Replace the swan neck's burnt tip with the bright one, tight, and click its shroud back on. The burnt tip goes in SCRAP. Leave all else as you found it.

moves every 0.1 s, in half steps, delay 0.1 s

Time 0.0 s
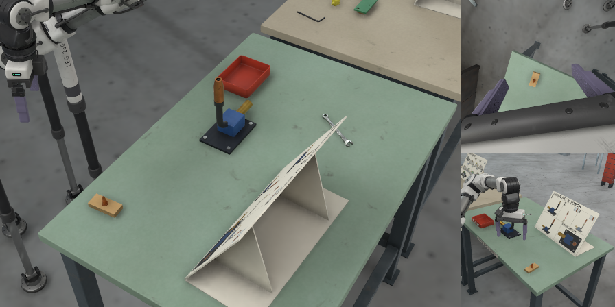C545 R379730518492599492495508600110e433699594

hold
B500502505
B499509517
B497518534
B496525549
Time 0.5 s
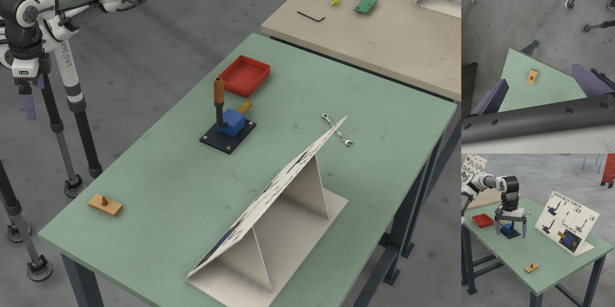C545 R387730524493599492490508599110e438699603

B495530559
B494533564
B494533564
B494531560
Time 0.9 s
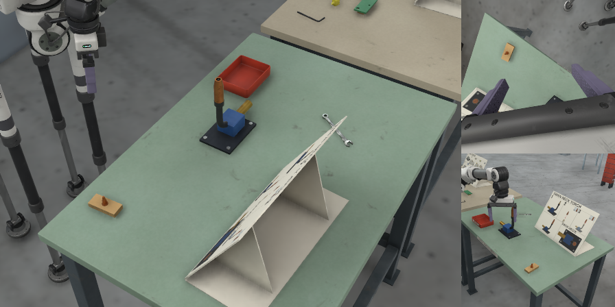C545 R417730550494599490471508595110e451699636

B495525550
B497518536
B499510520
hold
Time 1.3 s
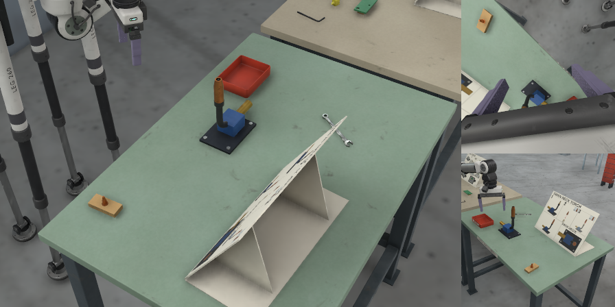C545 R432730568495599489460508592110e456699658

hold
hold
hold
hold
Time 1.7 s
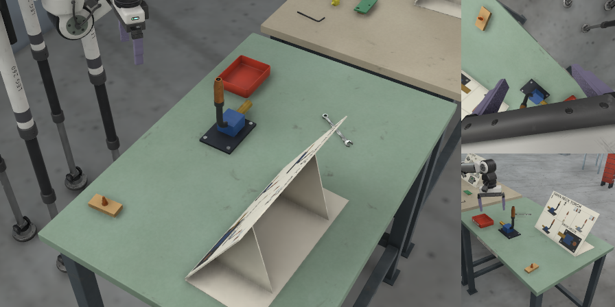C545 R431730568496599489461508592110e456699658

hold
hold
R520500500500496500500
R541502500500488498500
R555506501497462495500
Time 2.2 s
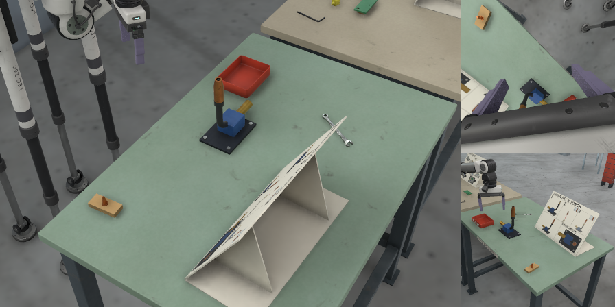C545 R434730568496599489458508591110e456699659

R560506502492436489500e487500525
R558506502487422488500e487502527
R553508501486420491500e494510522
R549508502482418492500e496514519
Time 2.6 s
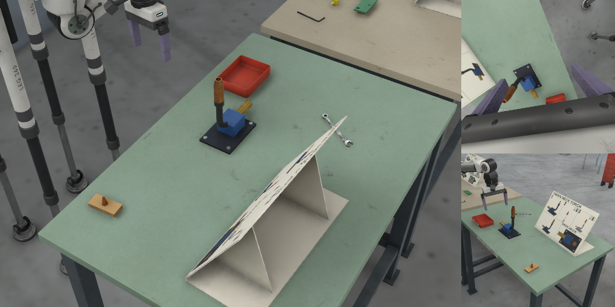C545 R447731568509598484422517561110e453700664

R547508500478418492500e498518519
R545506501474420493500e489506525
R543506501470422494500e496516519
R541506502469422496500e496516521
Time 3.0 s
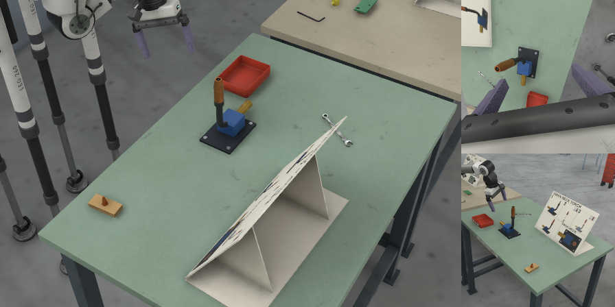C545 R457733568525594478404526502110e452703669

R543508499465424499500e486504523
R543510499461424498500e479496527
R545510499459426498500e496518519
R549516498457432501500e511540512
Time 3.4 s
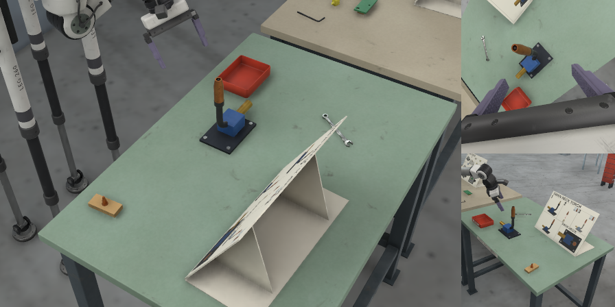C545 R465735568539588473416521450110e450703672

R548524494460440502500e512538510
R539530490472460502500e509524504
R528528488485482499500
R515518493
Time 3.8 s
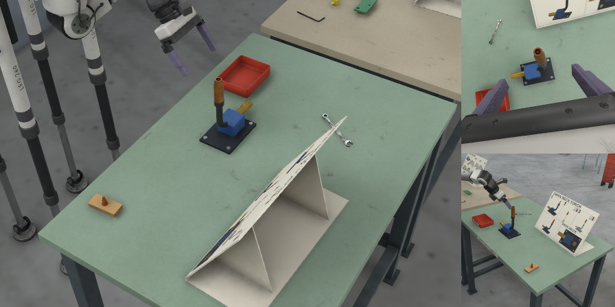C545 R476740566551580468447501415110e452711674

hold
R500502500500500500500
hold
R502502500500500500487
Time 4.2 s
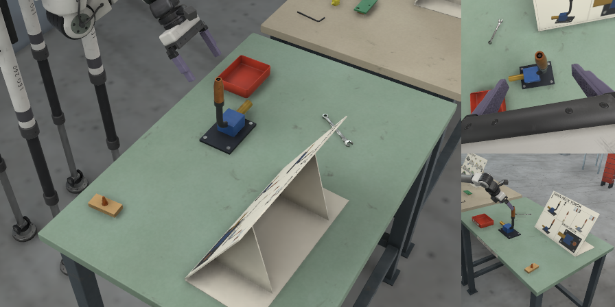C545 R477742566552579468448500415110e453711674

R507512494
R516526487500500500468
R522536479
R526544476500500500460
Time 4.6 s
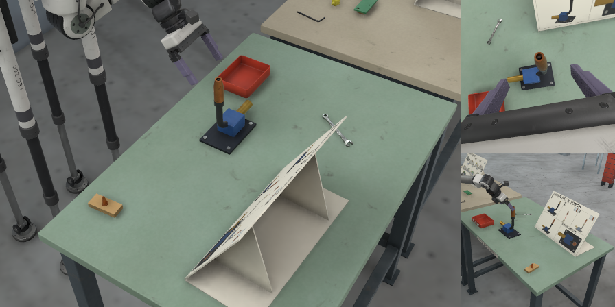C545 R479746564552580468447500415092e455713672

R528546476500500500473
R528546476500500500475
R522540479
R519530484
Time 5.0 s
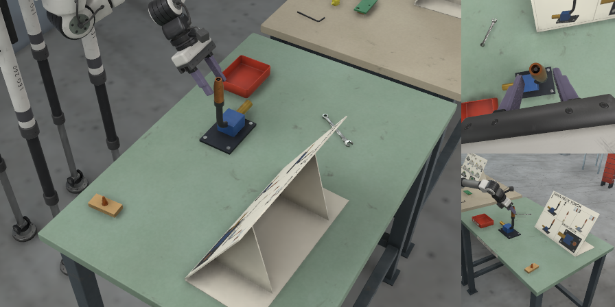C545 R485755559551580468448500415045e459717667

R511516492500500500500
hold
R500500500
R500500500500500500460
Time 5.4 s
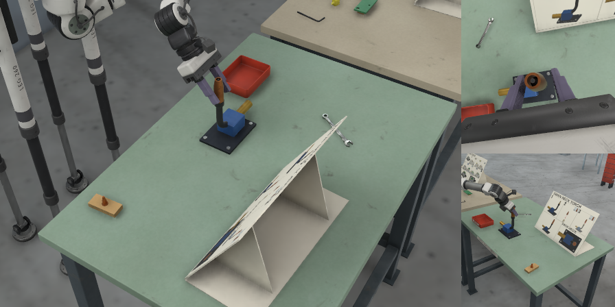C545 R487758557551580468448500415045e460718666

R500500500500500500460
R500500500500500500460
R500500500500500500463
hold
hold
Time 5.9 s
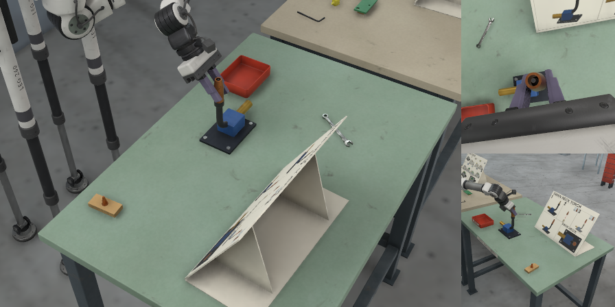C545 R487758557551580468448500415025e460718666

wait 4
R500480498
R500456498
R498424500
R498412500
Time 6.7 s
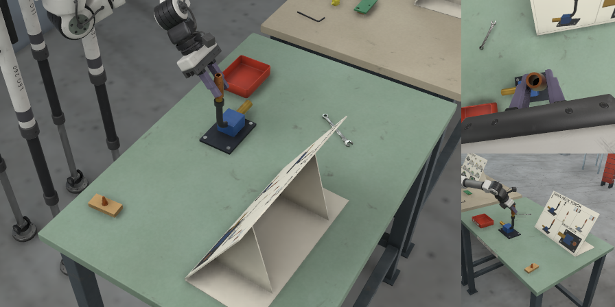C545 R487750557551580468447500415026e459714666

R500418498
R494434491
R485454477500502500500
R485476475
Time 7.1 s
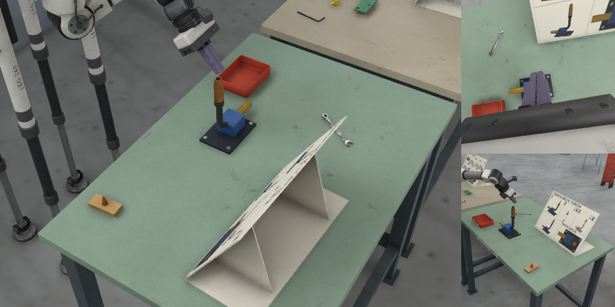C545 R485735555551580468447500415000e458707662

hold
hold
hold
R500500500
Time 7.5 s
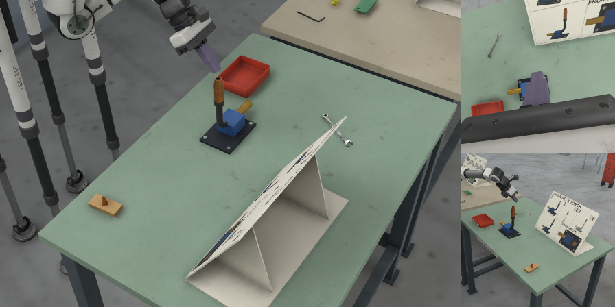C545 R484734553551580468447500415000e458706661

hold
R493500508500500500514
R482500520500500500506
R470506535500500500534
R462514545
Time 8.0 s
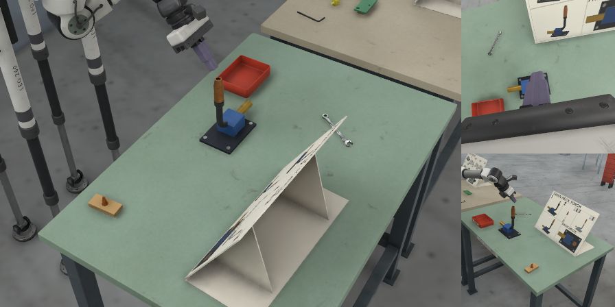C545 R481735557551580468447500415003e456706665

R468524541500498500540
R481530526500498500540
R496534511500500500538
R510536500
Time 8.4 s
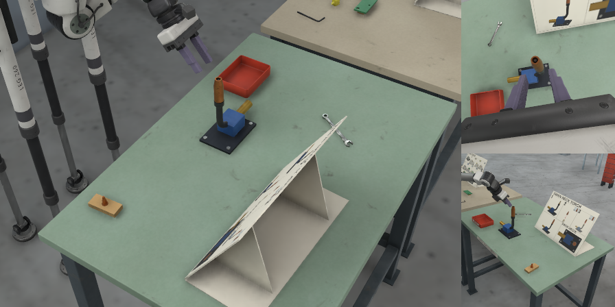C545 R476740563552579468447500415044e454709671

R513528495
hold
hold
R500500500
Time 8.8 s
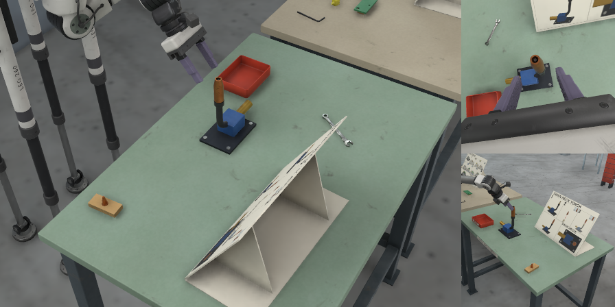C545 R478744563551579468447500415059e455711671

hold
R505508497500500500496
R514522491
R525538485500500500490
R530548479
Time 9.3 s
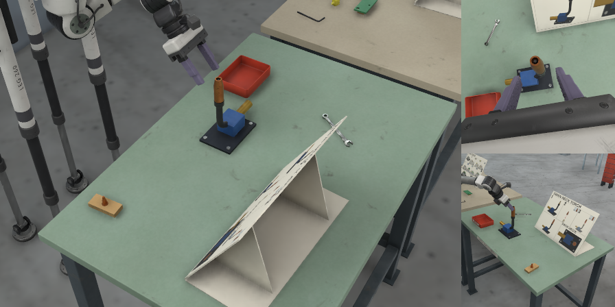C545 R480748561551579468447500415059e456713670

R530548479502500500485
R527542484
R518528488500500500500
R509512494
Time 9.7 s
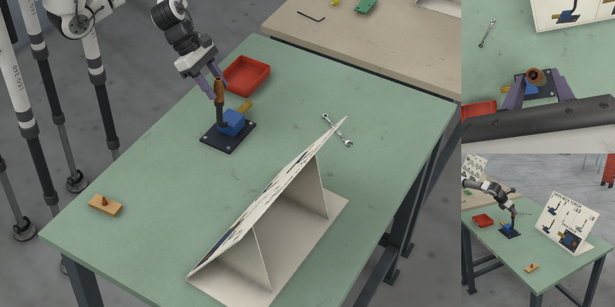C545 R486757557552580469447501415044e459717666

hold
hold
R500500500500500500460
R500500500500500500460
R500500500500500500460
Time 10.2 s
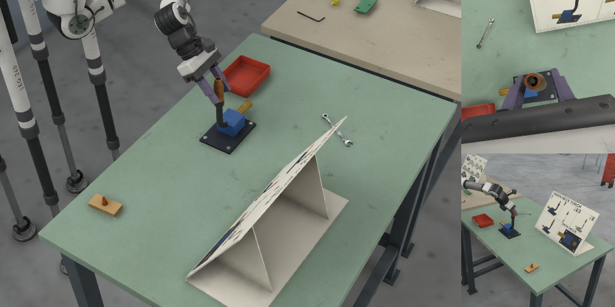C545 R487758557551580468447500415044e460717666

hold
R500500500500500500470
hold
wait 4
R500490500
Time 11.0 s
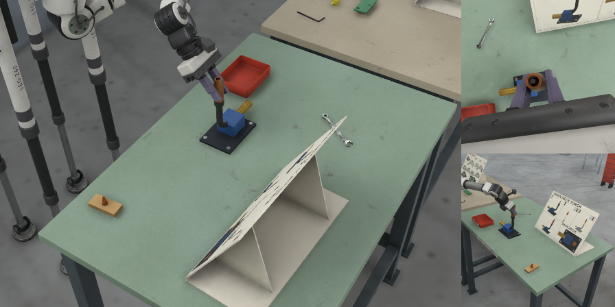C545 R487758557551580469447500415024e460717666

R500480500
R498476500
R498478500
R500486500
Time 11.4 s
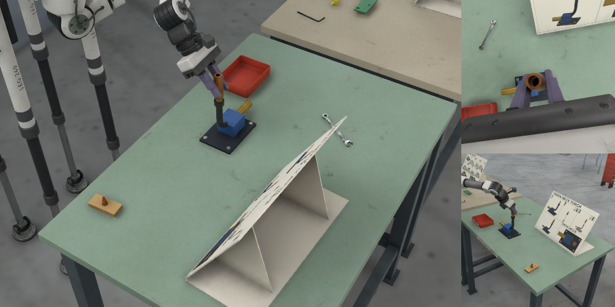C545 R487754557551580468447500415024e459715666

R500494500
hold
hold
R500480500
R500460500
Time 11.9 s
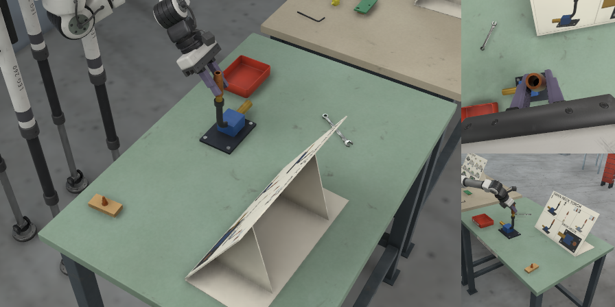C545 R487752557551580468447500415024e459714666

R500436502
R498426500
R494432493
R490450484
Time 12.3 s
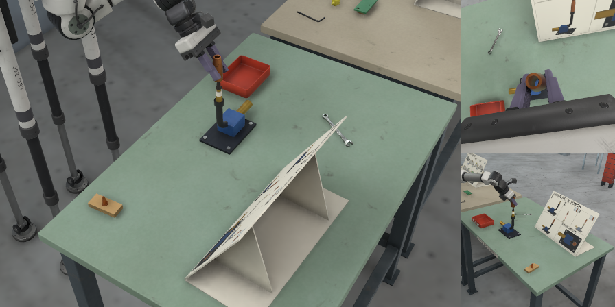C545 R486738557551580468447500415024e457708664

R481468467500504500500
R470482455500506500500
R468502454500506500500e527516454
R471526457500508500500e534540456
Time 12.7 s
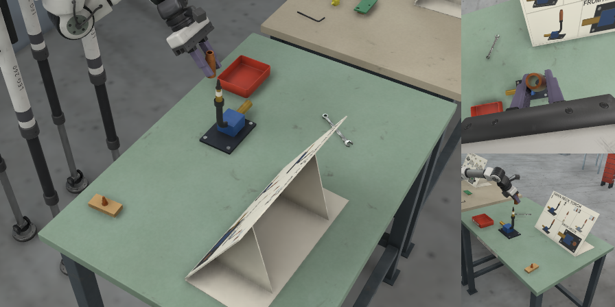C545 R481733548550580467445500417024e460706656

R473556459500510500500
R476578464500510500500
R477592470500510500500
R483600477498510500500
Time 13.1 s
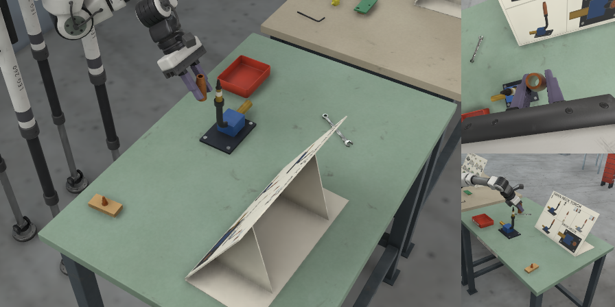C545 R476749540548580464439501421024e465714650

R486604482498512500500
R489604484500512500500
R489602484500510500500
R489602486500508500500
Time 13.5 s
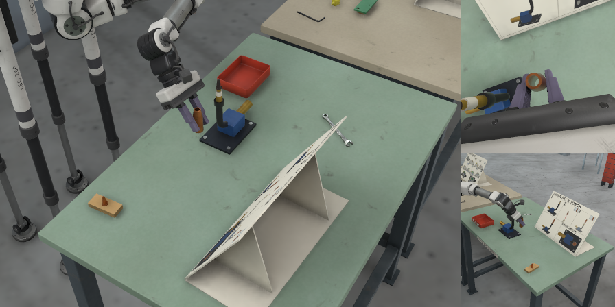C545 R473772537545580460433500426024e468726648

R490598490500508500500
R492592491500508500500
R495572495
R498550498
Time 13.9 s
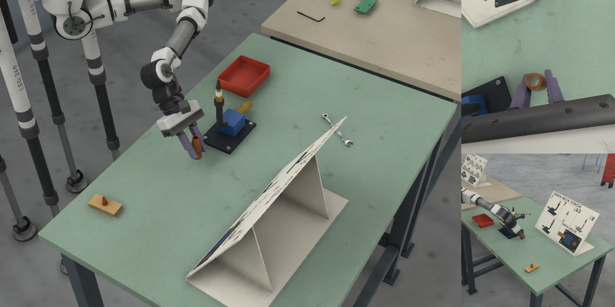C545 R472791534542580457429500430024e470737647

R498530500
R500518502
R500508502
hold
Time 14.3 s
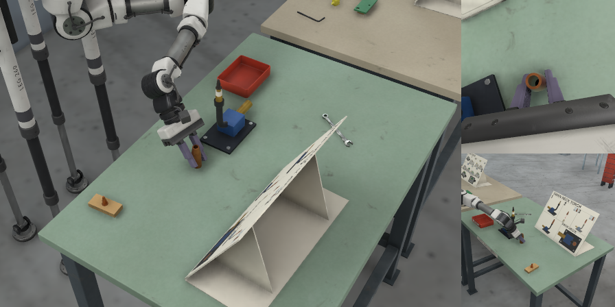C545 R472796534542580457429500430024e470740647

hold
R500504500500500500524
hold
hold
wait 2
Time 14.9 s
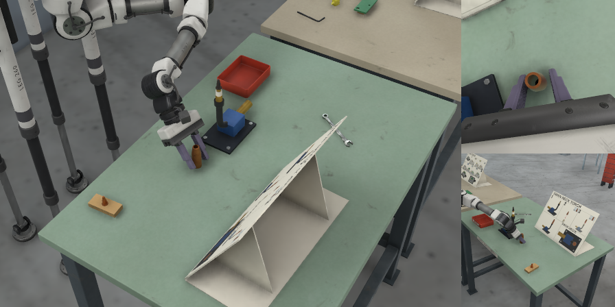C545 R472796534543580457429500430048e470740647

hold
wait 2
R492484510
R483468518
R482452520
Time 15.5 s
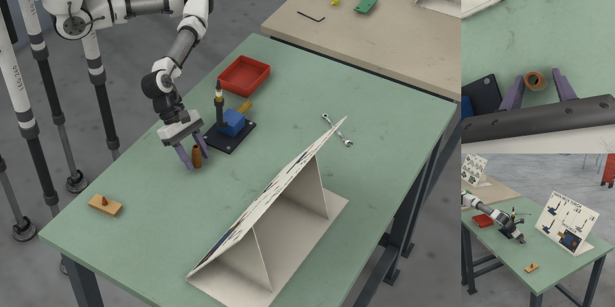C545 R470794536542580457429500430048e469738649

R481442518
R486428513
R496414509e492446510
R502402508
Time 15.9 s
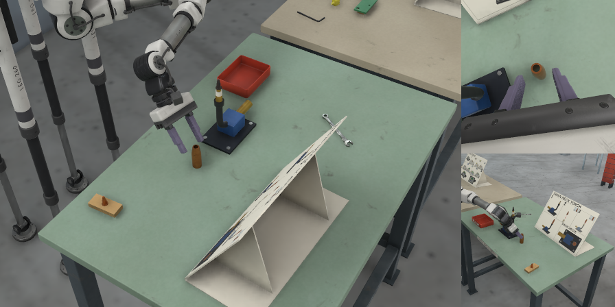C545 R467780539543580457429500430048e468729652

R506394509
R512394510
R520396510500502500500
R533402513500504500500
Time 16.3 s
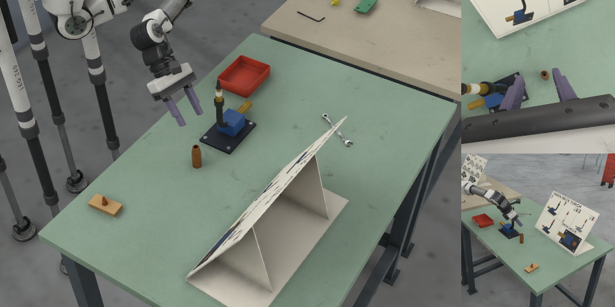C545 R469757541543580457429500430048e465718655

R546412517500506500500
R559434520500506500500
R572456522500506500500
R586478523500508500500
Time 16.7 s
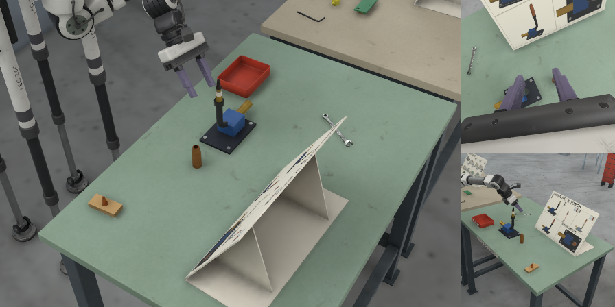C545 R480740545541580455426500433048e462716660

R597492525500508500500
R601500526498508500500
R603502526498508498500
R604504527500510498500
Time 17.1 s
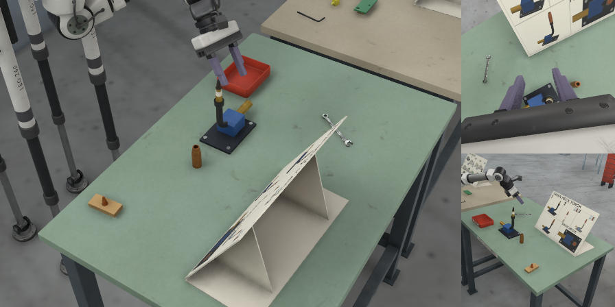C545 R501738550537579452422499438048e463723663

R603508526500510498500
R601518526498508498500
R599528524498510498497
R595542523498510498500
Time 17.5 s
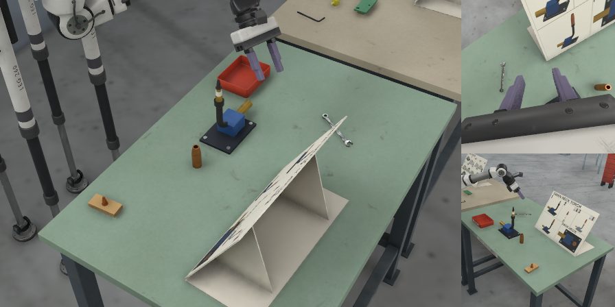C545 R520740555535579449418499443048e464727662

R588554522500510498500
R582566520500510498500
R575574515498508498500
R569582516498508498500
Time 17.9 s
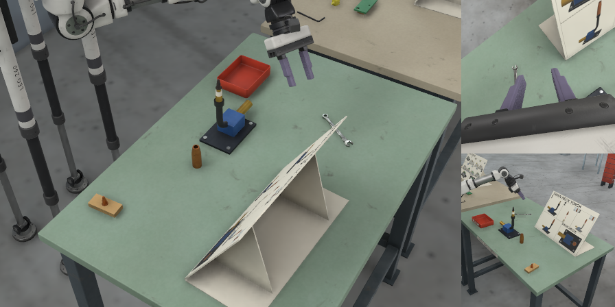C545 R542753561531578445413499450045e467738656

R566584515497508496496
R564586515497508496500
R560586514500508498500
R556586513500508498500
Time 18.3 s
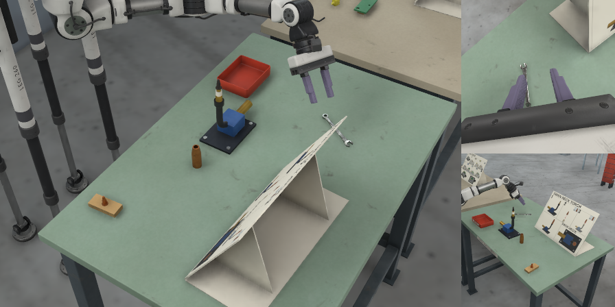C545 R557771564528576442410499456041e469747649

R547584511498506498500
R530570506500504498500
R515550501
R504524501
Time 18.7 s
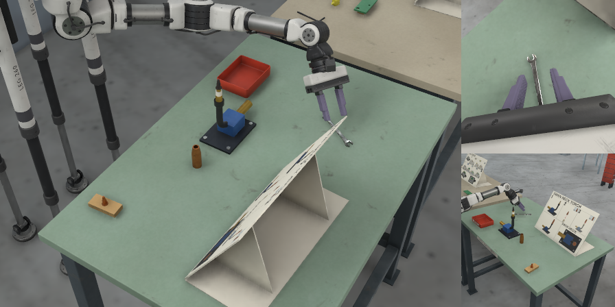C545 R565788566526576440408500460041e470753642

R500508500
hold
hold
R507508496498498500487
R513518495498498500485
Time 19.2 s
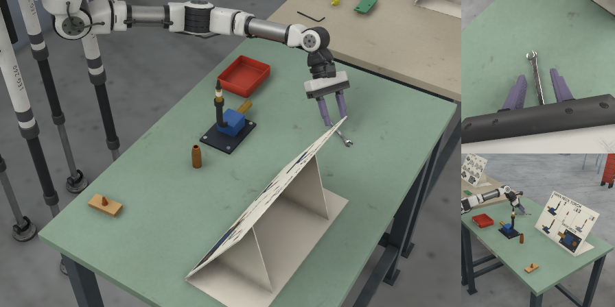C545 R566790566527576440408500460041e470754642

R511526496
R506526499
R502526500
R500524500
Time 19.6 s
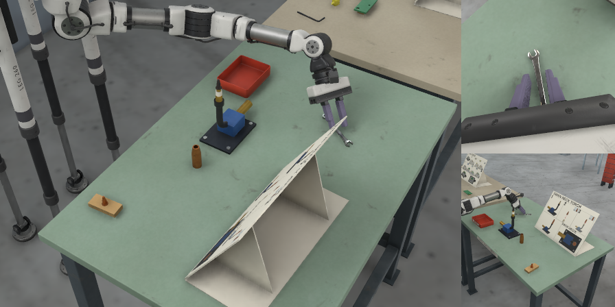C545 R568795565527575440409500459026e470756639

R500516500
hold
hold
R500506500500498502474
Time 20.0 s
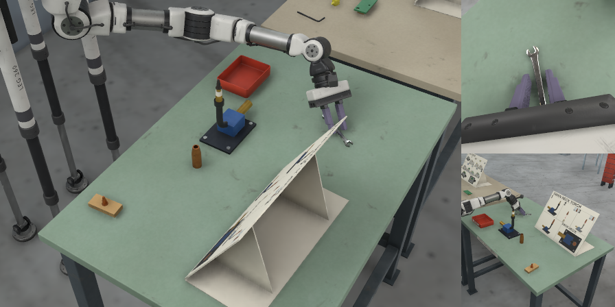C545 R568797565527575440409500459026e470757639

hold
hold
hold
hold
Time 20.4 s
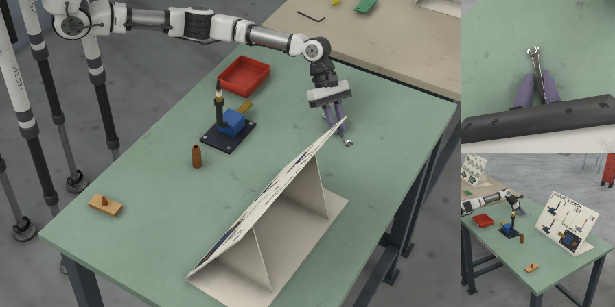C545 R568797566528575440409500458010e470757639

hold
hold
hold
R500488500
R496470501500502500500
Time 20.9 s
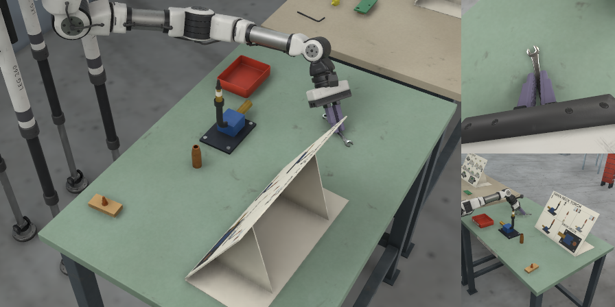C545 R568796565527575440409500458009e470756639

R480450504502506500500
R459440509502512502500
R433438514504518501500
R412442518504524501500
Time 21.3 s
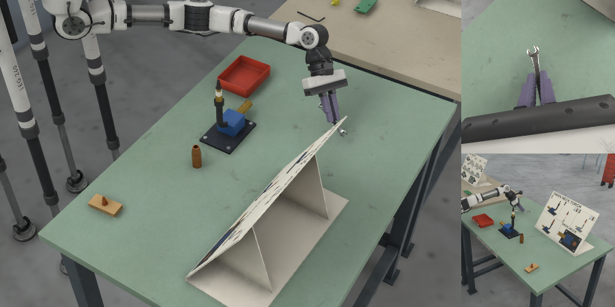C545 R559785567522577440406501466009e469752648

R401444523504528501500e478498570
R399446523503530504500e479500557
R398448521503530504500
R396450522501530504500
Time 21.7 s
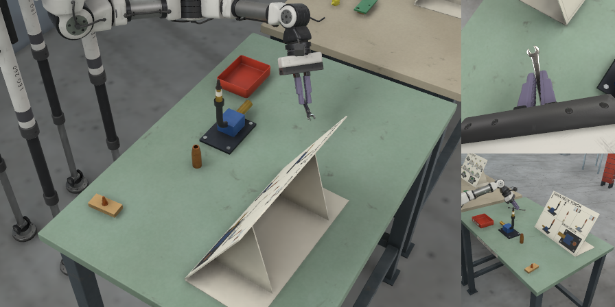C545 R538773572509579439401501486009e464752662

R396448522500530502500
R397448524498530502500
R396448522498530502500
R396448522498530502500
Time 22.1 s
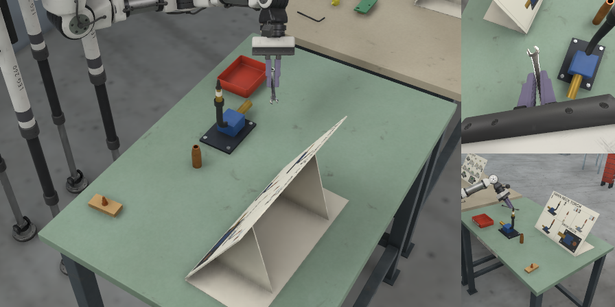C545 R516762577496578438400500507009e458751672

R395448518496530503500
R399450513495530503500
R413456502494526501500
R432466490496520501500
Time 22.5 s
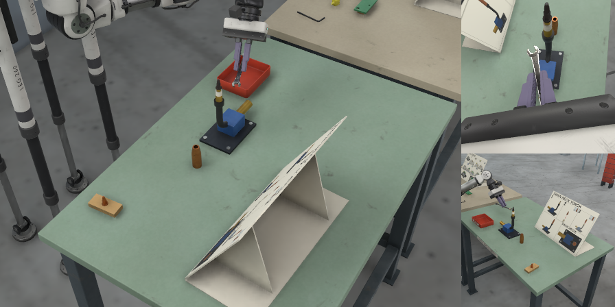C545 R494752579483577438404500527009e454751678

R459480480498512502500
R480490473498506502500
R494496481498502500500
R498498492
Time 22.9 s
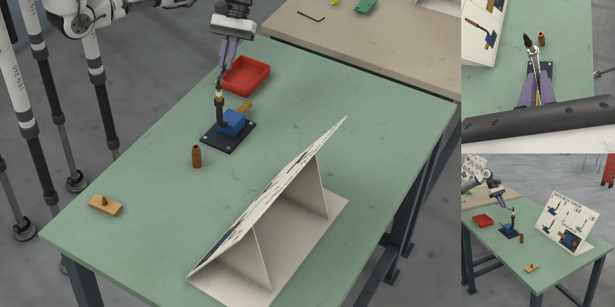C545 R489749575479576438405500533009e456750676

hold
R500500500
hold
R501496496
R501494494500498500500
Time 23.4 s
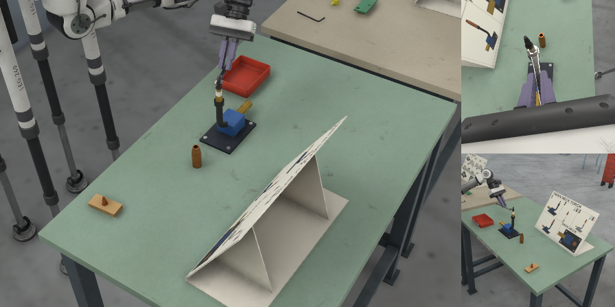C545 R489749575479576438405500532009e456750676

R501494494
R499498494
R499500494
R501500496
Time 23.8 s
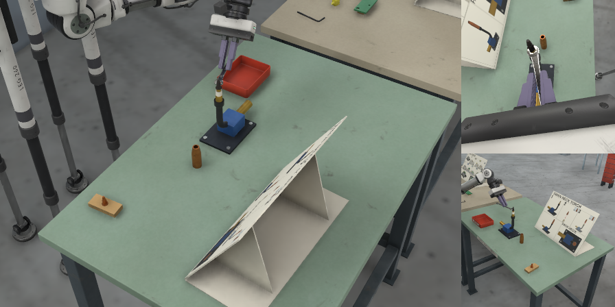C545 R489749573479576438405500531009e457749675

R502500498
R501500496
R501500494
R500500492
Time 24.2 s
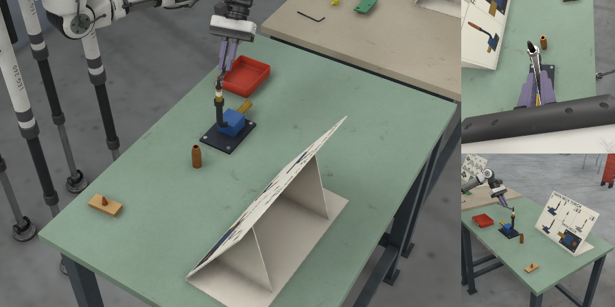C545 R489748572479576438405500532009e457749674

R500500490
R500500492
R499500496
hold
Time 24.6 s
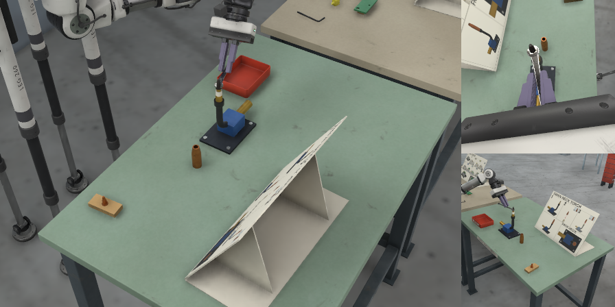C545 R489748571479576438405500532009e458748673

R500500498
hold
R500500498500496500500
R494500499500484500500
R487500499498472500500
R484500499498464500500
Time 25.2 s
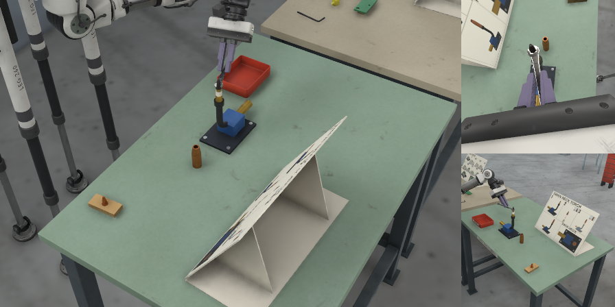C545 R488749571486576436402500521009e455748677

R482500500500462500500
R481498498500462500500
R481498498498464500500
R481498496498464500500
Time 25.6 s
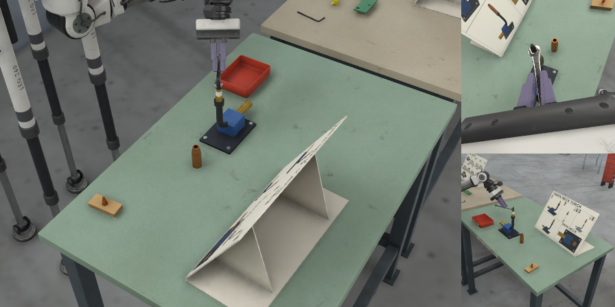C545 R484749571505576435400501494009e450746684

R480498494498464500500
R482498493500464500500
R484498493498468500500
R493498495498486500500
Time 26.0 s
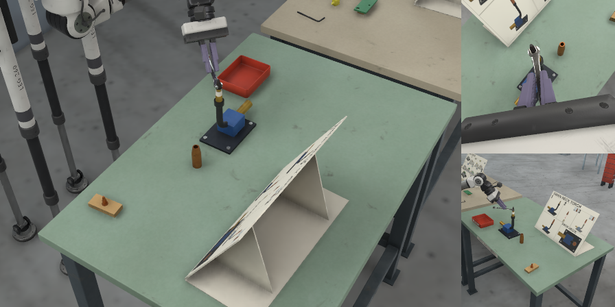C545 R480749571521576438405500468009e447740687

R502498498498504500500
hold
R502500498
R502500498500500500500
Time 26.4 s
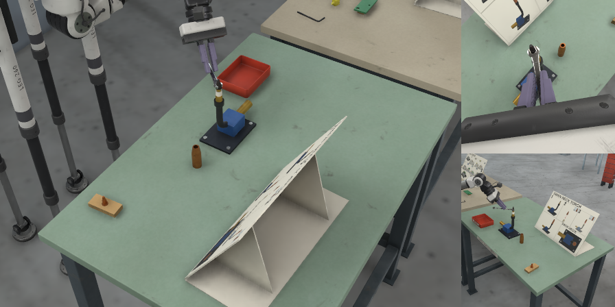C545 R481748571520576438405500469009e447741687

hold
R500500498
R496500503
R494500509
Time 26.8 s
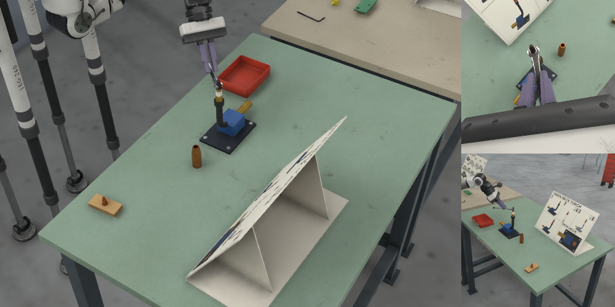C545 R480748571520576438405500469009e447741687

R488500519
R487502527
R498510539
R514520546
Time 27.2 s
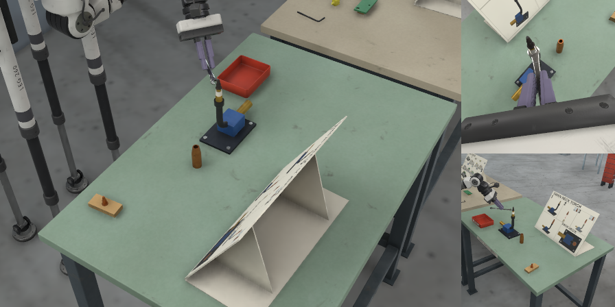C545 R478749575520576438405500469009e444742690

R538534553500498500500
R559544557
R571550557502496502500
R576552554
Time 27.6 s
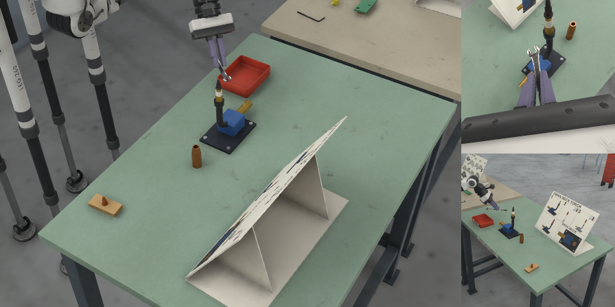C545 R490758588521576438405499468009e436752696

R580552549500496500500
R582550542500496498500
R587550527500496498500
R592546511502496500500
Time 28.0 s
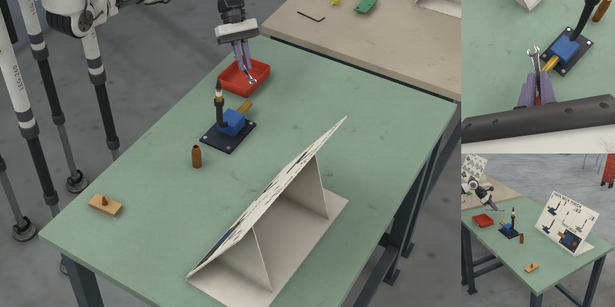C545 R508769597522575438406500466009e437758694

R595542495502494500500
R595536476
R591530459500496498500
R589526449500494498500
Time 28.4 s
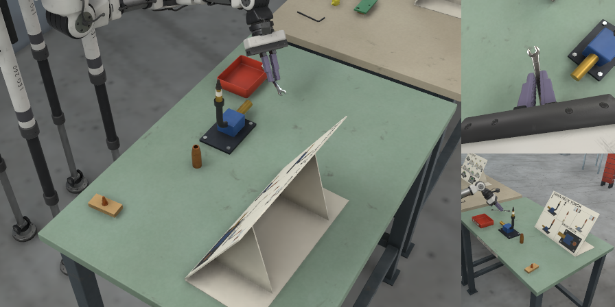C545 R526777594523576439407499464009e444759687

R586522441
R585518437500496500500
R585518437500496500500
R585520437500494498500
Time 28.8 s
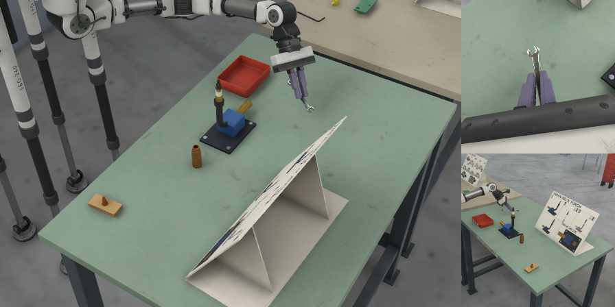C545 R547782580525576440408499461009e460756667

R583522438
R580526441500496498500
R569532449500496498500
R551536461
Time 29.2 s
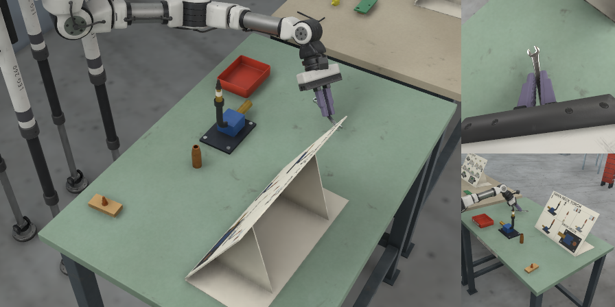C545 R564789569527576440409499458009e469754646

R530534475
R512530487
R503524495
R502518498
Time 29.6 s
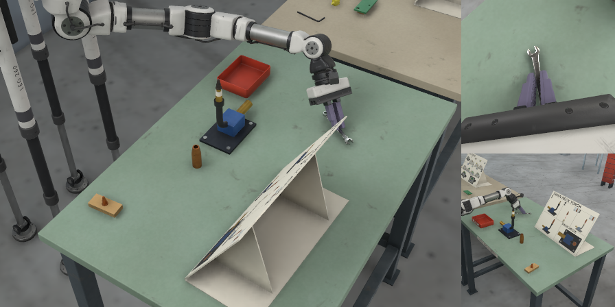C545 R568796565528576441409500458009e470756639

hold
hold
hold
R498502500500500500517
hold
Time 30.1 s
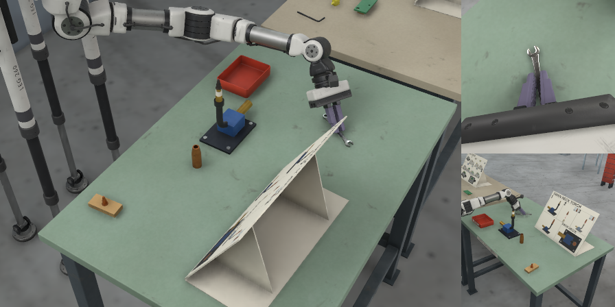C545 R568797565528575440409500458009e470757639

hold
hold
hold
hold
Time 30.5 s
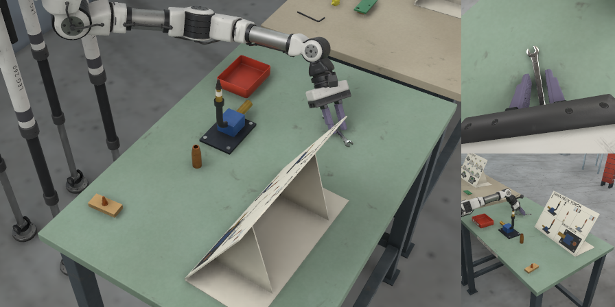C545 R568797565528575440409500458026e470757639

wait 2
R500482500502500500500
R498460500504502499500
R487434499509512494500
R473418497516522489500
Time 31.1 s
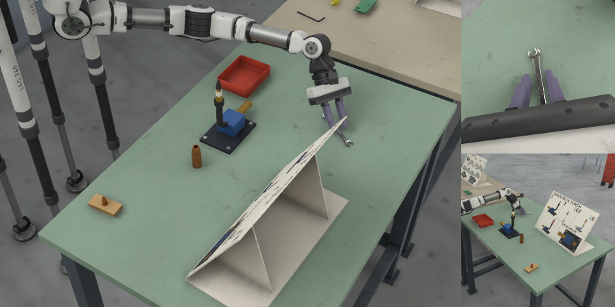C545 R567791565528576442409502459026e470752641

R463410498523530485500
R456408497527538482500
R452406496529542482500
R450408496529544484500
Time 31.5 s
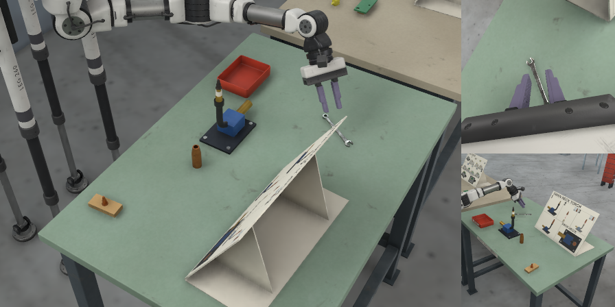C545 R560774565525582448403517480026e471743644

R448408496528546486500
R446408497528548488500
R442412496528550488500
R433420493528552488500
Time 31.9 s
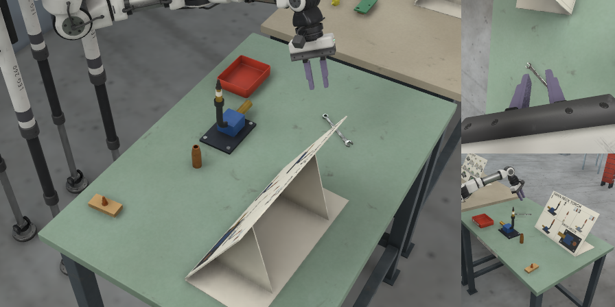C545 R547752564519590461407529523026e470725642

R421432492529554490500
R411444492529558492500
R404462491527558494500e494472499
R398476489526556499500
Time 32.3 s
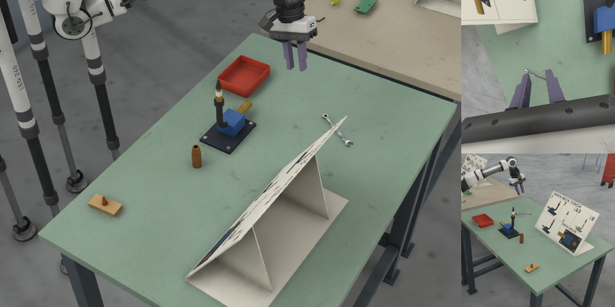C545 R529739563513596475428527564026e468716642

R395488487523554501500
R394496489523554501500
R392502490521554502500e489468506
R394508489519552504500e489468504
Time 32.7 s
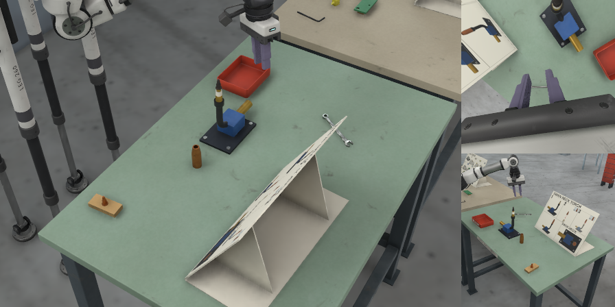C545 R507736561507599488460513591026e466711644

R404514489516546507500
R420522490514538507500
R445532493509526506500
R471538496505514503500
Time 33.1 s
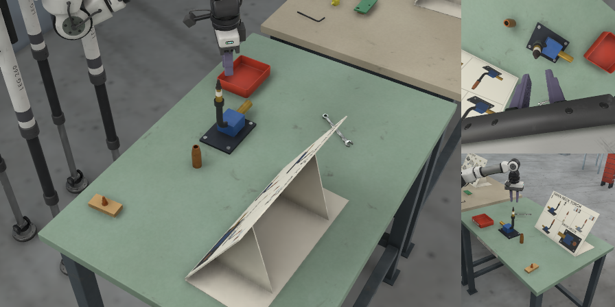C545 R488740559502600499491501600026e466710643

R489540498e498502511
R498538500e494490511
R500530500e496494509
R500520498e499502504
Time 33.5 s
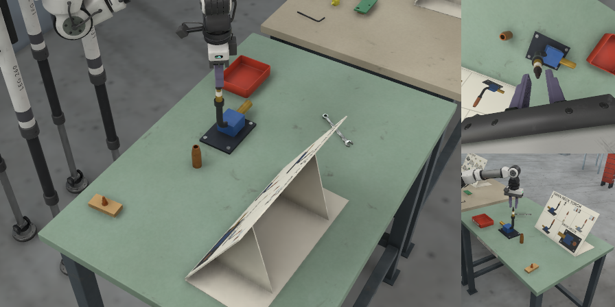C545 R485748559501600500494500600026e466710645

R500510500
hold
R500500500
hold
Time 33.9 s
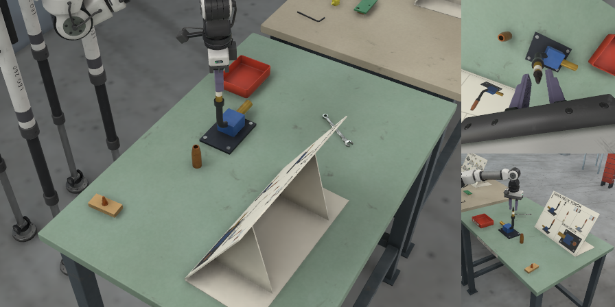C545 R485750558501600500494500600026e466711645

hold
R500502500500502500500
R498502500500504500500
R498502500500504500500
R498502500500504500500
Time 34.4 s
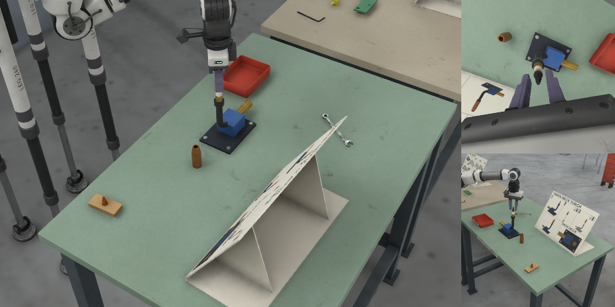C545 R485751558501600500496500600026e466711645

hold
hold
R500500500500500500474
hold
hold
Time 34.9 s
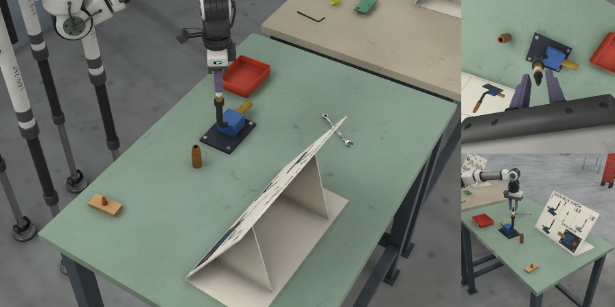C545 R485751558501600500498500600025e466711645

hold
hold
hold
R500500498500492500500
R500500498500454500500
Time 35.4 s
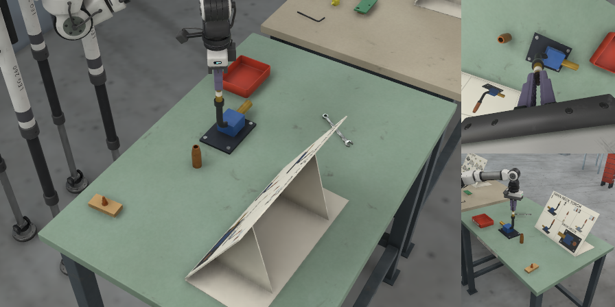C545 R485751559501600500497500600008e466711645

R500498498500414500500
R500498500498394500500
R500498500498390498500
R500498498500388498500e492480500
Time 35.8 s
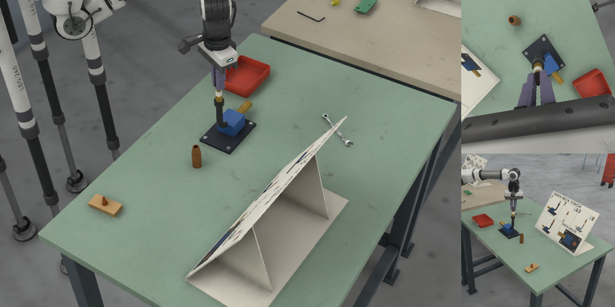C545 R485751559501600500430501572008e463705646

R500498498500388500500e498492498
R500498498498390498500e496492503
R500498498498390498500e500500502
R500498498500390498500e500500500
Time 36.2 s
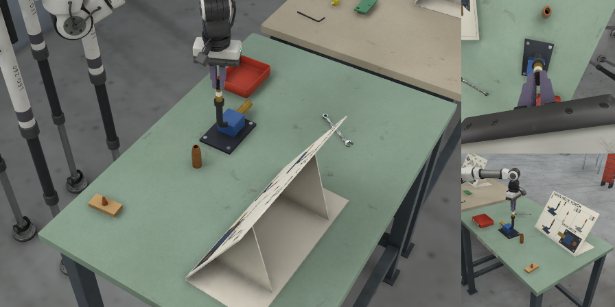C545 R485751559501600500400501507008e463704646

R500498498500390498500e502506500
R500498498500388498500
R502498498500388498500e500502502
R502498500500390498500
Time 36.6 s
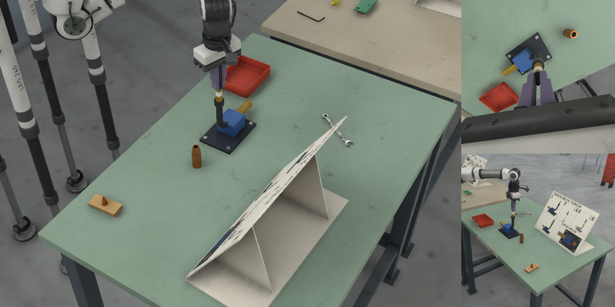C545 R485751558500600500435500424008e463704646

R502498500500390498500e500500500
R500498500499388496500e500500500
R500498498500390498500e498496500
R500498498500390498500e500500500
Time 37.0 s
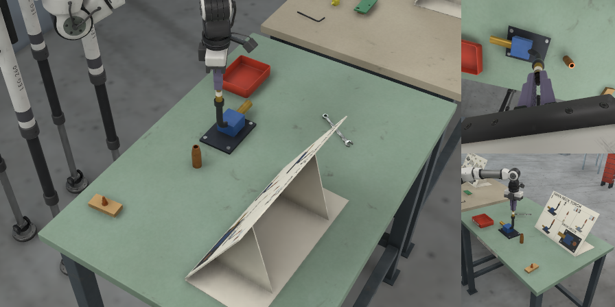C545 R485751558500600500512500401008e463704646

R500498500500390498500
R500498500500388498500e500500500
R500498500502388498500e500498498
R500498500500390498500
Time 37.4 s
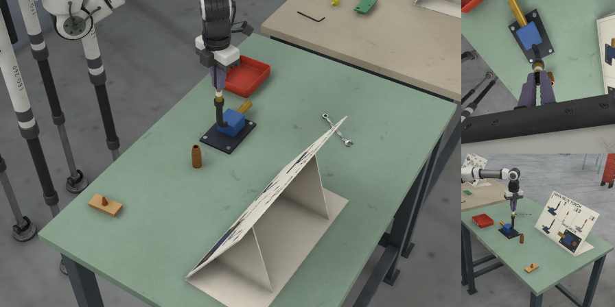C545 R485751558500600500582500442008e463704646

R500498500500398498514
R500498500502436500509
R500498500502476500500
hold
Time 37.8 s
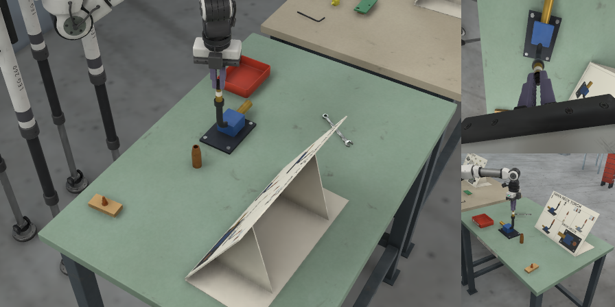C545 R485751558500600500599500488016e461699645

hold
hold
hold
hold
R500500500500544500500
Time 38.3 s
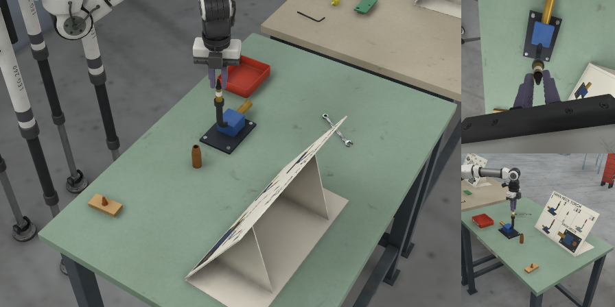C545 R485751558500600500599500488017e460699645

R500500500500590500500
R500502500500606502500e519542502
R500500500500608502500
R500500500500608500500
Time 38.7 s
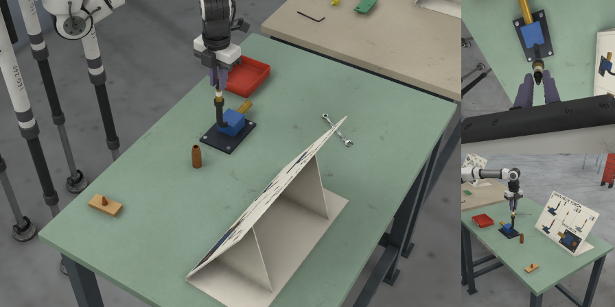C545 R485751558500600500566500425017e464706646

R500500500500608500500
R500500500500608502500
R502502500500606502500
R500502500500606500500e505514497
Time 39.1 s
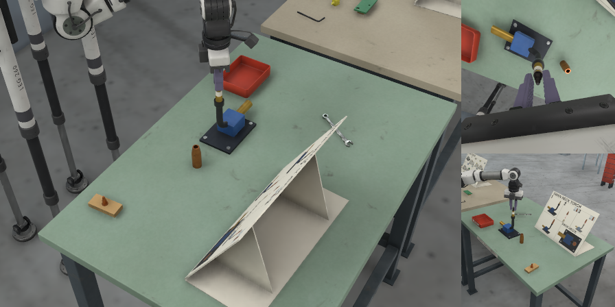C545 R485751558500600500492500400017e466712645

R500500500500608500500e500502500
R500498500500608500500
R500500500500608502500e500496498
R500500500500608502500
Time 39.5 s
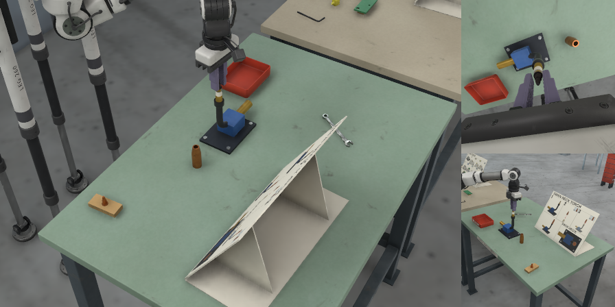C545 R485751558500600500422500437017e466713645

R500498500500606500500e500500500
R500502500500606500500e496492503
R500500500500608500500
R500500500500608502500e504508497
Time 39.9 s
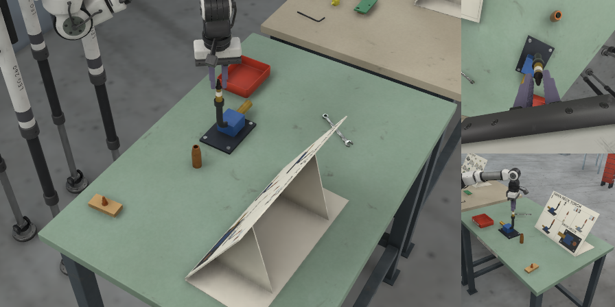C545 R485750558500600500401500512017e466713645

R500500500500608502500e500496498
R500500500500608502500
R500500500500608500500e498496500
R500500500500608500500e496492503
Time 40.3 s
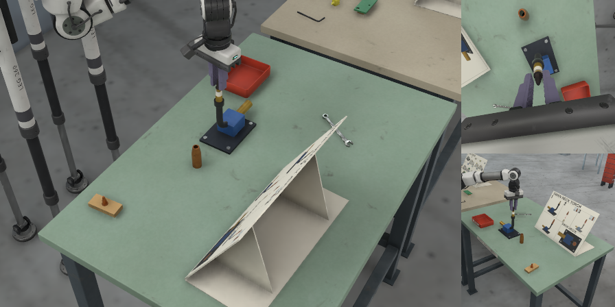C545 R485751558500600500441500580017e466713645

R500498500500608500500
R500500500500606502500e500496498
R500502500502606502500e498494500
R500500500500608500500
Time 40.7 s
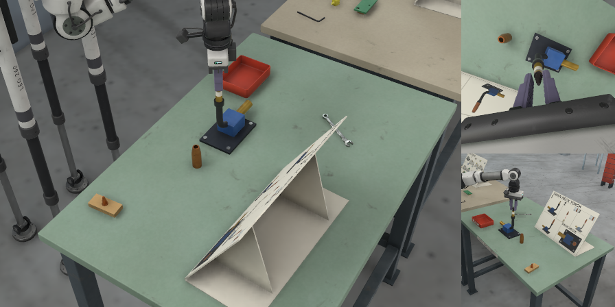C545 R485750558500600501516499599017e466712645

R500500500500602500500e498498502
R500500500500562500500e493480504
R500498500500522500500
R500500500
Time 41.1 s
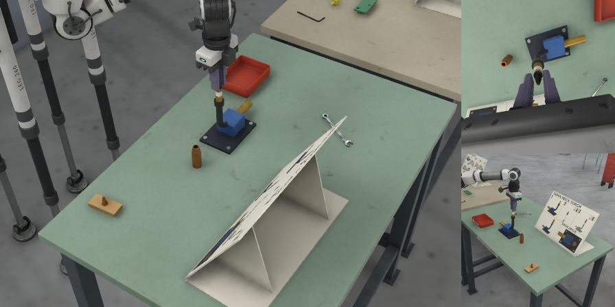C545 R485750558501600500561499579017e466711645

R500502500500500500483
hold
hold
hold
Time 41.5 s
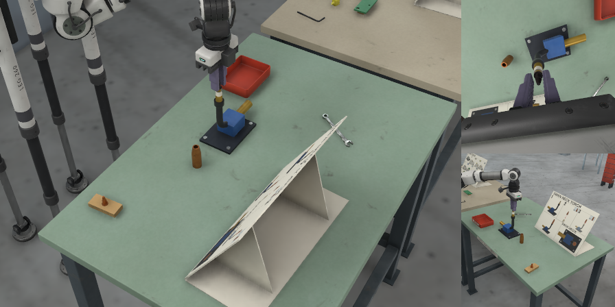C545 R485751558501600500561499579017e466711645

hold
hold
R500500500500492500500
R500500500500456500500
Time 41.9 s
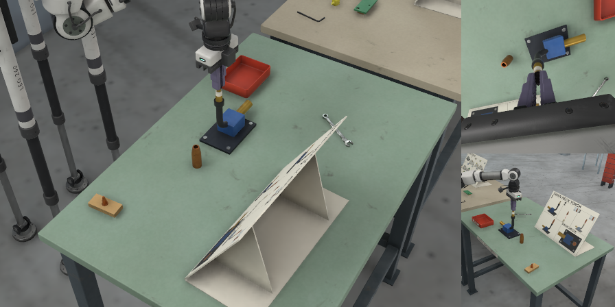C545 R485751558501600500559499581008e466711645

R500500500500416500500
R500500500500396500500
R500500500500392500500
R500500500500392498500
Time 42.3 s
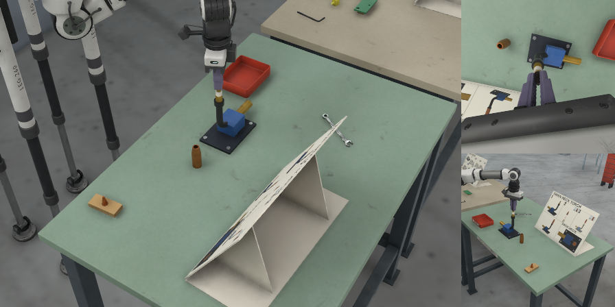C545 R485751559500600500492500600008e464706645

R500500500500392498500e496490499
R500498500500392500500
R500498498500394498500e502502498
R500498498500394498500
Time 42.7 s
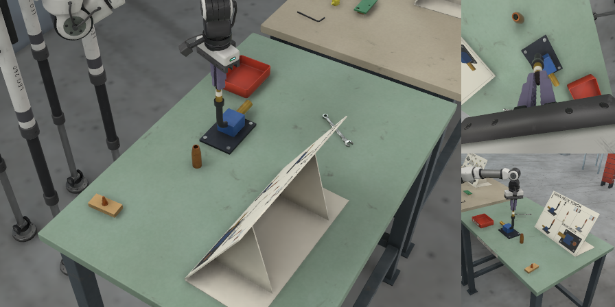C545 R485751559500600500423500564008e463704645

R500498498500392498500e502502500
R500498500500392498500e502502500
R500498500500392498500e498496500
R500498498500392498500e500500498
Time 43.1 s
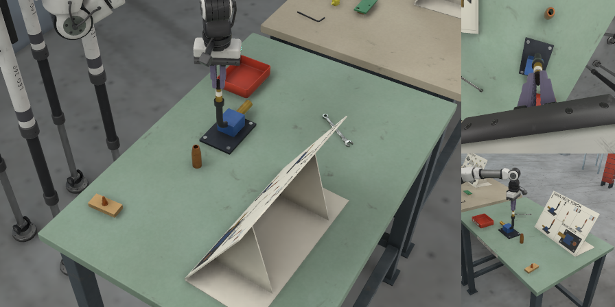C545 R485751559500600500401500488008e463704646

R500498498500394498500
R500498498500394498500e502502500
R500498500500392498500
R500498500500392498500e500500500
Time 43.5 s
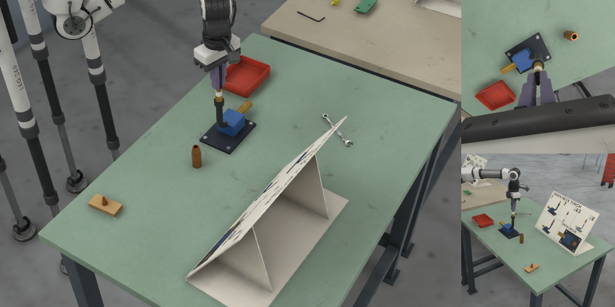C545 R485751559500600500439500420008e463703646

R500498500500392498500e502502498
R500498498500392498500e504506497
R500498498500392498500e502502498
R502498500500394498500e498494498
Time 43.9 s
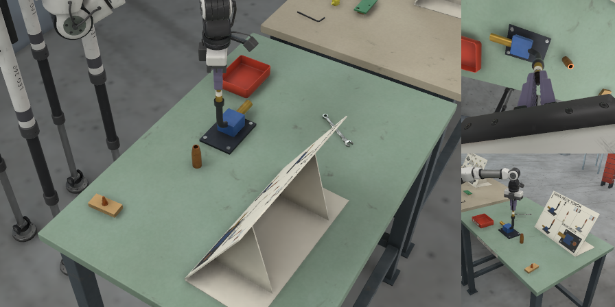C545 R485750558500600500516500401008e463704646

R502498500502392498500e500498498
R500498500502392498500
R500498500500392498500e498494498
R500498500500392498500e500498498
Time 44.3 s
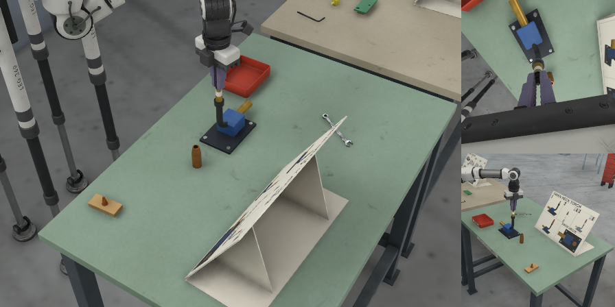C545 R485750558500600500582500443008e463703646

R500498500502400498514
R500498500502438498509
R500498500500478500500
R500498500500496500500
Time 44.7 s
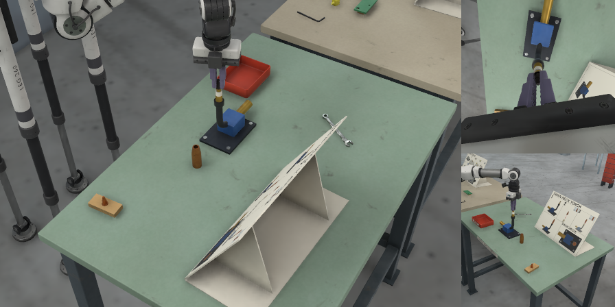C545 R485750558500600500599500487008e462701646

hold
R500500500
hold
hold
hold
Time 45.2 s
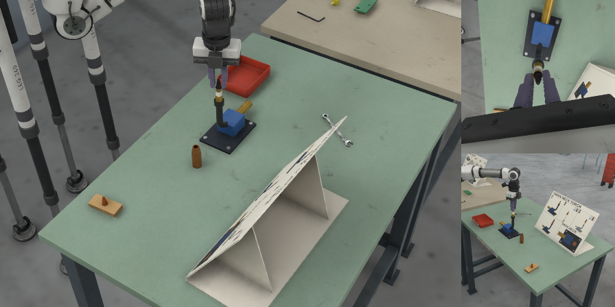C545 R485750558501600500599499488017e462701646

R500500500500546500500
R500500500500590502500e515534501
R500502500500606502500
R500502500500606500500
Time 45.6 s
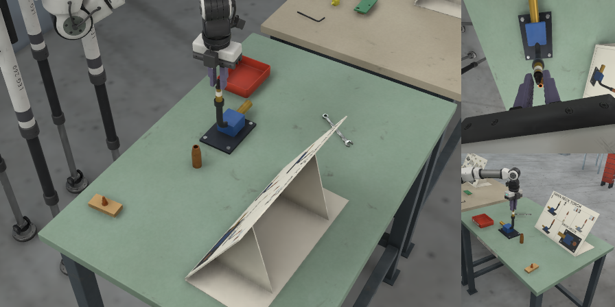C545 R485750558500600500579500439017e464706645

R500500500502608500500
R500500500502608500500
R500500500500606500500
R500500500500606502500e504510499
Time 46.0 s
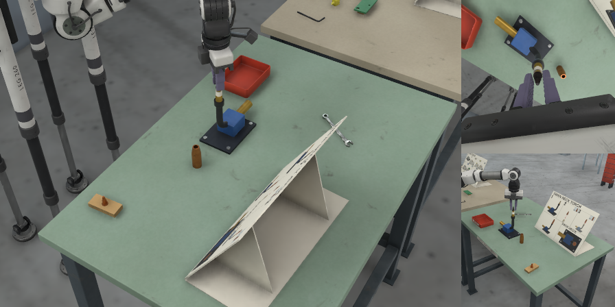C545 R485750558501600500512500401017e466712645

R500500500500608502500
R500500500500608500500
R500502500500608500500e498494500
R500502500502608502500
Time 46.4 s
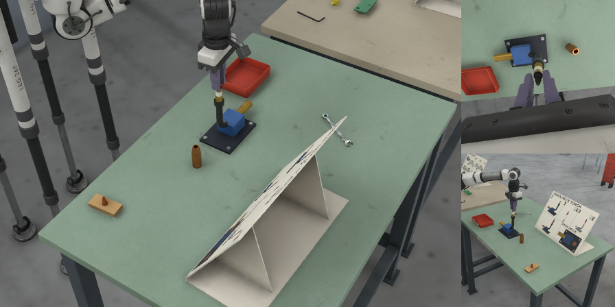C545 R485751558501600500436500423017e467713645

R500500500502608502500e500500498
R500500498500608502500e496492503
R500498500500606500500
R500498500500606500500e498498502
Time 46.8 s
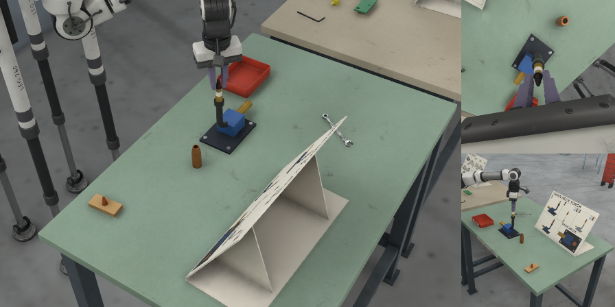C545 R485750558501600500400501493017e466712645

R500502500500608502500e498498502
R500500500500608502500
R500500500500608502500e502502498
R500502500500606500500e498494500
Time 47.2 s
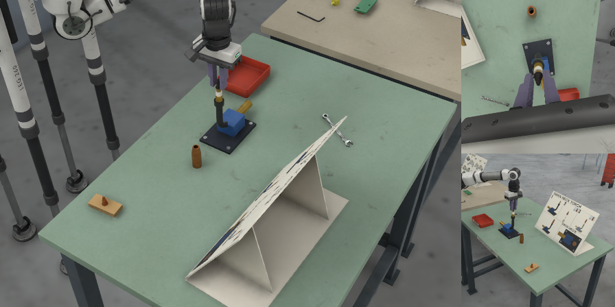C545 R485750558500600500426500567017e466713645

R500500500500606500500
R500500500500608502500e498496500
R500500500502608502500
R500500500502608500500e504508497
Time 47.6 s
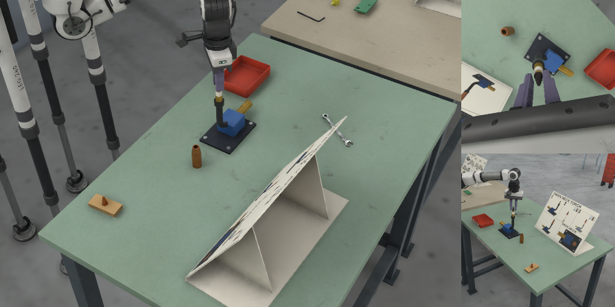C545 R485750558500600500497500600017e466713645

R500500500500608500500e498496502
R500500500500600502500e496492503
R500500500500562500500
R500500500500522500500
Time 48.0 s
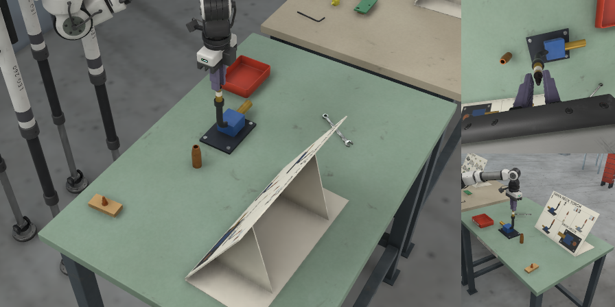C545 R485751558501600500559500581017e466713645

hold
R500500500500500500483
hold
hold
hold
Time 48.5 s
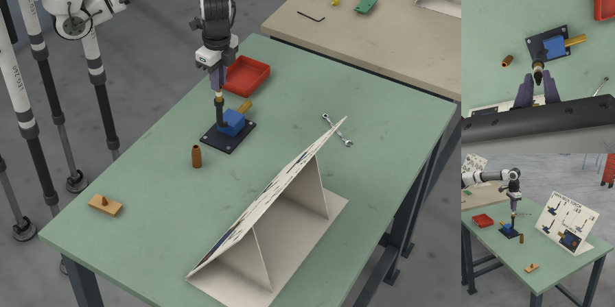C545 R485751558501600500561499579010e466713645

hold
hold
R500500500500492500500
R500500500500454500500
R500500500500416500500
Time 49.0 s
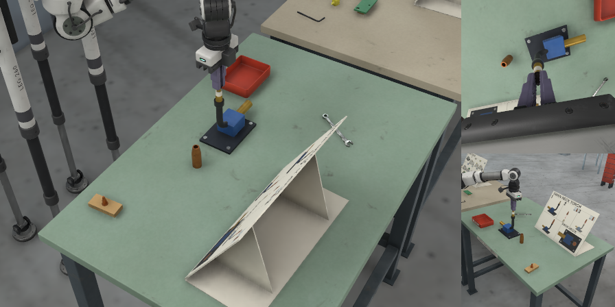C545 R485751558501600500555499583008e466712645

R500500500500398500500
R500500500500392498500
R500500500500392498500
R500500500500392498500
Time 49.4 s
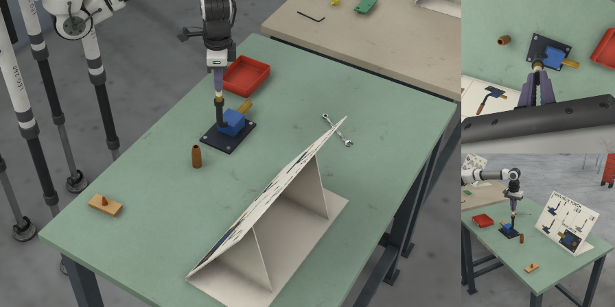C545 R485751559500600500492500600008e464707645

R500500498500392498500e496490501
R500500498500394498500
R500500498500394498500e502502500
R500500498500392498500
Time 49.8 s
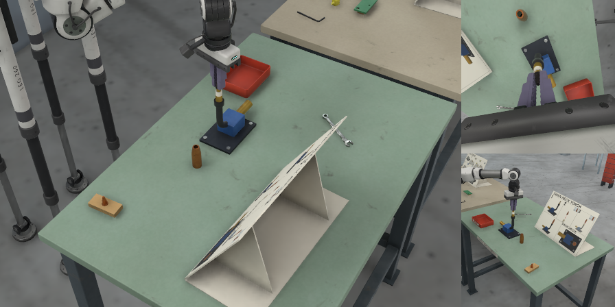C545 R485751559500600500417500556008e463704646

R500498498500392498500e500502500
R500498498500392498500e502504500
R500498498500392498500e500498498
R500498498500394498500e500500500
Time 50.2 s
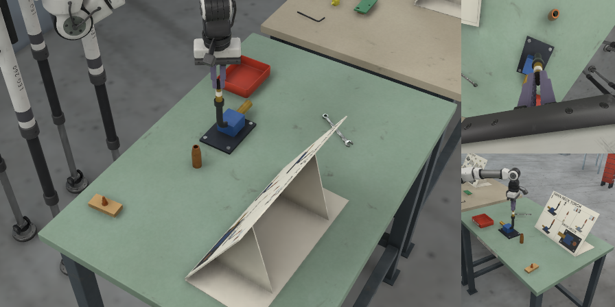C545 R485751559500600500402500478008e463704646

R502498498500394498500
R502498498500392498500e502502498
R502498498500392498500
R502498498500392498500e500500500
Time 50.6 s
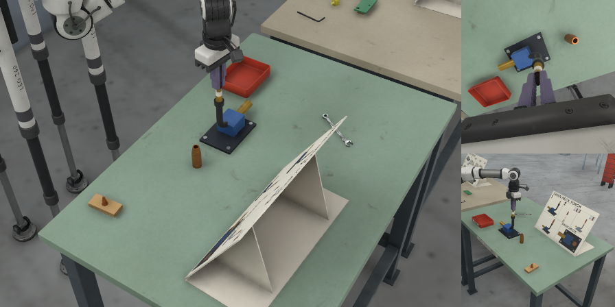C545 R485750559500600500448500415008e463704646

R502498500499392496500e502502500
R502498500502392498500e500496498
R502498500502392498500e500500498
R502498500500392498500
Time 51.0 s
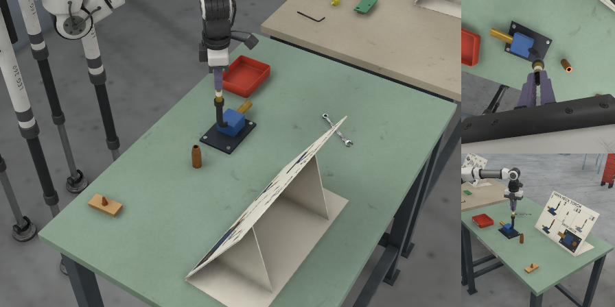C545 R485750558500600500526500403008e463704646

R502498500500394498500e500500498
R502498500502394498500e501498496
R502498500502392498500
R500498500502398498515
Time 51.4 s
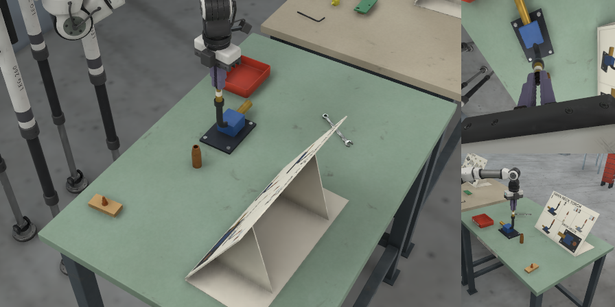C545 R485750558500600500587500451008e462702646

R500498500502436498509
hold
hold
hold
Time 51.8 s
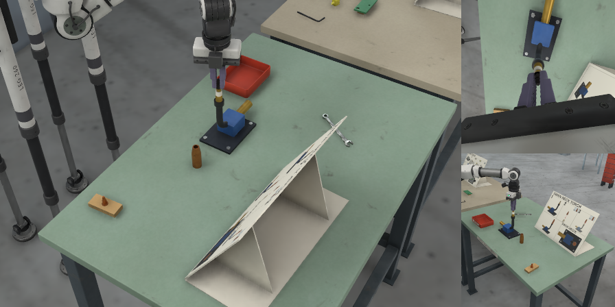C545 R485750558500600500599500488013e461699645

hold
R502502500500500500500
hold
R500500500
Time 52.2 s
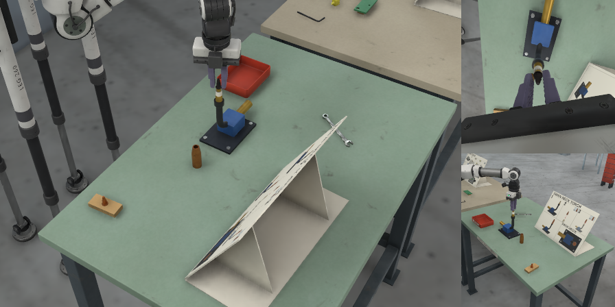C545 R485750558501600500599499488017e461699645

hold
hold
R500500500500544500500
R500500500500590500500e516534501
R500502500500606502500
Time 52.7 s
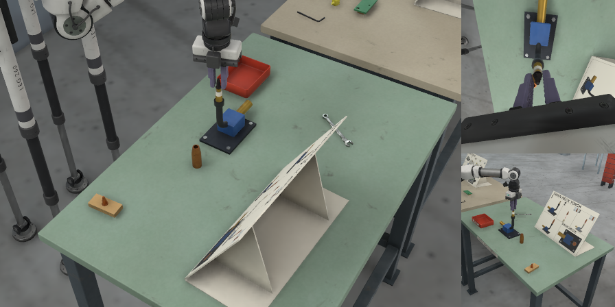C545 R485750558501600500590499456017e462702646

R500502500502606502500
R500500500500608500500
R500500500500608500500
R500500502500608500500
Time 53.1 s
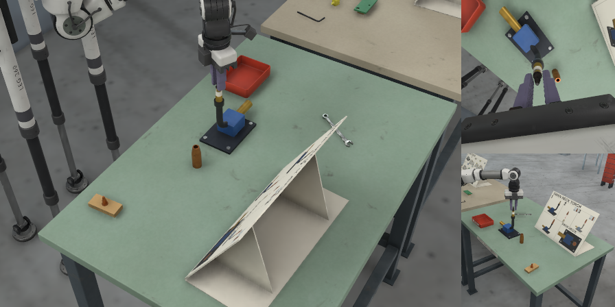C545 R485750558501600500531500405017e465709645

R500500500500608500500
R498500500502606502500e504508497
R500500500502606502500
R500500500500608500500e502506500
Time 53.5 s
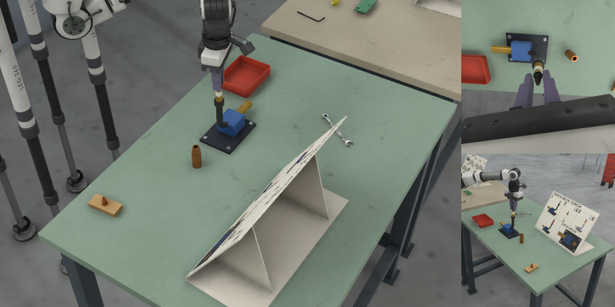C545 R485750559501600501462501407017e466712645

R500500500500608500500e496492503
R500498500500608500500
R500500500500608502500e502508500
R500502500500608502500e498496500
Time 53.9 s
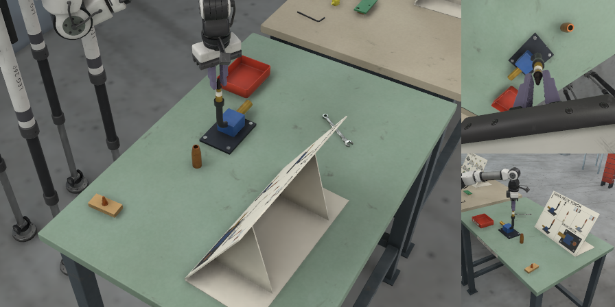C545 R485750558501600500404501473017e466713645

R500500500500606502500
R498498500500606500500e500498500
R500500500500608500500e498494500
R500500502502608500500
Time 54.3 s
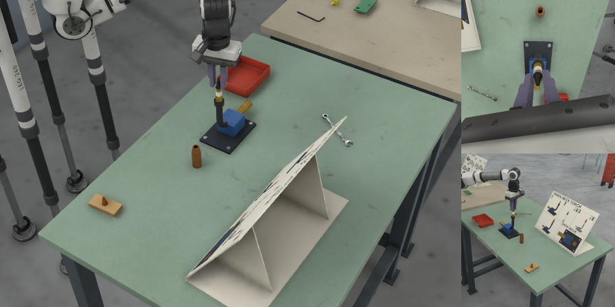C545 R485750558501600500414501551017e466712645

R500500500500608502500e498496500
R500500500500608502500
R500500500500606500500e504508497
R500502500500608500500e500498500
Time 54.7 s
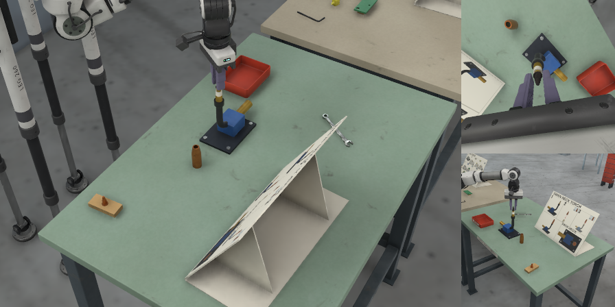C545 R485750559500600500477500597017e467713645

R500500500502608500500e498494500
R500498500502608500500e502502498
R500500500500600502500e498494500
R500500500500562502500
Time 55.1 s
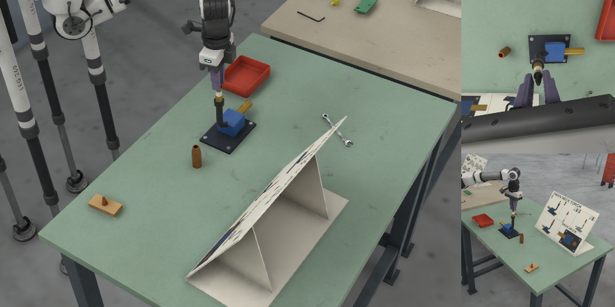C545 R485750559500600500553500585017e466712645

R500500500500522500500
hold
R500500500500500500483
hold
hold
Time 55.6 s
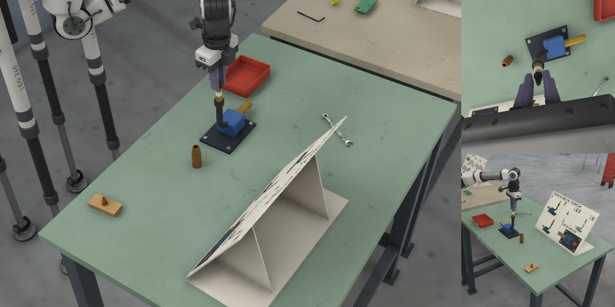C545 R485750559500600500561500579017e466712645

hold
hold
hold
R500500500500492500500
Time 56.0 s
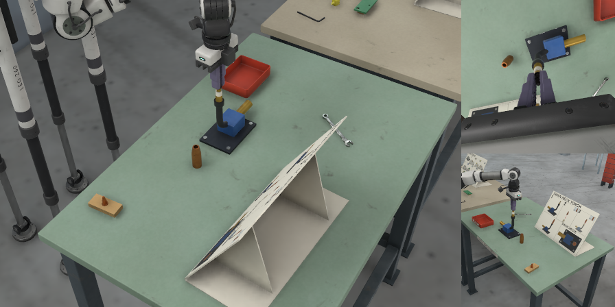C545 R485750559500600500561500579008e466712645

R500500500500456500500
R500500500500416498500e489472504
R500500500500396498500
R500500500500392500500
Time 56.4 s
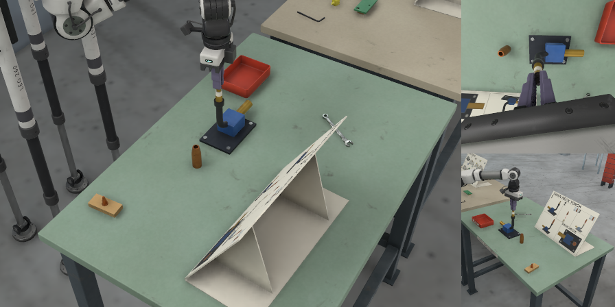C545 R485750559500600500513500599008e464707645

R500500502500392498500
R500500502500392498500e495488503
R500500502500392498500
R500500502500394498500e500498500
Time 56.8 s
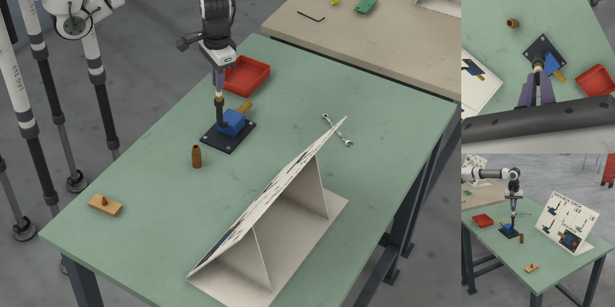C545 R485750558500600500437500578008e463703646

R500500502500394498500e502504500
R500500502500392500500e504508499
R500500502500392500500e502504500
R498500502502392498500e498496500
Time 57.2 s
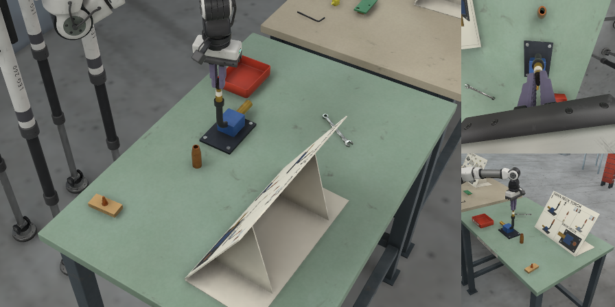C545 R485750558500600500400500509008e463704646

R498500502502392498500e500502500
R498500502500394500500
R498500502500394500500e500502502
R498500502502392498500e500500500
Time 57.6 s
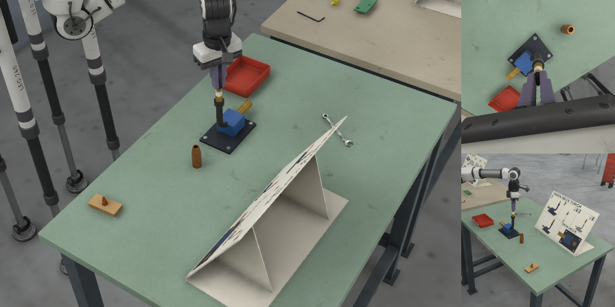C545 R485750558500600500425500434008e463704646

R498500502500392498500e500502502
R498500502500392498500e500500502
R498500502500392500500e498494500
R498500502500394500500e500502500
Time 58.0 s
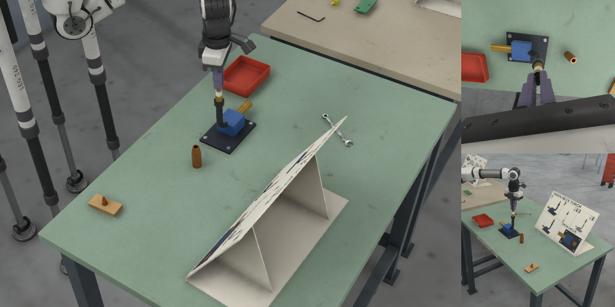C545 R485750558500600500496500400008e463703646

R498500500502394498500
R498500500502392500500e502502498
R498500500500392498500e502502500
R498500500500394498500e496492501
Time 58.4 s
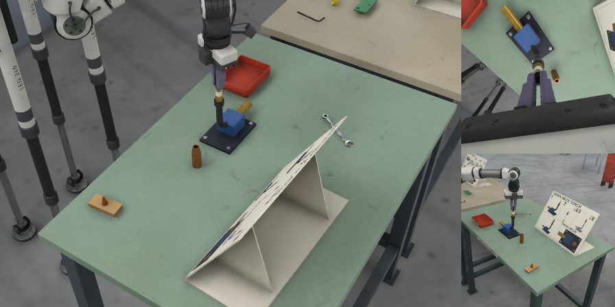C545 R485750559500600500562500421008e463703646

R498500500500392500500e500498498
R498500500500400500515
R498500500500438500509
R498500500500478500500
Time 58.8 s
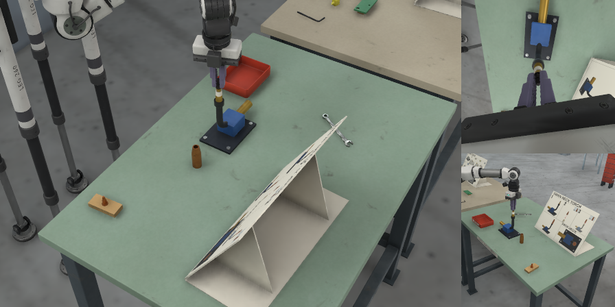C545 R485750559500600500599500486008e462701646

Re502504500
hold
hold
hold
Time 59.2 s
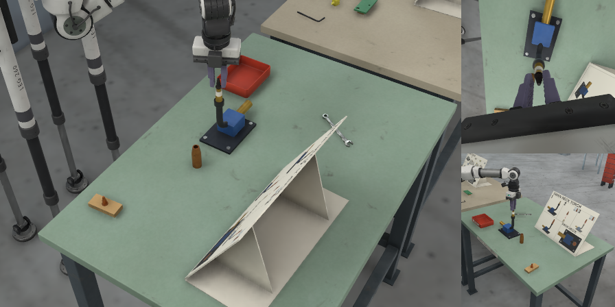C545 R485750559500600500599500487017e462702646

hold
R500500500500544500500
R502500500500588500500
R500500500502606500500
R500500498502608500500e515536495
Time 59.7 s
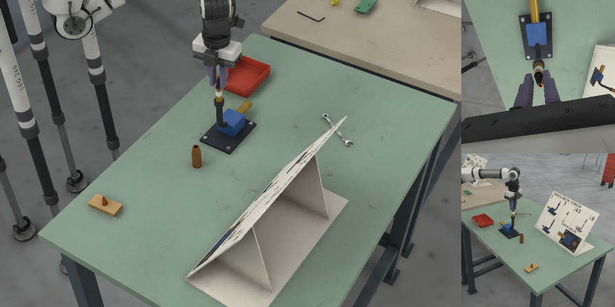C545 R485750559501600500580500440017e464706646

R500500498500608500500
R502502500500608502500
R500500500500608500500
R500500500500606500500e500500502
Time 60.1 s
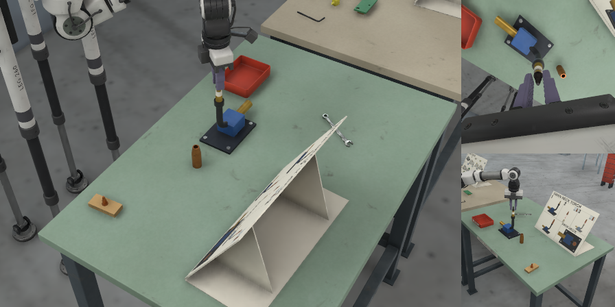C545 R485750558501600500511500401017e466713645

R500500500500606500500
R500500500500608500500e502506500
R500502500500608500500e498496500
R500500500502608500500
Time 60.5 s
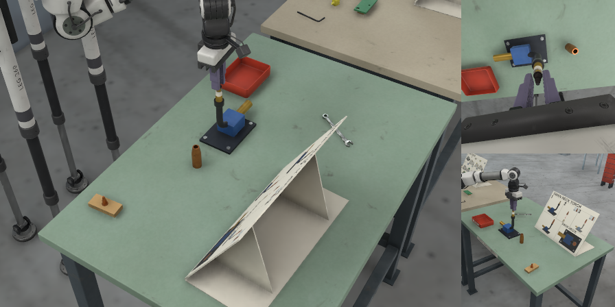C545 R485750558501600499436500423017e466712645

R500498500500608500500e500498498
R500500500500608502500e498496500
R500500500500606502500
R500500500500606500500e500498500
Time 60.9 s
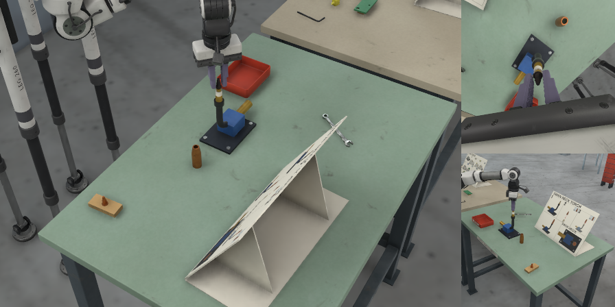C545 R485750558500600499400500493017e466713645

R500500500500608500500e498494500
R500500500502608500500e502502498
R500500500500608502500e500496498
R502500500500608502500
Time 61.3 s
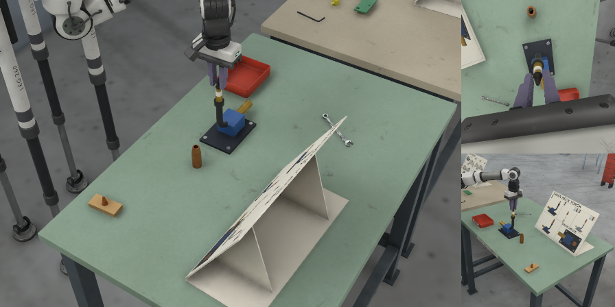C545 R485750558500600500426500567017e466712645

R500500500500606500500e504508497
R500500498500606500500e498496500
R500500500500608500500
R500500500500608500500e498494500
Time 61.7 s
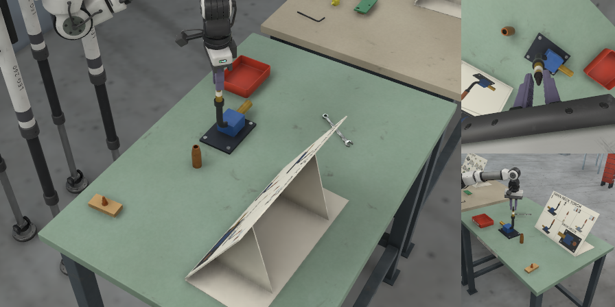C545 R485750558500600500497500600017e466713645

R500500500502608500500e498492500
R500498500502600500500
R500500500500562502500
R500502500500522500500
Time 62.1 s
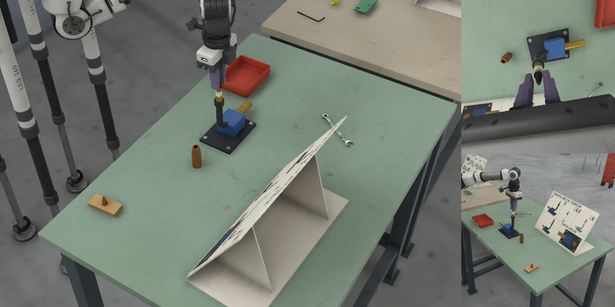C545 R485750558500600500559500581017e467714644

R500500500500504500500
R500500500500500500483
hold
hold
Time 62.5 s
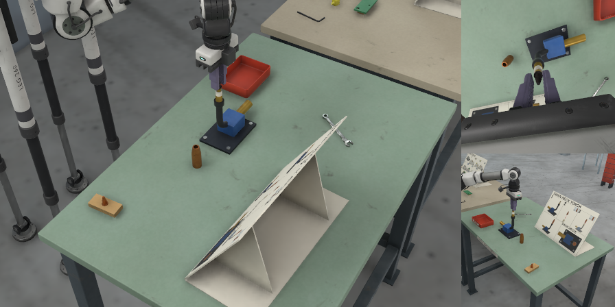C545 R485750558500600500561500579010e467714644

hold
R500500500500492500500
R500500500500458500500
R500500500500420500500
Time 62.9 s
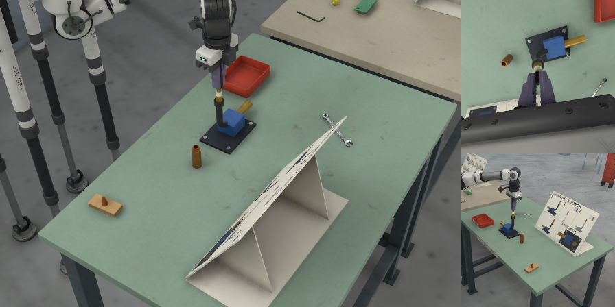C545 R485750558500600500550500587008e467713644

R500500500500402500500e488468502
R500500500500400500500
R500500500500400498500
R500500498500400498500
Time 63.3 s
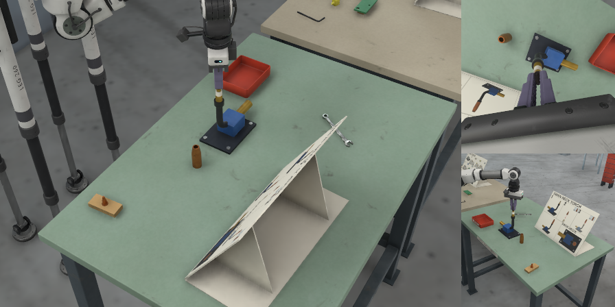C545 R485750559500600500478500598008e464706645

R500500498500398498500
R500500498500398498500e498496500
R500500498500400498500
R500500498500400498500e502506502
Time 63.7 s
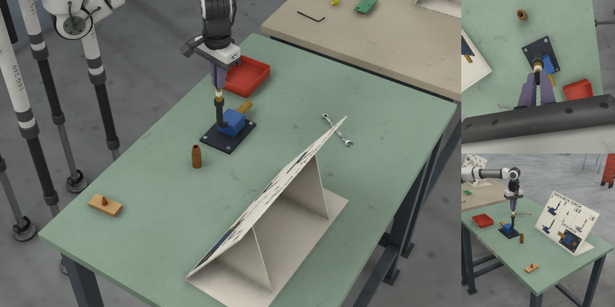C545 R485750559500600500417500556008e463704646

R500500498500400498500
R500498498500400498500e496492501
R500498498500398498500e502504500
R500498498500398498500
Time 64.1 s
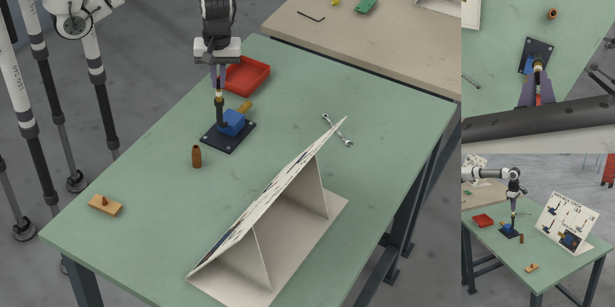C545 R485750559500600500401500483008e463704646

R500498498500400498500e502502498
R502498498500400498500
R502498498500398498500e502502498
R502498498500398498500e502504500
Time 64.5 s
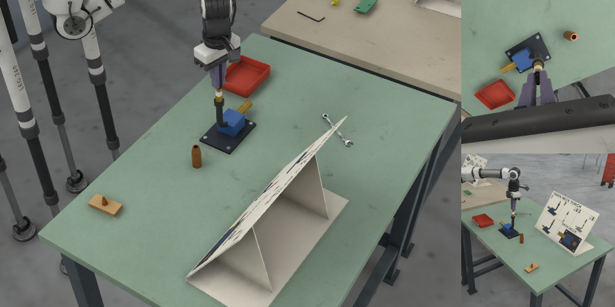C545 R485750559500600500432500426008e463703646

R502498498500400498500e500498498
R502498498500398498500e500502500
R502498500500394498500
R502496500500392498500e500500500
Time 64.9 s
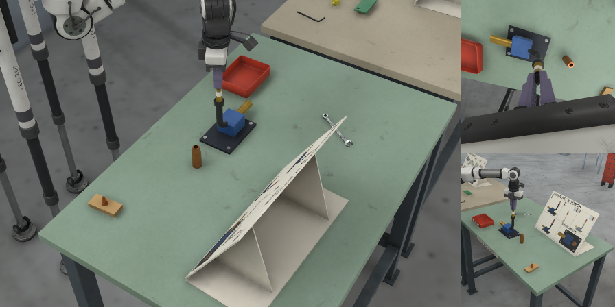C545 R485750558500600500512500401008e463703646

R502494500502392498500e500498498
R502494500500398498500e497492496
R500494500500436498500
R500498500500476500500e502500498
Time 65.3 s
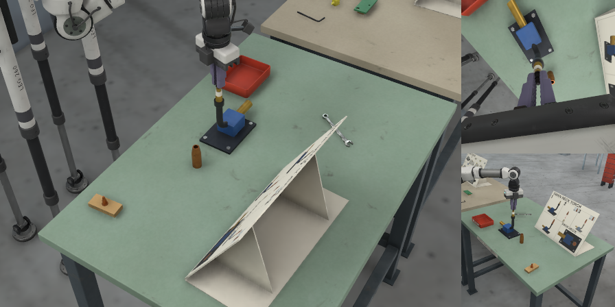C545 R485749558501600500572499430008e462703646

hold
hold
R500480500
R501460504500502498500
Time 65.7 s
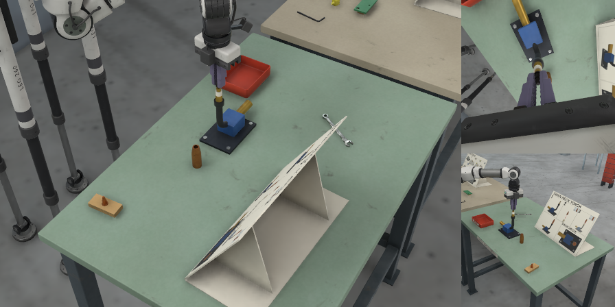C545 R485749558500600500573500432008e463703645

R503446514502504498500
R508442529501508496500
R515448552500512492500
R519460574501518487500
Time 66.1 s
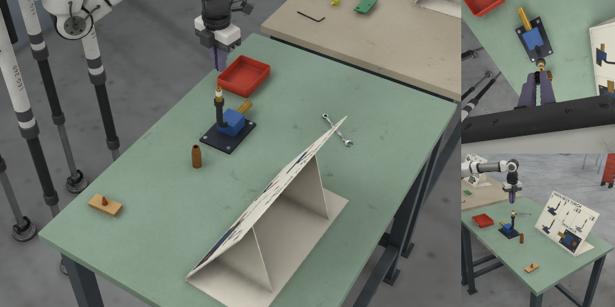C545 R487736565504600500569497428008e459698649

R523474591503522485500
R527488601503526483500e468514584
R528502605505526483500e467528588
R528516605506528480500
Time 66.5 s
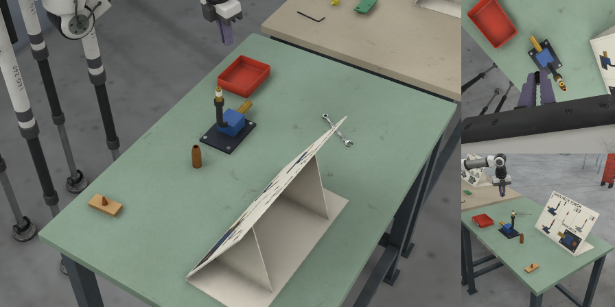C545 R492733586517599500554491416008e452700667

R527532599508528480500
R525546591508528480500
R523562579508528480500
R521576571510528481500
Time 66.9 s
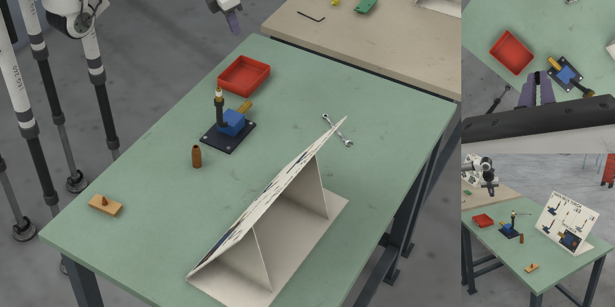C545 R498742605532595500533489406008e442710685

R519584561510526481500
R515590554510524481500
R514592548511524483500
R514592546511522483500
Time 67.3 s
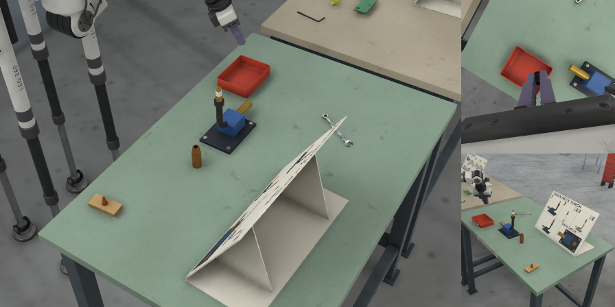C545 R502762618545590500513494401008e434722697

R512592540511518485500
R509588533510516488500
R504572522506510491500
R502550512503504495500
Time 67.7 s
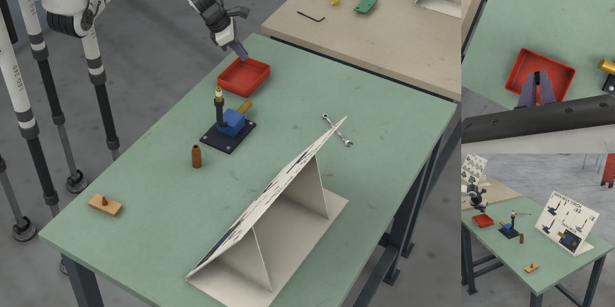C545 R504779624552585500502499400008e428730702

R501526504
hold
hold
hold
R500512500
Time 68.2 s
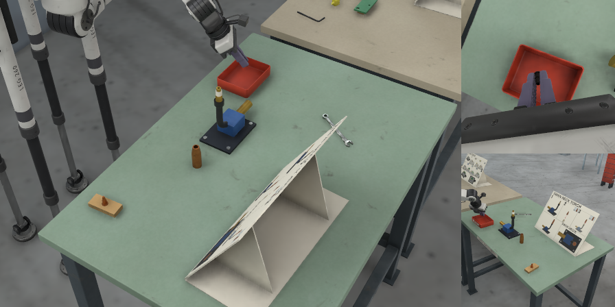C545 R504783625553585501501500400008e427734703

R502526500
R502536500
R500540500
R500538498
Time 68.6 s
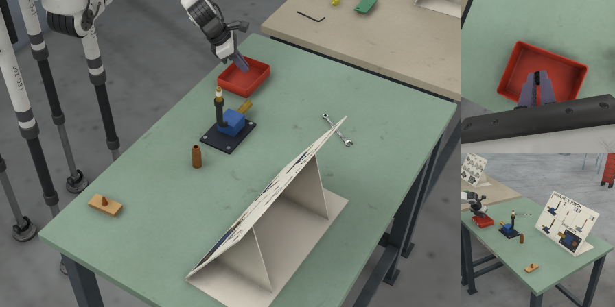C545 R504790625553585501501500400008e427738703

R502532498498502498522
R502518500
R500506500500500500500
R498500500
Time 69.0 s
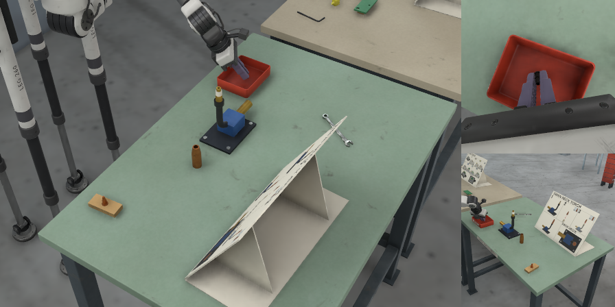C545 R504795625554584500500500400016e427741703

hold
hold
hold
hold
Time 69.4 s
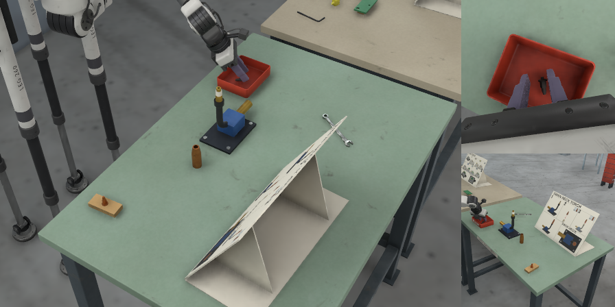C545 R504795625553584500500500400030e427741703

hold
R498480498
R494460499
R490448500
R485446495
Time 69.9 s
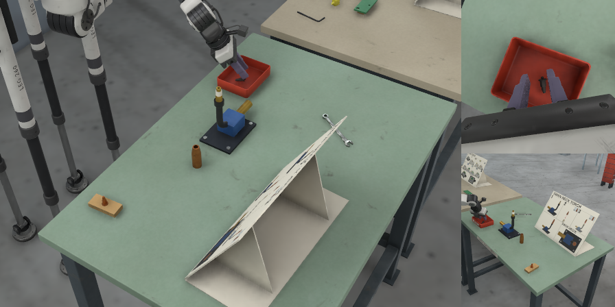C545 R503789625553585500500500400030e426737703

R477454478501500504500
R465466458499500506500
R452478434500500508500
R440486416500500510500
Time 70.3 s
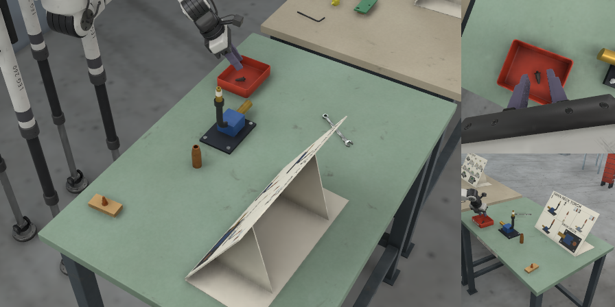C545 R497780619551586500500499400030e431731700

R436494407500500512500
R436500407500500512500
R436502407500500512500
R436500407500500512500
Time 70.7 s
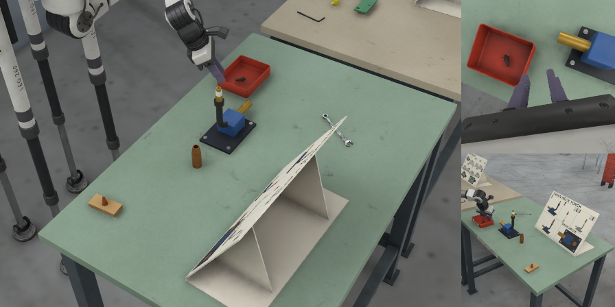C545 R483779599543590500500500400030e447728686

R435500405499500515500
R435500405499500515500
R436500407500500512500
R436502407500502512500
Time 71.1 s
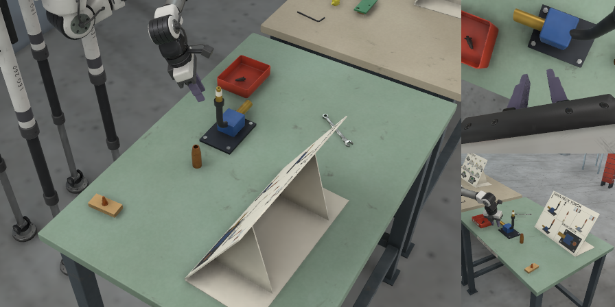C545 R469779579535594500500500400030e462725665

R436502407499502513500
R436500407499500513500
R434500408500500512500
R433500406500500512500
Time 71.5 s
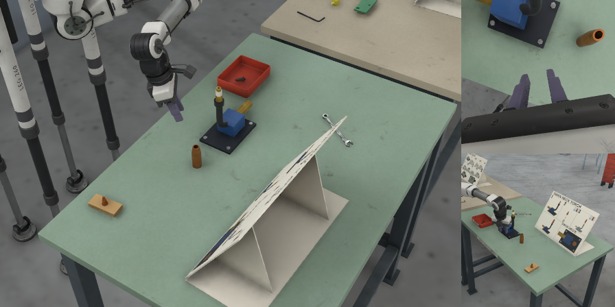C545 R455779559526597500500500400030e470724641

R435500405499500513500
R436500407499500513500
R436502407499502513500e498512390
R436502407499502513500e493516395
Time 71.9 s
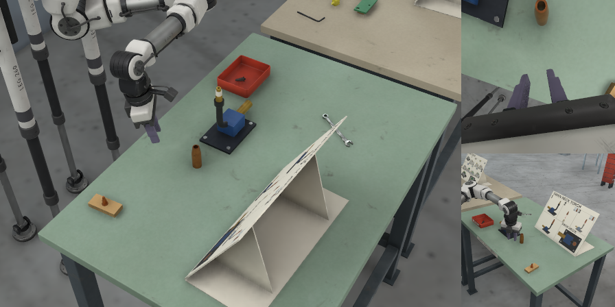C545 R440779538517599501500501400030e471724616

R436500407499500513500e485512397
R434500408499500513500e476510397
R434504408499500513500e471510402
R436508409499500513500e466514405
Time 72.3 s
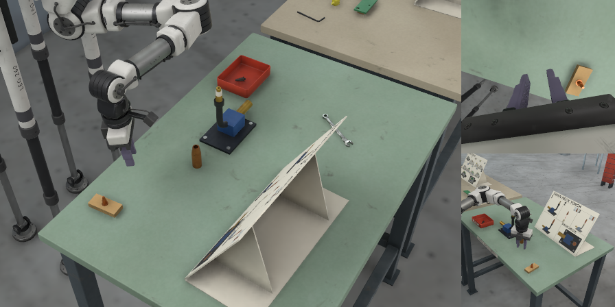C545 R426779518508600500500500400030e466727593

R445516422500500510500e470522423
R456524438500500508500
R473530461
R488530482
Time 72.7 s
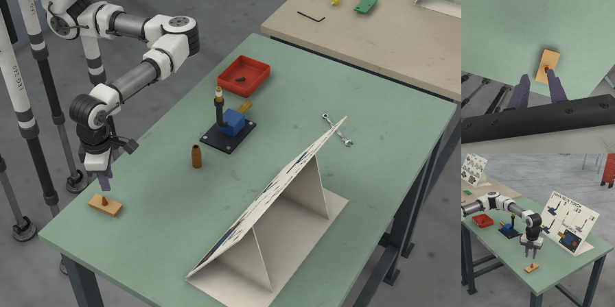C545 R415783502500600501500501400030e460731579

R497518495
R500506500
hold
hold
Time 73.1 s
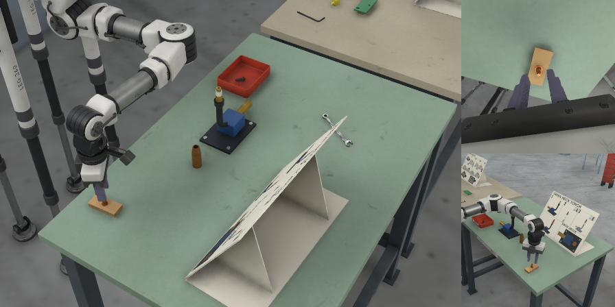C545 R414786501500600500500500400030e460732579

R500512500498498502495
R498524498498496502491
R498528498
R498526498500498500490
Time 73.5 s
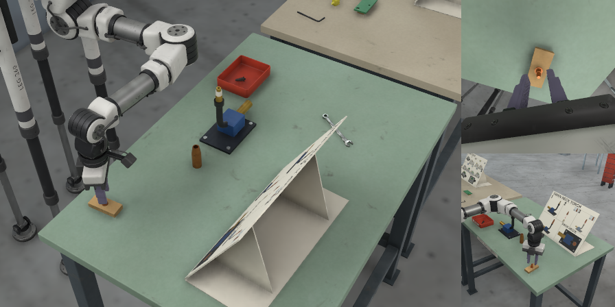C545 R414790501499600500502500400030e461734579

R500524500
R500520500
R500512500
hold
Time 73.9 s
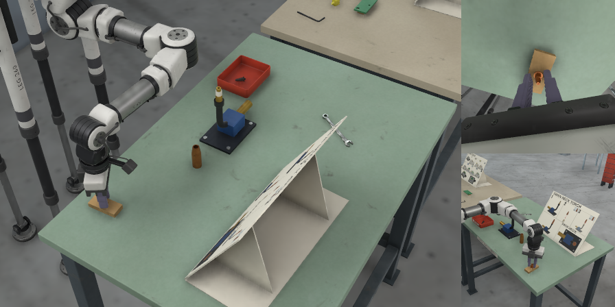C545 R414794501499600500502500400020e461736579

hold
R500500500500500500480
hold
hold
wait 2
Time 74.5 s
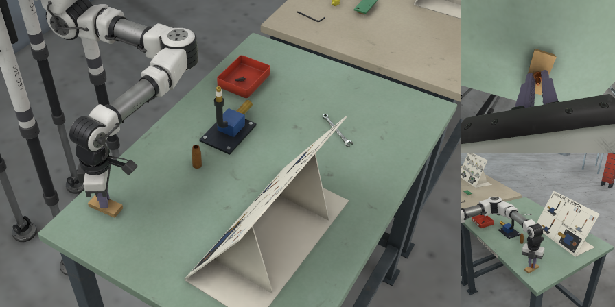C545 R414795501499600500502500400009e461736579

hold
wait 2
R502480502
R505456503500498500500
R515430511500494500500
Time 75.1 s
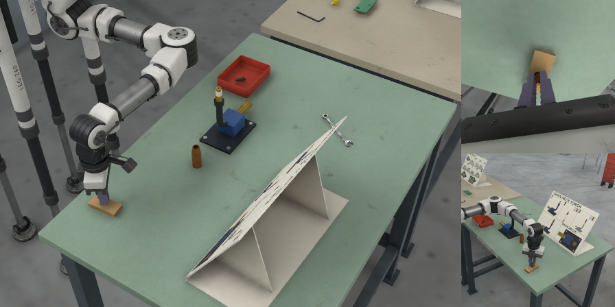C545 R414790501499600500503500400008e461734579

R527414521500488500500
R537404529500484500500
R542404534500480500500
R545404538502480500500e511456543
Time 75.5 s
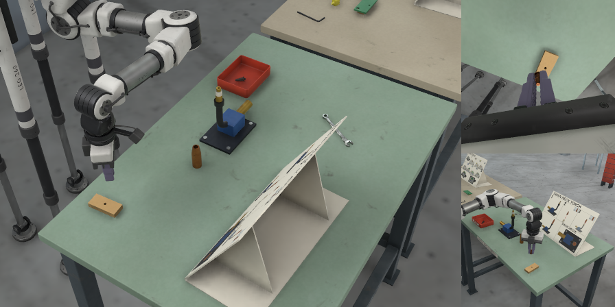C545 R422770507500600499514499401008e464724587

R547406539502480500500e506440550
R549408541500478500500e502426557
R552410542500476500500e500436557
R559418547502476500500
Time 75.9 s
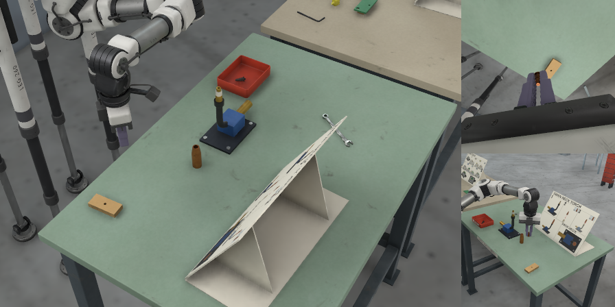C545 R432750516500600499530499405008e464710599

R566428554502478500500
R574444560500476500500
R579458565500476500500
R584474568502478500500
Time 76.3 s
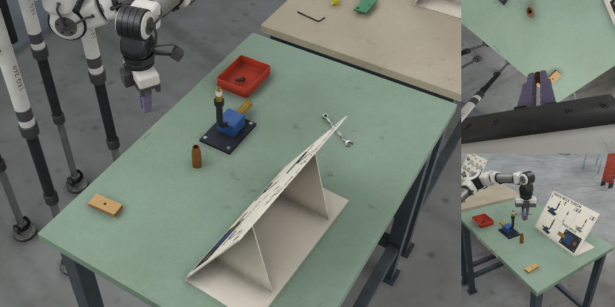C545 R448738529500600499547499412008e465705614

R586488570502478500500e509508572
R586496570500478500500
R586500572500478500500
R586504572502478500500
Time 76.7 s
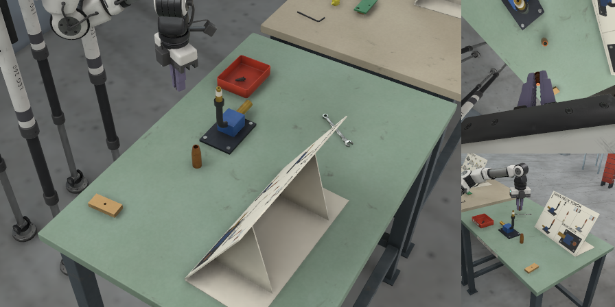C545 R464736542500600499559500419008e467706626

R584508570502480500500
R574516560500482498500
R561524549500484498500e489494545
R537530529e490492531
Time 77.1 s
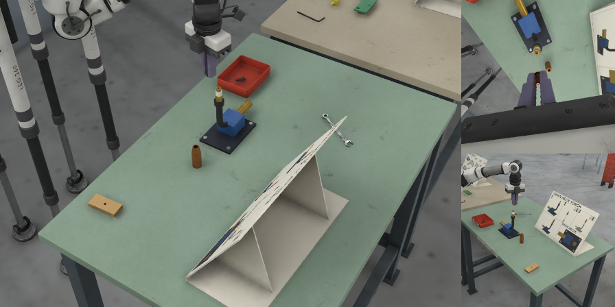C545 R483739557500600500571500430008e465707642

R517530515500496500500
R505520505
hold
hold
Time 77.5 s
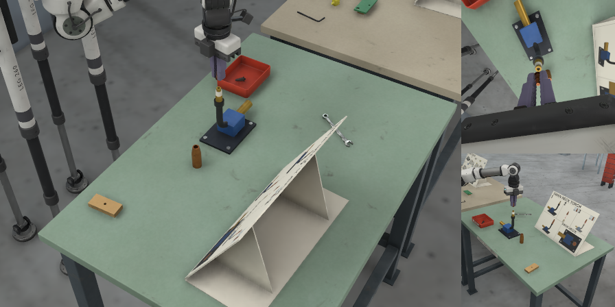C545 R485743559500600500572500431008e465708644

hold
hold
R500516498
R500530498502500500500
R502528498
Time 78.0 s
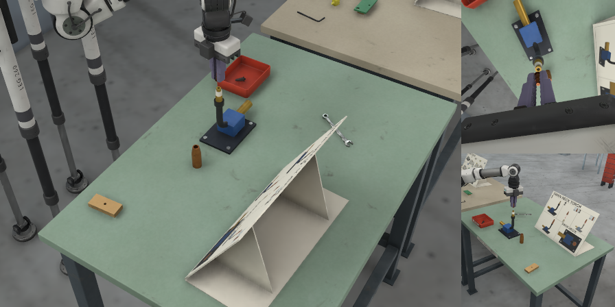C545 R485747559500600500572500431008e465709644

R500520498
R500514500
R500512502500508500500
R500506500500544500500
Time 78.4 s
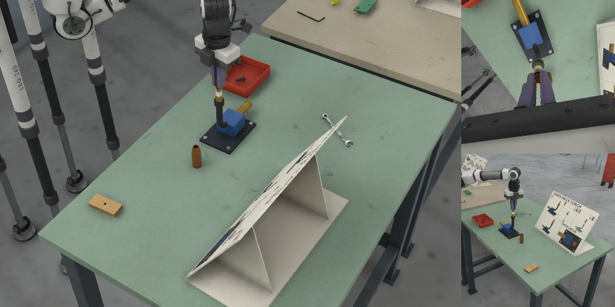C545 R485750558500600500571500429008e466711645

R500504498500584500500
R500504498500602502500e500502500
R500504498500606502500
R500504500500608500500e498498502
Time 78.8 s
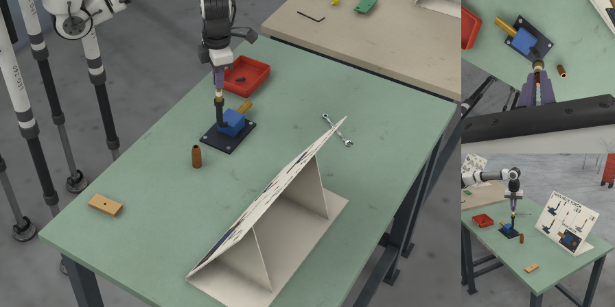C545 R485750559501600500520500402008e466712645

R500504500500608502500e498496502
R500504498500606502500
R500504498500606502500e502504500
R500504498500608502500e500498500
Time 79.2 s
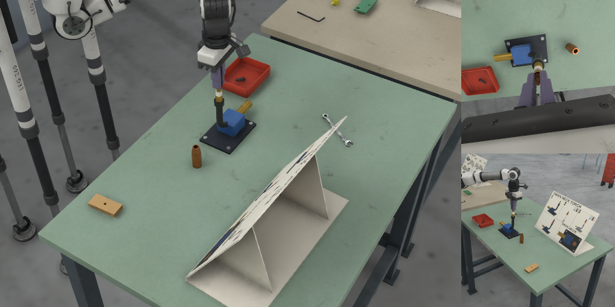C545 R485750559501600500436500423008e466713645

R500504498500608502500
R500504498500608502500e498496500
R500504498500606502500
R500504498500606502500e502506498
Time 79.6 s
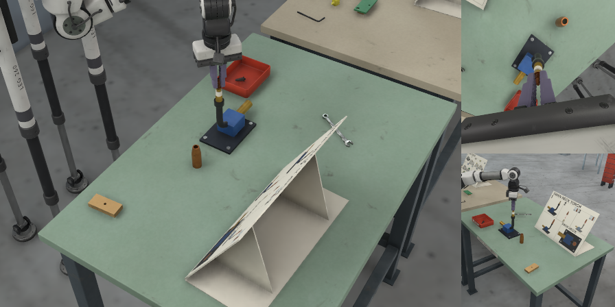C545 R485750559500600499400500492008e466712645

R500504498500608502500e498494500
R500504498500608500500
R500504498500606500500e504508497
R500502498500606502500e500498498
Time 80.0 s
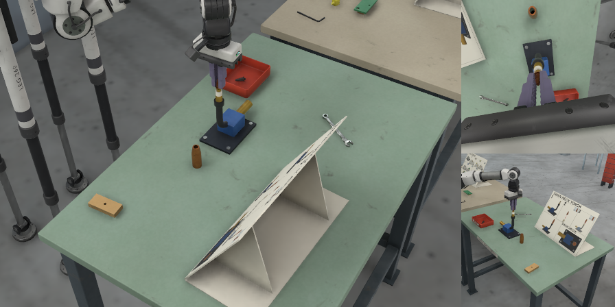C545 R485750559500600499424501565008e466713645

R500502498500608502500
R500502498500608500500e500500500
R500502498500606500500e498494500
R500502498500606502500
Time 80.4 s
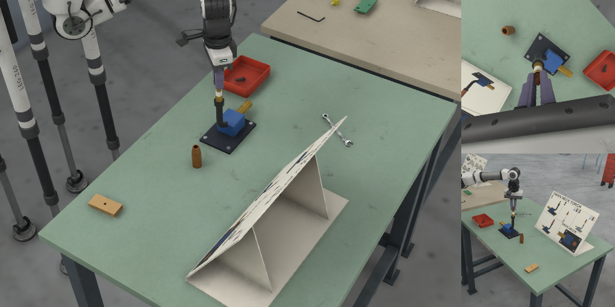C545 R485750558500600499494501600008e466712645

R500502498500606502500e500496498
R500502498500606500500
R500502498500606500500e504510497
R500502498500606502500
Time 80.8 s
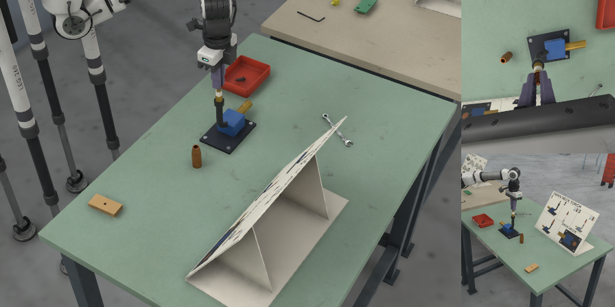C545 R485750558500600500567500574008e467713645

R500502498500598500500
R500502498500562500500
hold
hold
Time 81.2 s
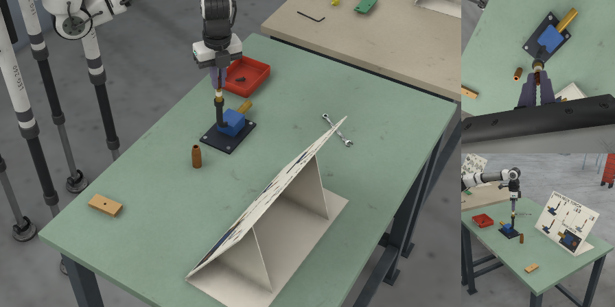C545 R485750559500600500593500536008e468717644

hold
R500502498500500500515
R500502498500500500509
hold
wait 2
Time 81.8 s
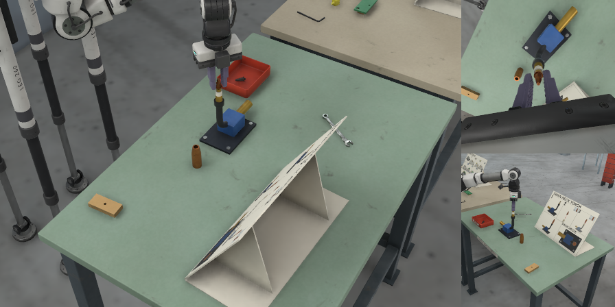C545 R485750558500600500594500535023e468717644

R500500502
hold
hold
R500500500500476500500
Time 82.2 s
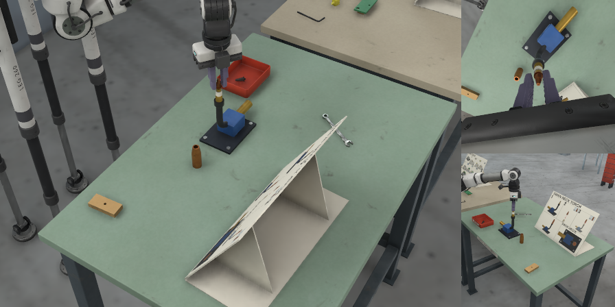C545 R485750558500600500593500536017e468717644

R500500500500432500500
R500498500500402500500
R500498500500394500500
R500500500500392500500
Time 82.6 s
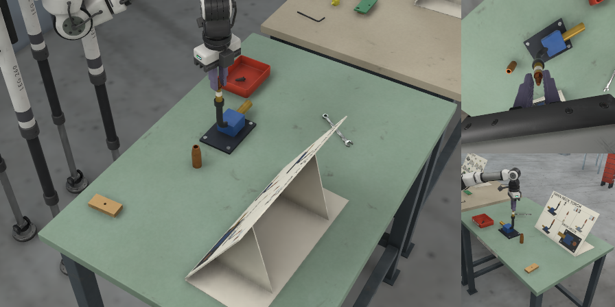C545 R485750558500600500563500578017e466713645

R500500500500392500500
R500500500500392500500e486464503
R500500500500392500500
R500500500500394500500
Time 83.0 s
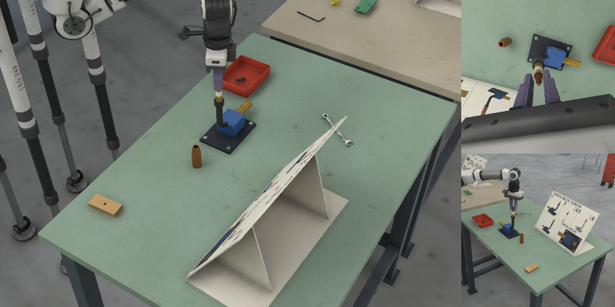C545 R485750558500600500487500599017e464706645

R500500500500394500500e496494503
R502500500500392498500
R500500500500392498500e502504500
R500498500500392500500e502504500
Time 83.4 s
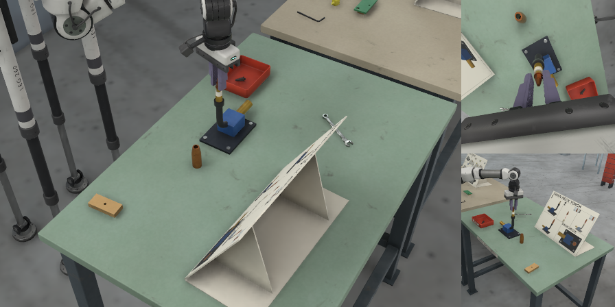C545 R485750558500600500419500559017e463704646

R500500500500392500500e500500500
R500500500500392500500e500500500
R500500500500394498500
R500500500500392498500e500500500
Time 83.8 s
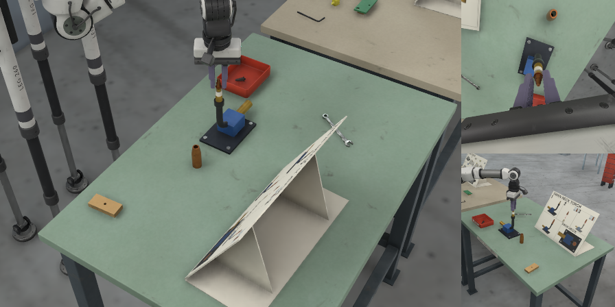C545 R485750558500600499401500483017e462703646

R500500500500392500500e502504500
R500502500500392500500e506512499
R500500500500392500500
R500500500500394500500e502502498
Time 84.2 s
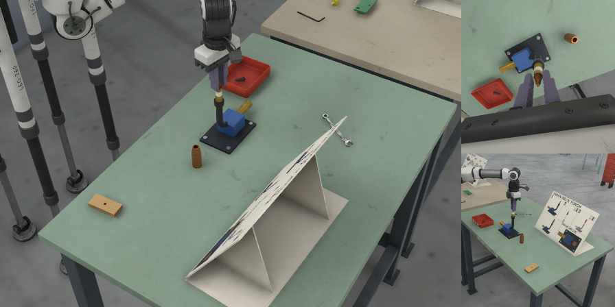C545 R485750558500600500444500417017e463704646

R500498502500392500500e502502498
R500500500500392500500e500500498
R500500500502392498500e500500498
R500500500502392498500
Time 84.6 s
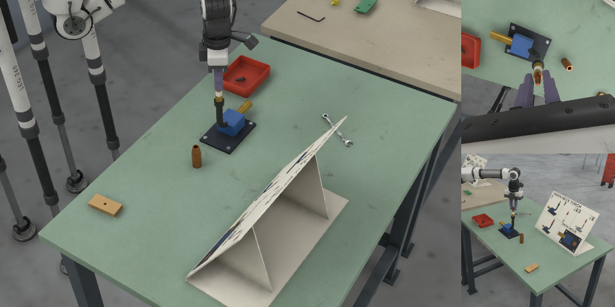C545 R485750558500600500521500402017e463704645

R500500500500392500500e502502500
R500500500500416500500
R500502500500460500500e502506502
hold
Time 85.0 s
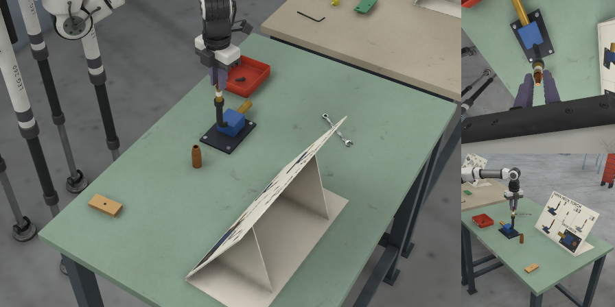C545 R485750558500600501578500437017e463704645

hold
R500500500500500500483
hold
hold
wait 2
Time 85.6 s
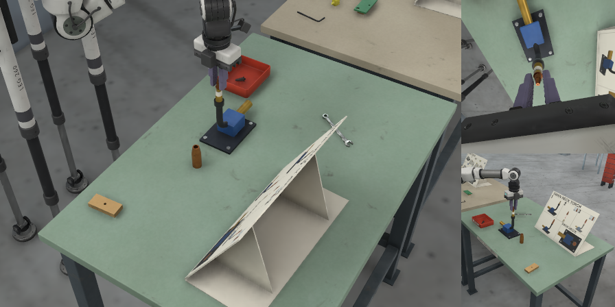C545 R485750558500600500578500438010e463704645

hold
R502500500500524500500
R502500500500568500500
R502500500500598500500
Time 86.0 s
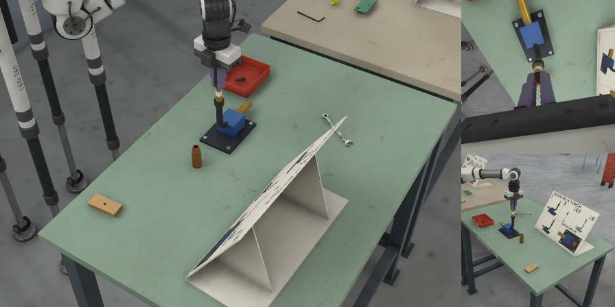C545 R485750558500600501569500428008e464706645

R502500500500608500500
R502500500500608502500
R502500498500608502500
R502500498500608502500e505512497
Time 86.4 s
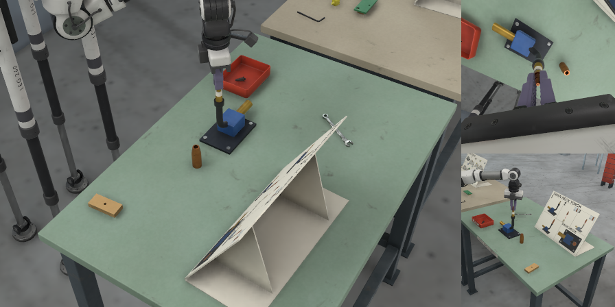C545 R485750559501600500497500400008e466712645

R502500498500610502500e502504500
R502500498500610502500
R502500498500608502500e498498500
R502500498500608500500
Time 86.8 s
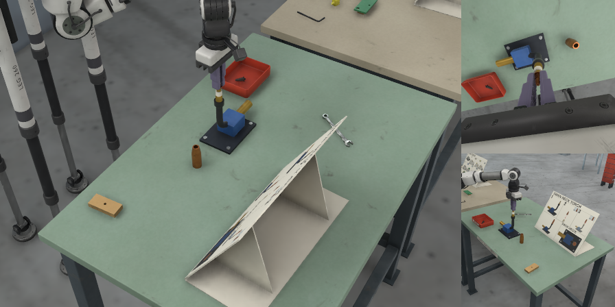C545 R485750559500600500426500433008e466713645

R502500498500610500500e500500500
R502500498500610500500e498494500
R500500498500608500500
R500500498500608502500e502506500
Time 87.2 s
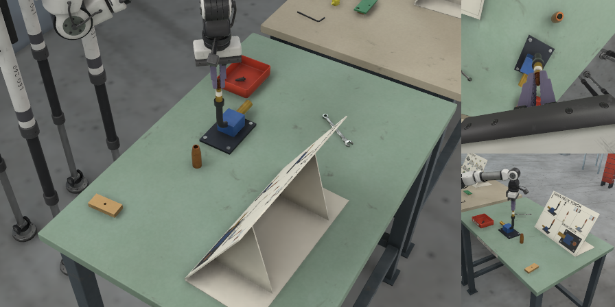C545 R485750559501600500400501507008e466713645

R500500498500610502500e500494498
R500500498500610502500
R500500498500610502500e500498498
R500500498500608502500e498494498
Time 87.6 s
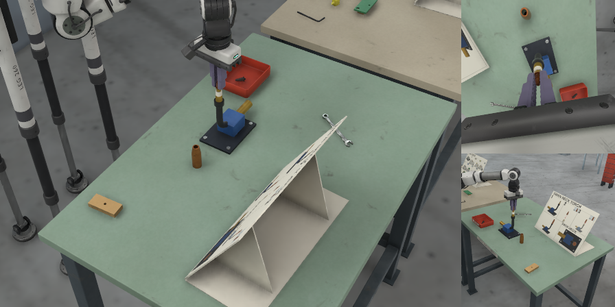C545 R485750559500600500437500578008e466713645

R500500498500608502500
R500500498500608502500e500496498
R500500498500608502500
R500500498500608502500e500498498
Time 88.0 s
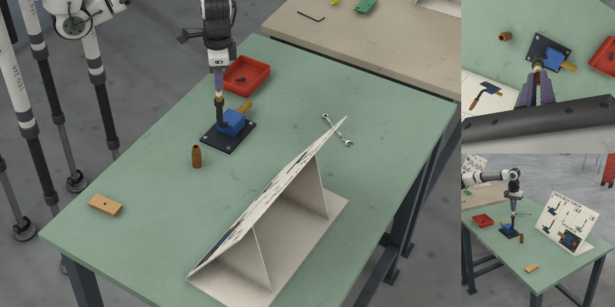C545 R485751558500600500513500599008e467713645

R500500498500608502500e498492498
R500500498500608502500
R500500500500608502500
R500500500500584502515
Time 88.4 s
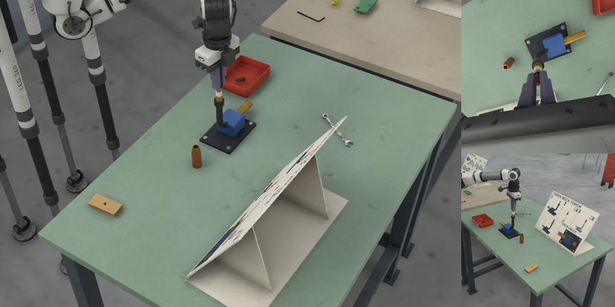C545 R485751558500600500574500567008e467713645

R500500500502540500509
R500500500502510500500
hold
hold
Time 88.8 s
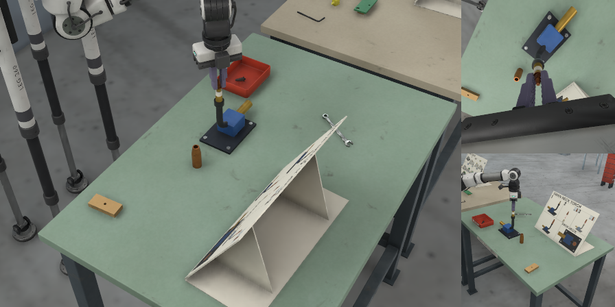C545 R485751558500600500594500534017e468716644

R500500500
hold
hold
R500500500500456500500
R500500500500410500500
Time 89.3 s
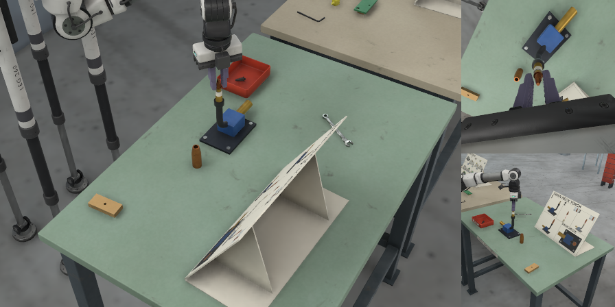C545 R485751558500600501589500546017e467715644

R500500500500394498500e488468509
R500500500500394498500
R500498500500392498500
R500498500500392500500
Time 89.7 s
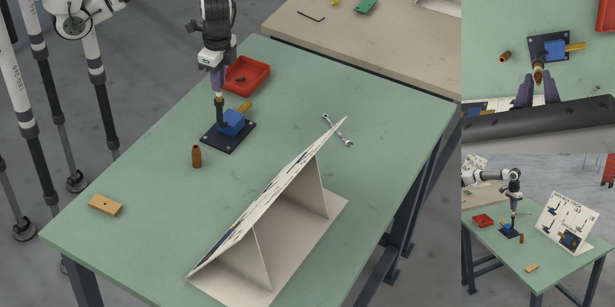C545 R485751558500600500529499596017e465708645

R500500500500392500500
R500500500500392498500
R500500502500394498500e495490503
R500500502500394498500
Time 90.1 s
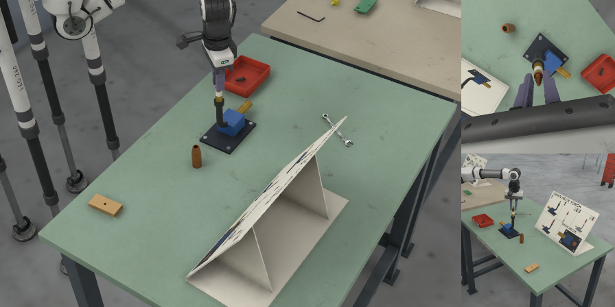C545 R485750558500600501451500587017e463704645

R500500500500392498500e502504502
R498498500500392498500
R500500500500394500500e504512501
R500500500500394498500
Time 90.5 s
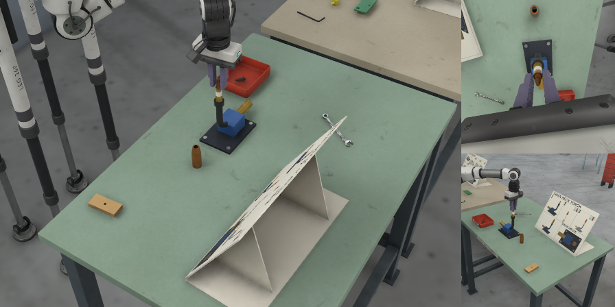C545 R485750559500600501403500525017e463704645

R500502498500392498500e502504500
R500498500500392498500e502504502
R500500500500392500500e500498500
R500500500500392498500e500502500
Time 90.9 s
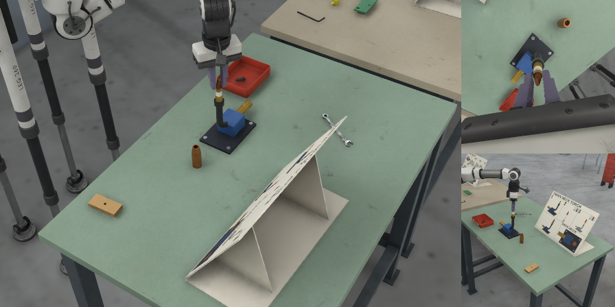C545 R485750559500600501415500447017e463704645

R500500500500394498500
R500500500500394498500e502504500
R500498502500392498500
R500500500500392500500e500500500
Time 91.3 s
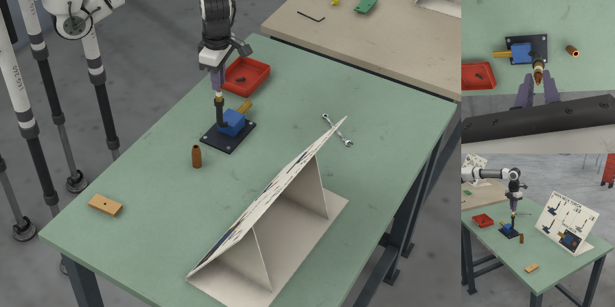C545 R485750559500600501469501405017e463704645

R500500500500392500500e502504500
R500500500500392500500e500500500
R500500500500392498500e500502500
R498500500502400498500
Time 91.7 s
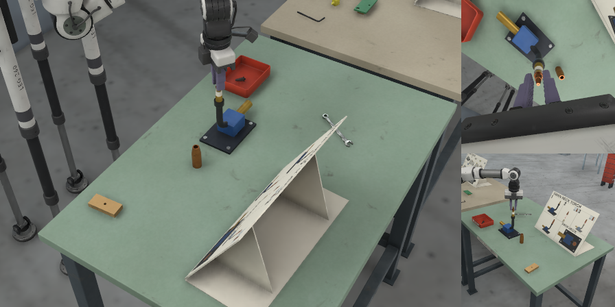C545 R485750559500600500556500417017e463704646

R500500500500438500500
R500498500500478500500
hold
R500500500500500500483
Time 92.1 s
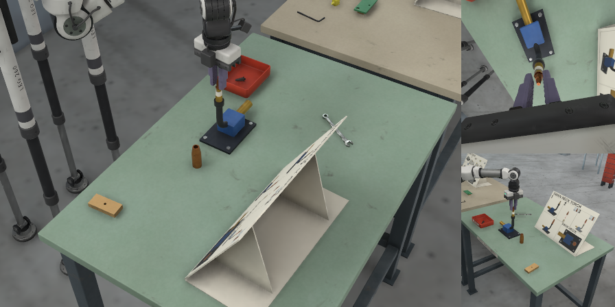C545 R485750559500600500577500436017e462702645

hold
hold
hold
hold
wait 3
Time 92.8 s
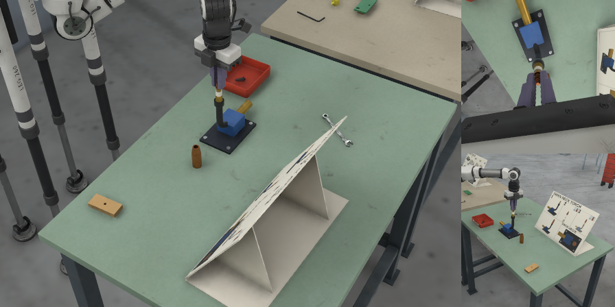C545 R485750559500600500577500436008e462702645

R498500500500508500500
R498502500500546500500
R498502500500586502500e516532497
R498502500500604502500
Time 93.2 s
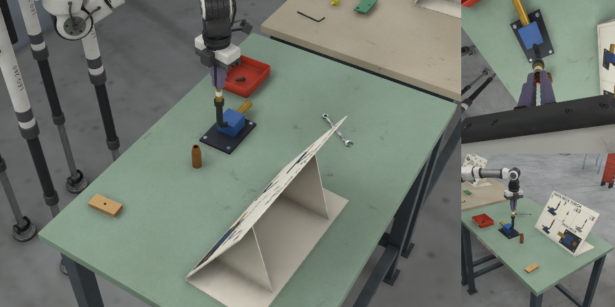C545 R485750559500600500560500420008e463705645

R498502500500608502500
R498502500500608502500
R498502500500608502500
R498502500502610502500e507516494
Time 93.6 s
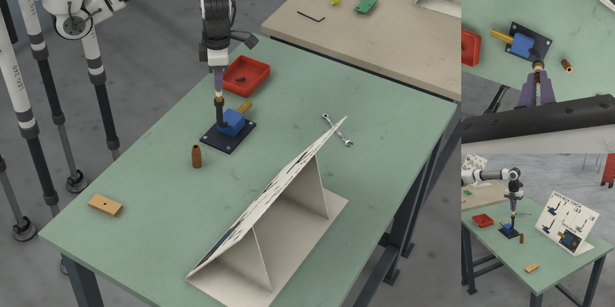C545 R485750558501600500486500401008e466711645

R498502500502610502500e502504498
R498502500503608504500
R498502500503608504500e500496498
R498502500500608502500
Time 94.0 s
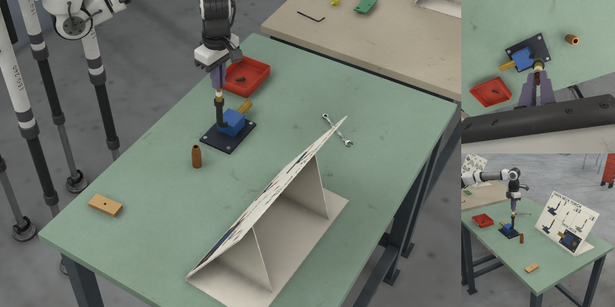C545 R485750558500600500418501442008e466712645

R498502500500608502500
R498502500502608502500e498496500
R498502500500608502500
R498502500500606502500e500502500
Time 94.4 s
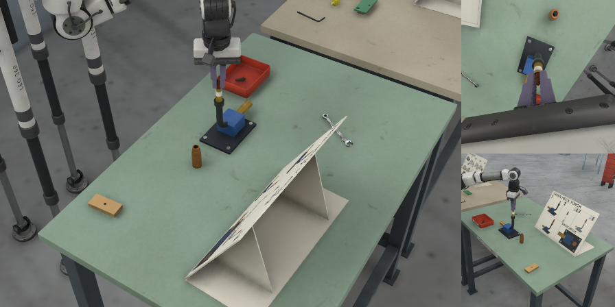C545 R485750558501600500402501519008e466713645

R498502500502606502500e498494500
R498502500500608502500
R498502500500608502500e500500500
R498502500502608502500e498492498
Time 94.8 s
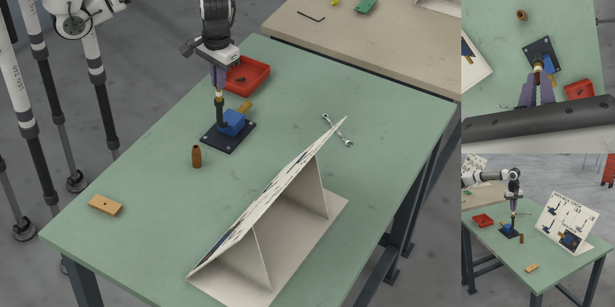C545 R485750558501600500446501584008e466713645

R498502500502608502500
R498502500502608502500e502504498
R498502500500608502500e500496498
R498502500503608504500
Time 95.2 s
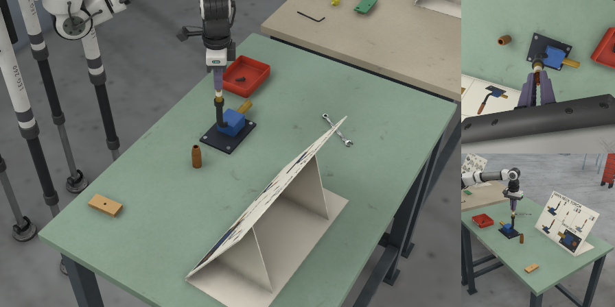C545 R485750559501600500523500597008e466712645

R498502500502608502500e503506495
R498502500500608502500e500498498
R498502500500600502514
R498502500502562502509
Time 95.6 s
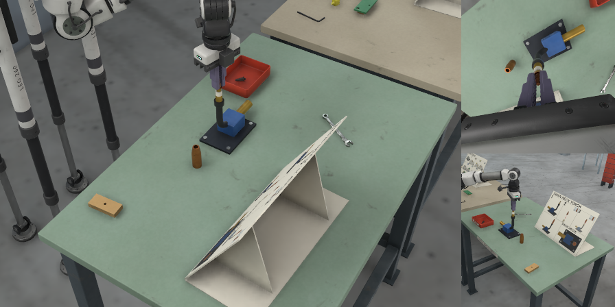C545 R485750559500600500586500551008e467714645

R498502500502522502500
hold
hold
hold
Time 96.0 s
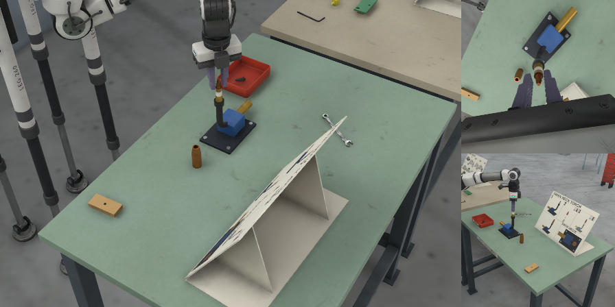C545 R485751559500600500594500534018e467715644

hold
hold
R500500500500456500500
R502500500500410500500
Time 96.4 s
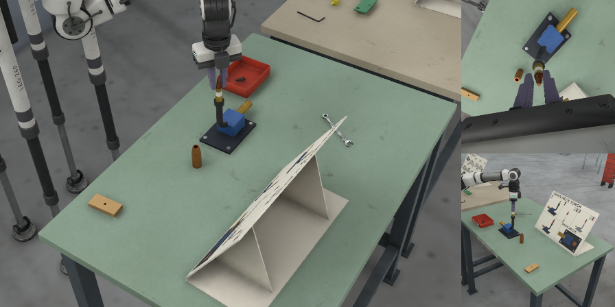C545 R485751559500600501589500546017e467714644

R502498500500394498500e487466507
R500498500500394498500
R500500502500392498500
R500500502500392498500
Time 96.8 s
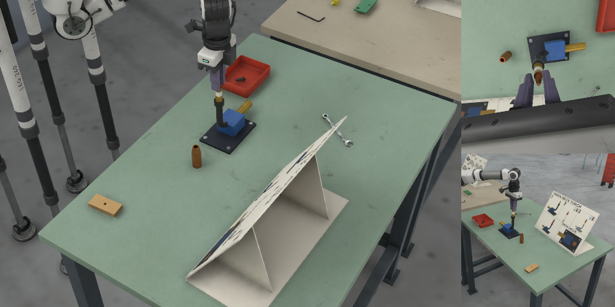C545 R485751558500600500538500592017e465709645

R500500500500392500500
R500500500500392500500e498492498
R502500500500394498500
R502500500500394498500e502504500
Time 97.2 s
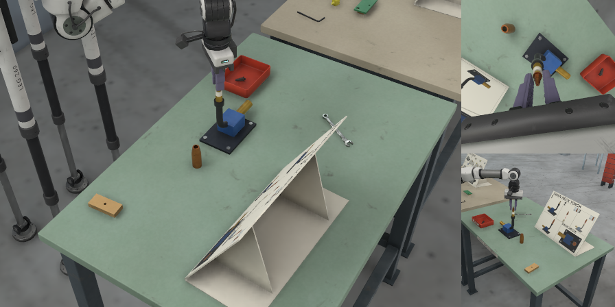C545 R485751559500600501451500587017e463703646

R500498500500392498500
R500500500500392498500e500502500
R500498500500392498500e502504500
R500500500500394500500e504510499
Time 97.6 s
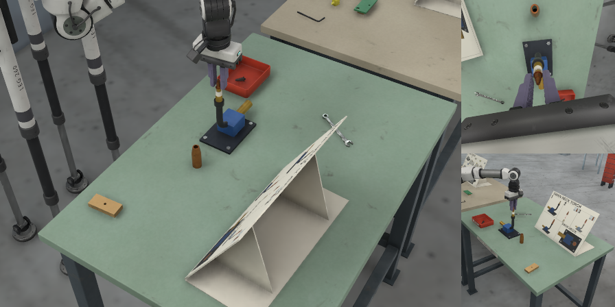C545 R485751559501600501406500534017e463703646

R500500500500394500500e502504500
R500500500500392498500e498496500
R500500500500392498500e500500500
R500500500500392498500
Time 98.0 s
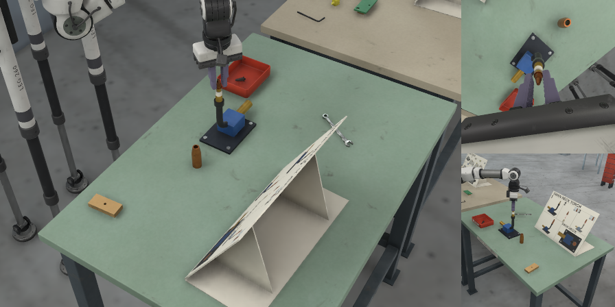C545 R485750559500600501415501447017e463704645

R502500500500392498500e502504500
R500498500500392498500
R500500500500394500500e502504500
R500500500500394500500e502504500
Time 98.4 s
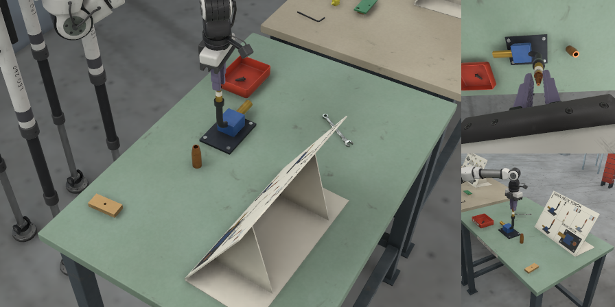C545 R485750559500600501479501402017e463703645

R500502500500392500500e500500500
R500500500502392498500e502502500
R500498500502392498500
R502500498500400498500e502504500
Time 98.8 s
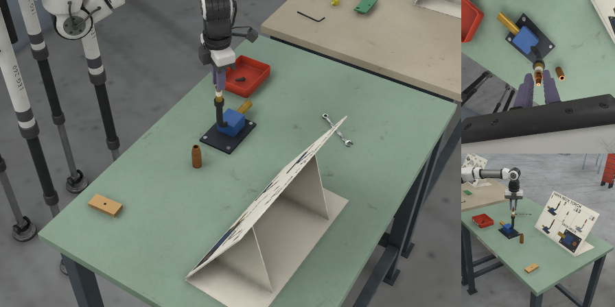C545 R485750559500600501556501417017e463703645

R502500500500438500500e506516501
R500502500500478500500
R500500500500496500500
R498500500500500500483
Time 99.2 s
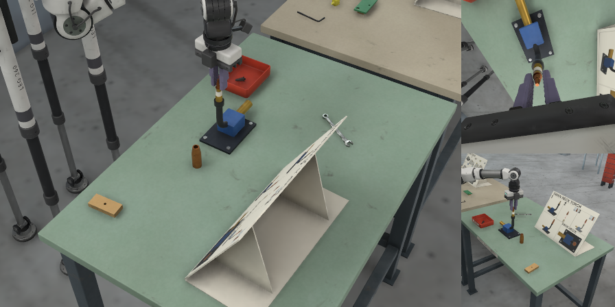C545 R485750558500600501577500436017e463705645

R500500500
hold
hold
R502500500500508500500
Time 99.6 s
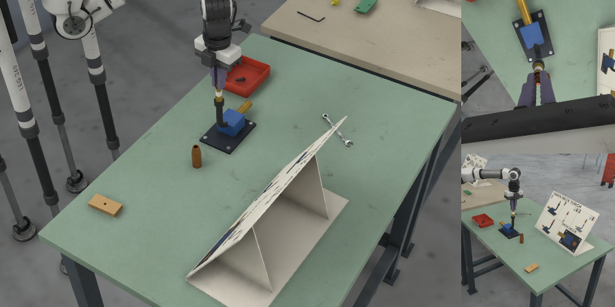C545 R485750559500600501577501436008e463705645

R502500500500544500500
R502500500500584500500
R502500500500604502500
R502500500500608502500e513536495
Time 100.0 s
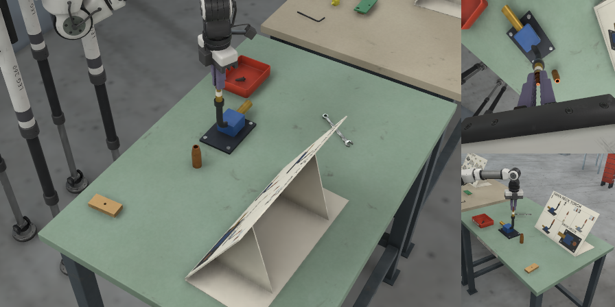C545 R485750559500600501535501406008e465709645

R502500500500608502500
R502500500500608502500e502506500
R502500500500608502500
R502500500500608502500e502504500
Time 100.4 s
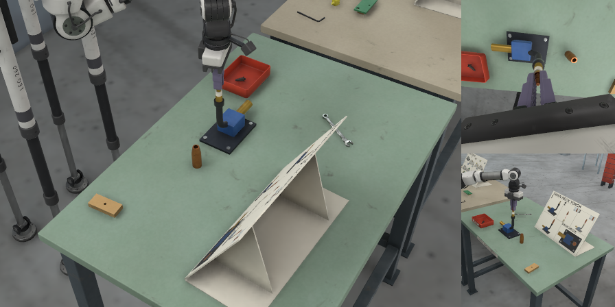C545 R485750558500600500457501410008e466712645

R502500500500608502500e498494500
R502500502500608502500
R502500502500608502500e504510497
R502500502500608502500e498494500
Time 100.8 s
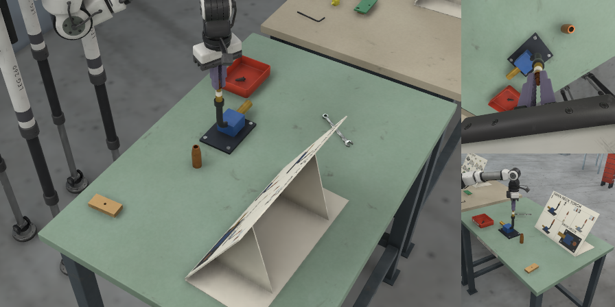C545 R485750558500600500409500460008e466713645

R502500502500608500500
R502500502500608500500e498496500
R502500502500608502500e498492498
R502500502500608500500
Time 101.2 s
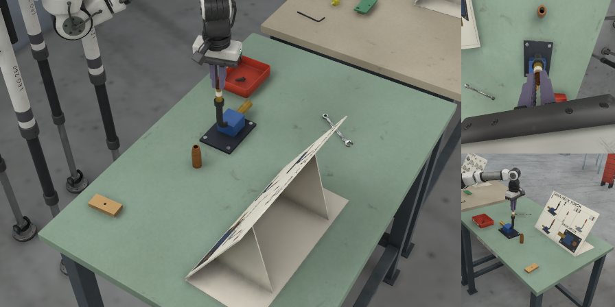C545 R485750558500600500412500547008e466712645

R502500502500608500500e500498500
R502500502500608502500e498494500
R502500502500608502500
R502500502500608502500e500498498
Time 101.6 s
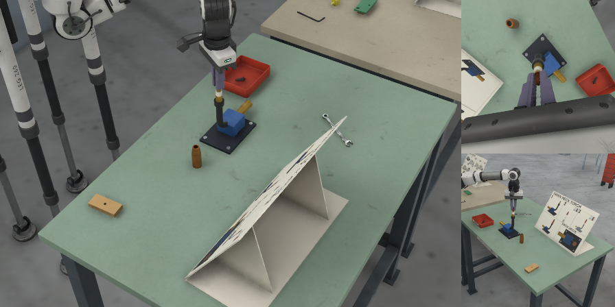C545 R485751558500600500473500596008e467713645

R502500502500608502500
R502500500500608500500e502502498
R502500500500608500500e498490498
R502500500500606502500
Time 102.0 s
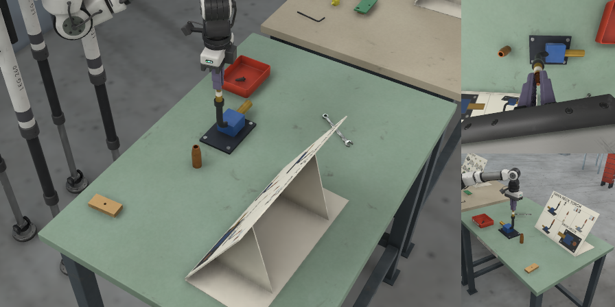C545 R485751559500600500551500586008e466713645

R502500500500606502500
R502500500500600500514
R502500500500564500509
hold
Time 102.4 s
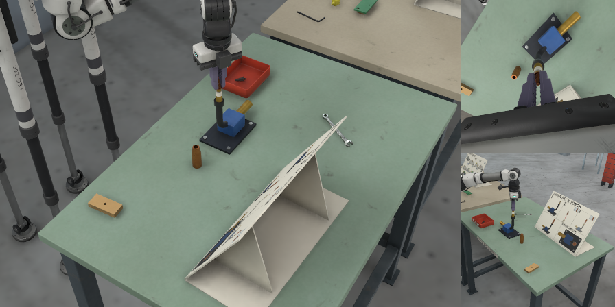C545 R485751559500600500593500536008e468717644

hold
R500502500500500500500
R500500500
hold
R500500500
hold
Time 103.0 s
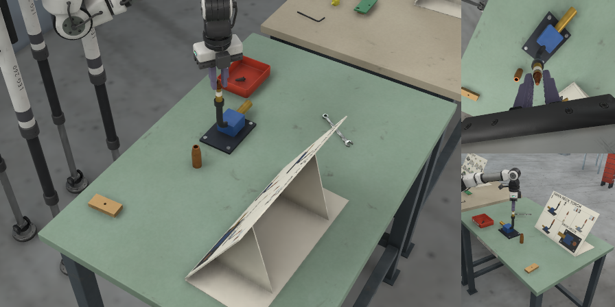C545 R485751559500600500594500535017e468717644

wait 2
R500500500500456500500
R500500500500410500500e491472504
R500498500500392498500
R500498500500392498500
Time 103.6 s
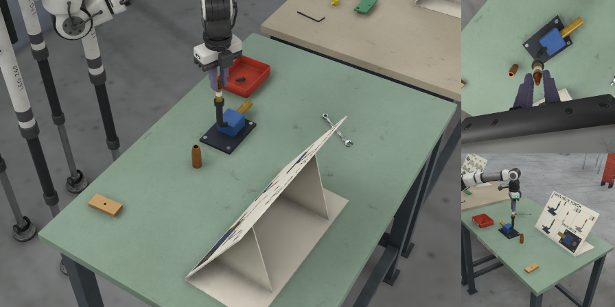C545 R485751559500600500578500563017e467714644

R500500500500394500500
R500500500500392500500
R500500500500392500500
R498500502500392500500
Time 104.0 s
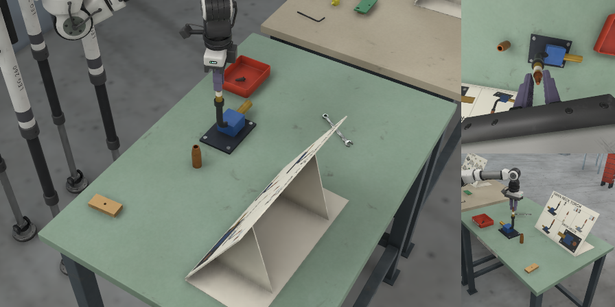C545 R485751558500600500498500600017e464706645

R500500500500392498500e494486501
R500500500500392498500
R500500498500394500500e500498500
R500500500500394500500e502504500
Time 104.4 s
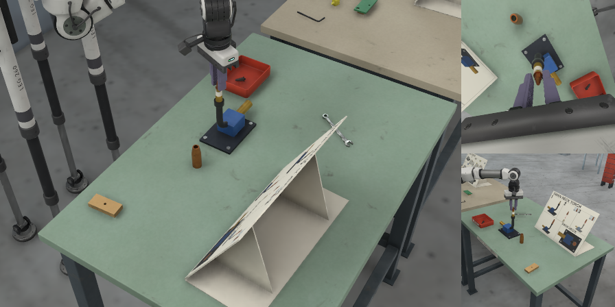C545 R485751559500600500426500568017e463703646

R500500500500392500500e500498498
R500500500502392498500e500502500
R498500500502392498500e502502500
R500500500500392500500e504510501
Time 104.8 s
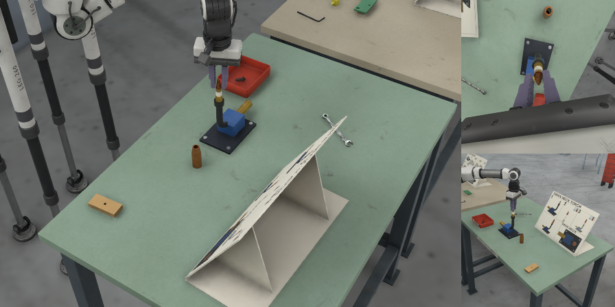C545 R485751559500600501400500494017e463704645

R500500500500392500500
R500500500500392498500e500502500
R500498500500392498500
R500500500500392498500e500502502
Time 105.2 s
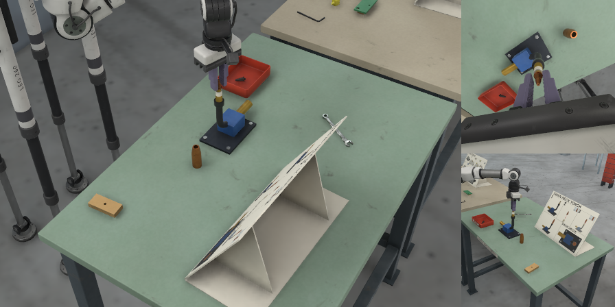C545 R485751559500600500435500424017e463703646

R500500500502392498500e502504500
R498502500500394500500e500498500
R500500500500394500500e500500500
R500498500500392500500
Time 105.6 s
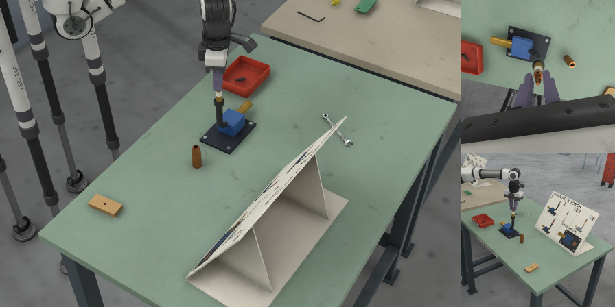C545 R485751559500600500510500401017e463704646

R500500500500392498500e502502498
R500500500502400498500e502504500
R500502500500438500500
R500500500500476500500
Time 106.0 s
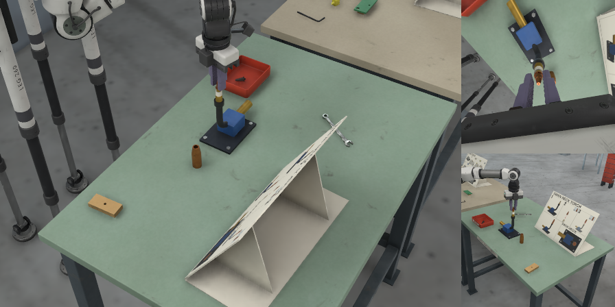C545 R485751559500600500575500434017e463703646

hold
R500500500500500500483
R500500500
hold
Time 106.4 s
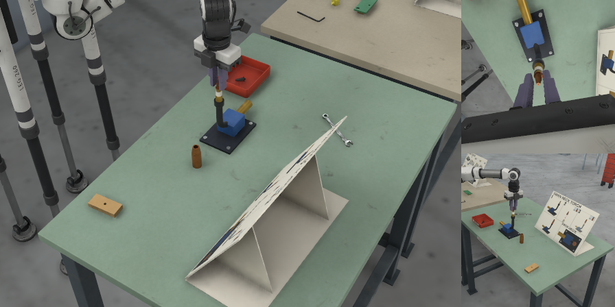C545 R485751559500600500578500437017e462703646

hold
hold
hold
R498500500500508502500
R498500500500544502500
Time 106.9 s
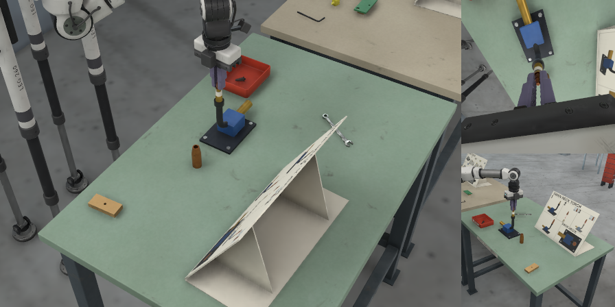C545 R485751559500600500577500436008e462703646

R498500500500582502500
R498500500500600502500
R498500500500604502500
R498500500500604502500
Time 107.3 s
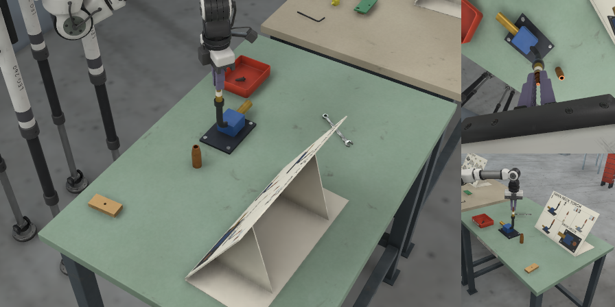C545 R485751559500600500519500402008e465709645

R498500500500604502500e513534495
R498500500500604502500e507516494
R498500500500604502500e500500500
R498500500500604502500
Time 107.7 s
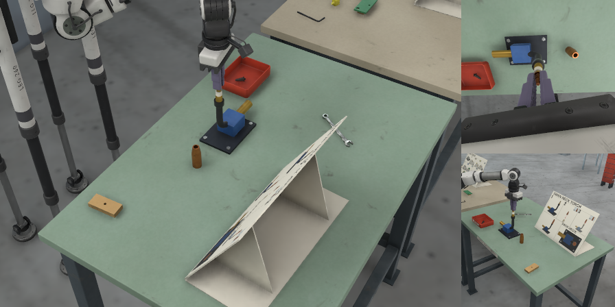C545 R485751558501600500445500417008e466712645

R498500500503604504500e502502498
R498500500503604504500e500496498
R498500500500604502500
R498500500500604502500e498496500
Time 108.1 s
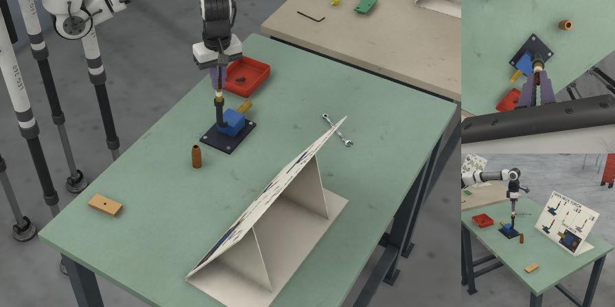C545 R485751558500600500402500480008e467713645

R498500500500604502500
R498502500500604502500e504510497
R498500500500604502500e498494500
R498502500500602502500
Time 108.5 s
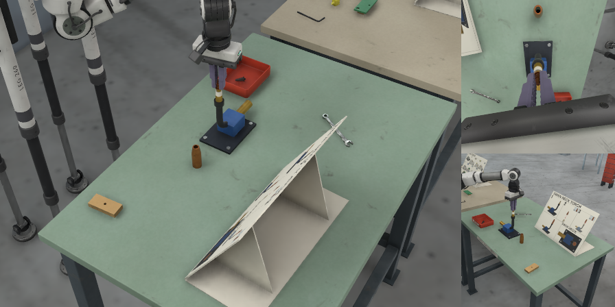C545 R485751558500600500411500546008e467713645

R498502500502602502500e502504498
R498502500502604502500e498492498
R498502500500598502516
R498502500500560502500
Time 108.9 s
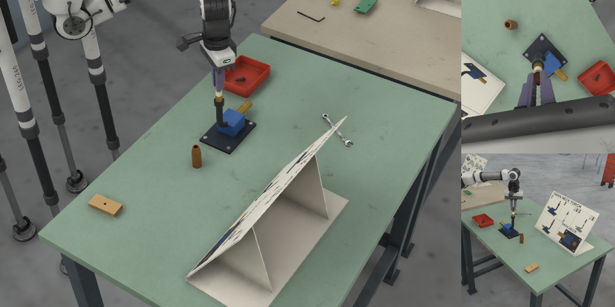C545 R485751558500600500476501597008e466713645

R498500500502522502500
hold
R500500500
hold
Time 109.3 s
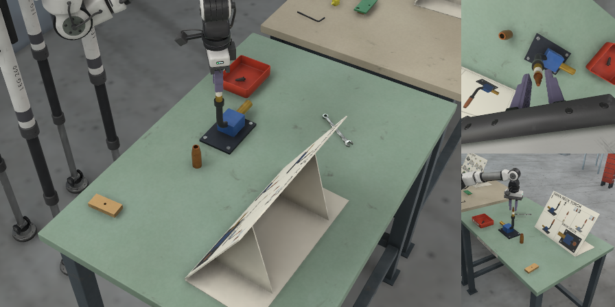C545 R485751559500600501485499599024e467713645

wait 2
R500480500
R502460500
R504452501498498500500
R513456501498494498500
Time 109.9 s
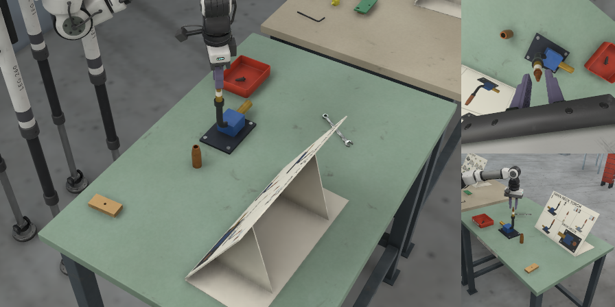C545 R485745558500600500485500599024e466710644

R540464504493480497500
R565472507489466496500
R590482510483456495500
R604490511481448496500
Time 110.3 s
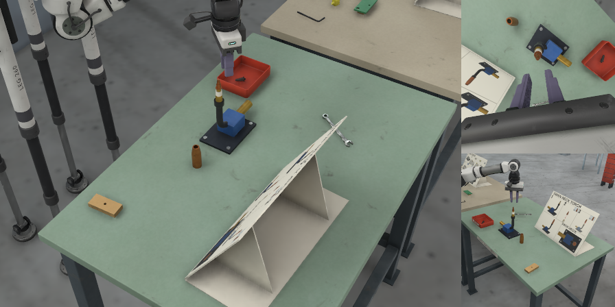C545 R495738560502600494468506594024e465708644

R613498511479446496500
R612502509475446497500
R612510509473444499500
R610520510474442501503
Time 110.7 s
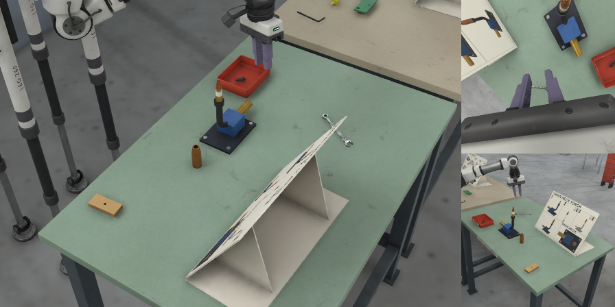C545 R519737562509597479433521572024e466712644

R606534509473440506500
R600548508469440508506
R591566508467442509500
R581578506468444511503
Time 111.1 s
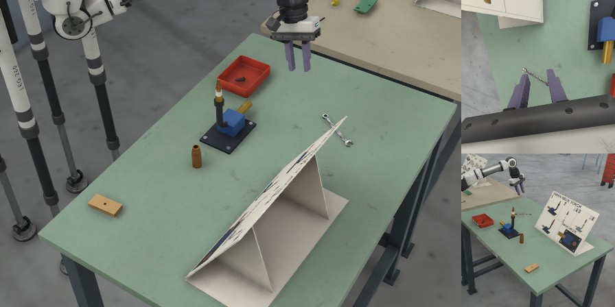C545 R542745564516592464409527531030e469721643

R570586504468446513500
R564590501468450515504
R560594502468452515500
R558596502469456517500
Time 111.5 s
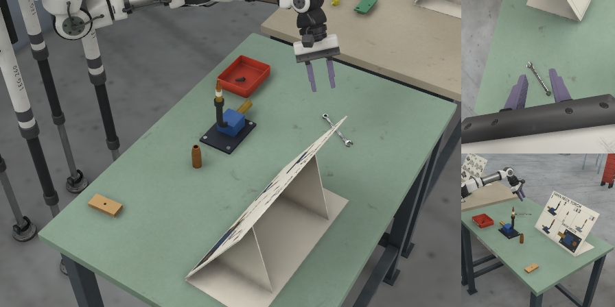C545 R557763565522584451403519488037e471735644

R551596502471462516500
R543592499474468514500
R526574499484478510500
R512552500491490506503
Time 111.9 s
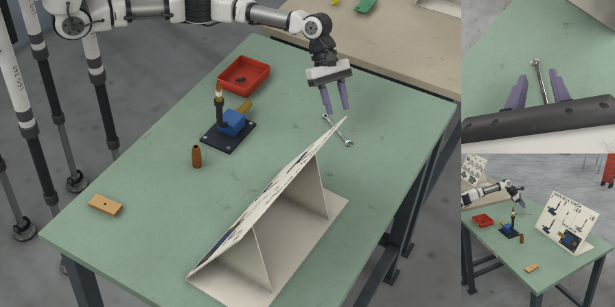C545 R567783565527576441408502460037e471747641

R504528499496496501500
hold
hold
hold
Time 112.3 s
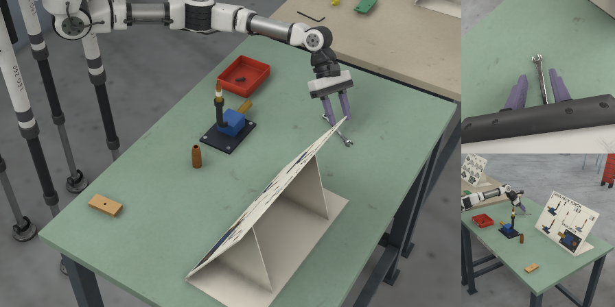C545 R568788565528575440410500457040e471749641

hold
hold
R498516500500502500491
R498532500502502500486
R500538500502502502500
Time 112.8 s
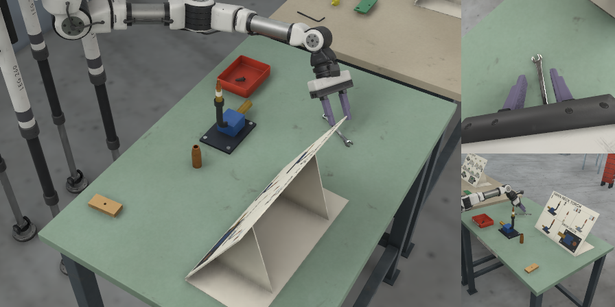C545 R568790565528575440409500458040e471751640

R500532500
R498526500
R498518500
R500508500
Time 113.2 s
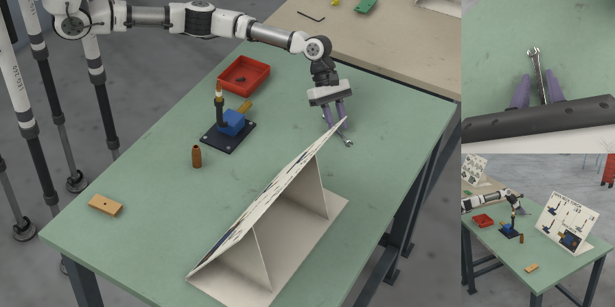C545 R568797565527576441409500459026e470753640

R500504500500500500474
hold
hold
hold
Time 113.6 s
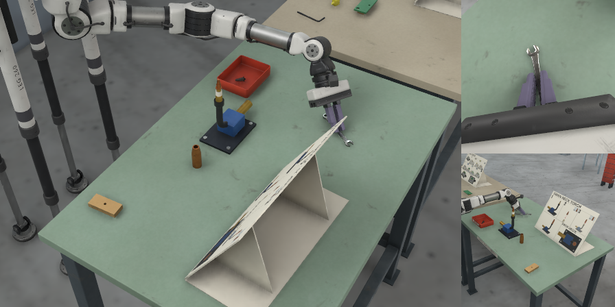C545 R568797566527576441409500458009e470754640

hold
hold
R500488498
R498470500
R486456509
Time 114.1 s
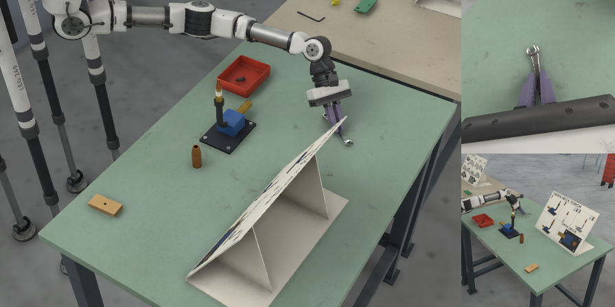C545 R568794565527576441409500459009e470752640

R468456521
R445460538
R425464550
R414470557498502500500
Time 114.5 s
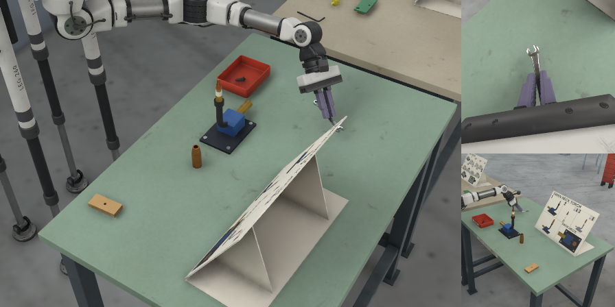C545 R557786573528576441409500458009e466750658

R408476558
R408480560
R408480560
R408478560
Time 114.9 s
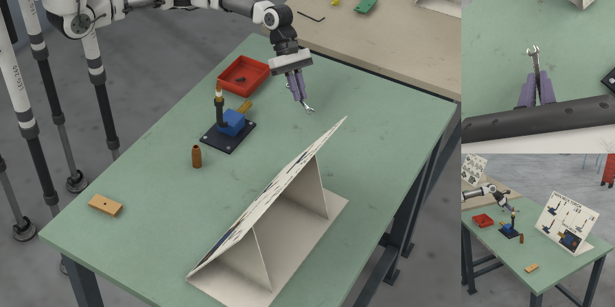C545 R537781586527575440409500459009e453751679

R406478558
R405478556
R404474549
R403466534
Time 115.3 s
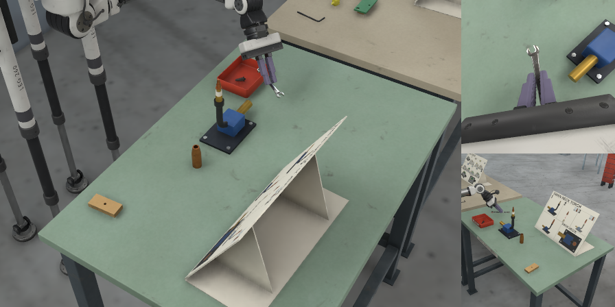C545 R516776597527575440409500459009e437750695

R401460516
R403454496
R407448476
R415444456
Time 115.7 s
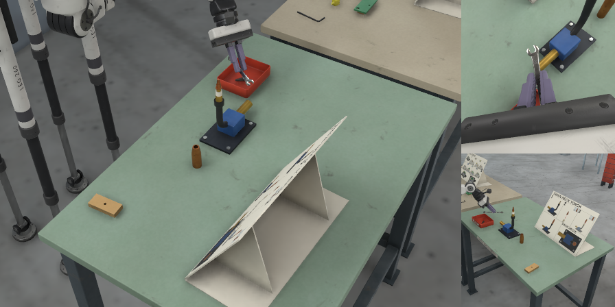C545 R495767597527576441409500459009e427745703

R423442444498502500500
R427442435
R433444434500502500500
R450452435
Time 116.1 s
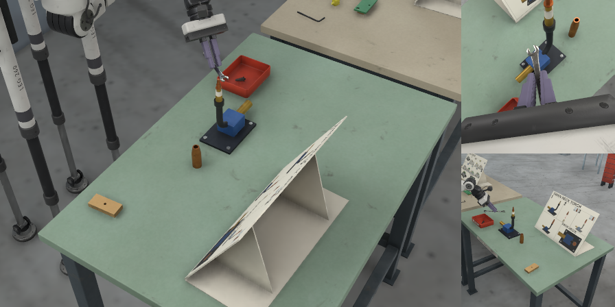C545 R479755585526576440408500460009e431734700

R469462439
R492478451
R507490466
R508496482
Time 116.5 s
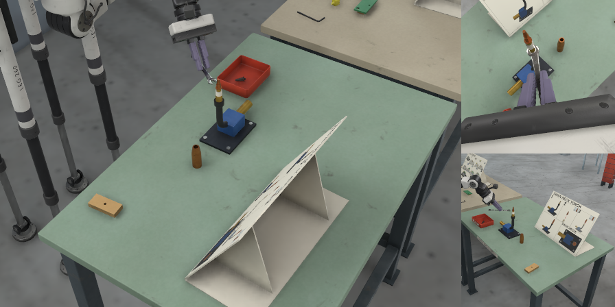C545 R476750574526576440408500460009e439727694

hold
hold
hold
R504498499
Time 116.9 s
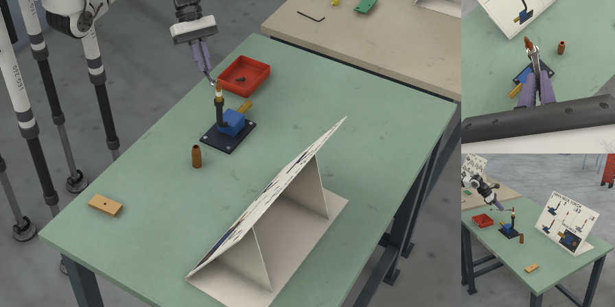C545 R476749573526576440408500460009e439727693

R506496499
R505498497
R503500495
R503500495
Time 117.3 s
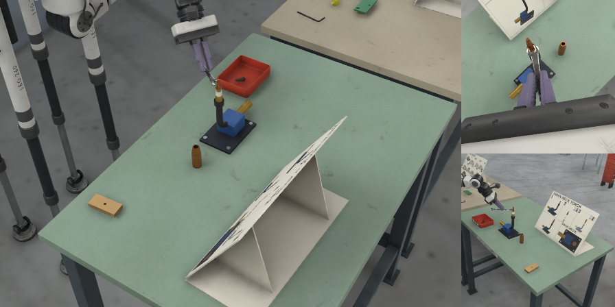C545 R477749572526576440408500460009e440726693

hold
R504500499
R506500499
R505500497
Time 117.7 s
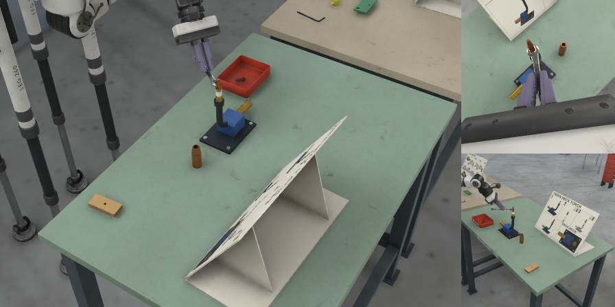C545 R478749572525576440408500461009e440726692

R507500494
R507500492
R507500492
hold
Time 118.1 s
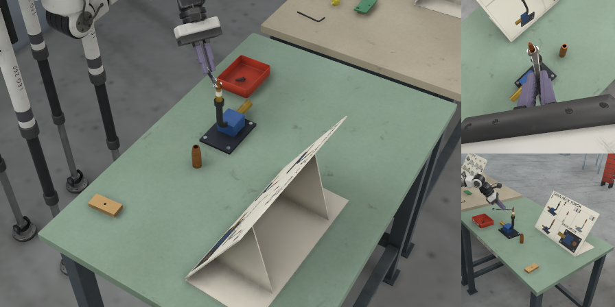C545 R479749570526576440408500460009e442726691

hold
R507498503500514500500
R513500503498528500500
R515500505498534500500
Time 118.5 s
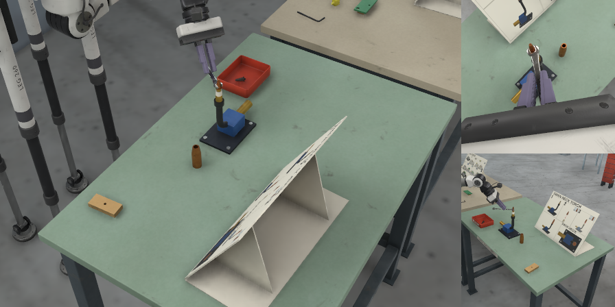C545 R480749571519576438404499470009e443730691

R517500503500534498500
R517502503500534498500
R516502501500532500500
R515502501500526500500
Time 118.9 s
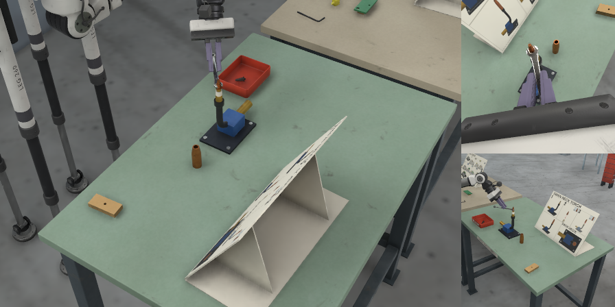C545 R483749572502576435400499495009e447737687

R512502500500520498500
R512502500500518498500
R510502498500516498500
R508502498
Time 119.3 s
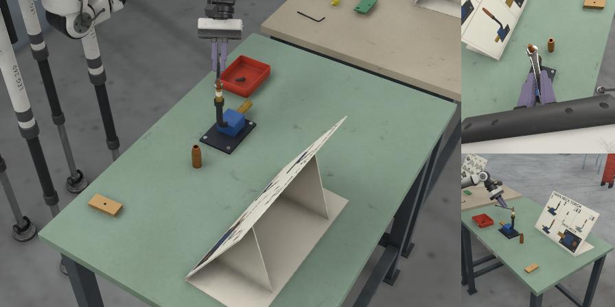C545 R485749572493575435400499509009e450739684

hold
R506502499500502498500
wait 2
R502502500502492498500
R498502500502484498500
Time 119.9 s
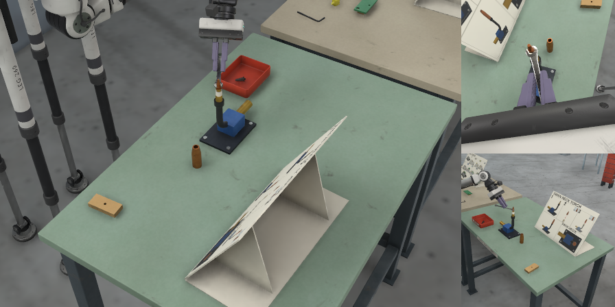C545 R485749572494576435400499508009e450739684

R497502505500486500500
R497500513
R497500525
R499502535
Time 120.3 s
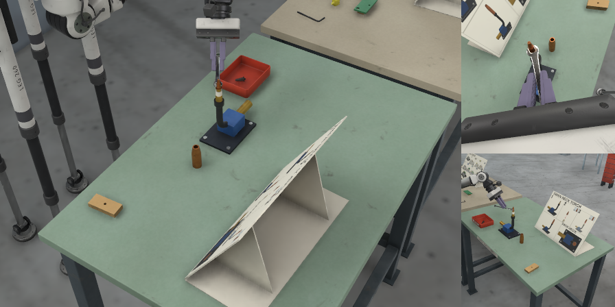C545 R484749574498575434400499503009e447739687

R515512542502496500500
R535522542502494500500
R563536538502490500500
R583546536502486500500
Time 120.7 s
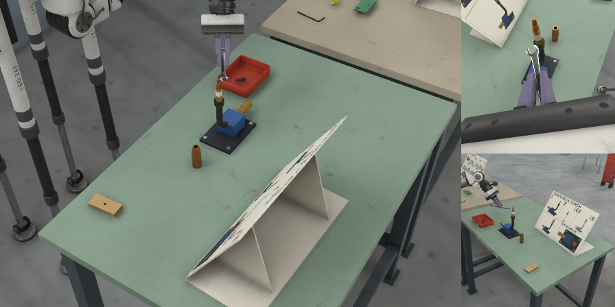C545 R492753583501576435400500498009e444742691

R595550533502486500500
R598550529502486500500
R599550522502486500500
R602550518500484498500
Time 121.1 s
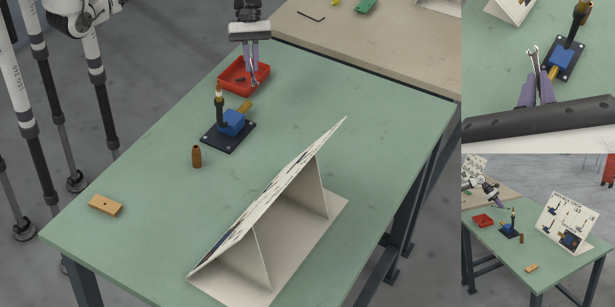C545 R513764589507577436401499487009e447746687

R604550507500484498500
R603548495502484500500
R601544477502484498500
R599540463500484498500
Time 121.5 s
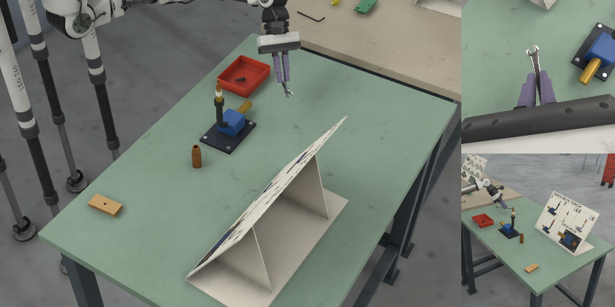C545 R535774588515577438403499476009e455749677

R594538450500484498500
R590536441500484498500
R589534435499484496500
R584536433497484496500
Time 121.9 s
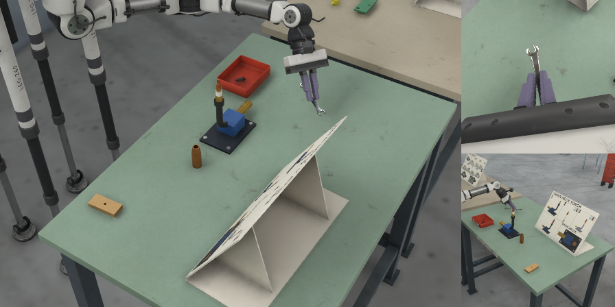C545 R553782578521577439406499467009e463749664

R573542440498486498500
R559546451500490498500
R536542468500492498500
R515538485
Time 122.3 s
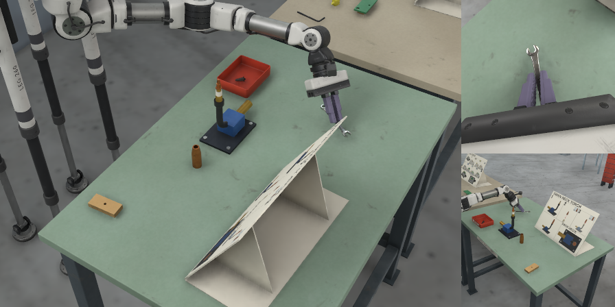C545 R567792566527576440409500459009e470751641

R505528495
R502520498
R500510498
hold
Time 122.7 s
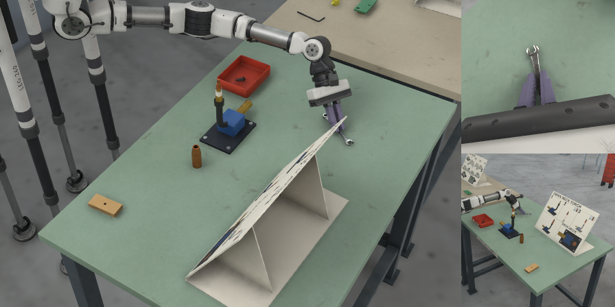C545 R568797566528575440409500458009e470754640

hold
hold
R500500500500500500517
hold
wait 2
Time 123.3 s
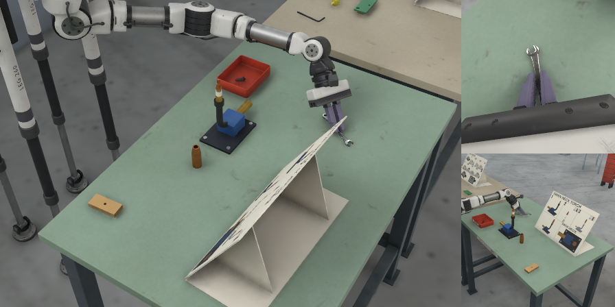C545 R568797566528575440409500458024e470754640

hold
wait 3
R500482498
R496458499
R481434496500498500500
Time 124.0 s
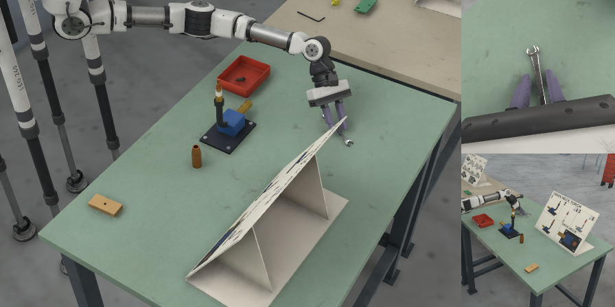C545 R568794566528575440409500458026e470752641

R464418493500496500500
R449410492500494502500
R443410491502492502500
R438412488502492502500
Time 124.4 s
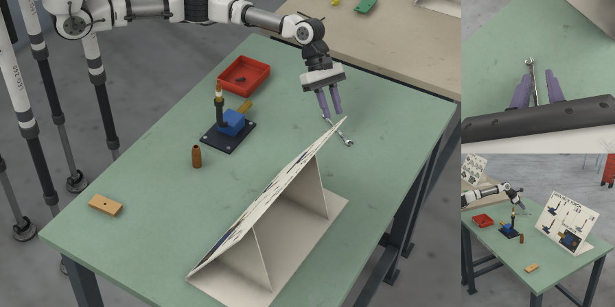C545 R559777564529576442411500455026e468743652

R436412487502492502500
R436412489500494502500
R434414489500494502500
R430418486500492502500
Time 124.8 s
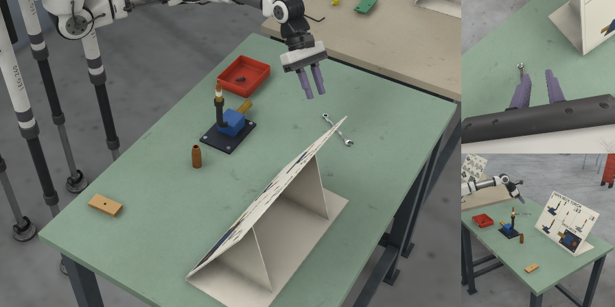C545 R545758562532577445414500450026e465731660

R423424483500492502504
R417436485502492502500
R409446484502492502509
R402460481500492502500
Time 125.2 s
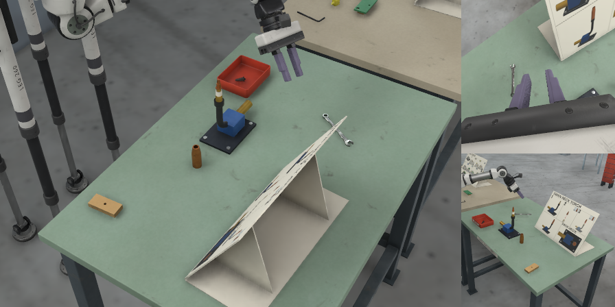C545 R528743559535578448417500444026e461719665

R398474480500492502510
R396488479502492502500
R396494479502492502505
R394498479500492502500
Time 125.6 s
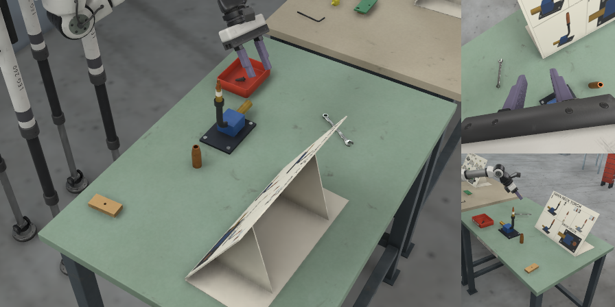C545 R508738555538578451421500439040e457712668

R394500481500492502506
R396502481500494502500e504494489
R397506478500494502504e510500481
R408520480500494500500e517508474
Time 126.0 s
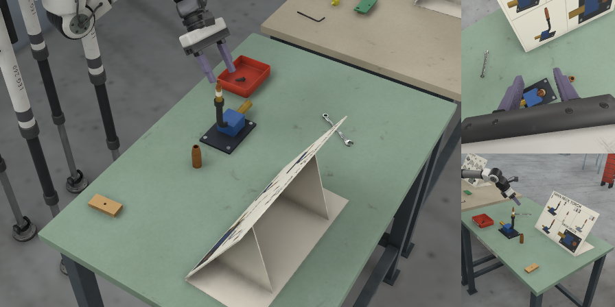C545 R482738551540579454425500434055e455707667

R421536482502494500503e524518470
R437558480500494502500e524520468
R449580482500496502500
R464596485500498500500
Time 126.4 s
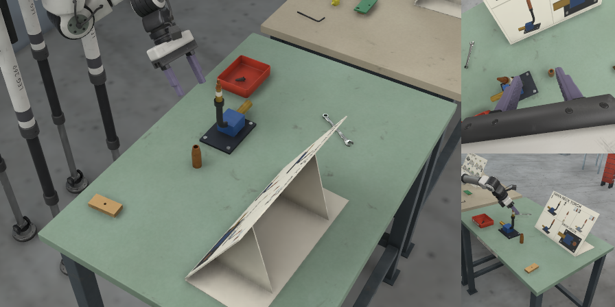C545 R468746547542579456428500431058e459709662

R477602488
R490602490
R496594493
R501574494
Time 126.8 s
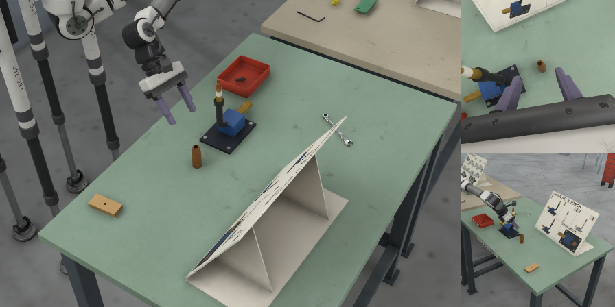C545 R462770544542579456428500430058e464718656

R505550495
R503524495
hold
hold
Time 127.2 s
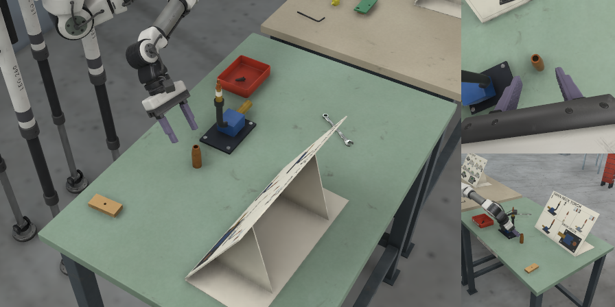C545 R463779543542579456428500430058e466722654

hold
R507512494500498500500
R516526487502498500494
R520538479
R522544477500500500489
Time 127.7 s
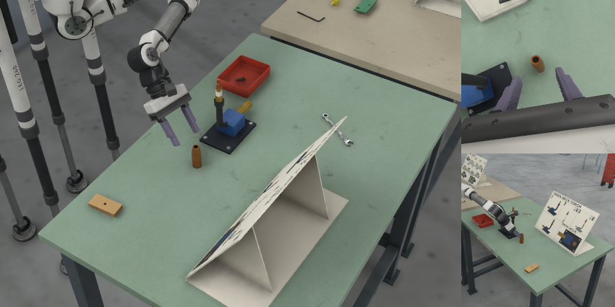C545 R465783541543580457429500430058e467724651

R522546477
R522546477500500500497
R520540479
R515530485e505512485
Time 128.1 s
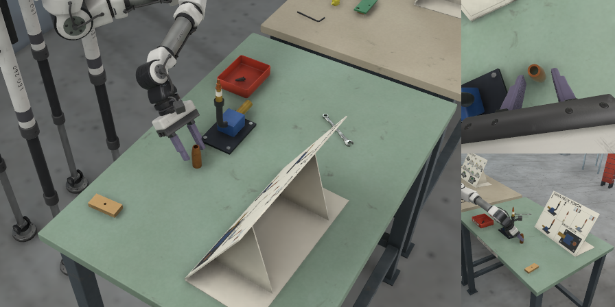C545 R470793536543580457429500430045e470731646

R509516492
R504504497500498500500
hold
R500500500500500500460
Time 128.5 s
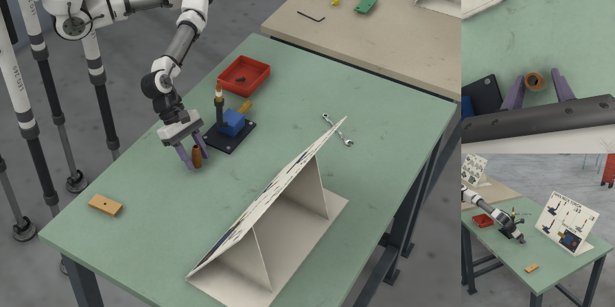C545 R471796535543580458429500429045e470731645

R500500500500500500460
R500500500500500500460
R500500500500500500460
R500500500500500500471
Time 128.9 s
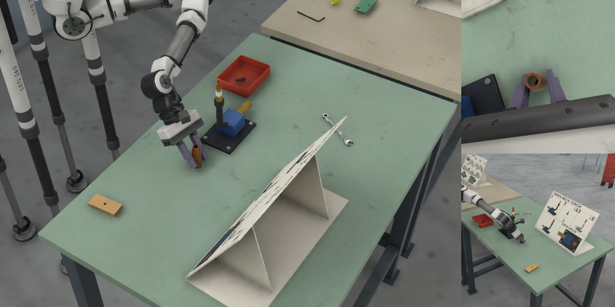C545 R471796535543580458430500429024e470731645

hold
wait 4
R500480500
R500458502
R504432507
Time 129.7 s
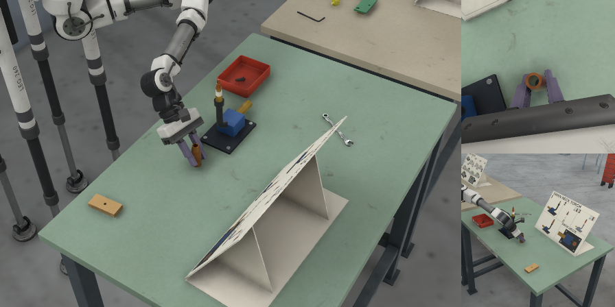C545 R471791535543580458430500429024e470729646

R505412513500496500500
R507400523500492500500
R510398531500492500500
R514400538502490500500
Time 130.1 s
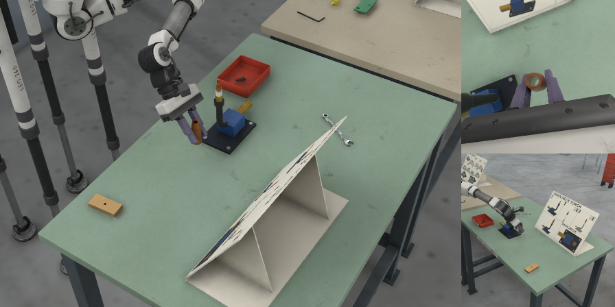C545 R473771539545580460433500426024e466718651

R515402544500488500500e469444537
R516406548500486500500e468450541
R519408553500486500500
R520414557500486500500
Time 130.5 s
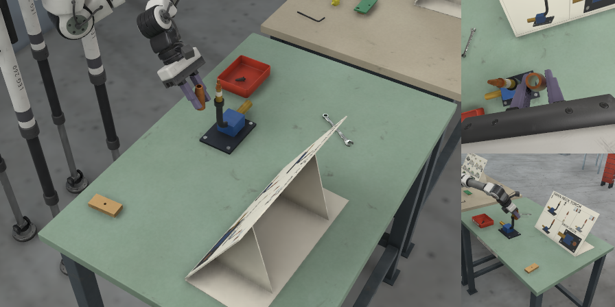C545 R476751550548580464440500420024e459708661

R520426557500488500500
R519450551500492500500
R514472540
R509488523500498500500
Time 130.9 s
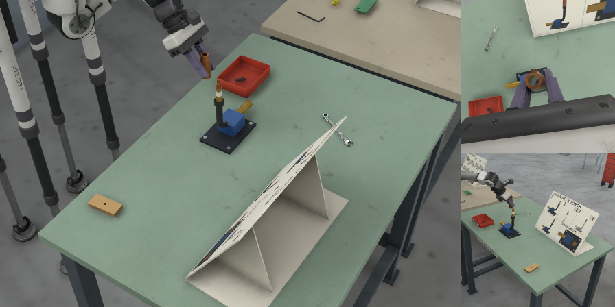C545 R480739560550580467445500417024e453705669

hold
hold
R500500500
R502500500
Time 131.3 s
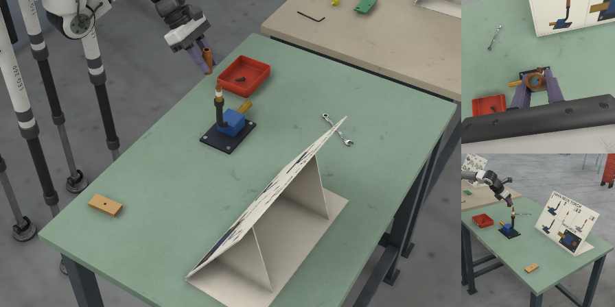C545 R480739561550580467445500416024e453705670

R512500491
R523502483
R529504482
R527506482
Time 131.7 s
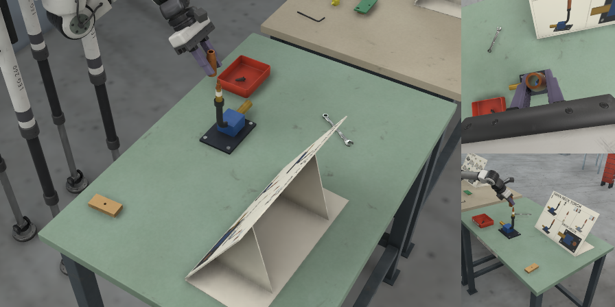C545 R485739558550580467445500416024e454706667

R518514488
R507524494
R502532500
R500532500
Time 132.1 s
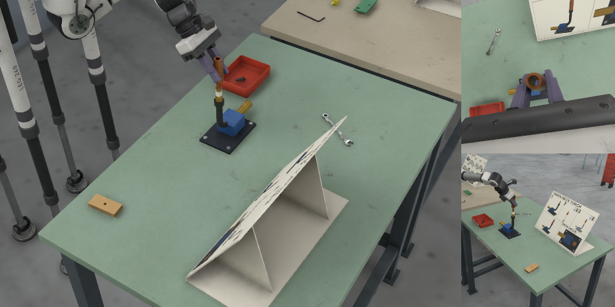C545 R487744557550580467445500416024e456708666

R498528500
R498524500
R498524500
R500520500
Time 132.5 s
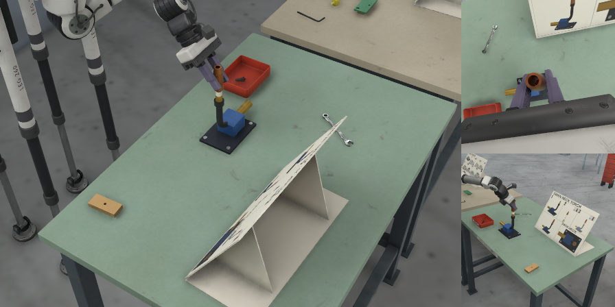C545 R487750557550580467445500416024e457710667

R500512500
hold
hold
hold
R500512500
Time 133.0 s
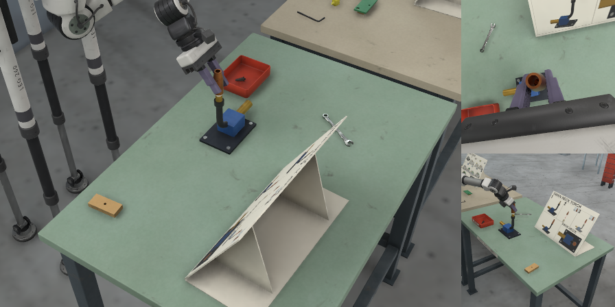C545 R487752557550580467445500416024e457711667

R500524500
R500528500
R500526500
R498520500
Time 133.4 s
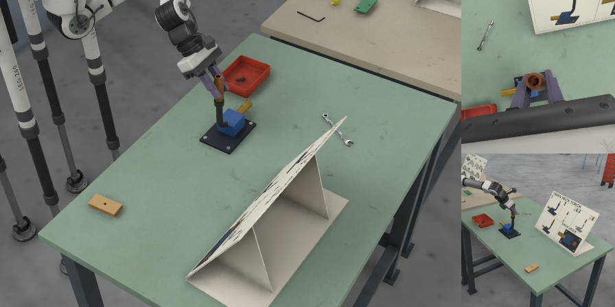C545 R487757557550580467445500416024e458713667

R498514500
R500510500
hold
R500502500
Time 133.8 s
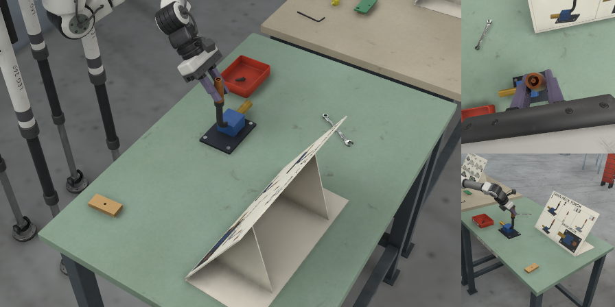C545 R487758557551580467445500416024e458714667

R500496500
R500494500
hold
hold
R500496500
R500500500502500500526
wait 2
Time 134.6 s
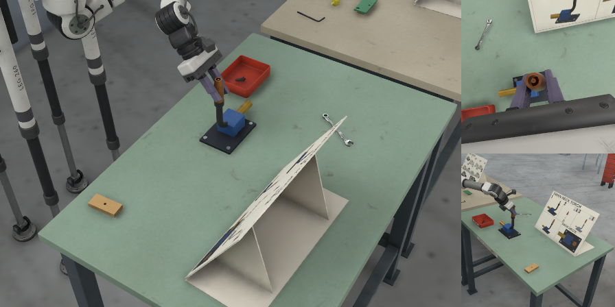C545 R487758557551580467445500416024e458714667

hold
hold
hold
R498498500500500500509
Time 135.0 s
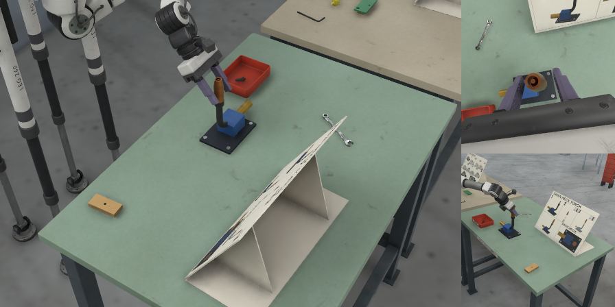C545 R487758557551580467445500416050e458714667

R491486506
R480470512500500500519
R469448519
R460430525500500500519
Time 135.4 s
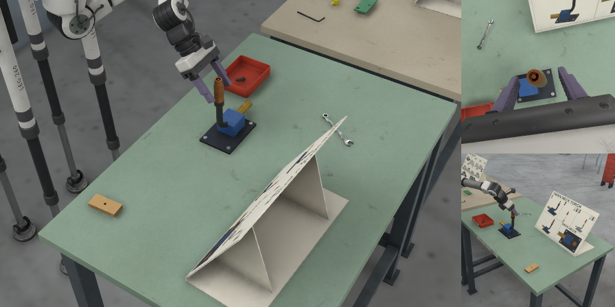C545 R484754559551580467445500416078e455711669

R461416527
R464408524500500500512e476470513
R469408519e496494501
R473414518500500502505e503500495
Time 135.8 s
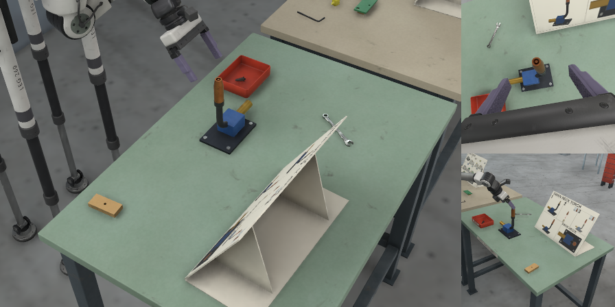C545 R477738564551580467445501416105e451705672

R480432514
R486452509
R493476504
hold
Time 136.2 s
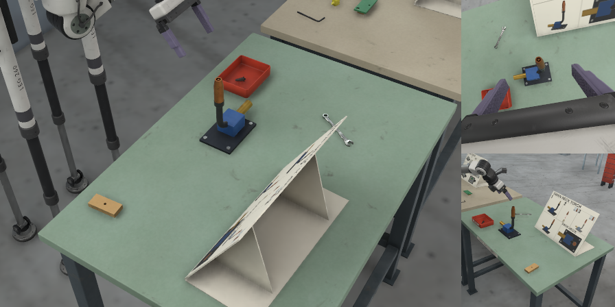C545 R472722567551580467445500416110e450703672

hold
hold
hold
hold
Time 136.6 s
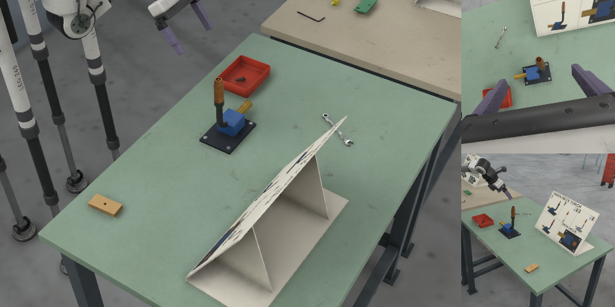C545 R472722567550580467445500416110e450703672

hold
hold
hold
hold
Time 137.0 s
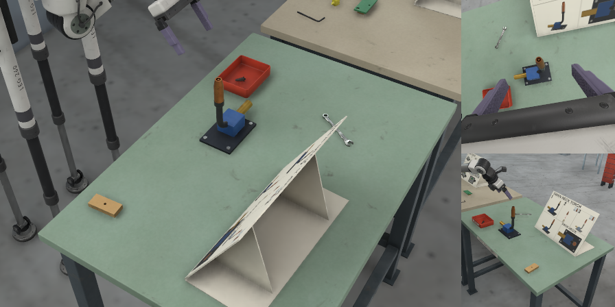C545 R472722567550580467445500416110e450703672

hold
hold
hold
hold
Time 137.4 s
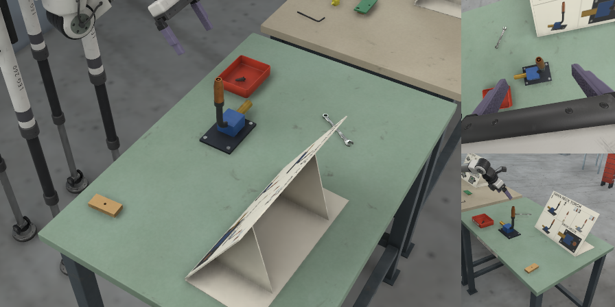C545 R472722567550580467445500416110e450703672

done
